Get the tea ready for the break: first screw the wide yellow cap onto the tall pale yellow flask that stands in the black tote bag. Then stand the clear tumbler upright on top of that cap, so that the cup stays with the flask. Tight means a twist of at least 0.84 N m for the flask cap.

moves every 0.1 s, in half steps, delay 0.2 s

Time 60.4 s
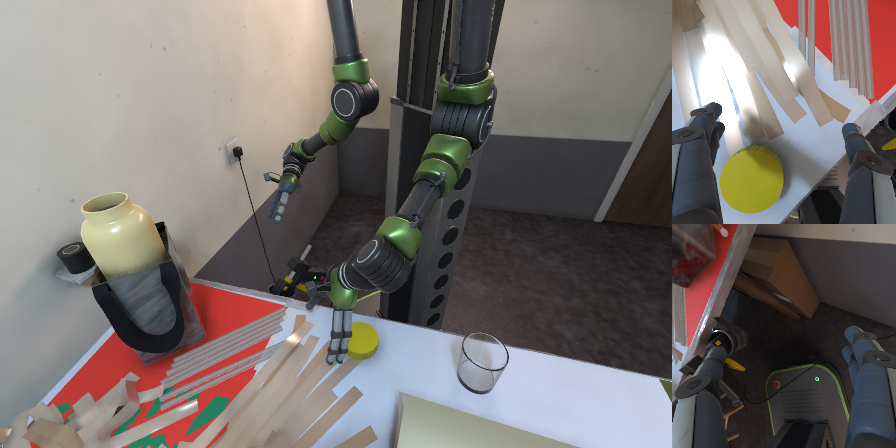C534 R442641470462576448469543585126t500425646i512574647m488574647e509551473 L487642358460590482458500591126t500575645i512426647m488426647e561549412

hold
R492498502503494505500 L496496502499506498500
R479498504507486514500 L491492504496516496500
R460494505516474528500 L483486506492532493500
R443492502522462540500 L479482511486546489500
R432486498529454548500 L476478514484556486500
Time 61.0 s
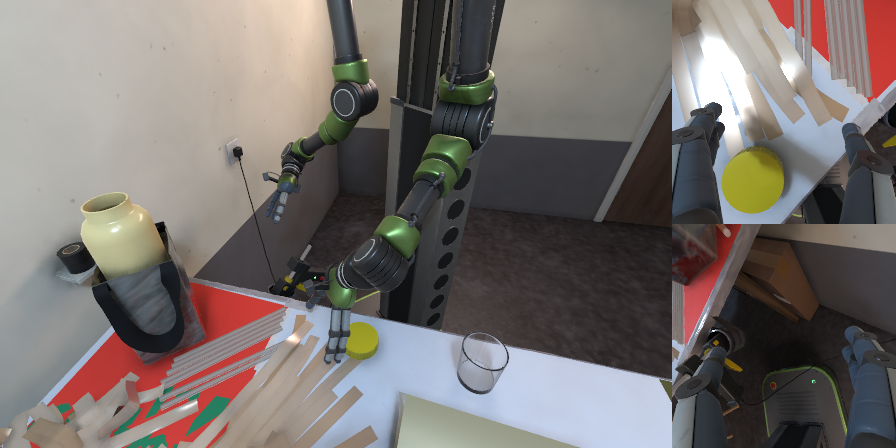C534 R440641470460576448464539585126t500425646i512574647m488574647e509551474 L486641358461590483463502593126t500575645i512426647m488426647e561550412

R428484491531450554500 L479480515480562483500
R431480483533448557500 L484482517479562481500
R435478477533448557500 L489484519477562480500
R439476472533448557500 L500484522476562483500
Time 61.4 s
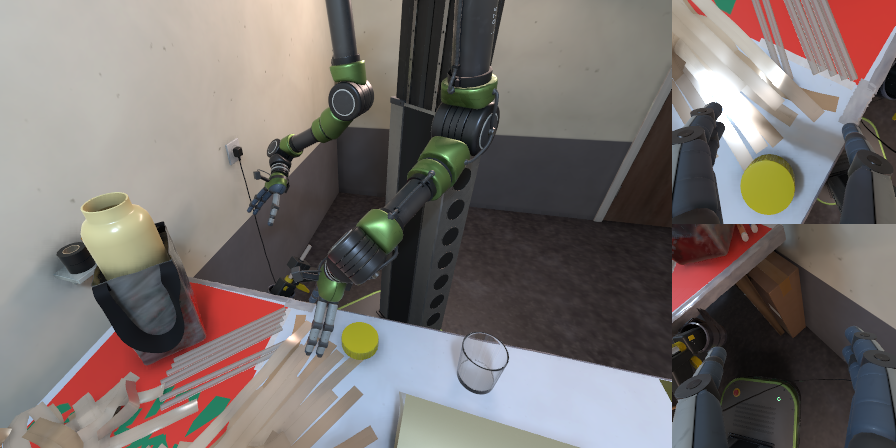C534 R429639470454572449436512576126t500425646i512574647m488574647e507552479 L482638361463592486494513599126t500575645i512426647m488426647e561551407

R443474471533450557500 L510484524474562484500
R445472467531450558500 L520486526472560485500
R449468465531450558500 L530486528473560487500
R450466463531450558500 L539486528471560488500
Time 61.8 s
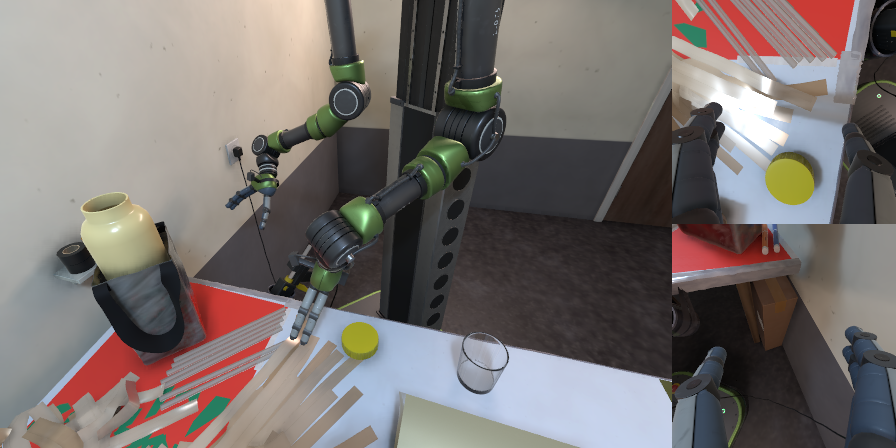C534 R419636465446566448419475553126t500425646i512574647m488574647e506552483 L482636364467593485530526592126t500575645i512426647m488426647e562551403

R453464461533450557500 L545486527472562489500
R457462459533450557500 L548486525472562489500
R461460457531450558500 L552486523474562488500
R464458455531448558500 L555486520474562488500
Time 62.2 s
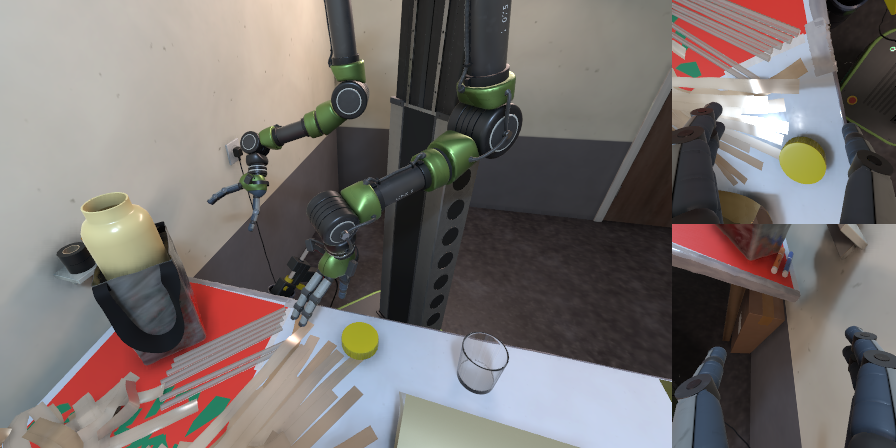C534 R410630459442558443422442521126t500425646i512574647m488574647e507552485 L488633369467593481561536571126t500575645i512426647m488426647e568550403

R466456454531448558500 L555486515475562490500t500499500i500501500m500501500
R468454454531450558500 L555488511473562491500t500491500i500509500m500509500
R469452453531450558500 L553490507473562491500t500488500i500512500m500512500
R473448451531450558500 L549492500473562491500t500492500i500506500m500506500
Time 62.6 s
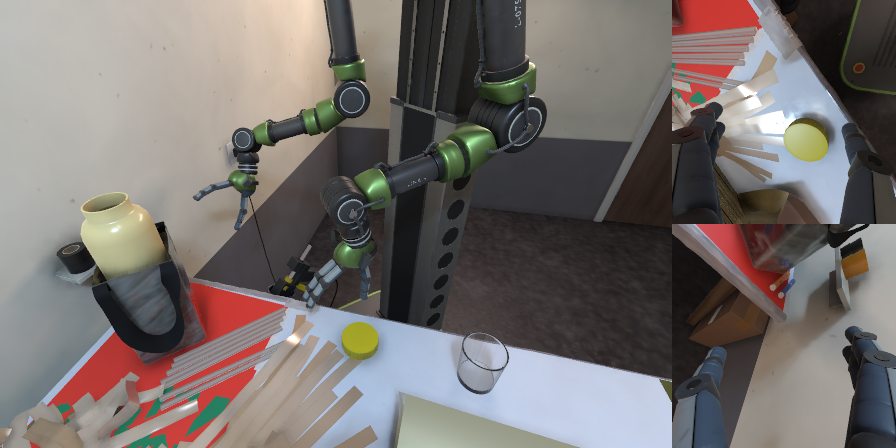C534 R404623451442549435444418488126t500425646i512574647m488574647e507552487 L497631372466592479583540539126t500574646i512427647m488427647e578547402

R477446449532450560500 L546496495473562491500t500491502i500506501m500506501
R478446448531450558500 L542498490473562491500t500497500i500503500m500503500
R481444445531450558500 L538500487473562491500t500490501i500508501m500508501
R483442444531450558500 L535500485472562489500t500480501i500515502m500515502
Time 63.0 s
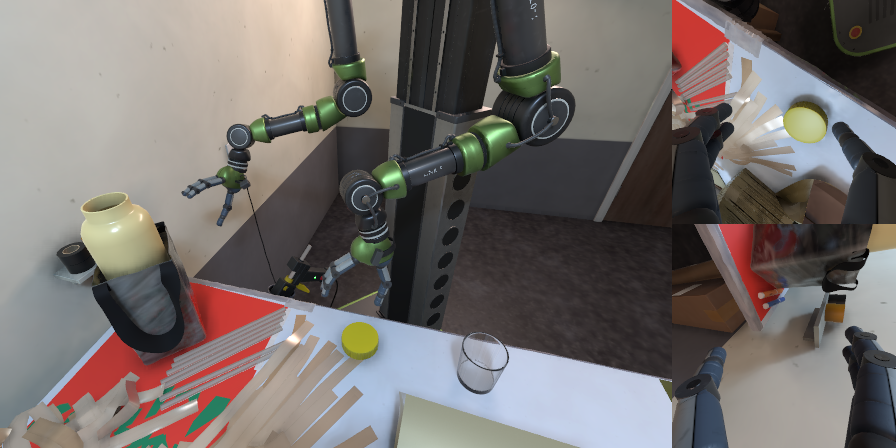C534 R399615443446543428481410460126t500425646i512574647m488574647e507552490 L505630371463590478592539501108t500562647i512437647m488437647e587543400

R486440442533450557500 L532500484472562489500t500498500i500502500m500502500
R488438441531450558500 L531502482470562490500t500508499i500496499m500496499
R492434439531450558500 L529502483472562489500t500513498i500492498m500492498
R497432437532450560500 L527502482472562489500
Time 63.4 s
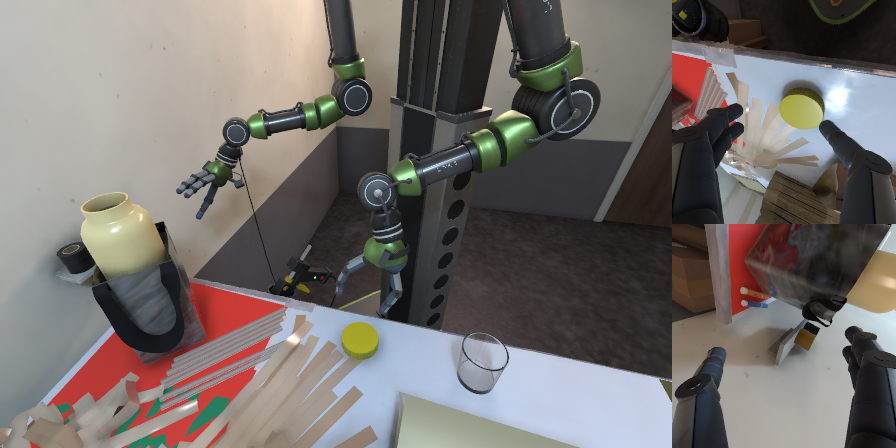C534 R396605433455542421523420445126t500425646i512574647m488574647e507552492 L510630369460589478588531463088t500551647i512446648m488446648e594539397

R502426432531452561500 L525500483472560489500
R510424426528452560500 L525500483471560488500
R516422420526450561500 L523500484471560488500
R522424410526448561500 L517508485476554488500
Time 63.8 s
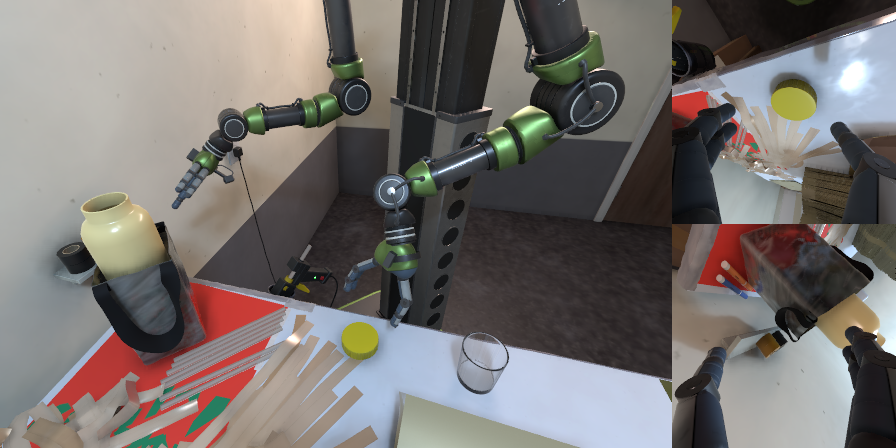C534 R396594422464543417563445444126t500425646i512574647m488574647e506552493 L515630366458588479570517431105t500562646i512439647m488439647e600536393

R527430403525448559500 L509522487481544489500
R529438402522452556500 L502524490487530493500
R529448411518458549500 L499518494
R523462435514470536500
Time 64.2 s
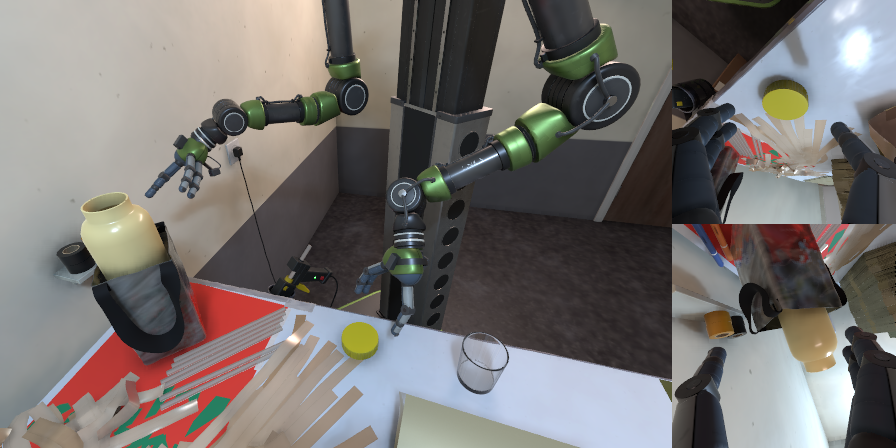C534 R400582407474545415590479461126t500425646i512574647m488574647e503552494 L517632363458588480547503412106t500562646i512439647m488439647e603533392

L500502500497502499500
R507492487502492508500
hold
hold
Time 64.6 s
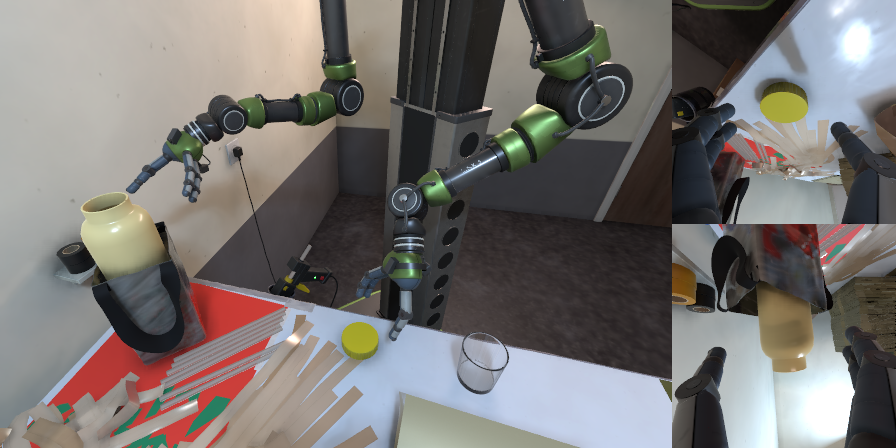C534 R403576397479547415597500476126t500425646i512574647m488574647e500553494 L517634363458588480543500410106t500562646i512439647m488439647e602534394

R501500502
hold
Li500501500m500501500
L487516493t500496500i500505500m500505500
L469542482
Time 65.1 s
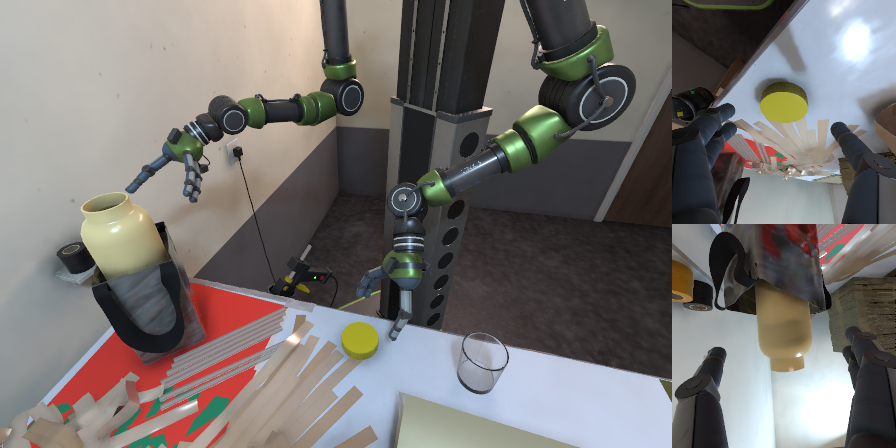C534 R403576397479547414597500477126t500425646i512574647m488574647e500553494 L517634363458588480543500410106t500562646i512439647m488439647e602534392

L457560477t500496500
L457566477t500496500i500503500m500503500
L466560481t500487501i500510501m500510501
L478550487t500493500i500508500m500508500
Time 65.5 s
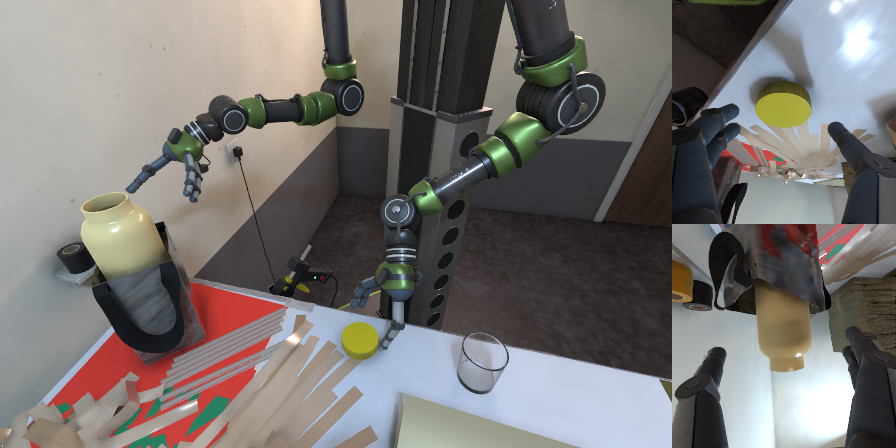C534 R404576397479547414597500477126t500425646i512574647m488574647e500553494 L512641360458588480543500410097t500558646i512444647m488444647e597537399

L487534493501498502500t500489500i500512500m500512500
L494518496t500490499i500511499m500511499
Lt500489500i500511500m500511500
L500502500500500500500t500495500i500504500m500505500
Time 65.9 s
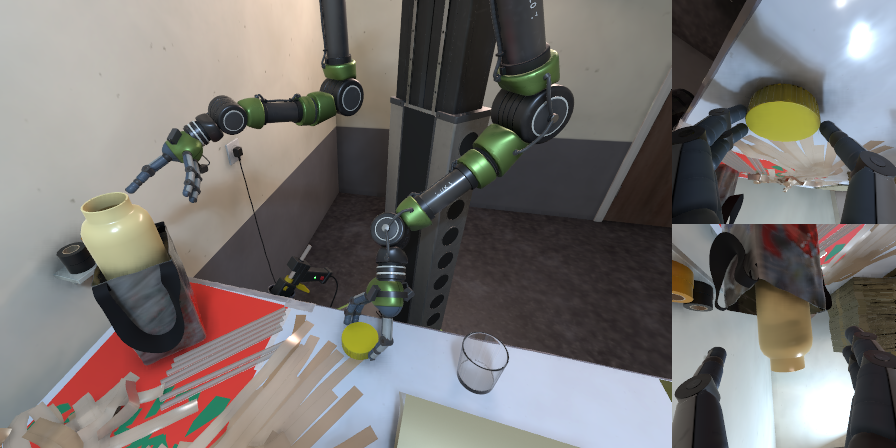C534 R403576397479547414597500477126t500425646i512574647m488574647e500553494 L508649358457588480543500410077t500548646i512454647m488454647e588542401

Lt500482498i500513499m500514499
Lt500470494i500522497m500524497
Lt500466492i500525496m500526496
Lt500466492i500527496m500529496
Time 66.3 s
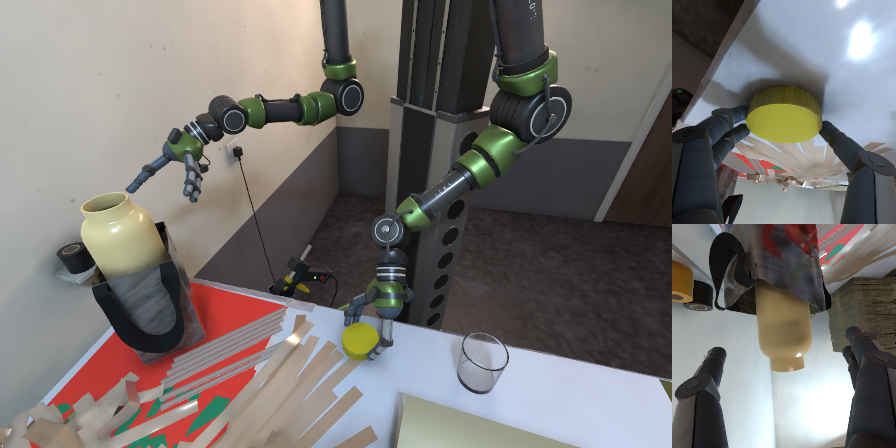C534 R403576397479547414597500477126t500425646i512574647m488574647e500553494 L508649358457588480543500410073t500546645i512456647m488455646e587543402

hold
hold
L494466501
L483432497
L453408490
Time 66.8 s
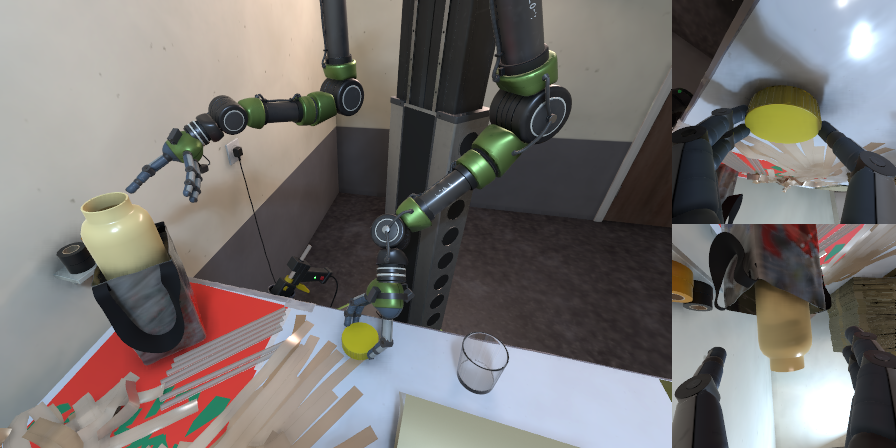C534 R404576397479547414597500477126t500425646i512574647m488574647e500553494 L508649358457588480543501410072t500544645i512456646m488455646e587543402

L424404482500498500500i500529495m500529495
L402406478
L393408478500498500500
L391410479
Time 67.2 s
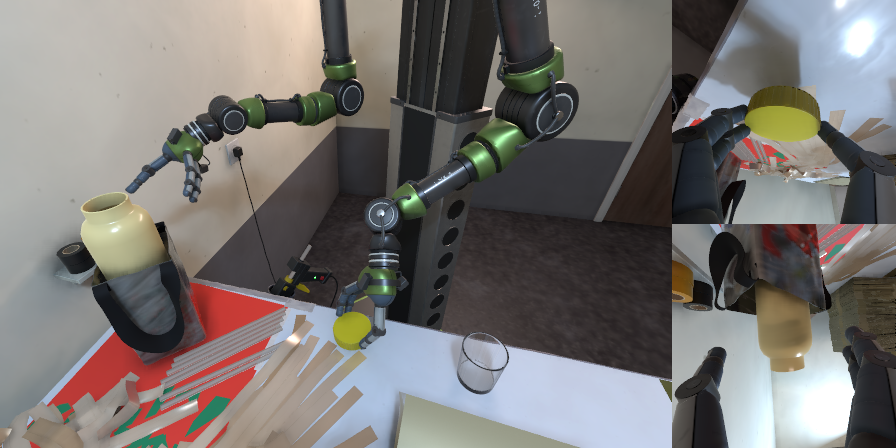C534 R404576397479547414597500477126t500425646i512574647m488574647e500553494 L502637357457588480544500410071t500544645i512455647m488455646e589542402

L391408479500498500500
L394404480
L396402481
L400400483
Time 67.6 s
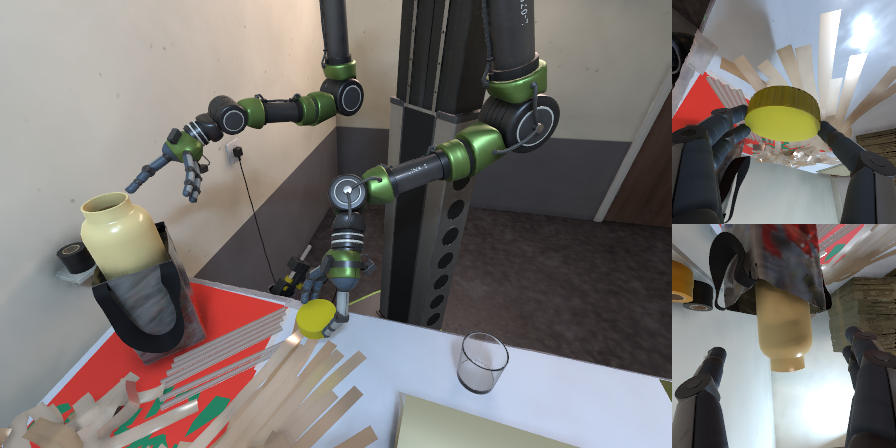C534 R403576397479547414597500477126t500425646i512574647m488574647e500553494 L484622353458588479545500410071t500544645i512455647m488455646e580546399

L402400482
L402396484
L404396483
L406394487
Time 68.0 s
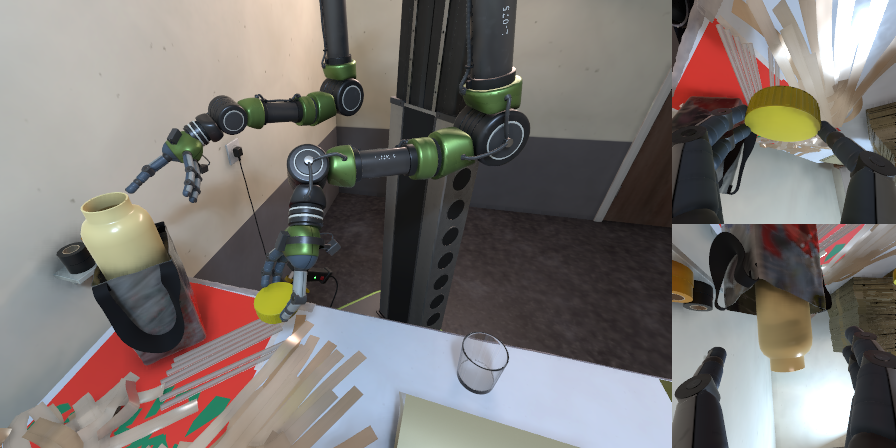C534 R403576397479547414597500477126t500425646i512574647m488574647e500553494 L467606350458588479545500411071t500544645i512455647m488455646e567551395

L406392487
L408390490
L408390490
L410390494500502500500
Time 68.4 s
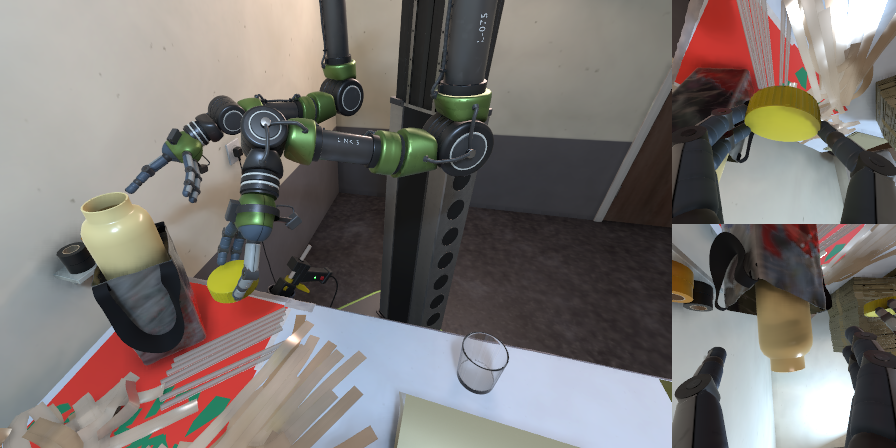C534 R403576397479547414597500477126t500425646i512574647m488574647e500553494 L451589347458588479545500411071t500544645i512455647m488455646e550553392

L409390497
L407392502
L404394506
L401400516
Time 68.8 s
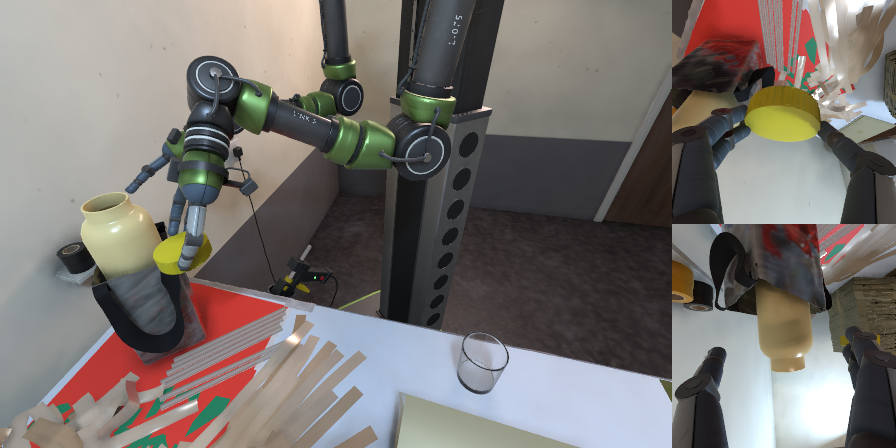C534 R403576397479547414597500477126t500425646i512574647m488574647e500553494 L436571346458588479544500410071t500544645i512455647m488455646e531552388

L395412528
L392438548499498503500
L392466566
L403500583498492501500
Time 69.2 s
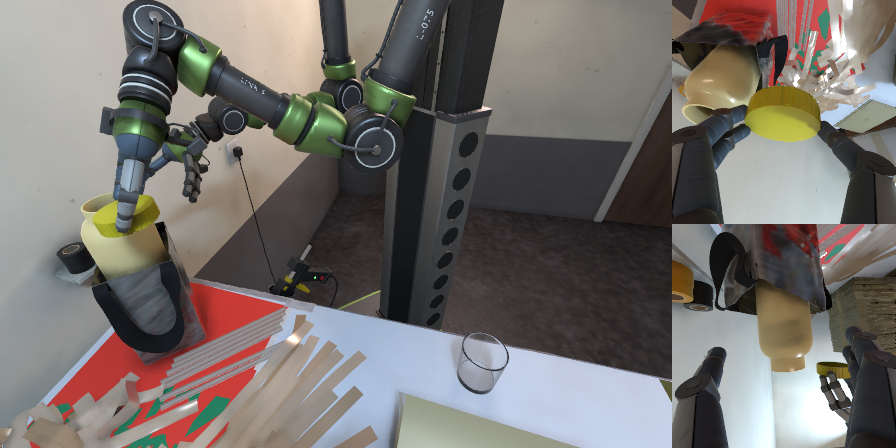C534 R403576397479547414597500477126t500425646i512574647m488574647e500553494 L419555348458588479544500410071t500544645i512455647m488455646e510546386

L416522591500490500500
L439530584500486500500
L462526566501486502500
L482516540
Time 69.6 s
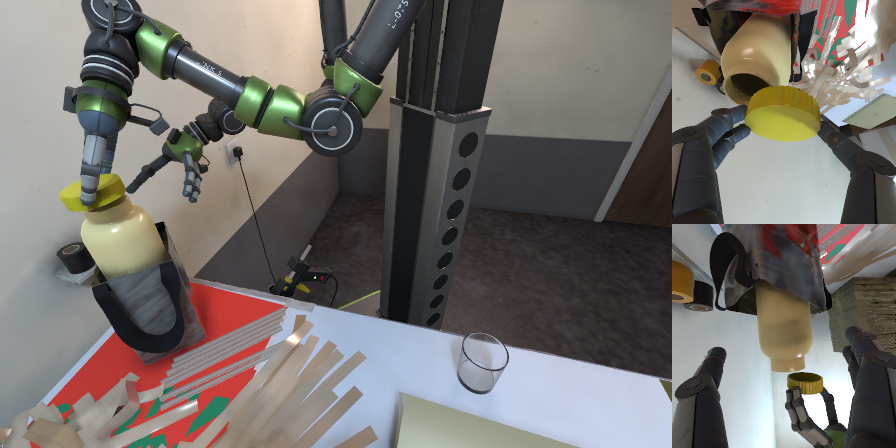C534 R403576397479547414597500477126t500425646i512574647m488574647e500553494 L402552360458588477547500412071t500544645i512455647m488455646e495539390

hold
L501502506
hold
hold
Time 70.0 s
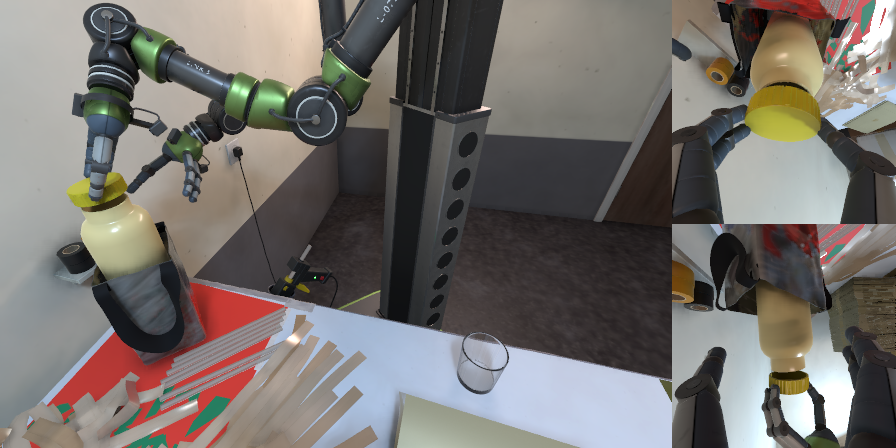C534 R403576397479547414597500477126t500425646i512574647m488574647e500553494 L397556368459588475553500415071t500544645i512455647m488455646e491537393

hold
hold
hold
L504498500
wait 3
R493508463 L505498497
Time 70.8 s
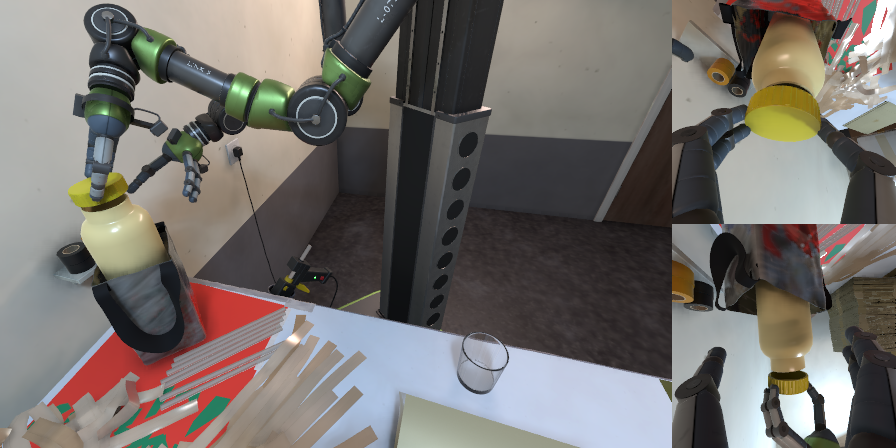C534 R403576397479547414597500477126t500425646i512574647m488574647e500553494 L397556368459588475553500415071t500544645i512455647m488455646e491537393

R484520428 L504500496499500503500
R476526398 L505502493500498504500
R476526389 L503502492501498506500
R477522397 L504502494499500507500
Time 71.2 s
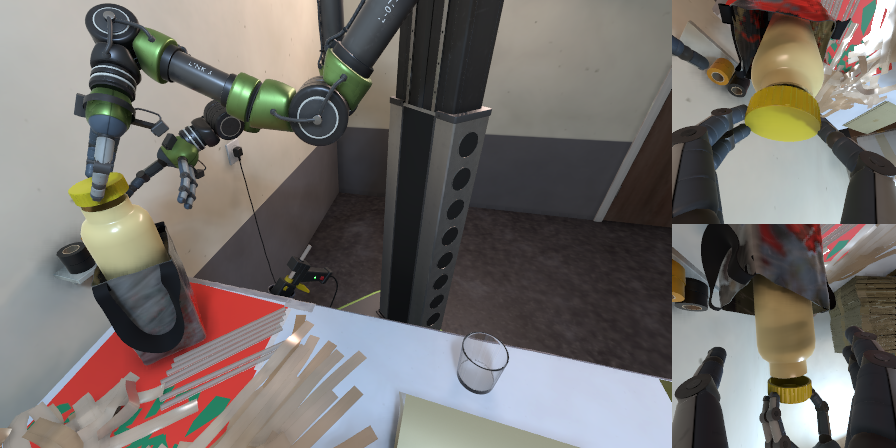C534 R401578391479547414597500477126t500425646i512574647m488574647e497553492 L397556368459588475553501415071t500544645i512455647m488455646e492537393

R483516412t500504500i500496500m500496500 L504500494499500507500
R488512432t500512500i500488500m500488500 L506500495499500507500
R492508448 L506500495501500506500
R495504469t500511499i500489499m500489499 L505500497500500504500
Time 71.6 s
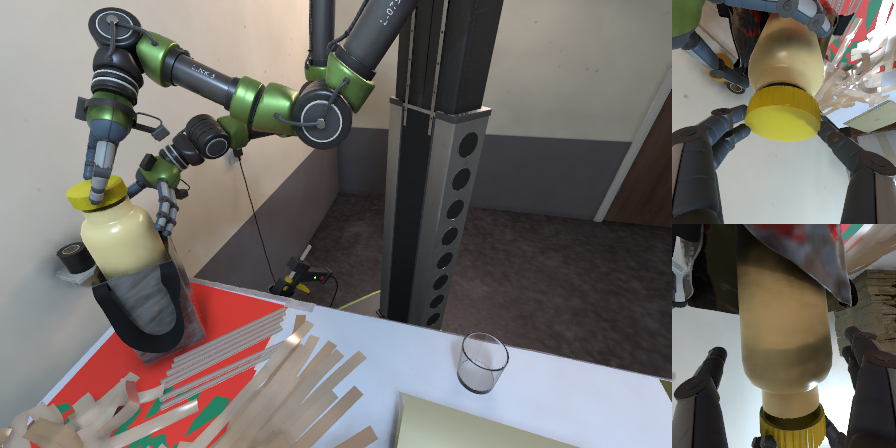C534 R397582374479547414597500477126t500427646i512571647m488571647e486553482 L397557367456586475553502415071t500544645i512455647m488455646e493538393

Rt500511500i500490500m500494500
R500500496t500501500i500501500m500499500
Rt500513502i500492502m500490502
Rt500526503i500480503m500479503
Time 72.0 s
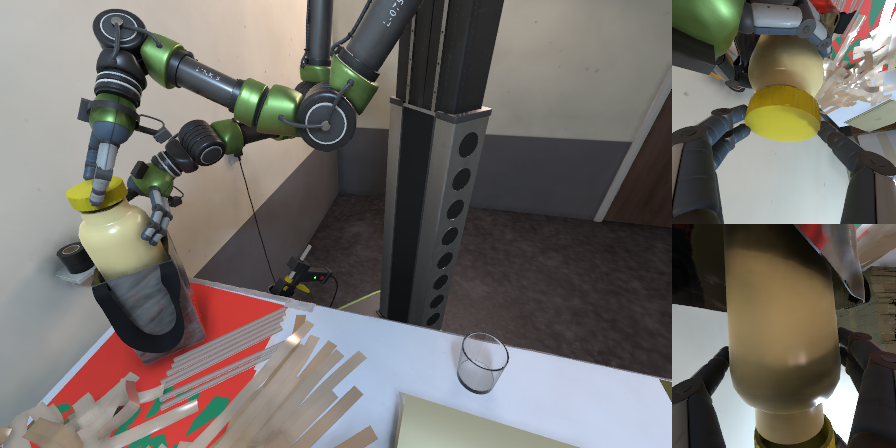C534 R396583369479547414597500477108t500437645i512561646m488563646e483552477 L397557366454585475553504415071t500544645i512455647m488455646e495539393

Rt500536500i500471501m500470502
Ri500472501
Rt500536499i500470501m500469501
hold
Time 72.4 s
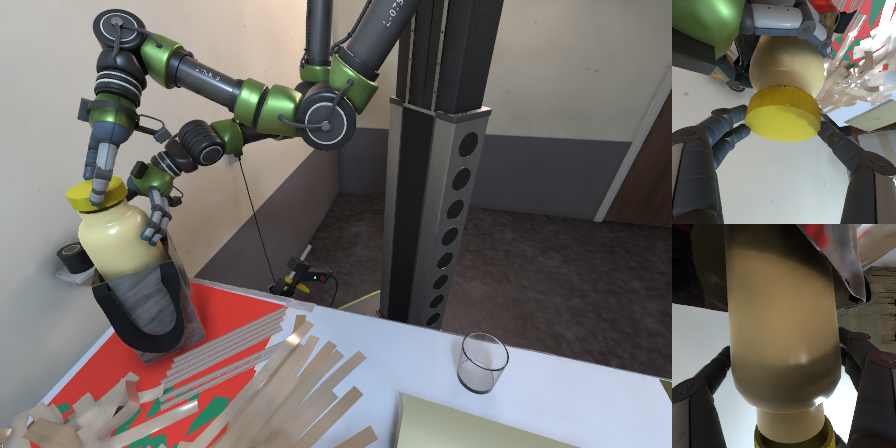C534 R396583369479547414597500477105t500439646i512561647m488562646e482552477 L397557366454585475553504415071t500544645i512455647m488455646e495539393

hold
L502500499
L500502500501500502500
L499504498
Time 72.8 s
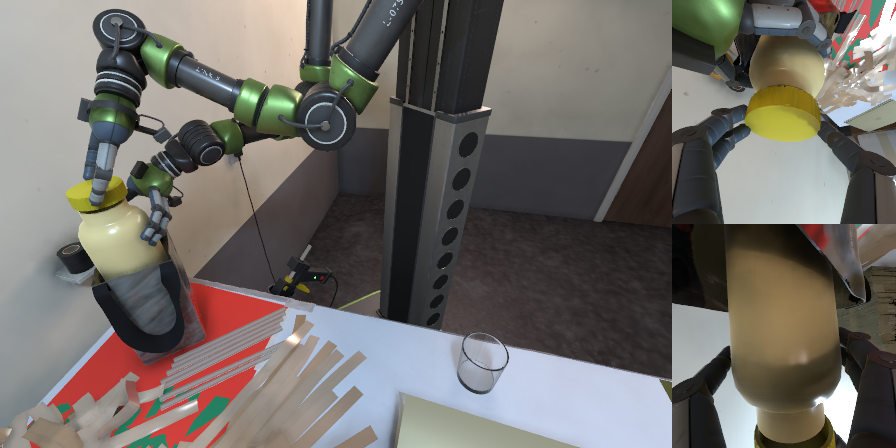C534 R396583369479547414597500477105t500440646i512561647m488562646e482552477 L397557366454585475553504415071t500544645i512455647m488455646e495539393

L500508500
L502510499
L502512499
L502512499
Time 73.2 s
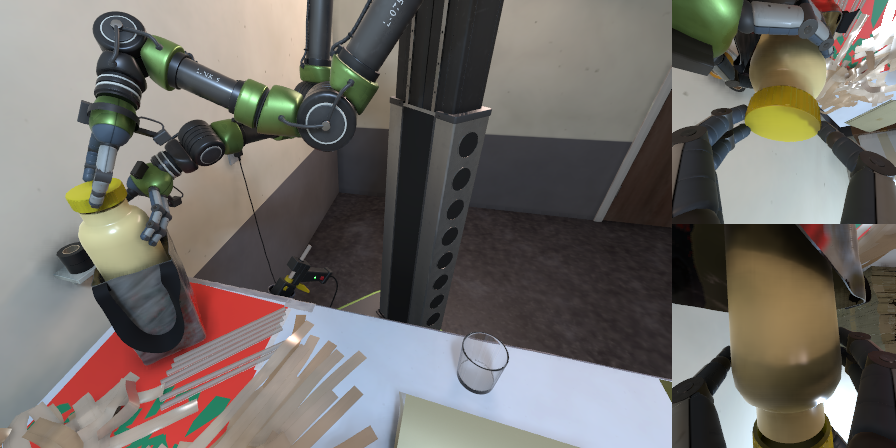C534 R396583369479547414597500477105t500440646i512561647m488562646e482552477 L397558366453585475553504415071t500544645i512455647m488455646e495539392

L502514499
L503514501
L503514501
L503514501
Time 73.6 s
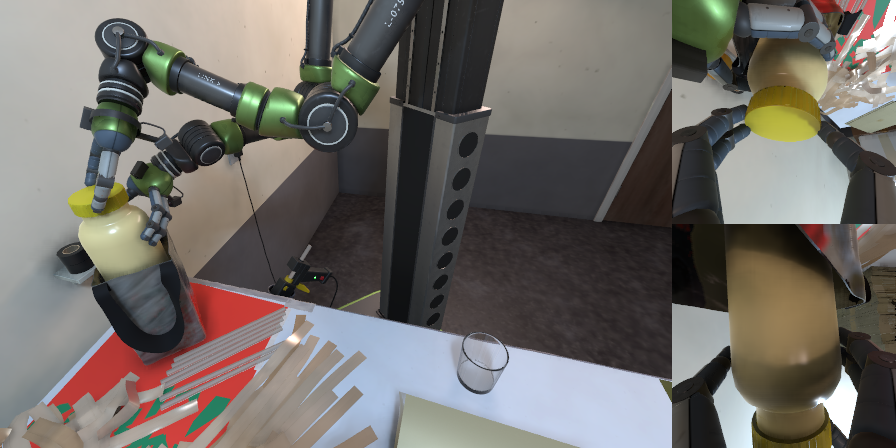C534 R396583369479547414597500477105t500440646i512561647m488562646e483552477 L397560366453585475553504415071t500544645i512455647m488455646e496539392

L503514501
L503514501
L502514499
L502512499
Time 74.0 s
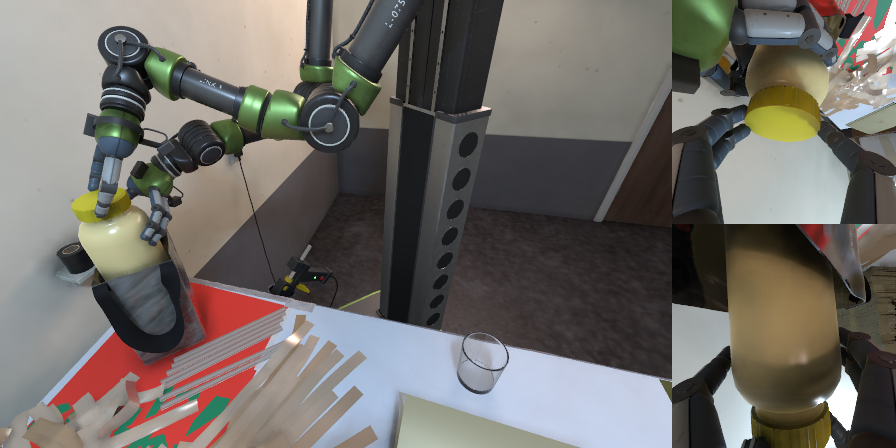C534 R396583369479547414597500477105t500440646i512561647m488562646e483552477 L397563366453585475553504415071t500544645i512455647m488455646e496540392

hold
R502500499 L502498499500500500500
hold
hold
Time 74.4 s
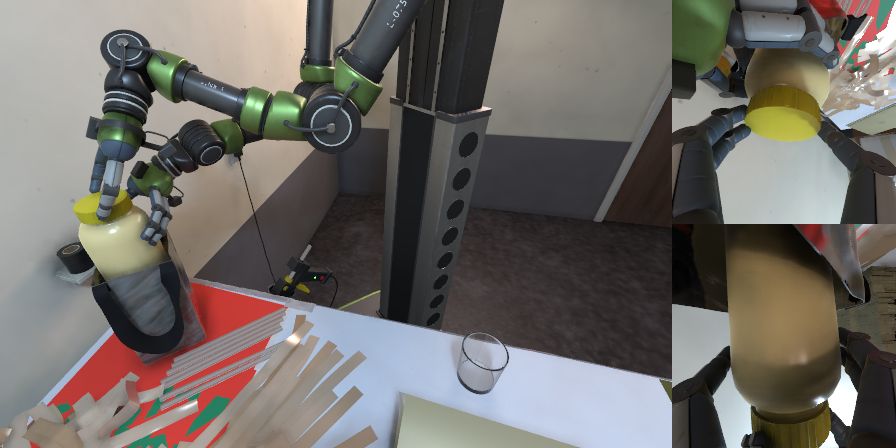C534 R396583369479547414597500476105t500440645i512561647m488562646e482552477 L397564367452584475553505415071t500544645i512455647m488455646e497540392

hold
hold
hold
L504500498499522498500
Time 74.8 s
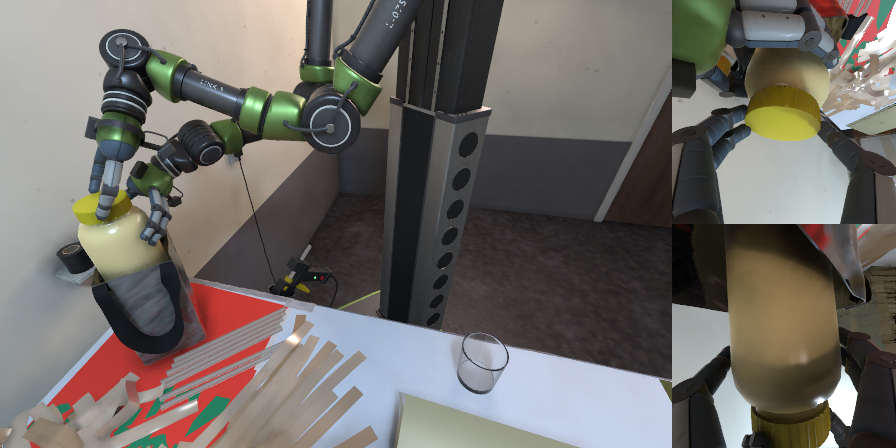C534 R396583369479547414597500477105t500440645i512561647m488562646e482552477 L397563366453585476553505415071t500544645i512455647m488456646e497540392

L504500496499542498500
L504500494499560498500
L504500494498566501500
L503500492498568501500
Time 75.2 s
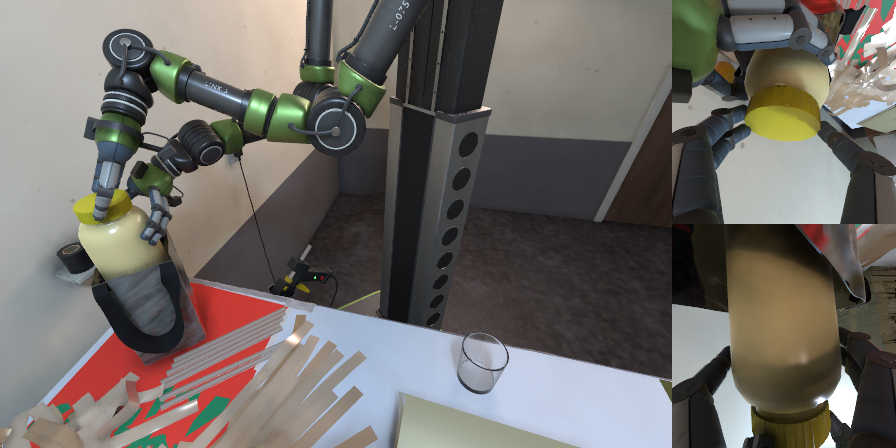C534 R396583369479547414597500476105t500440645i512561647m488562646e483552477 L397563366450585482541505409071t500544645i512455647m488456646e499541392

L503500492498568501500
L501500493498568501500
L499500494498568501500
L499500494498568501500
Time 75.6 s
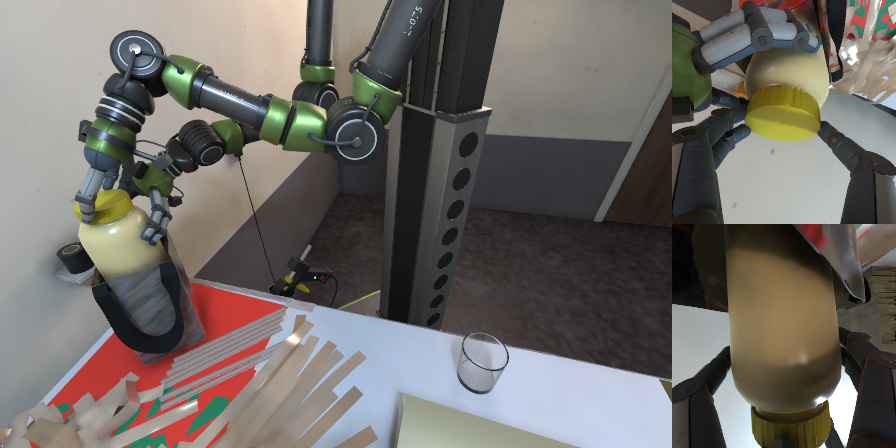C534 R396583369479547414597500476105t500440645i512561647m488562646e483552477 L397563366447585502504505400071t500544645i512455647m488456646e506545388

L499500494498568501500
L499500494498568501500
L497500495498568501500
L497500495498568501500
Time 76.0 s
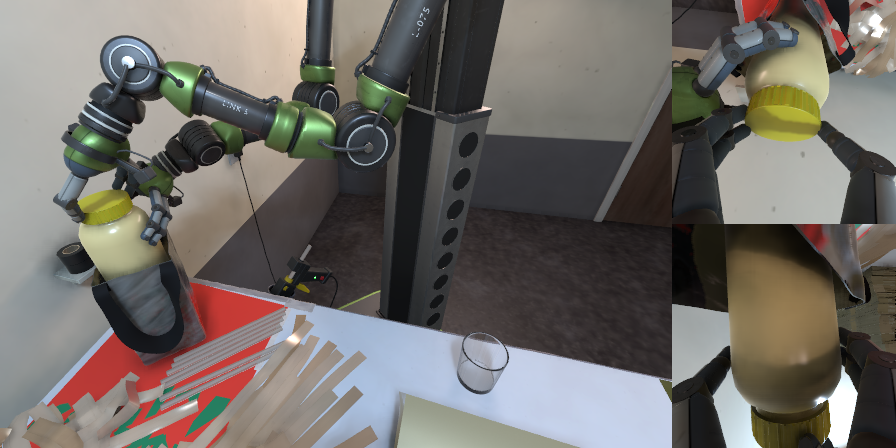C534 R396583369479547414597500476105t500440645i512561647m488562646e483552477 L396564365452585522466505406071t500544645i512455647m488456646e509546385

L496500496498568501500
L496500497498568501500
L496500497498568501500
L496500497498568501500
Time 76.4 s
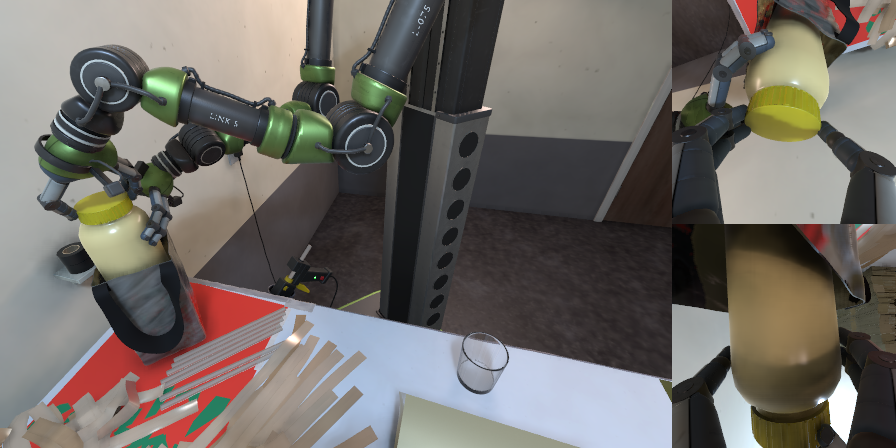C534 R396583369479547414597500476105t500440645i512561647m488562646e483552477 L396564365464585539433506426071t500544645i512455647m488456646e507545380

L496500497498566501500t500476497i500522497m500521498
L497500499498548501500t500492500i500508500m500507500
Lt500501500i500499500m500499500
Lt500502500i500498500m500498500
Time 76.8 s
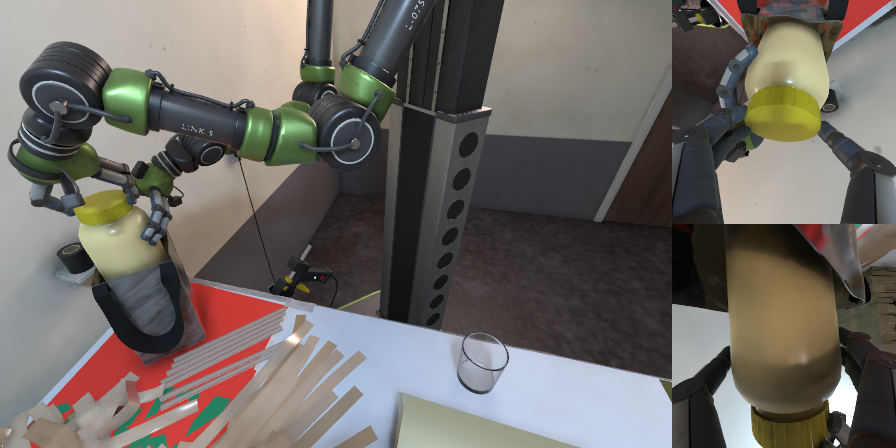C534 R396583369479547414597500476105t500440645i512561647m488562646e483552477 L396564365481585549411505456072t500544645i512455647m488455646e501541375

Lt500503500i500497500m500497500
Lt500504500i500496500m500496500
L501498502500500500500t500507500i500494500m500494500
Li500497499
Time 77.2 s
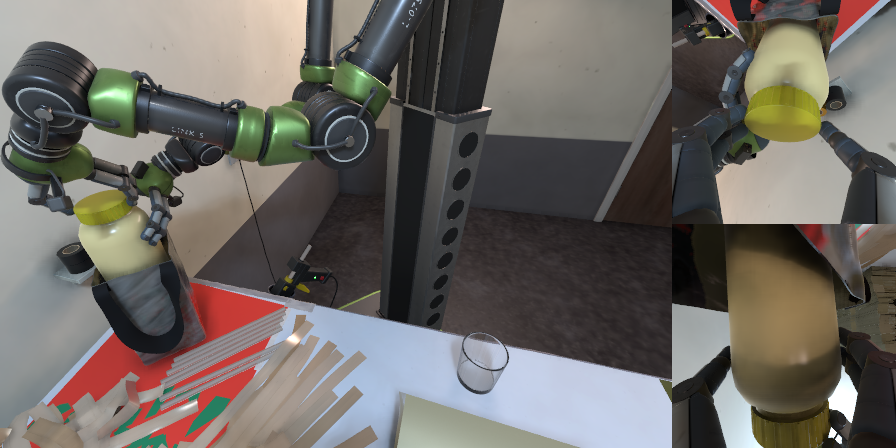C534 R396583369479547414597500476105t500440645i512561647m488562646e483552477 L396564365484585550408505462078t500547645i512452647m488452646e499539373

Lt500503500m500498500
L503498501
L503498501498494501500
L506502504489468501500
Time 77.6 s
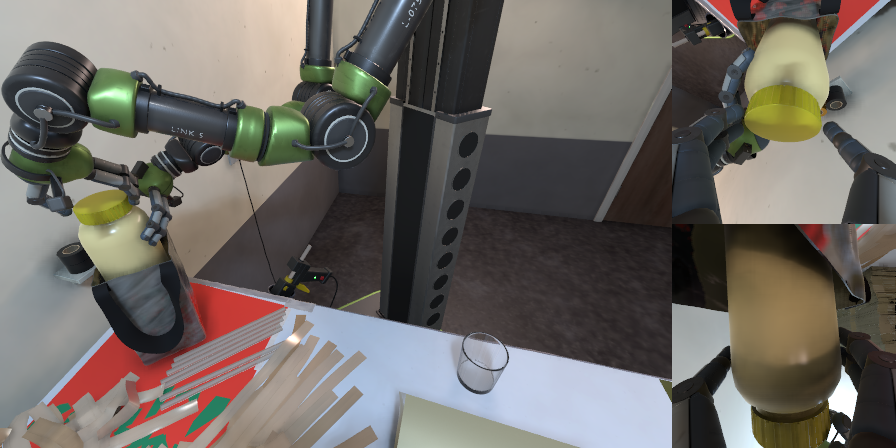C534 R396583369479547414597500477105t500440645i512561647m488562646e483552477 L395564365484585550408505462087t500553645i512449646m488448646e498539373

L508502507483438502500
L509502509482414500500
L508498507489402501500
L505498506494398501500i500500501
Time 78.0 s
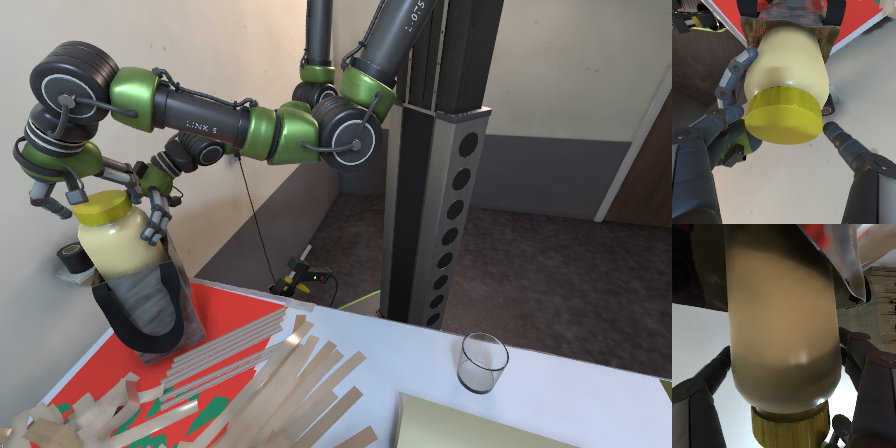C534 R396583369479547414597500477105t500440645i512561647m488562646e483552477 L396564365475588541417503444087t500553645i512449646m488448646e502542376

L504498504496398502500
L502498504499398503500
L504498504499398503500
L503498505498398501500
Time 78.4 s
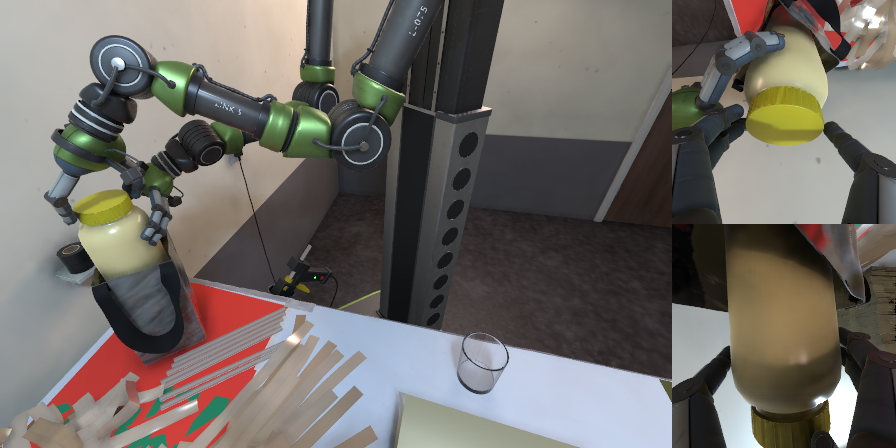C534 R396583369479547414597500477105t500440645i512561647m488562646e482552477 L396564366458589518461500408088t500553645i512449647m488448646e507545384

L501496506498396501500t500494501i500504500m500505501
L501496506498396501500m500506501
L500496504498402501500t500494500i500504499m500506500
L502496504498430501500t500495500i500504500m500504500
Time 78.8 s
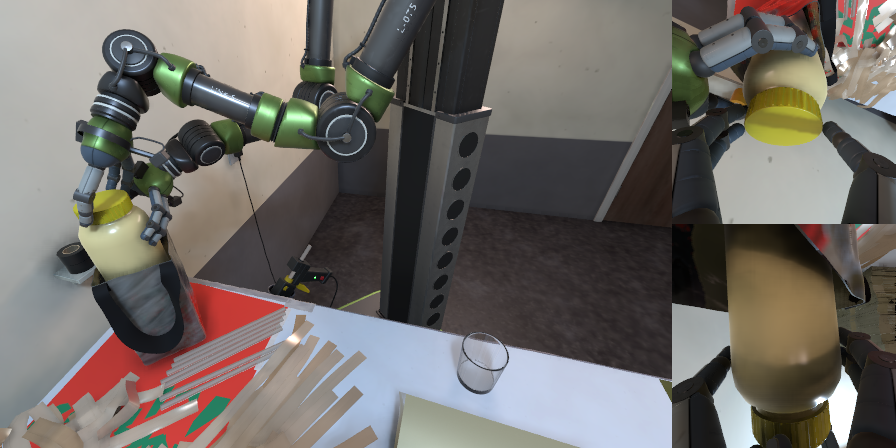C534 R396583369479547414597500477105t500440645i512561647m488562646e482552477 L396564366454589492518500402083t500550645i512450647m488450647e502543389

Lt500496500i500505500m500499500
Lt500501500i500505500m500499500
Lt500494500m500505500
Lt500480497i500515499m500516499
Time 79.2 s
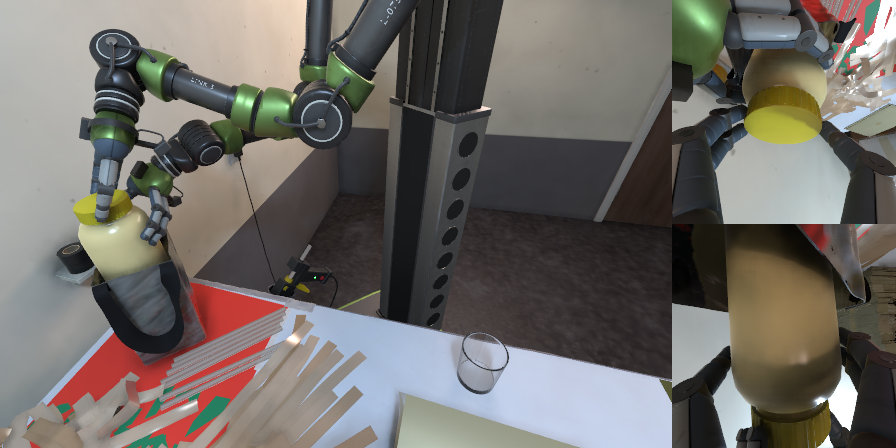C534 R396583369479547414597500477105t500440646i512561647m488562646e483552477 L396564366460588475552500415076t500546646i512454647m488452647e493538393

Lt500468493i500524497m500525497
Lt500467492i500527496m500526496
Lt500467492i500529496m500528496
L502498499500510500500m500529496
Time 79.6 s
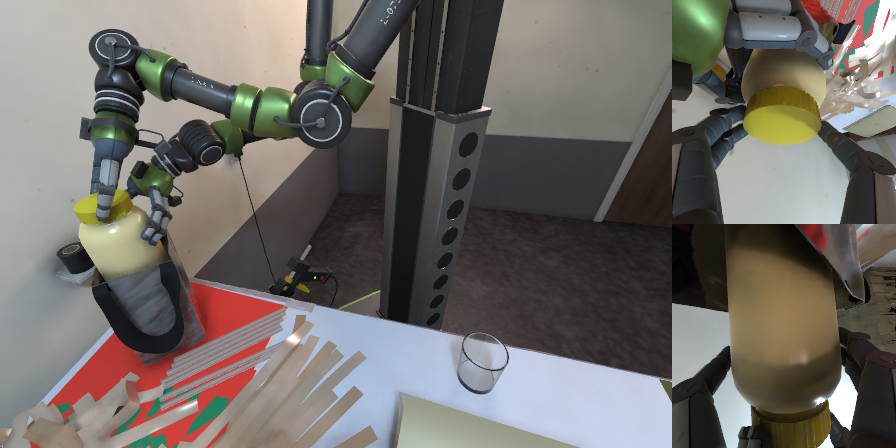C534 R396583369479547414597500477105t500440645i512561647m488562646e483552477 L397564366460588475553500415072t500543645i512454646m488454647e493538393

L502498499499532498500
L503498496499550498500
L504498496500562500500
L504498496498566501500
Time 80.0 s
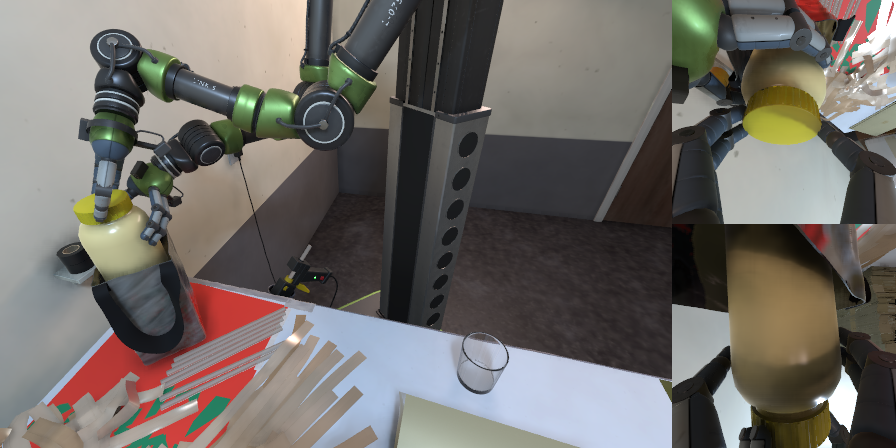C534 R396583369479547414597500477105t500440645i512561647m488562646e483552477 L396564366459589479545500411072t500543645i512454646m488454647e494538392

L504498496498568501500
L503498496498568501500
L502498495500568500500
L502498495500568500500
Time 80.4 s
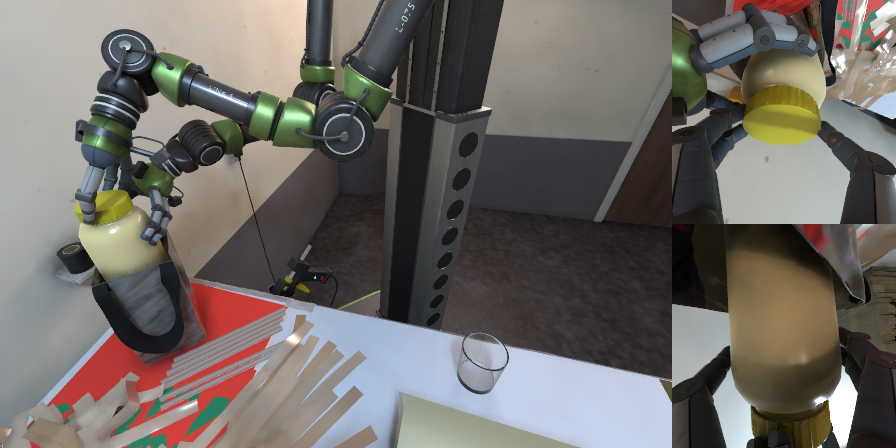C534 R396583369479547414597500476105t500440645i512561647m488562646e483552477 L396564366454589496509500400072t500543645i512454646m488454647e501543390

L502498495498568501500
Ri500471500m500468501 L500498496498568501500
L501498497499568503500
L501498497501568502500
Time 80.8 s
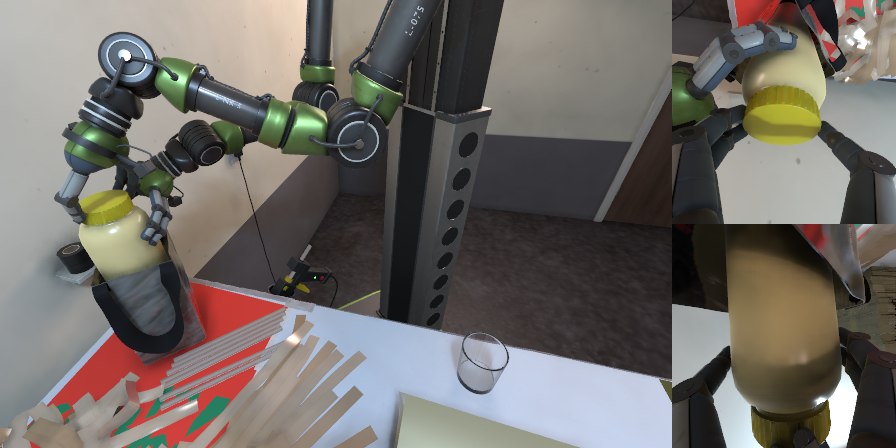C534 R396583369479547414597500476105t500440645i512561647m488562646e483552477 L396565366456589513471500404072t500543645i512454646m488454647e506545386

L500498496500568500500
L500498496500570500500
L498498496500570500500
L499498498500568500500
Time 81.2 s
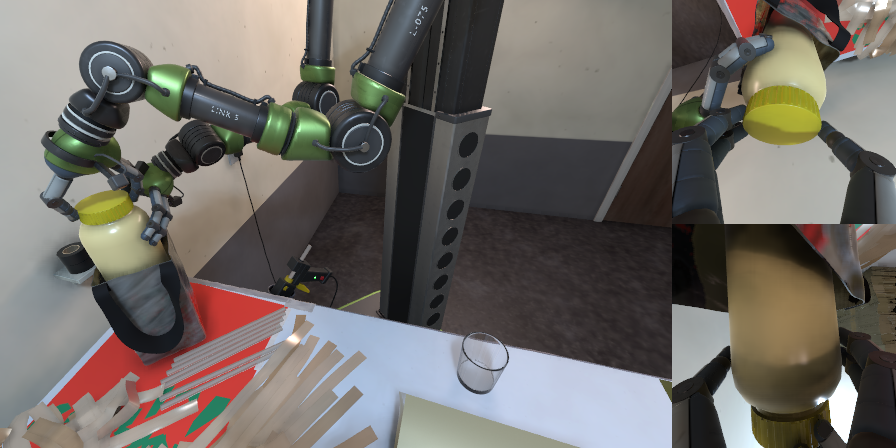C534 R396583369479547414597500476105t500440645i512561647m488562646e483552477 L396565366464589529437500422072t500543645i512454646m488454647e507545382

L499498498500568500500
L499498498501556502500t500483498i500515499m500514499
L502498499501536502500t500499500i500500501m500500501
Lt500501500i500499500m500499500
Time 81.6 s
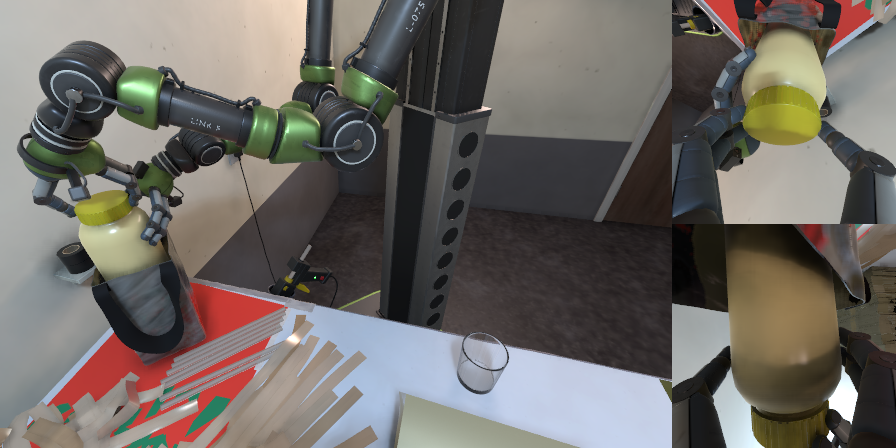C534 R396583369479547414597500476105t500440645i512561647m488562646e483552477 L395565365478589541412500452072t500543645i512454646m488454647e502542377

Lt500502500i500497500m500497500
L503498501t500503500i500497500m500497500
Lt500507500i500494500m500494500
Lt500508501i500497500m500496500
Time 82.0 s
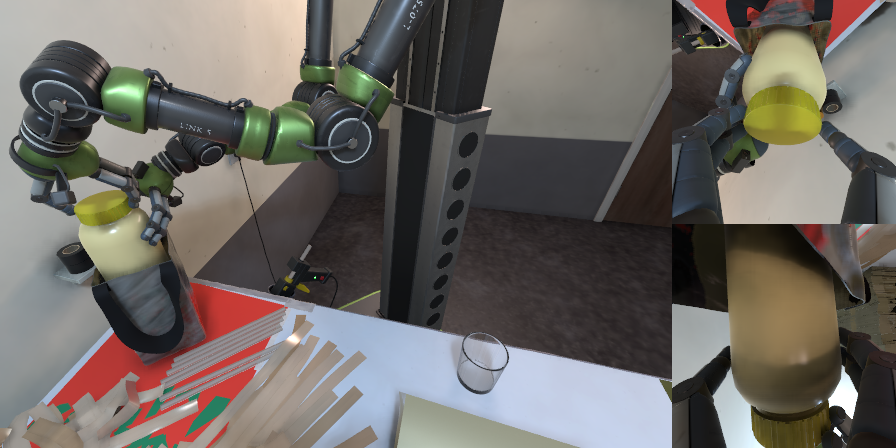C534 R396583369479547414597500476105t500440645i512561647m488562646e483552477 L396565365482588543408500462078t500547645i512452647m488452647e500541375

Lt500505501m500499500
hold
Lt500499500
L503498501500484500500
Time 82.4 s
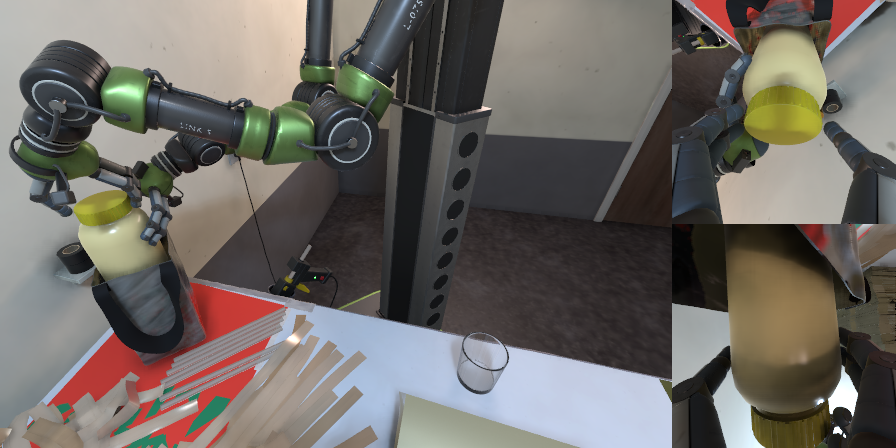C534 R396583369479547414597500477105t500440645i512561647m488562646e483552477 L396565365482588543408500462089t500554646i512448647m488448647e500541375

L505500502500452500500
L507500505500424500500
L508500507498406501500
L507496505498400501500
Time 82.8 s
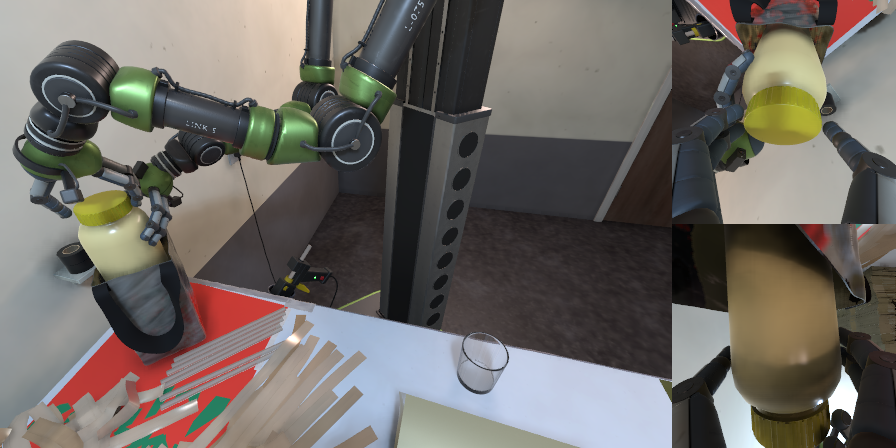C534 R396583369479547414597500477105t500440645i512561647m488562646e483552477 L396565365477588540414500449087t500553646i512449647m488448647e501541376

L504496504498398501500
L504498504498398501500
L503498505498398501500
L503498505498398501500
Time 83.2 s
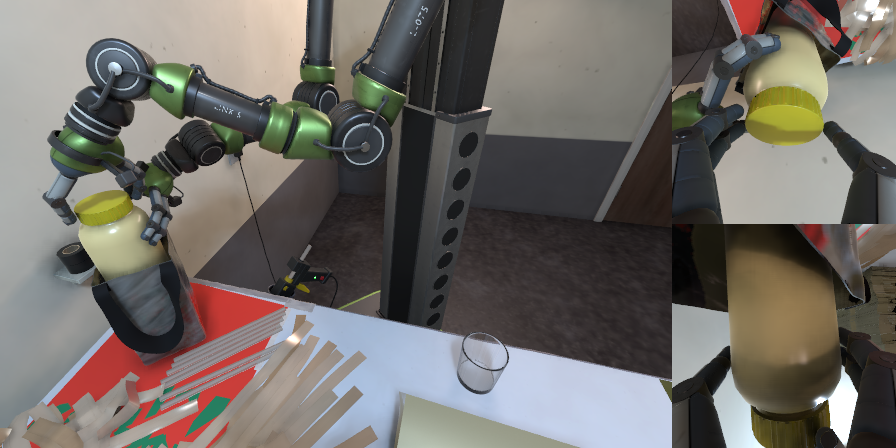C534 R396583369479547414597500477105t500440645i512561647m488562646e483552477 L396565366459589522454500411087t500553646i512449647m488448647e507545383

L503496505498398501500
L500496504496396502500t500495500i500505500m500504500
L500498504498396501500
L500496504498414501500
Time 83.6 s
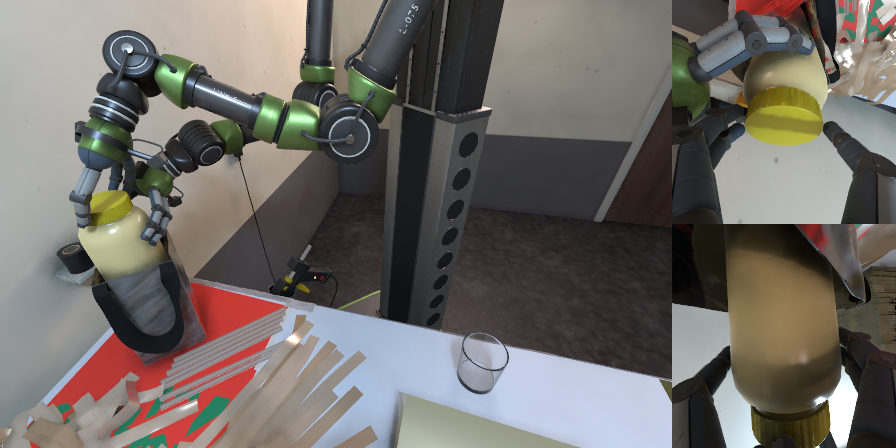C534 R396583369479547414597500477105t500440645i512561647m488562646e483552477 L396565366454589495510500401087t500553646i512449647m488449647e503544389

L502496504498446501500t500495500i500505500m500504500
Lt500495500i500500499m500504500
Lt500500499
L504498498t500495500i500504500
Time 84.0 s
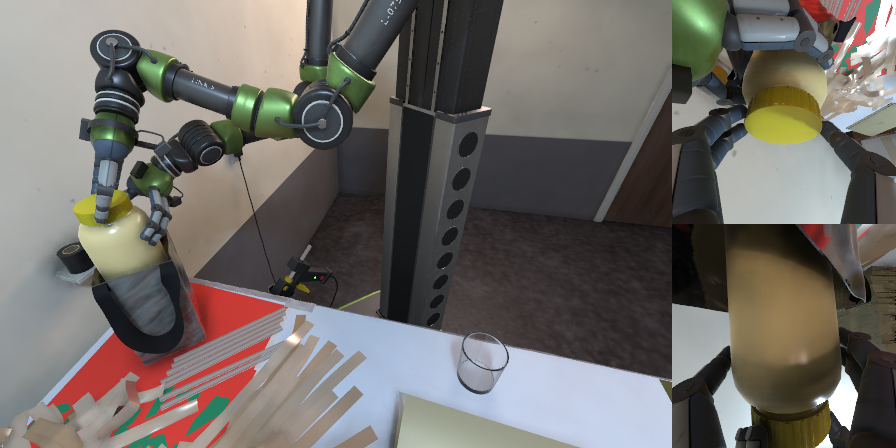C534 R396583369479547414597500477105t500440645i512561647m488562646e483552477 L396564367460588475552499414077t500547646i512453647m488453647e494538392

Lt500483498i500515500m500513499
Lt500470495i500524498m500523497
Lt500467493i500527497m500526497
L502498499500502500500t500466492i500529496m500528496
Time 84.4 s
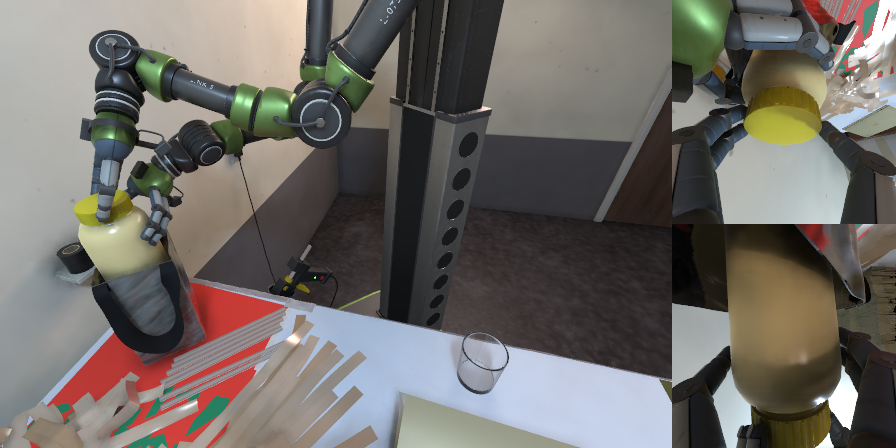C534 R396583369479547414597500477105t500440645i512561647m488562646e483552477 L396565366460588474553499415074t500545645i512454646m488454647e493538393

L504498498500514500500
L504498498500528500500
L504498498499538498500m500529496
L504498498497542499500
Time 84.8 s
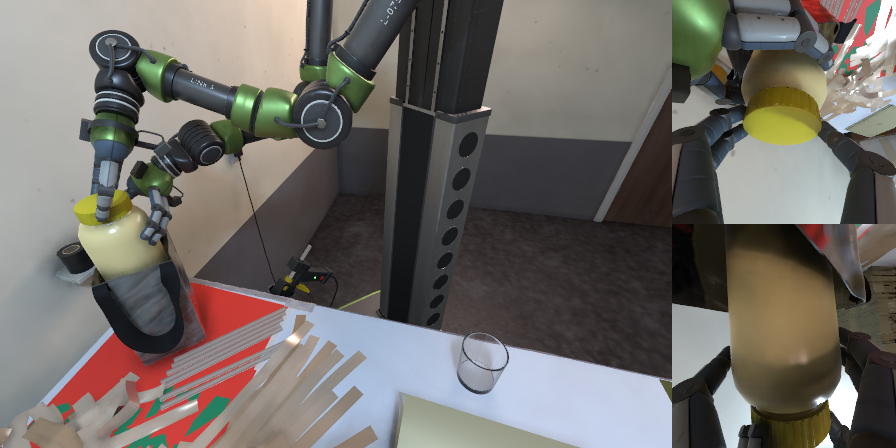C534 R396583369479547414597500477105t500440645i512561647m488562646e483552477 L396565366459588476550500413072t500543645i512454646m488454647e493538392

L503496496497544499500
L503496496498544501500
L503496496498544501500
L503496496498544501500
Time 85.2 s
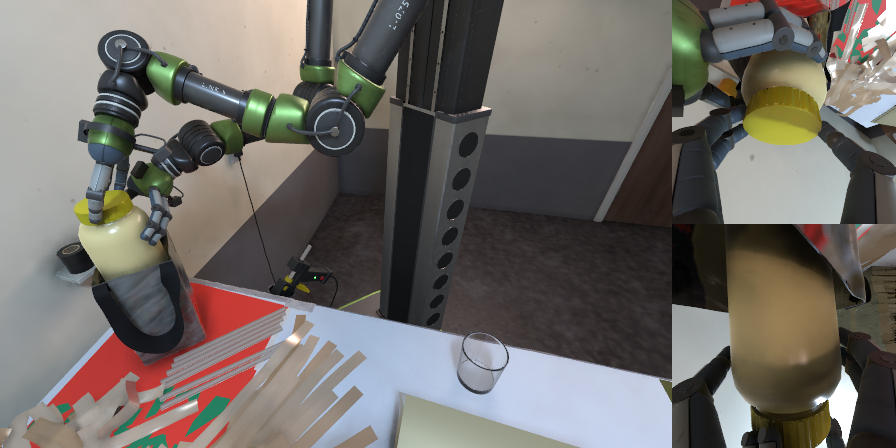C534 R396583369479547414597500476105t500440645i512561647m488562646e483552477 L396565366456589487528500404072t500543645i512454646m488454647e498541391

L503496496498544501500
L503496496498544501500
L503496496498544501500
L504496498498544501500
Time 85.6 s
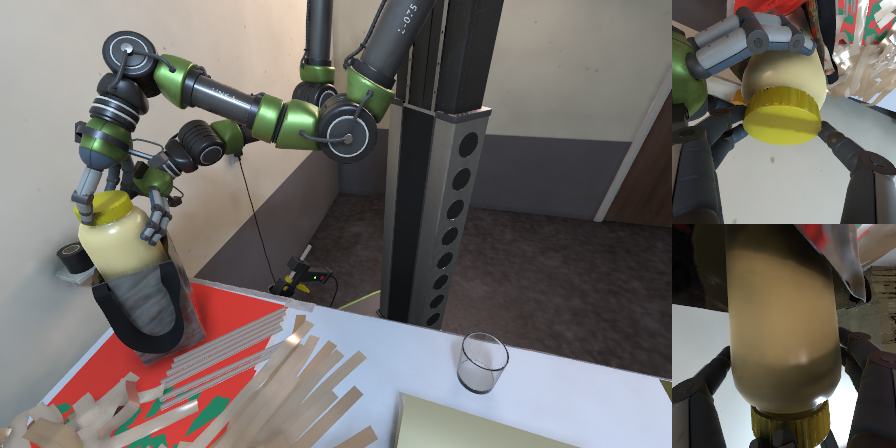C534 R396583369479547414597500476105t500440645i512561647m488562646e483552477 L396565366453588498504500400072t500543645i512454646m488454647e503543389

L502496499498538501500
L502496499498532501500
L502496499498528501500
L502496499498526501500
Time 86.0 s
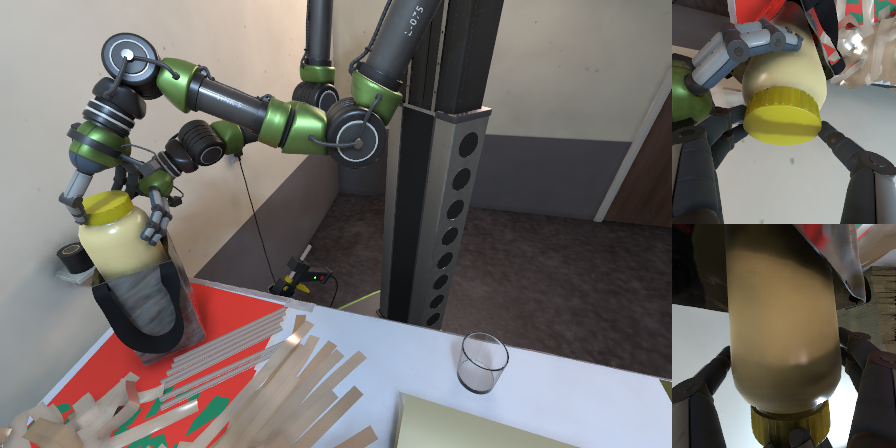C534 R396583369479547414597500476105t500440645i512561647m488562646e483552477 L396565366454588509481500402072t500543645i512454646m488454647e506545387

L502496499498526501500
L502496499498526501500
L502496499498526501500
L502496499498526501500
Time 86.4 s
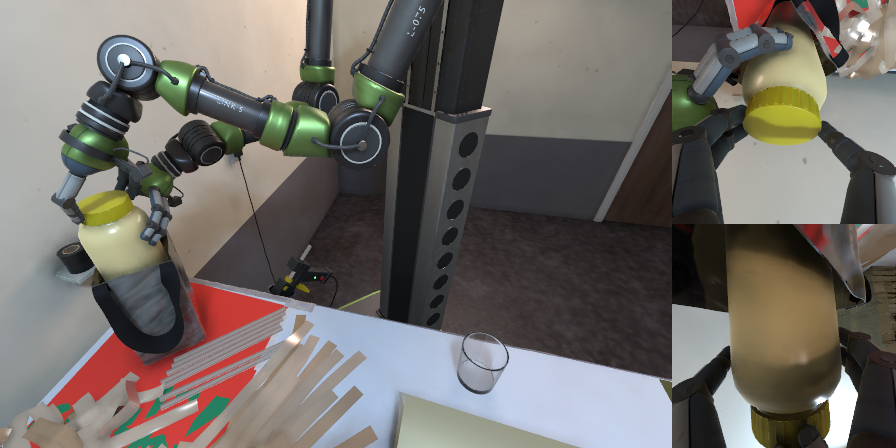C534 R396583369479547414597500476105t500440645i512561647m488562646e483552477 L396565366456589516466500406072t500543645i512454646m488454647e507545385

L504496498498526501500
L502496499498526501500
L502496499498522501500
L502496499498518501500
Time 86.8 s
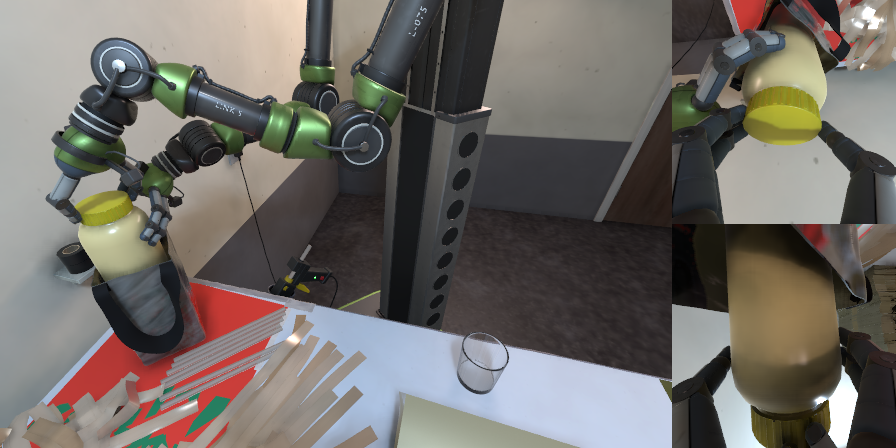C534 R396583369478547414597500475105t500440645i512561647m488562646e483552477 L396565366459588521454500411072t500543645i512454646m488454647e507545384

L504496500498516501500
L504496500498514501500
L504496500498514501500
L503496501498514501500
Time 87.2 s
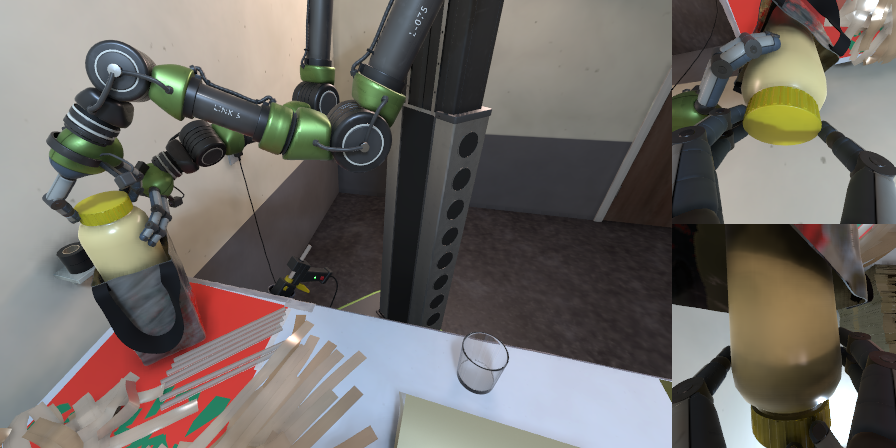C534 R396583369477547415597500474105t500440645i512561647m488562646e483552477 L396565365460589524448500415072t500543645i512454646m488454647e507545383

L503496501498514501500
L503496501498514501500
L504496500498514501500
L504496500498516501500
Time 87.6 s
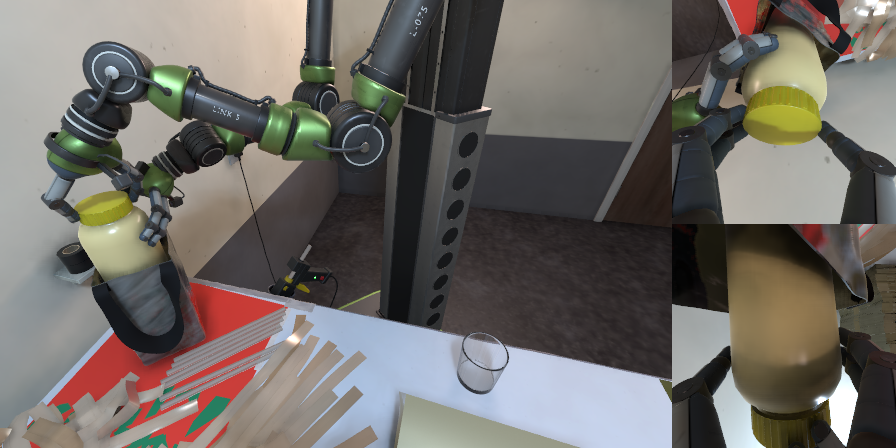C534 R396583369477547415597500474105t500440645i512561647m488562646e483552477 L396565366461588526444500417072t500543645i512454646m488454647e507545383

L504496500498516501500
L503496501498516501500
L503496501498516501500
L504496500498516501500
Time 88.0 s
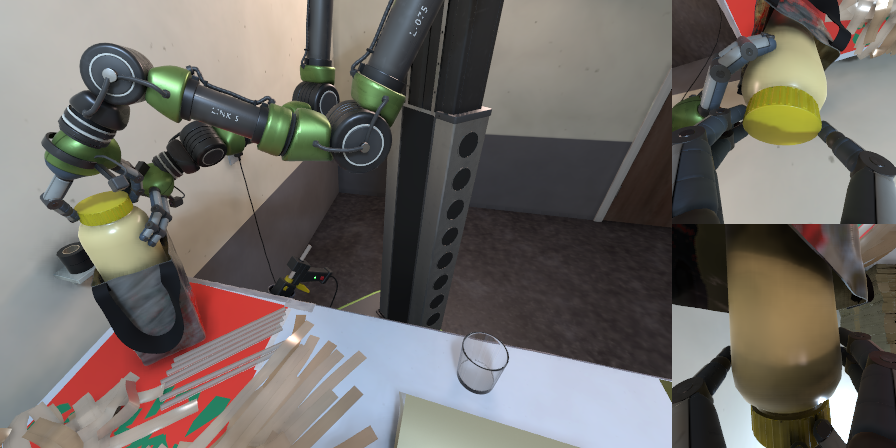C534 R396583369477547415596500474105t500440645i512561647m488562646e483552477 L396565366463588528441500420072t500543645i512454646m488454647e507545382

L504496500498516501500
R503498501500500500500 L503498501500500500500
hold
hold
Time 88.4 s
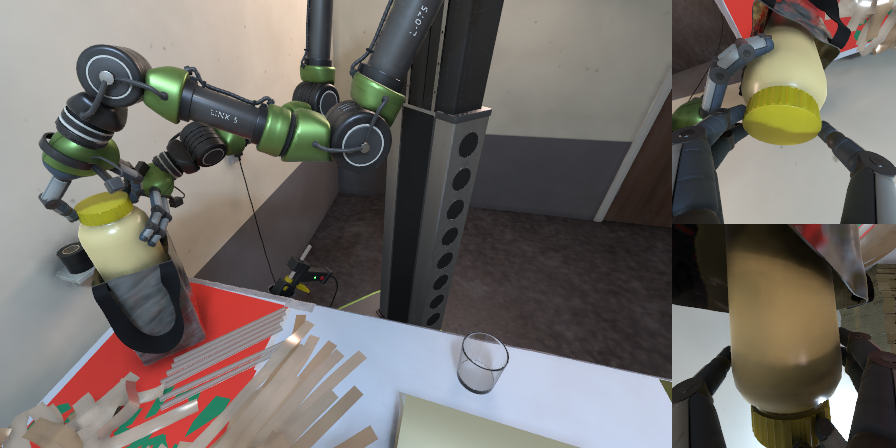C534 R396583369476547415596500473105t500440645i512561647m488562646e483552477 L396565365464588529437500422072t500543645i512454647m488454647e507545382

hold
hold
Rt500533499i500472501m500469501 Lt500469494i500528496m500528496
Rt500516501i500487501m500485502 Lt500485498i500514499m500513499
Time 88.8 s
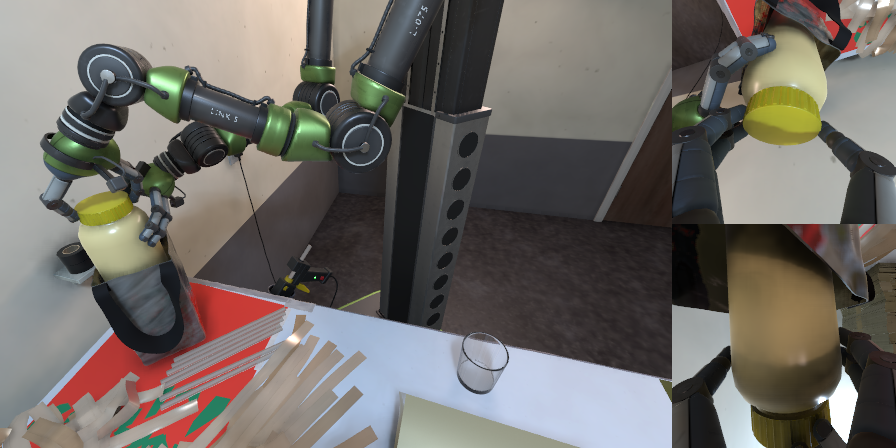C534 R396583369475547415596500472105t500440645i512561647m488562646e483552477 L396565366463588529440501420072t500543645i512454647m488454647e507545382

Rt500499500i500501500m500501500 Lt500501500i500500501m500500501
Rt500499500i500502500m500502500 Lt500502500i500498500m500498500
Rt500498500i500503500m500503500 Lt500502500i500497500m500497500
Rt500497500i500503500m500503500 Lt500503500i500497500m500497500
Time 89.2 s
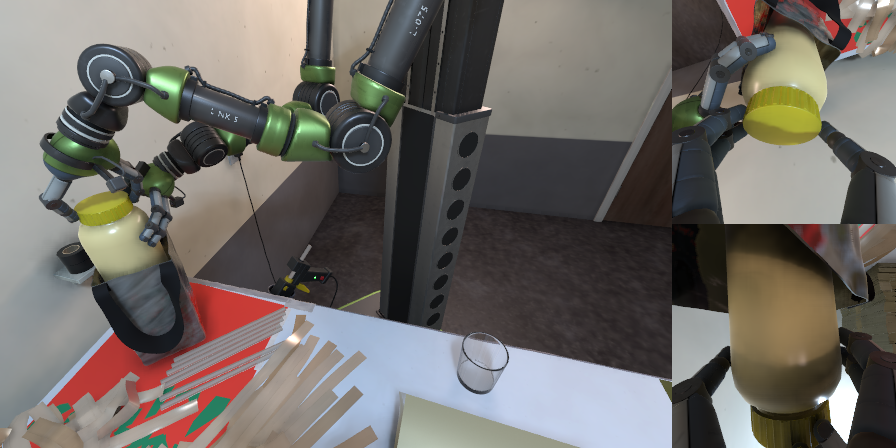C534 R396583369476547415596500473108t500438645i512562646m488564646e483552477 L396565365463588529439501421075t500545645i512452647m488452647e506545382

Rt500490500i500508500m500507500 Lt500511500i500492500m500492500
Ri500506500m500505500 Lt500512501i500491500m500491500
Rt500495500m500502500 Lt500509501i500495500m500495500
Lm500499499
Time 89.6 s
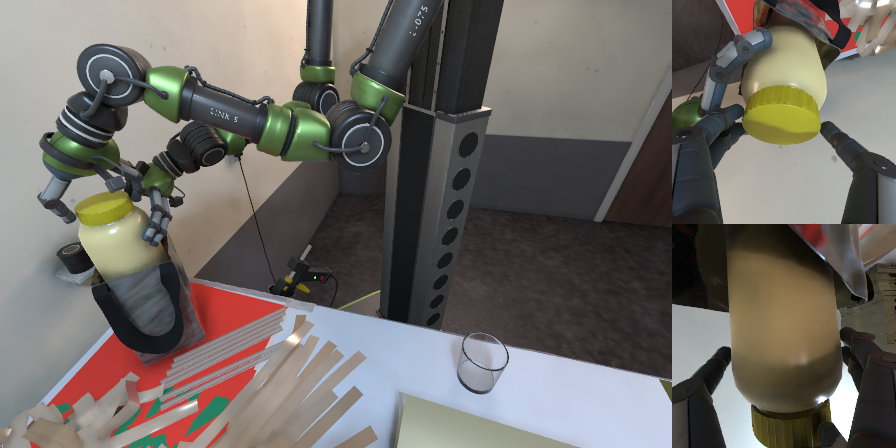C534 R396583369476547415596500473121t500432645i512569646m488570646e483552477 L396565365463588529439500421087t500551645i512447647m488447647e506545382

hold
R506496521t500496500i500503500m500504500 L506476499
R513490552 L513442495t500499500
R520482584 L538436478504496498500
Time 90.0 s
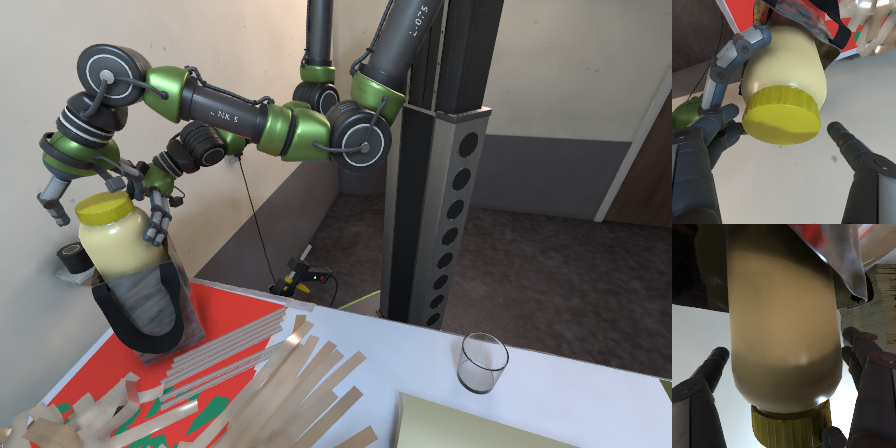C534 R396583369477547415596500474125t500429645i512571646m488570646e483552477 L396565365463588529438500421097t500558646i512443647m488444647e507545382

R527478603 L573462459507490496500
R531470610 L603500442511486495500
R534462608 L616522433513484494500
R535450605 L621530430513482494500
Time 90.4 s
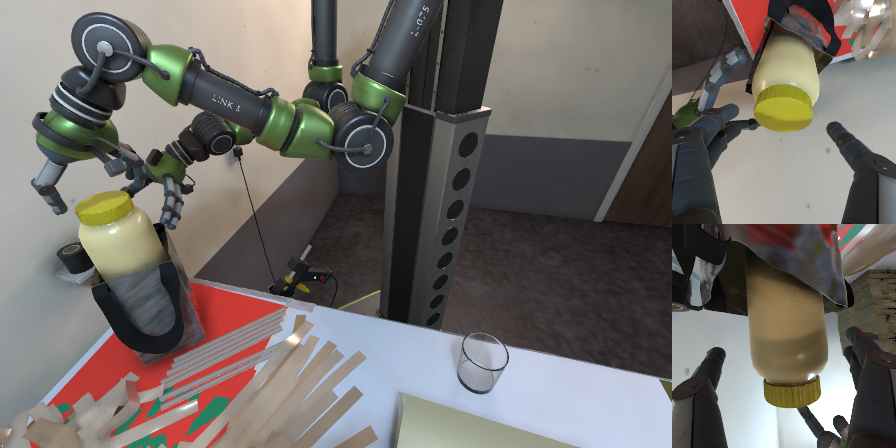C534 R399581382477547415596500474126t500425645i512574646m488575646e489553485 L403557361463588530441503419096t500557646i512443647m488444646e507545381

R535444601 L621534428513482494500
R529444588 L621536430513480494500
R525452572 L620536431513478494500
R518466549 L621536434511476495500
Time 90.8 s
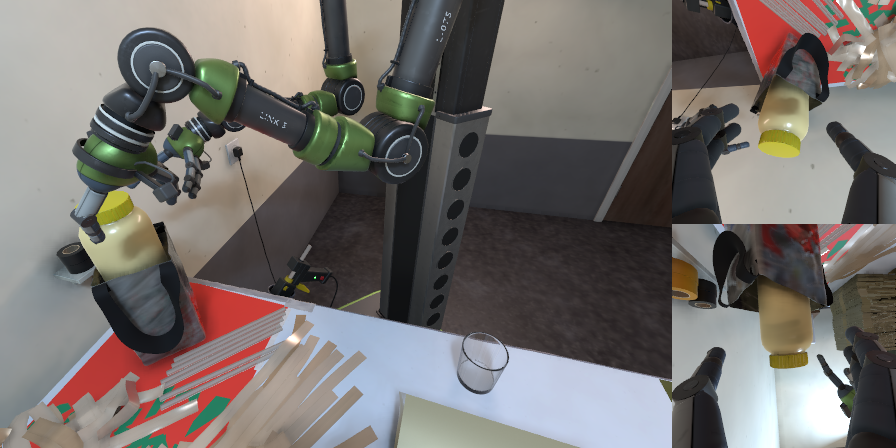C534 R404573400477547415596500473126t500425645i512574646m488574646e501553495 L422562349463587533450511414096t500557646i512443647m488444646e520549380

R512482528 L621536434511476495500
R504492512 L622536436511474495500
L622536436511472495500
L624538440510472493500
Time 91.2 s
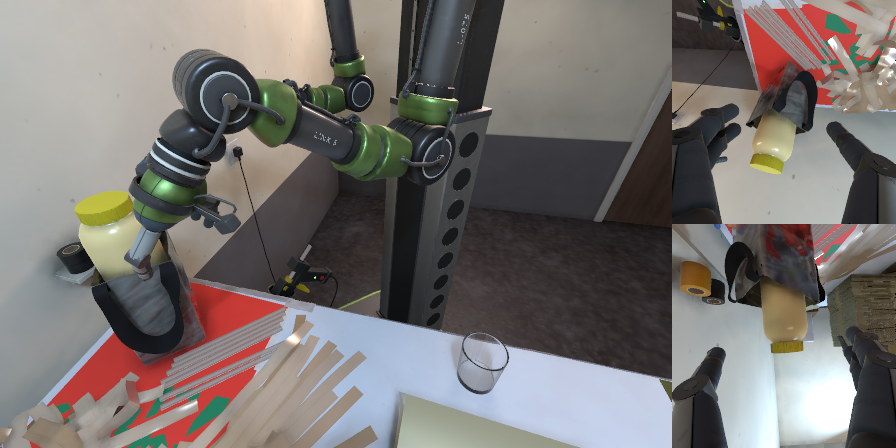C534 R407567408477547415596500473126t500425645i512574646m488574646e508551498 L442568338461586533462518409096t500557646i512443647m488444646e532552382

L625538442508470494500
L626538443508470494500
L627538445509468496500
L627538450509468496500
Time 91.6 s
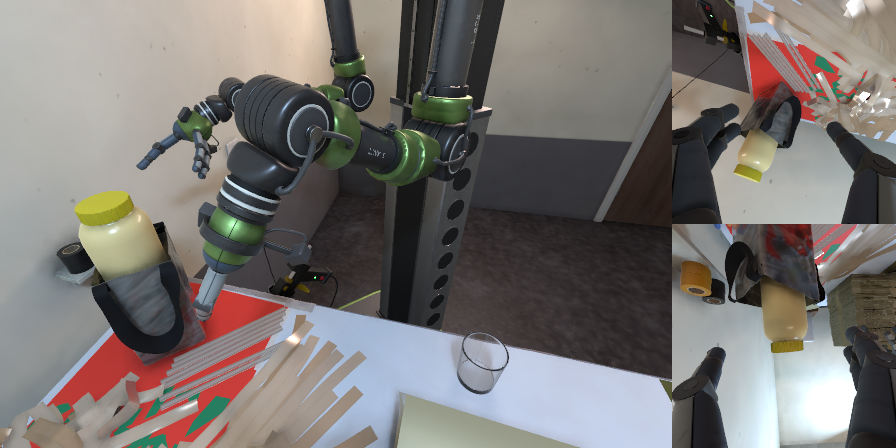C534 R407567408477547415596500474126t500425645i512574646m488574646e508551498 L462575328458585532478524406096t500557646i512443647m488444646e541553387

L628538451509466496500
L629538453508466494500
L630540457508466494500
L632540460506464495500
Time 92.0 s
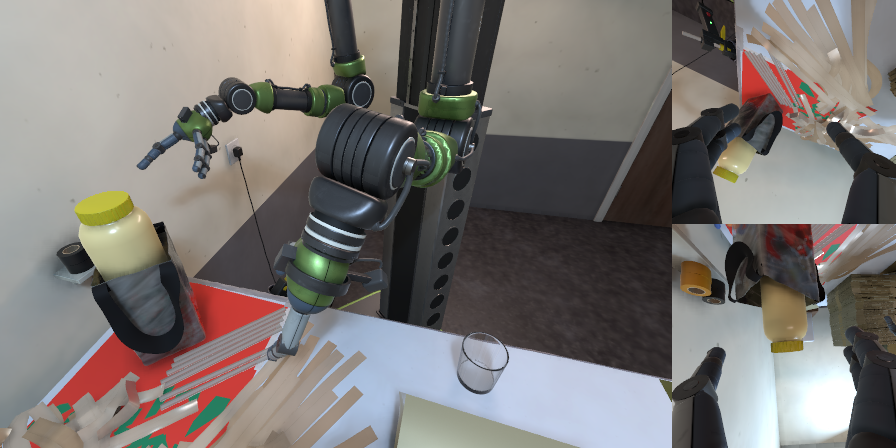C534 R407567408477547415596500474126t500425645i512574646m488574646e508551498 L483581319454584528496530405096t500557646i512443647m488444646e546553393

L632540465507462496500
L634540468504462496500
L633540471504462496500
L636542476504460496500
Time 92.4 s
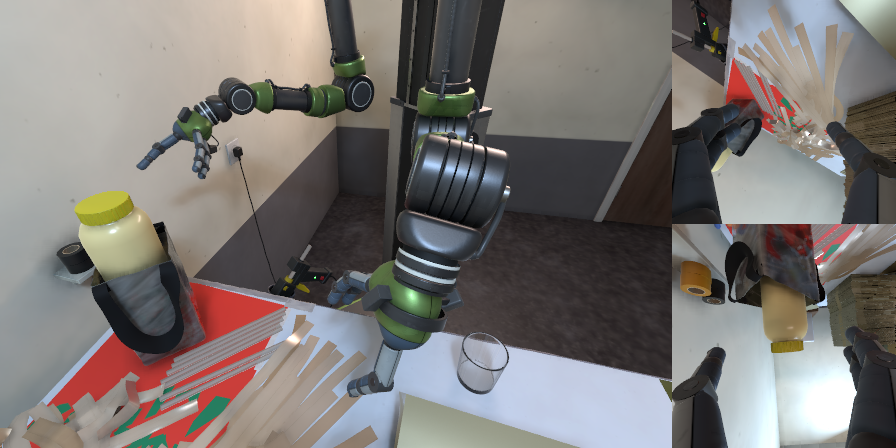C534 R407567408477547415596500474126t500425645i512574646m488574646e508551498 L504588311451584522516534408096t500557646i512443647m488444646e547553397

L636542481504458496500t500501500i500499500m500498500
L637544487503456496500t500505500i500496500m500495500
L634544495502456495500m500495500
L631546506499454494500
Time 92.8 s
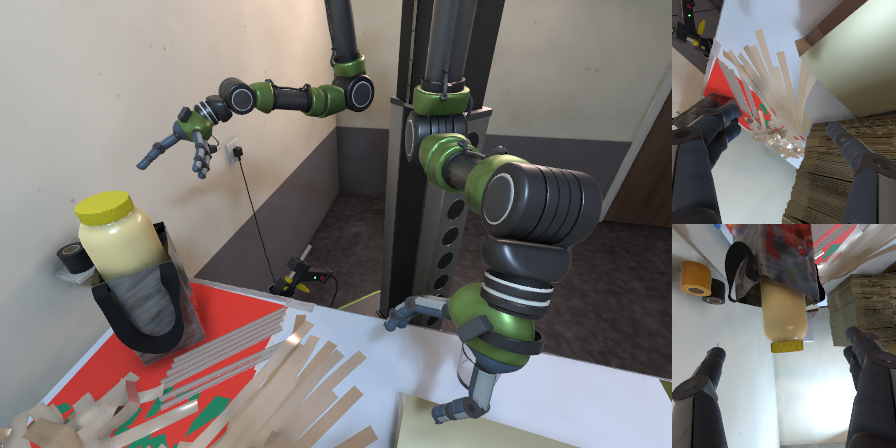C534 R407567408477547415596500474126t500425645i512574646m488574646e508551498 L526594307448584513537536415097t500557646i512443647m488444646e545553400

L624546516498452492500
L615546527497452490500
L601544536494452487500
L586544551492454484500
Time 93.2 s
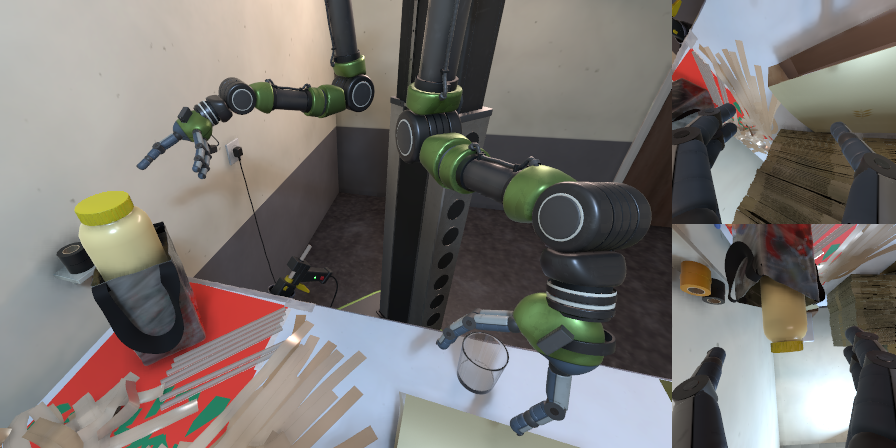C534 R407567408477547415596500474126t500425645i512574646m488574646e508551498 L547602307448586499559535428105t500562646i512440647m488440646e542553403

L569544562490454480500
L552544577488458477500
L538544588487460473500
L523542603485464470500
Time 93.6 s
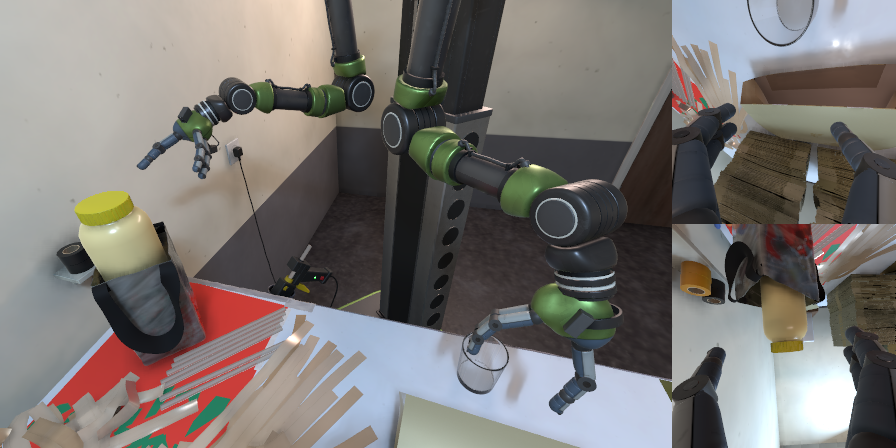C534 R407567408476547415596500473126t500425645i512574646m488574646e508551498 L561610315458589483579527445105t500562646i512440647m488440646e536551411

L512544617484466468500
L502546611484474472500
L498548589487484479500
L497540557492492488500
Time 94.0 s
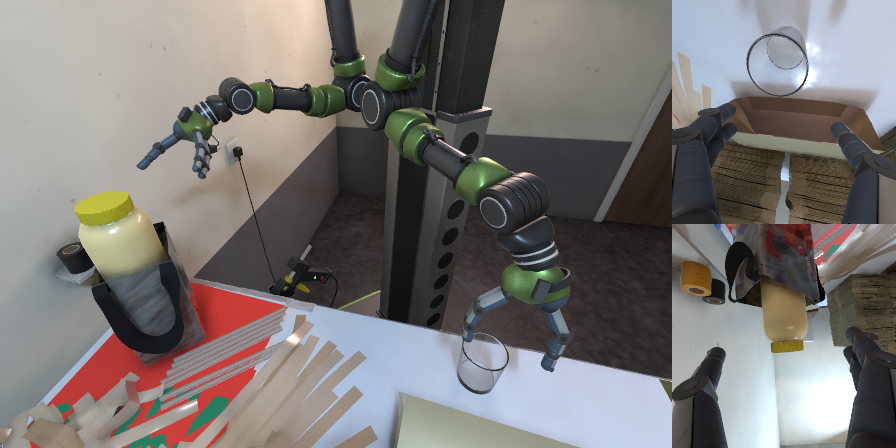C534 R407567408476547415596500473126t500425645i512574646m488574646e508551498 L566617332478592468592509462105t500562646i512440647m488440646e526544428

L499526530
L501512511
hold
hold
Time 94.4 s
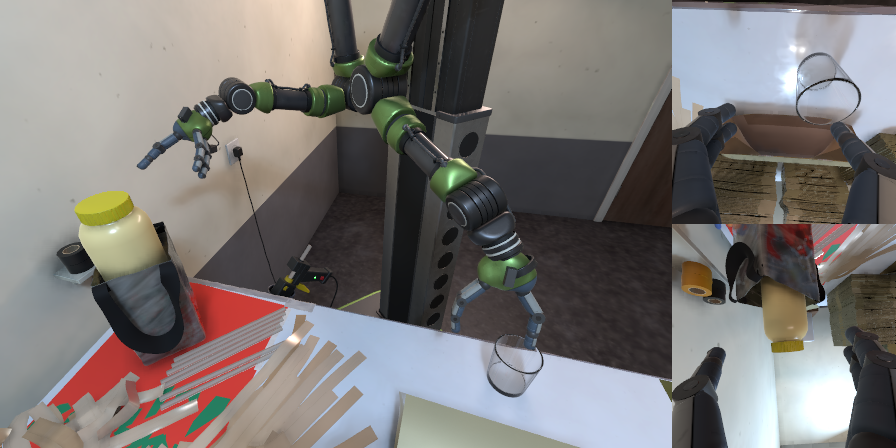C534 R407567408477547415596500473126t500425645i512574646m488574646e508551498 L566623341486592463594501466105t500562646i512440647m488440646e521537437

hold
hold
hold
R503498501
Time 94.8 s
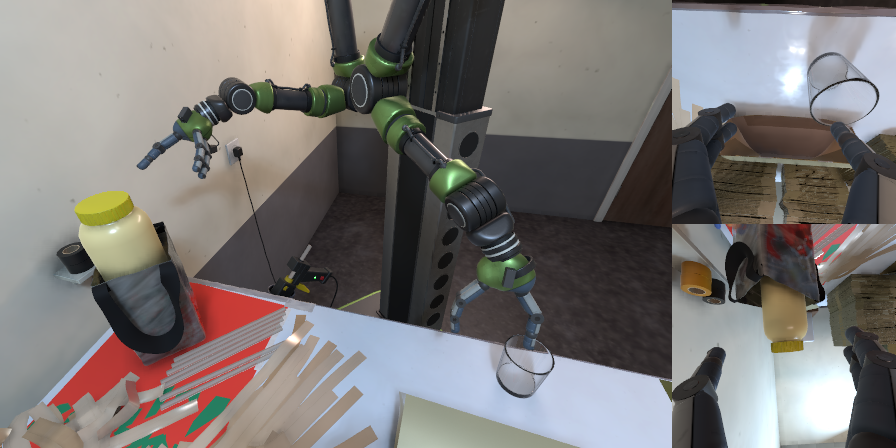C534 R407567408477547415596500473126t500425645i512574646m488574646e508551498 L565623341486592463594501466105t500562646i512440647m488440646e521537438

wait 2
L504500500499498498500
L523500502497486499500
L547500503497472499500
L564500503496462500500
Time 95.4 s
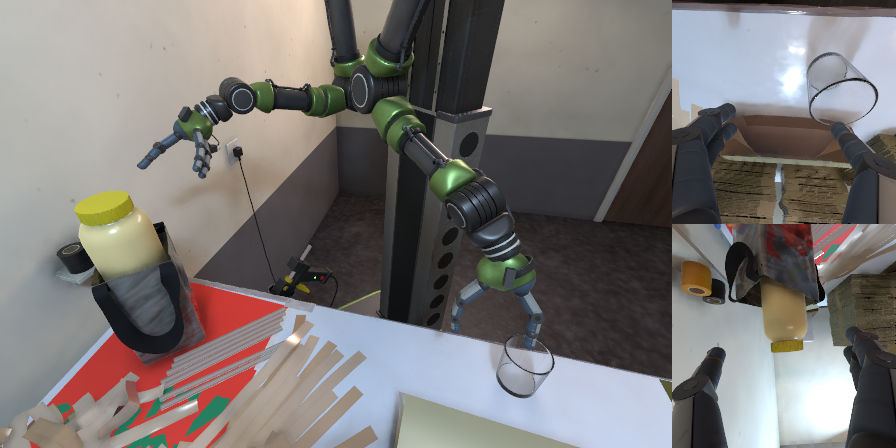C534 R407567408477547415596500473126t500425645i512574646m488574646e508551498 L566623341487592463594500467105t500562646i512440647m488440646e521537438

L570500505497458499500
L570500505497458499500
L565498505497462499500
L545500504497472499500
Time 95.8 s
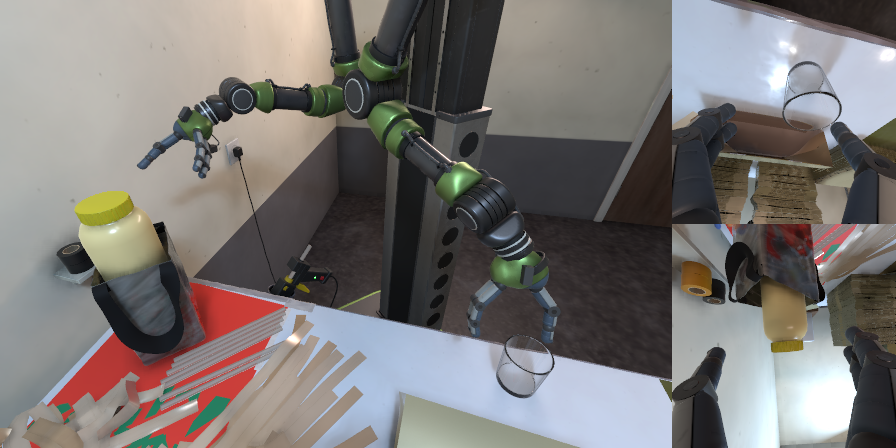C534 R407567408477547415596500473126t500425645i512574646m488574646e508551498 L575623341495591459599500487105t500562646i512440647m488440646e517539433

L526500503
L510500502500494500500
hold
hold
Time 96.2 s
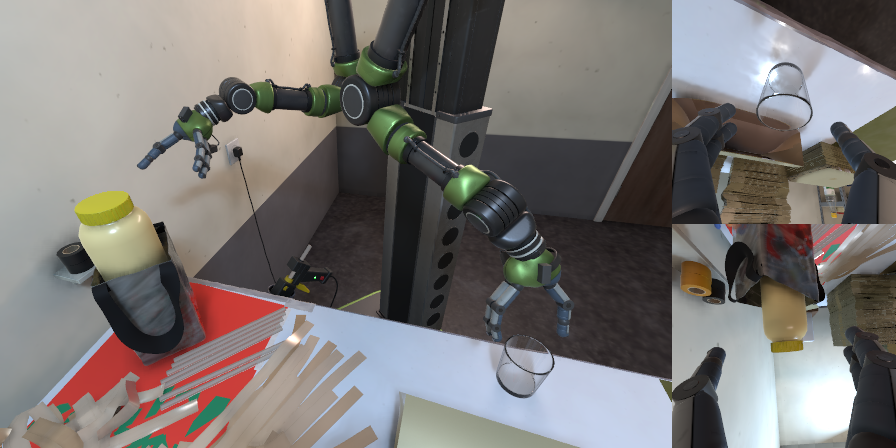C534 R407567408477547415596500473126t500425645i512574646m488574646e508551498 L583623342501590457600499501105t500562646i512440647m488440646e516540429

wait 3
L500500500
hold
hold
L500500500
hold
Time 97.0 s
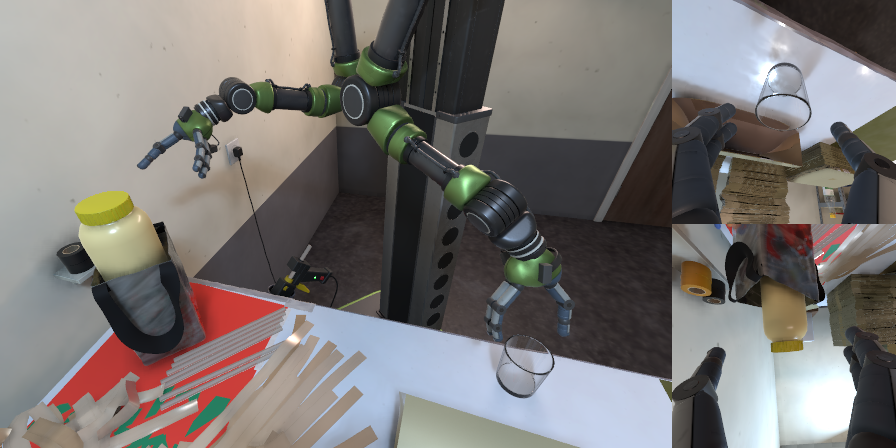C534 R407567408477547415596500473126t500425645i512574646m488574646e508551498 L583623342501591458600499502105t500562646i512440647m488440646e516540429

hold
L501530488t500496500i500503500m500505500
L503558479i500504500
L503572474t500496500
L504568476i500501500
L502556481t500492501i500505501m500506501
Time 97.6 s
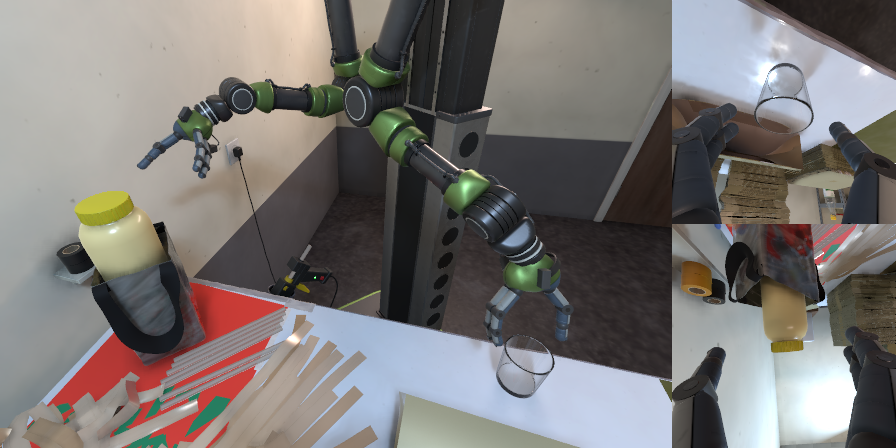C534 R407567408477547415596500473126t500425645i512574646m488574646e508551498 L582627341501591458600499502100t500559646i512442647m488443646e518542428

L502544486t500493500i500506500m500508500
L500526491t500489500i500511500m500512500
Lt500490499i500510499m500511500
Lt500489500i500510500m500512500
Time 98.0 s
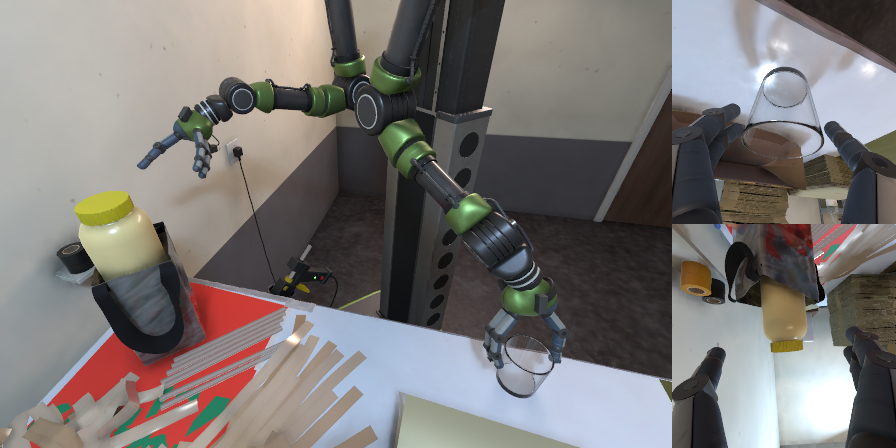C534 R407567408477547415596500474126t500425645i512574646m488574646e508551498 L583637337501591458600499502089t500553646i512446647m488448647e524545424

Lt500496500i500504500m500505500
L503500501t500501500i500505500m500499500
Lt500497500i500502500m500502500
Lt500489499i500507499m500508499
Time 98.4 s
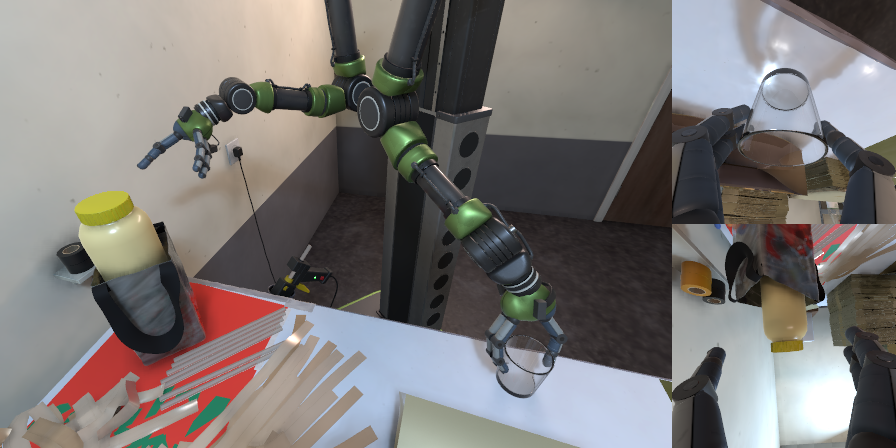C534 R407567408477547415596500473126t500425645i512574646m488574646e508551498 L583639336501591458600499502072t500546646i512456647m488456647e525545423

Lt500482498i500511499m500514499
Lt500482498i500513499m500514499
Lt500482497i500514498m500515498
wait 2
L502460499i500514499
L505420493
L515384472500502500500
L524368450500506500500
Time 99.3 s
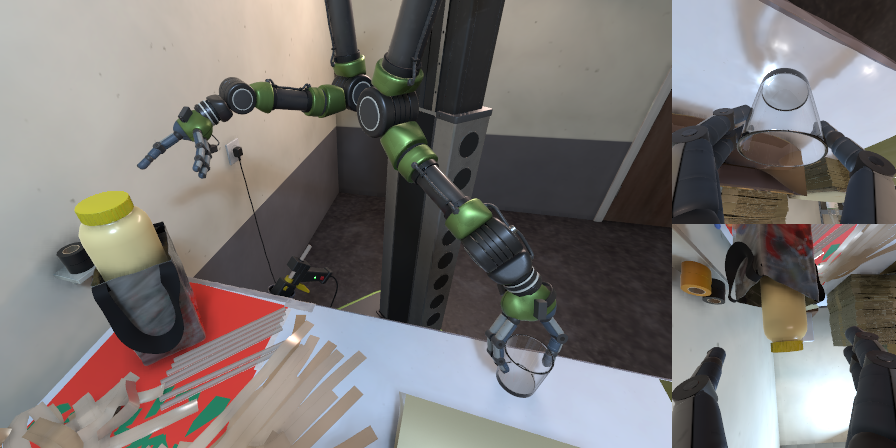C534 R407567408477547415596500473126t500425645i512574646m488574646e508551498 L583638336501591458600500502068t500543645i512457646m488458646e524545423

L528362427500512500500
L528364414498516501500
L520368407499522503500
L510370403499526503500
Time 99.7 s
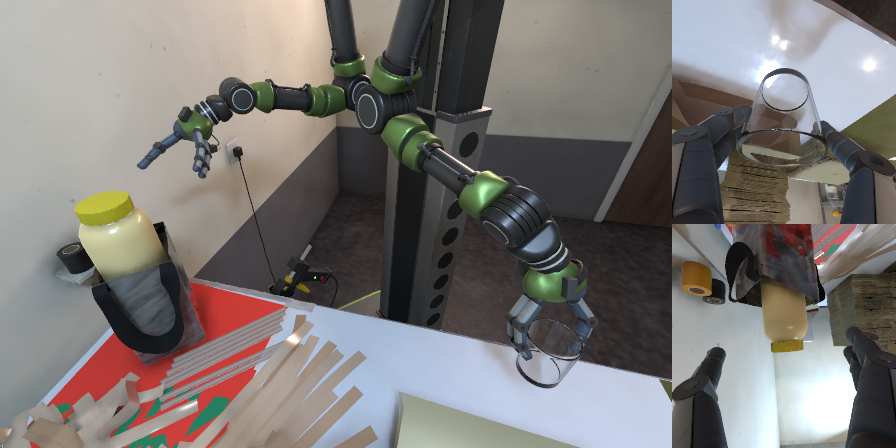C534 R407567408477547415596500473126t500425645i512574646m488574646e508551498 L586618330500591458600499499068t500543645i512457647m488458646e524545424

L491372402500532500500
L471376403500536500500
L445382409500540500500
L423390418498542501500
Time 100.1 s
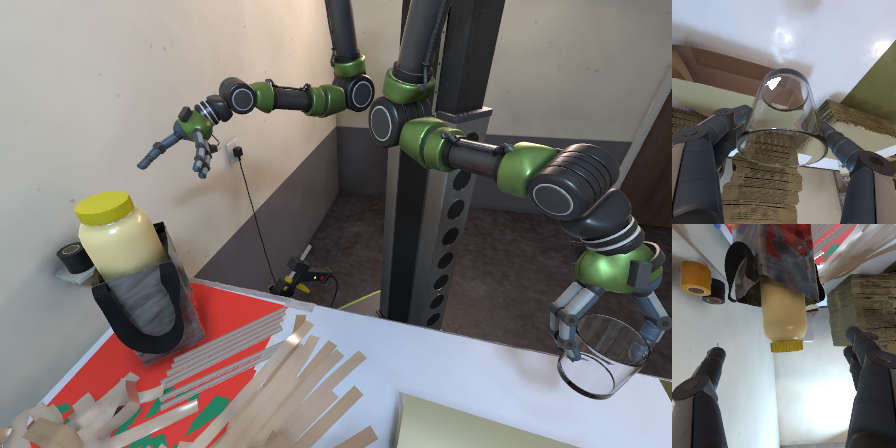C534 R407567408476547415596500473126t500425645i512574646m488574646e508551498 L588597314494591458599500486068t500543645i512457647m488458646e531549415

L399400432498542501500
L381408446498542501500
L368418464498542501500
L360428476498542501500
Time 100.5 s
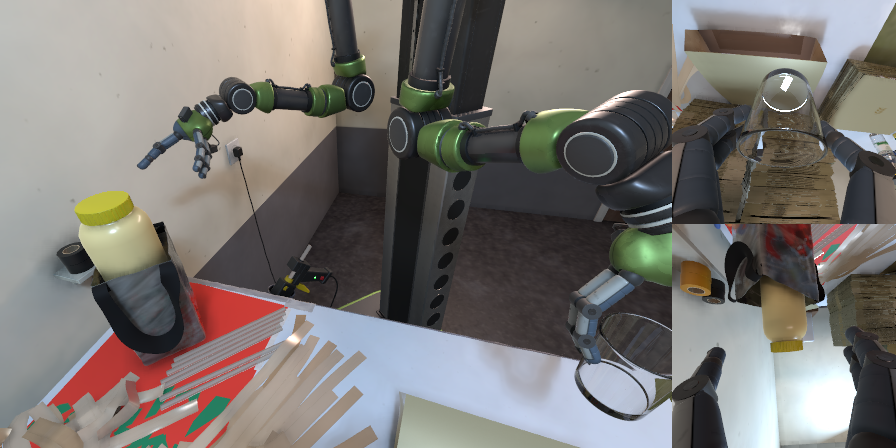C534 R407567408476547415596500473126t500425645i512574646m488574646e508551498 L576579300485591461593500464068t500543645i512457647m488458646e539552406

L353436489501542502500
L351442497501542502500
L347446508501540502500
L348450514499540503500
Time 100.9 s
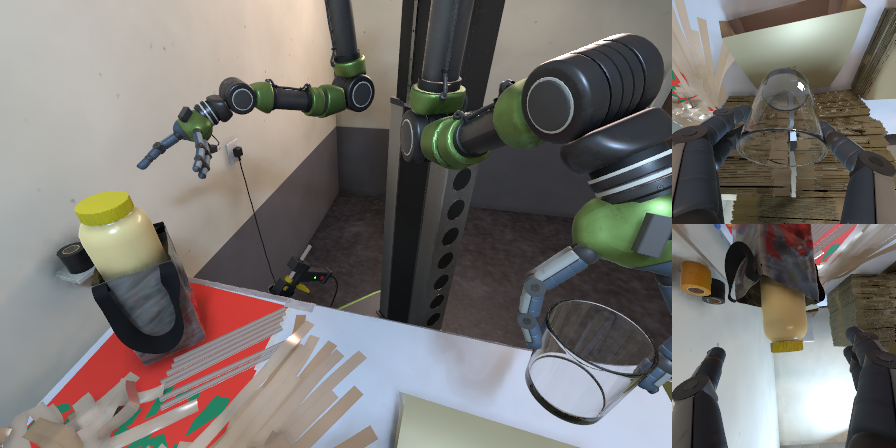C534 R407567408476547415596500473126t500425645i512574646m488574646e508551498 L554566294477591465582499443068t500543645i512457647m488458646e544553401

L348454523499538503500
L346458528499538503500
L347460534499536503500
L347462539499536503500
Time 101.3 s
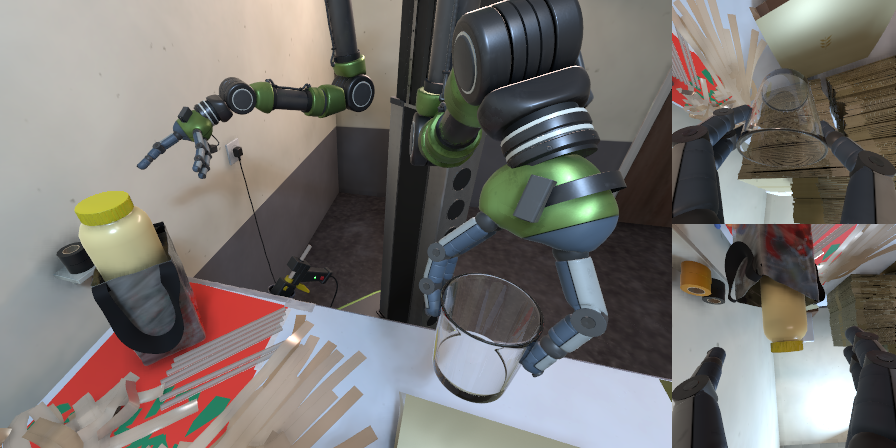C534 R407567408476547415596500473126t500425645i512574646m488574646e508551498 L528558296469591472567499426068t500543645i512457647m488458646e546553397

L348464545501536502500
L350466549500536500500
L350468553501534502500
L352470557499532503500
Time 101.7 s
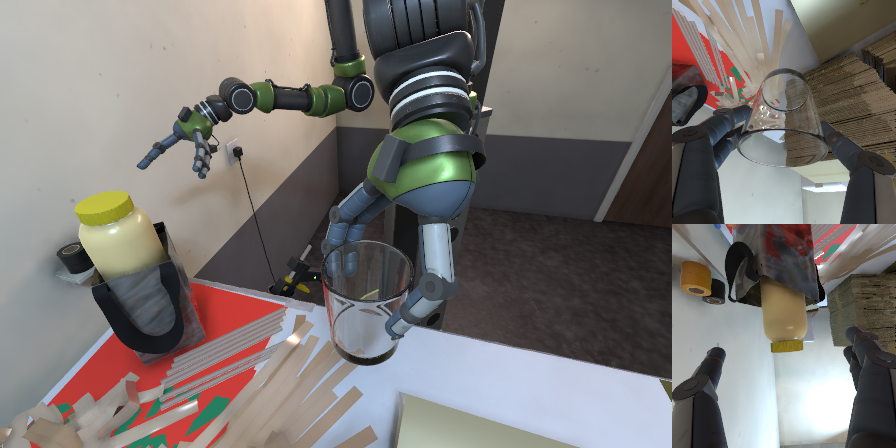C534 R407567408476547415596500473126t500425645i512574646m488574646e508551498 L503552302464591478550499413068t500543645i512457647m488458646e545553391

L354472562499532503500
L356474566501532502500
L356474570501530502500
L358474574501528502500
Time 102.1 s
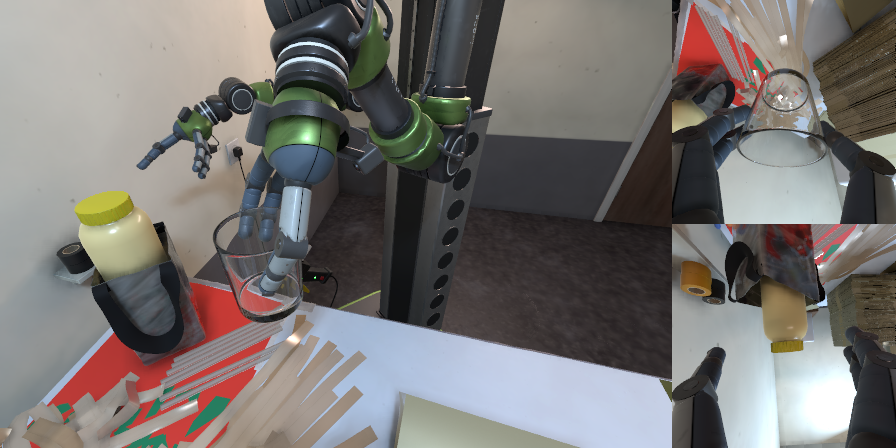C534 R407567408476547415596500473126t500425645i512574646m488574646e508551499 L478547311460591485533499406068t500543645i512457647m488458646e539553384

L360476577501528502500
L362476581500528500500
L363478584500526500500
L365480588499526503500
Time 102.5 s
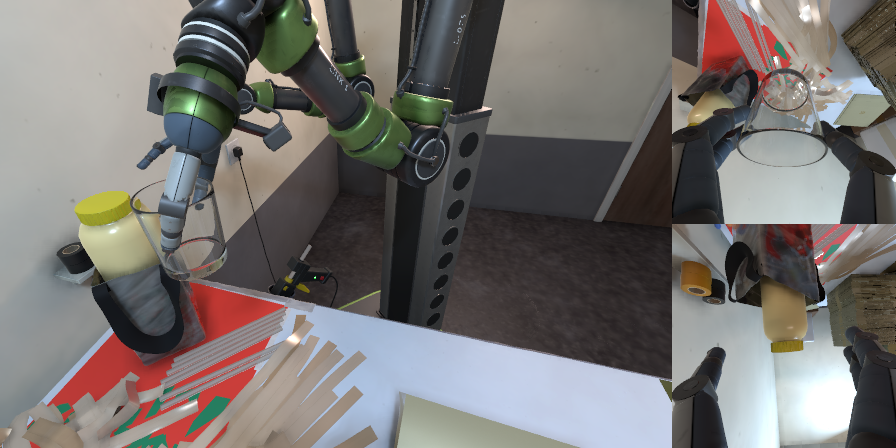C534 R407567408476547415596500473126t500425645i512574646m488574646e508551499 L454544322458591492517499401068t500543645i512457647m488458646e528551379

L368482593501524502500
L371484596501524502500
L373488600501522502500
L374492601501522502500
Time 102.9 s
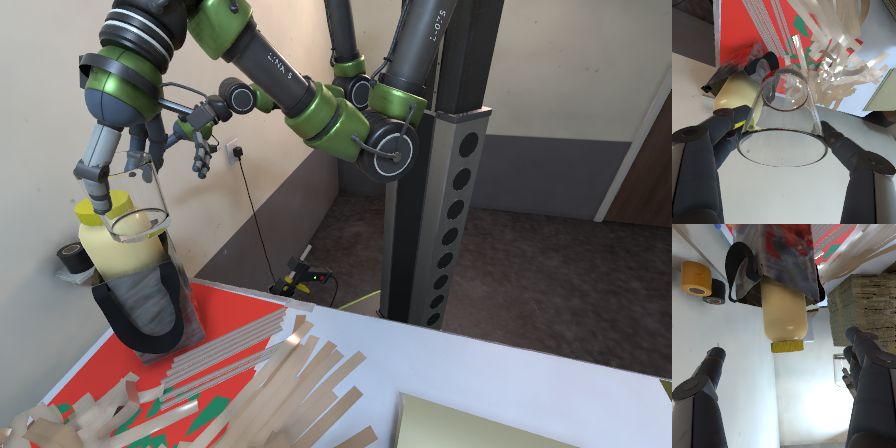C534 R407567408476547415596500473126t500425645i512574646m488574646e508551499 L431541336458591498502499400068t500543645i512457647m488458646e515548379

L378496604499522503500
L386498602499520503500
L410500588501516502500
L435500566501512502500
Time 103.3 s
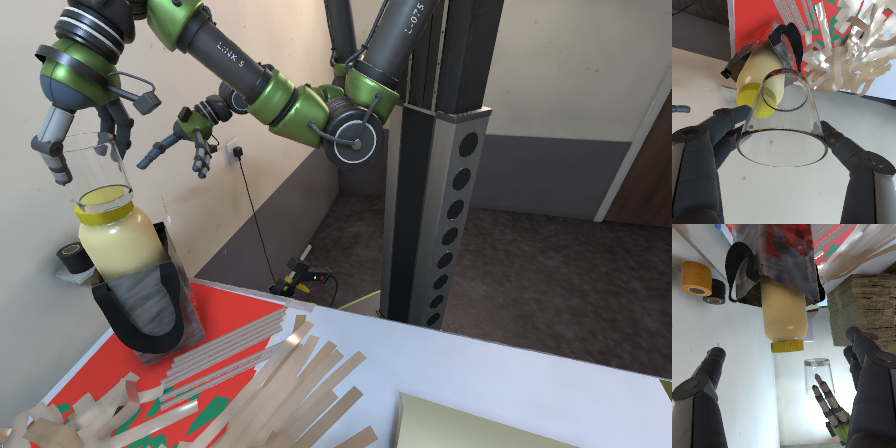C534 R407567408476547415596500473126t500425645i512574646m488574646e508551499 L410540353458591504489499401068t500543645i512457647m488458646e502543382

L464500540
hold
hold
hold
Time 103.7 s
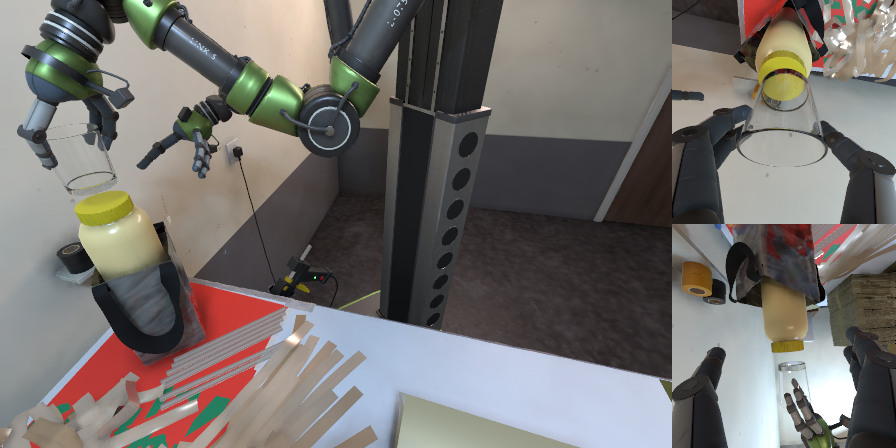C534 R407567408477547415596500473126t500425645i512574646m488574646e508551499 L397540366458591507482499402068t500543645i512457647m488458646e495539386

hold
hold
hold
hold
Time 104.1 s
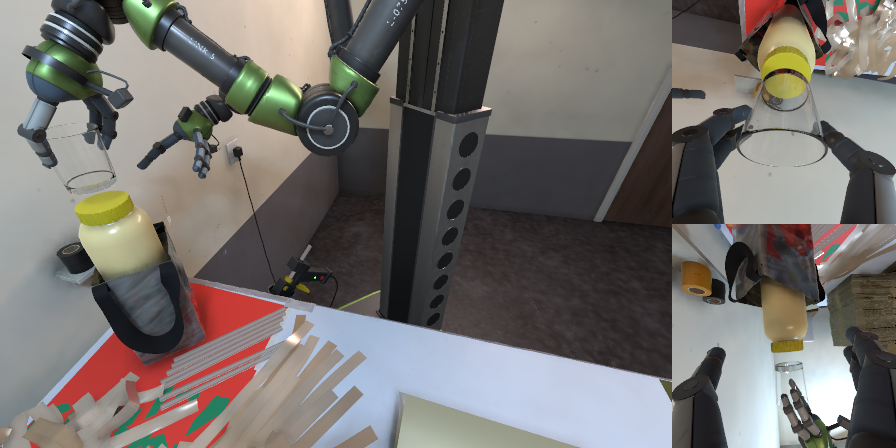C534 R407567408477547415596500473126t500425645i512574646m488574646e508551499 L396540366458590507481499402068t500543645i512457647m488458646e494539386

L504496500
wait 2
L503498501
L503502501499500498500
L502508499
L502510499
L502512499501500497500
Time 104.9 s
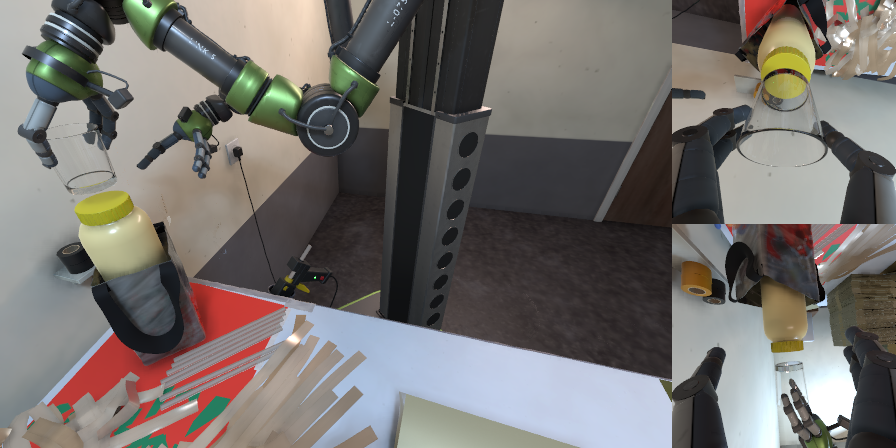C534 R407567408477547415596500473126t500425645i512574646m488574646e508551499 L396541366458590507481499402068t500543645i512457647m488458646e495539386

L502512499
L502512499
L503512501
L503512501499500498500
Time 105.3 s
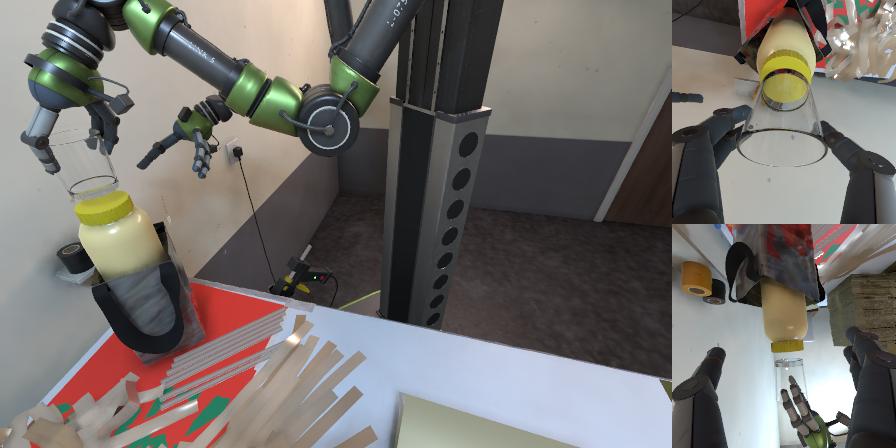C534 R407567408477547415596500473126t500425645i512574646m488574646e508551499 L396543366459591507481500402068t500543645i512457647m488458646e495539386

L503512501
L503512501
L502510499
L502510499
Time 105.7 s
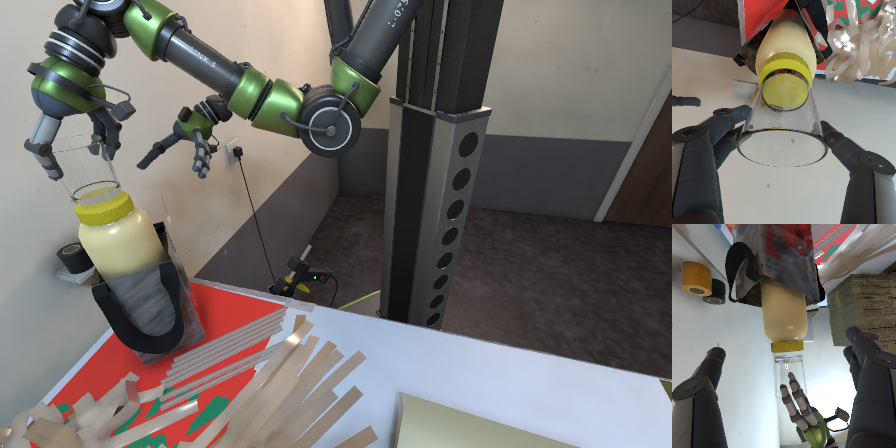C534 R407567408477547415596500473126t500425645i512574646m488574646e508551499 L396545366460591507481500402068t500543645i512457647m488458646e495539386

L503508501
L504508500
L504506500
L504506500
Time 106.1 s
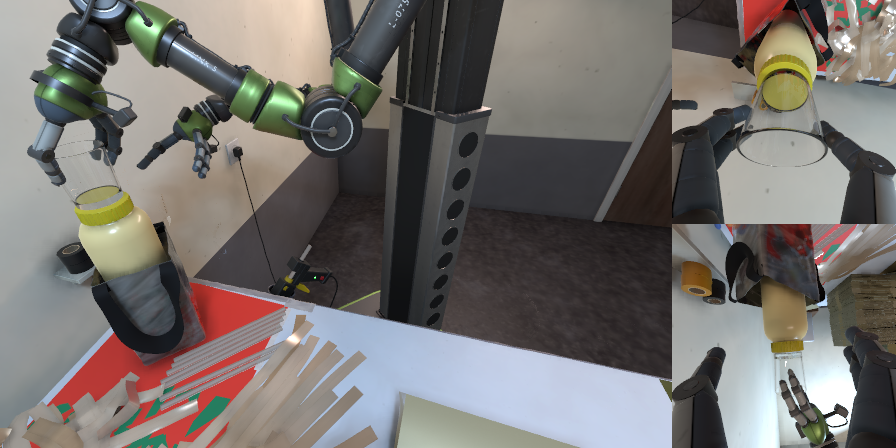C534 R407567408477547415596500473126t500425645i512574646m488574646e508551499 L396548366460592507481500402068t500543645i512457647m488458646e496540386

L503506501
L503510501
L503496501
hold
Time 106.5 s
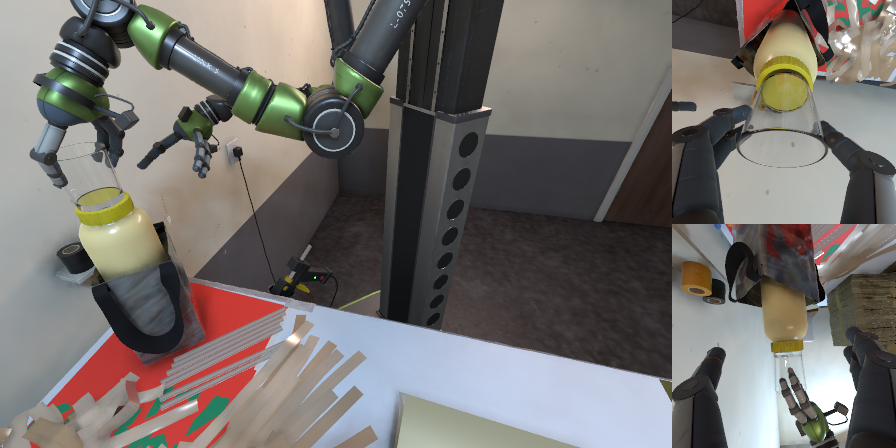C534 R407567408477547415596500473126t500425645i512574646m488574646e508551499 L396548366460591507481499402068t500543645i512457647m488458646e497540386

hold
L502498499
hold
hold
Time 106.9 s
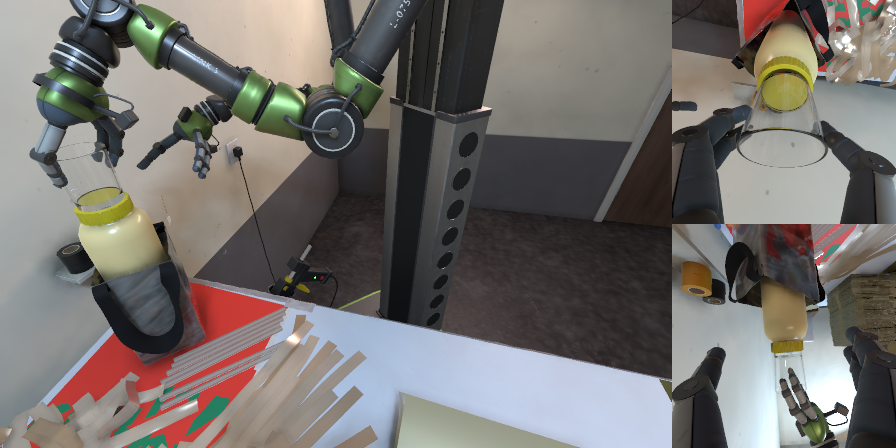C534 R407567408477547415596500473126t500425645i512574646m488574646e508551499 L396548366460592507481500402068t500543645i512457647m488458646e496540386

Lt500491500i500507500m500508500
Lt500499500i500501500m500501500
Lt500502500i500499500m500499500
Lt500502500i500497500m500497500
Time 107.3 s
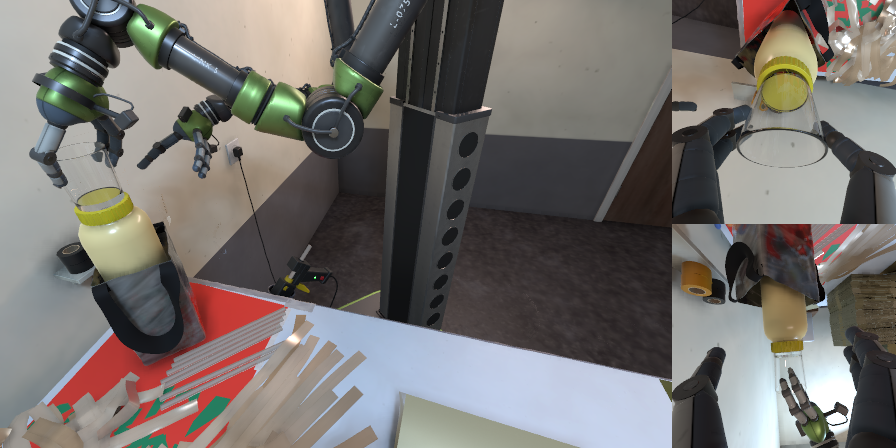C534 R407567408477547415596500473126t500425645i512574646m488574646e508551499 L396548366460591507481500402068t500543645i512457647m488458646e496540386

L503500501t500503500i500496500m500496500
Lt500508500i500492500m500492500
Lt500513500i500488500m500488500
hold
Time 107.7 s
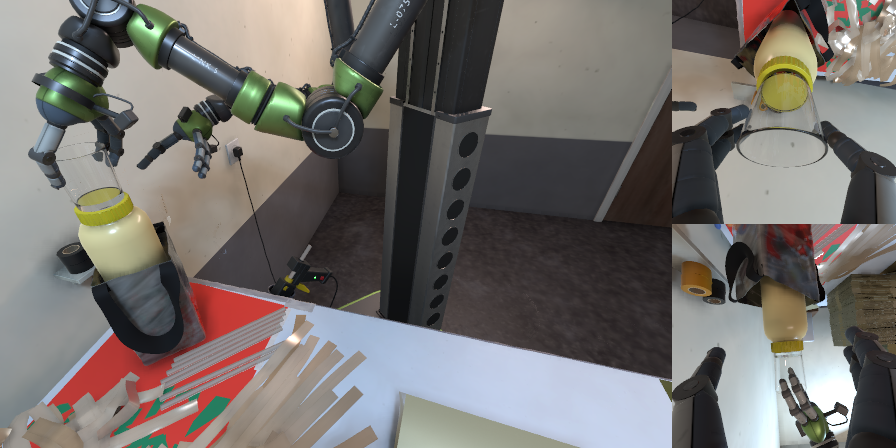C534 R407567408477547415596500473126t500425645i512574646m488574646e508551499 L396548366460591507481500402075t500546645i512454647m488454646e496540386

Lt500506500i500494500
hold
L509486500t500504500i500496500m500495500
L521462496i500496500
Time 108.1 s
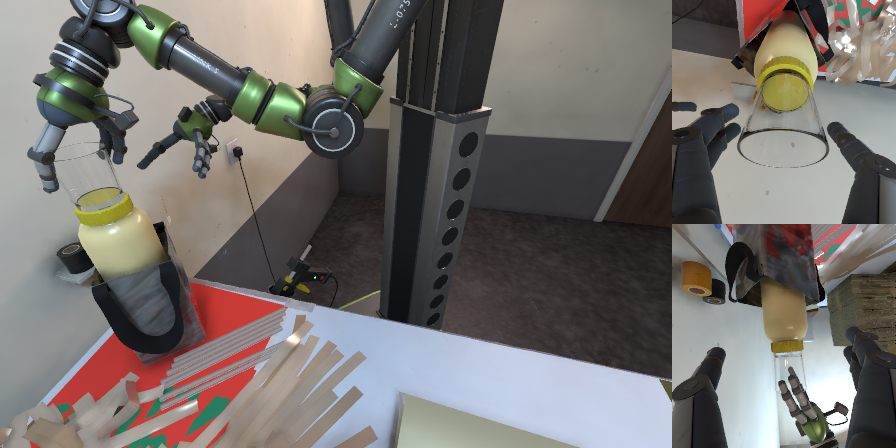C534 R407567408477547415596500473126t500425645i512574646m488574646e508551499 L396548366460591507481499402097t500558645i512443647m488444647e497540386

L543440496t500504500
L569430494
L593436498
L612448500
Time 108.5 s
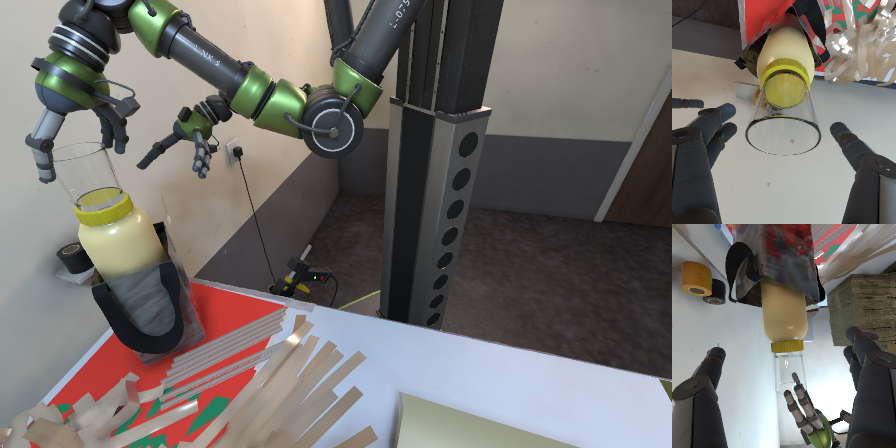C534 R407567408477547415596500474126t500425645i512574646m488574646e508551499 L400542366460591507481499402105t500562645i512440647m488439647e496540386

L623460501
L628470501
L617474501
L599480502
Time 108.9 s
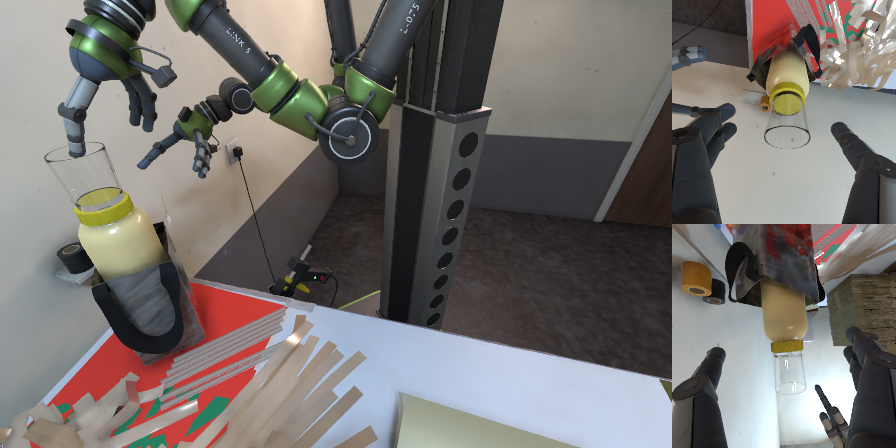C534 R407567408477547415596500474126t500425645i512574646m488574646e508551499 L417534365460591507481499402106t500562645i512440647m488439647e503543386

L570486501501500497500
L541492502
hold
hold
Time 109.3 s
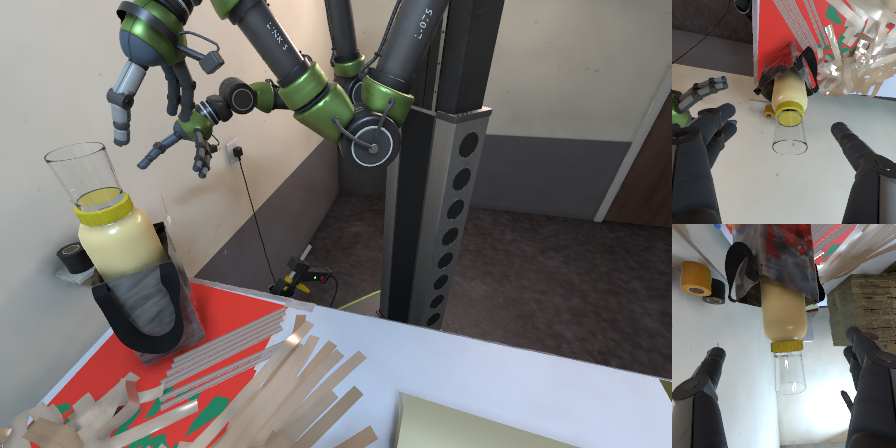C534 R407567408477547415596500474126t500425645i512574646m488574646e508551499 L432531365460591507481500402106t500562645i512440647m488439647e511547386

hold
hold
hold
hold
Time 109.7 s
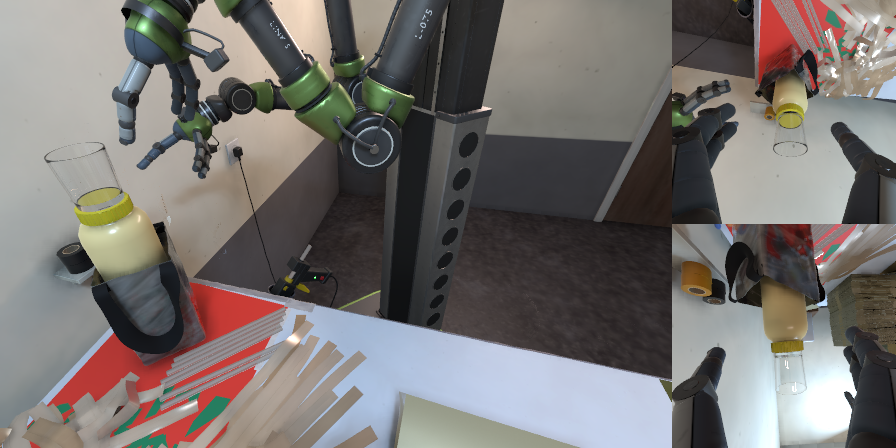C534 R407567408477547415596500473126t500425645i512574646m488574646e508551499 L434531365461592507481500402106t500562645i512440647m488439647e512547386

hold
hold
hold
hold
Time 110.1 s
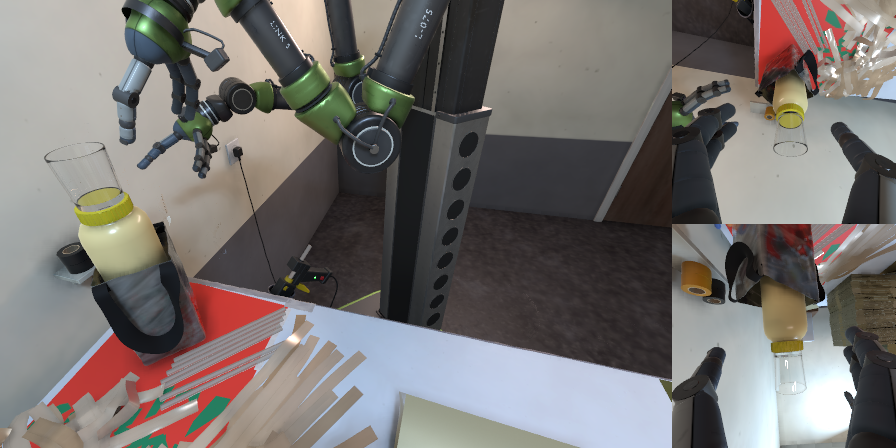C534 R407567408477547415596500473126t500425645i512574646m488574646e508551499 L434531366461592507481500402106t500562645i512440647m488439647e512547386

hold
hold
hold
hold
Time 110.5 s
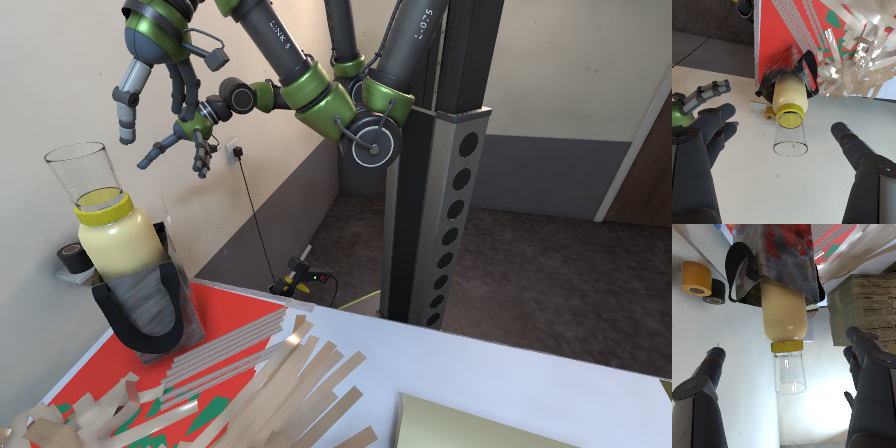C534 R407567408477547415596500473126t500425645i512574646m488574646e508551499 L434531366461592507481500402106t500562645i512440647m488439647e512547386

done
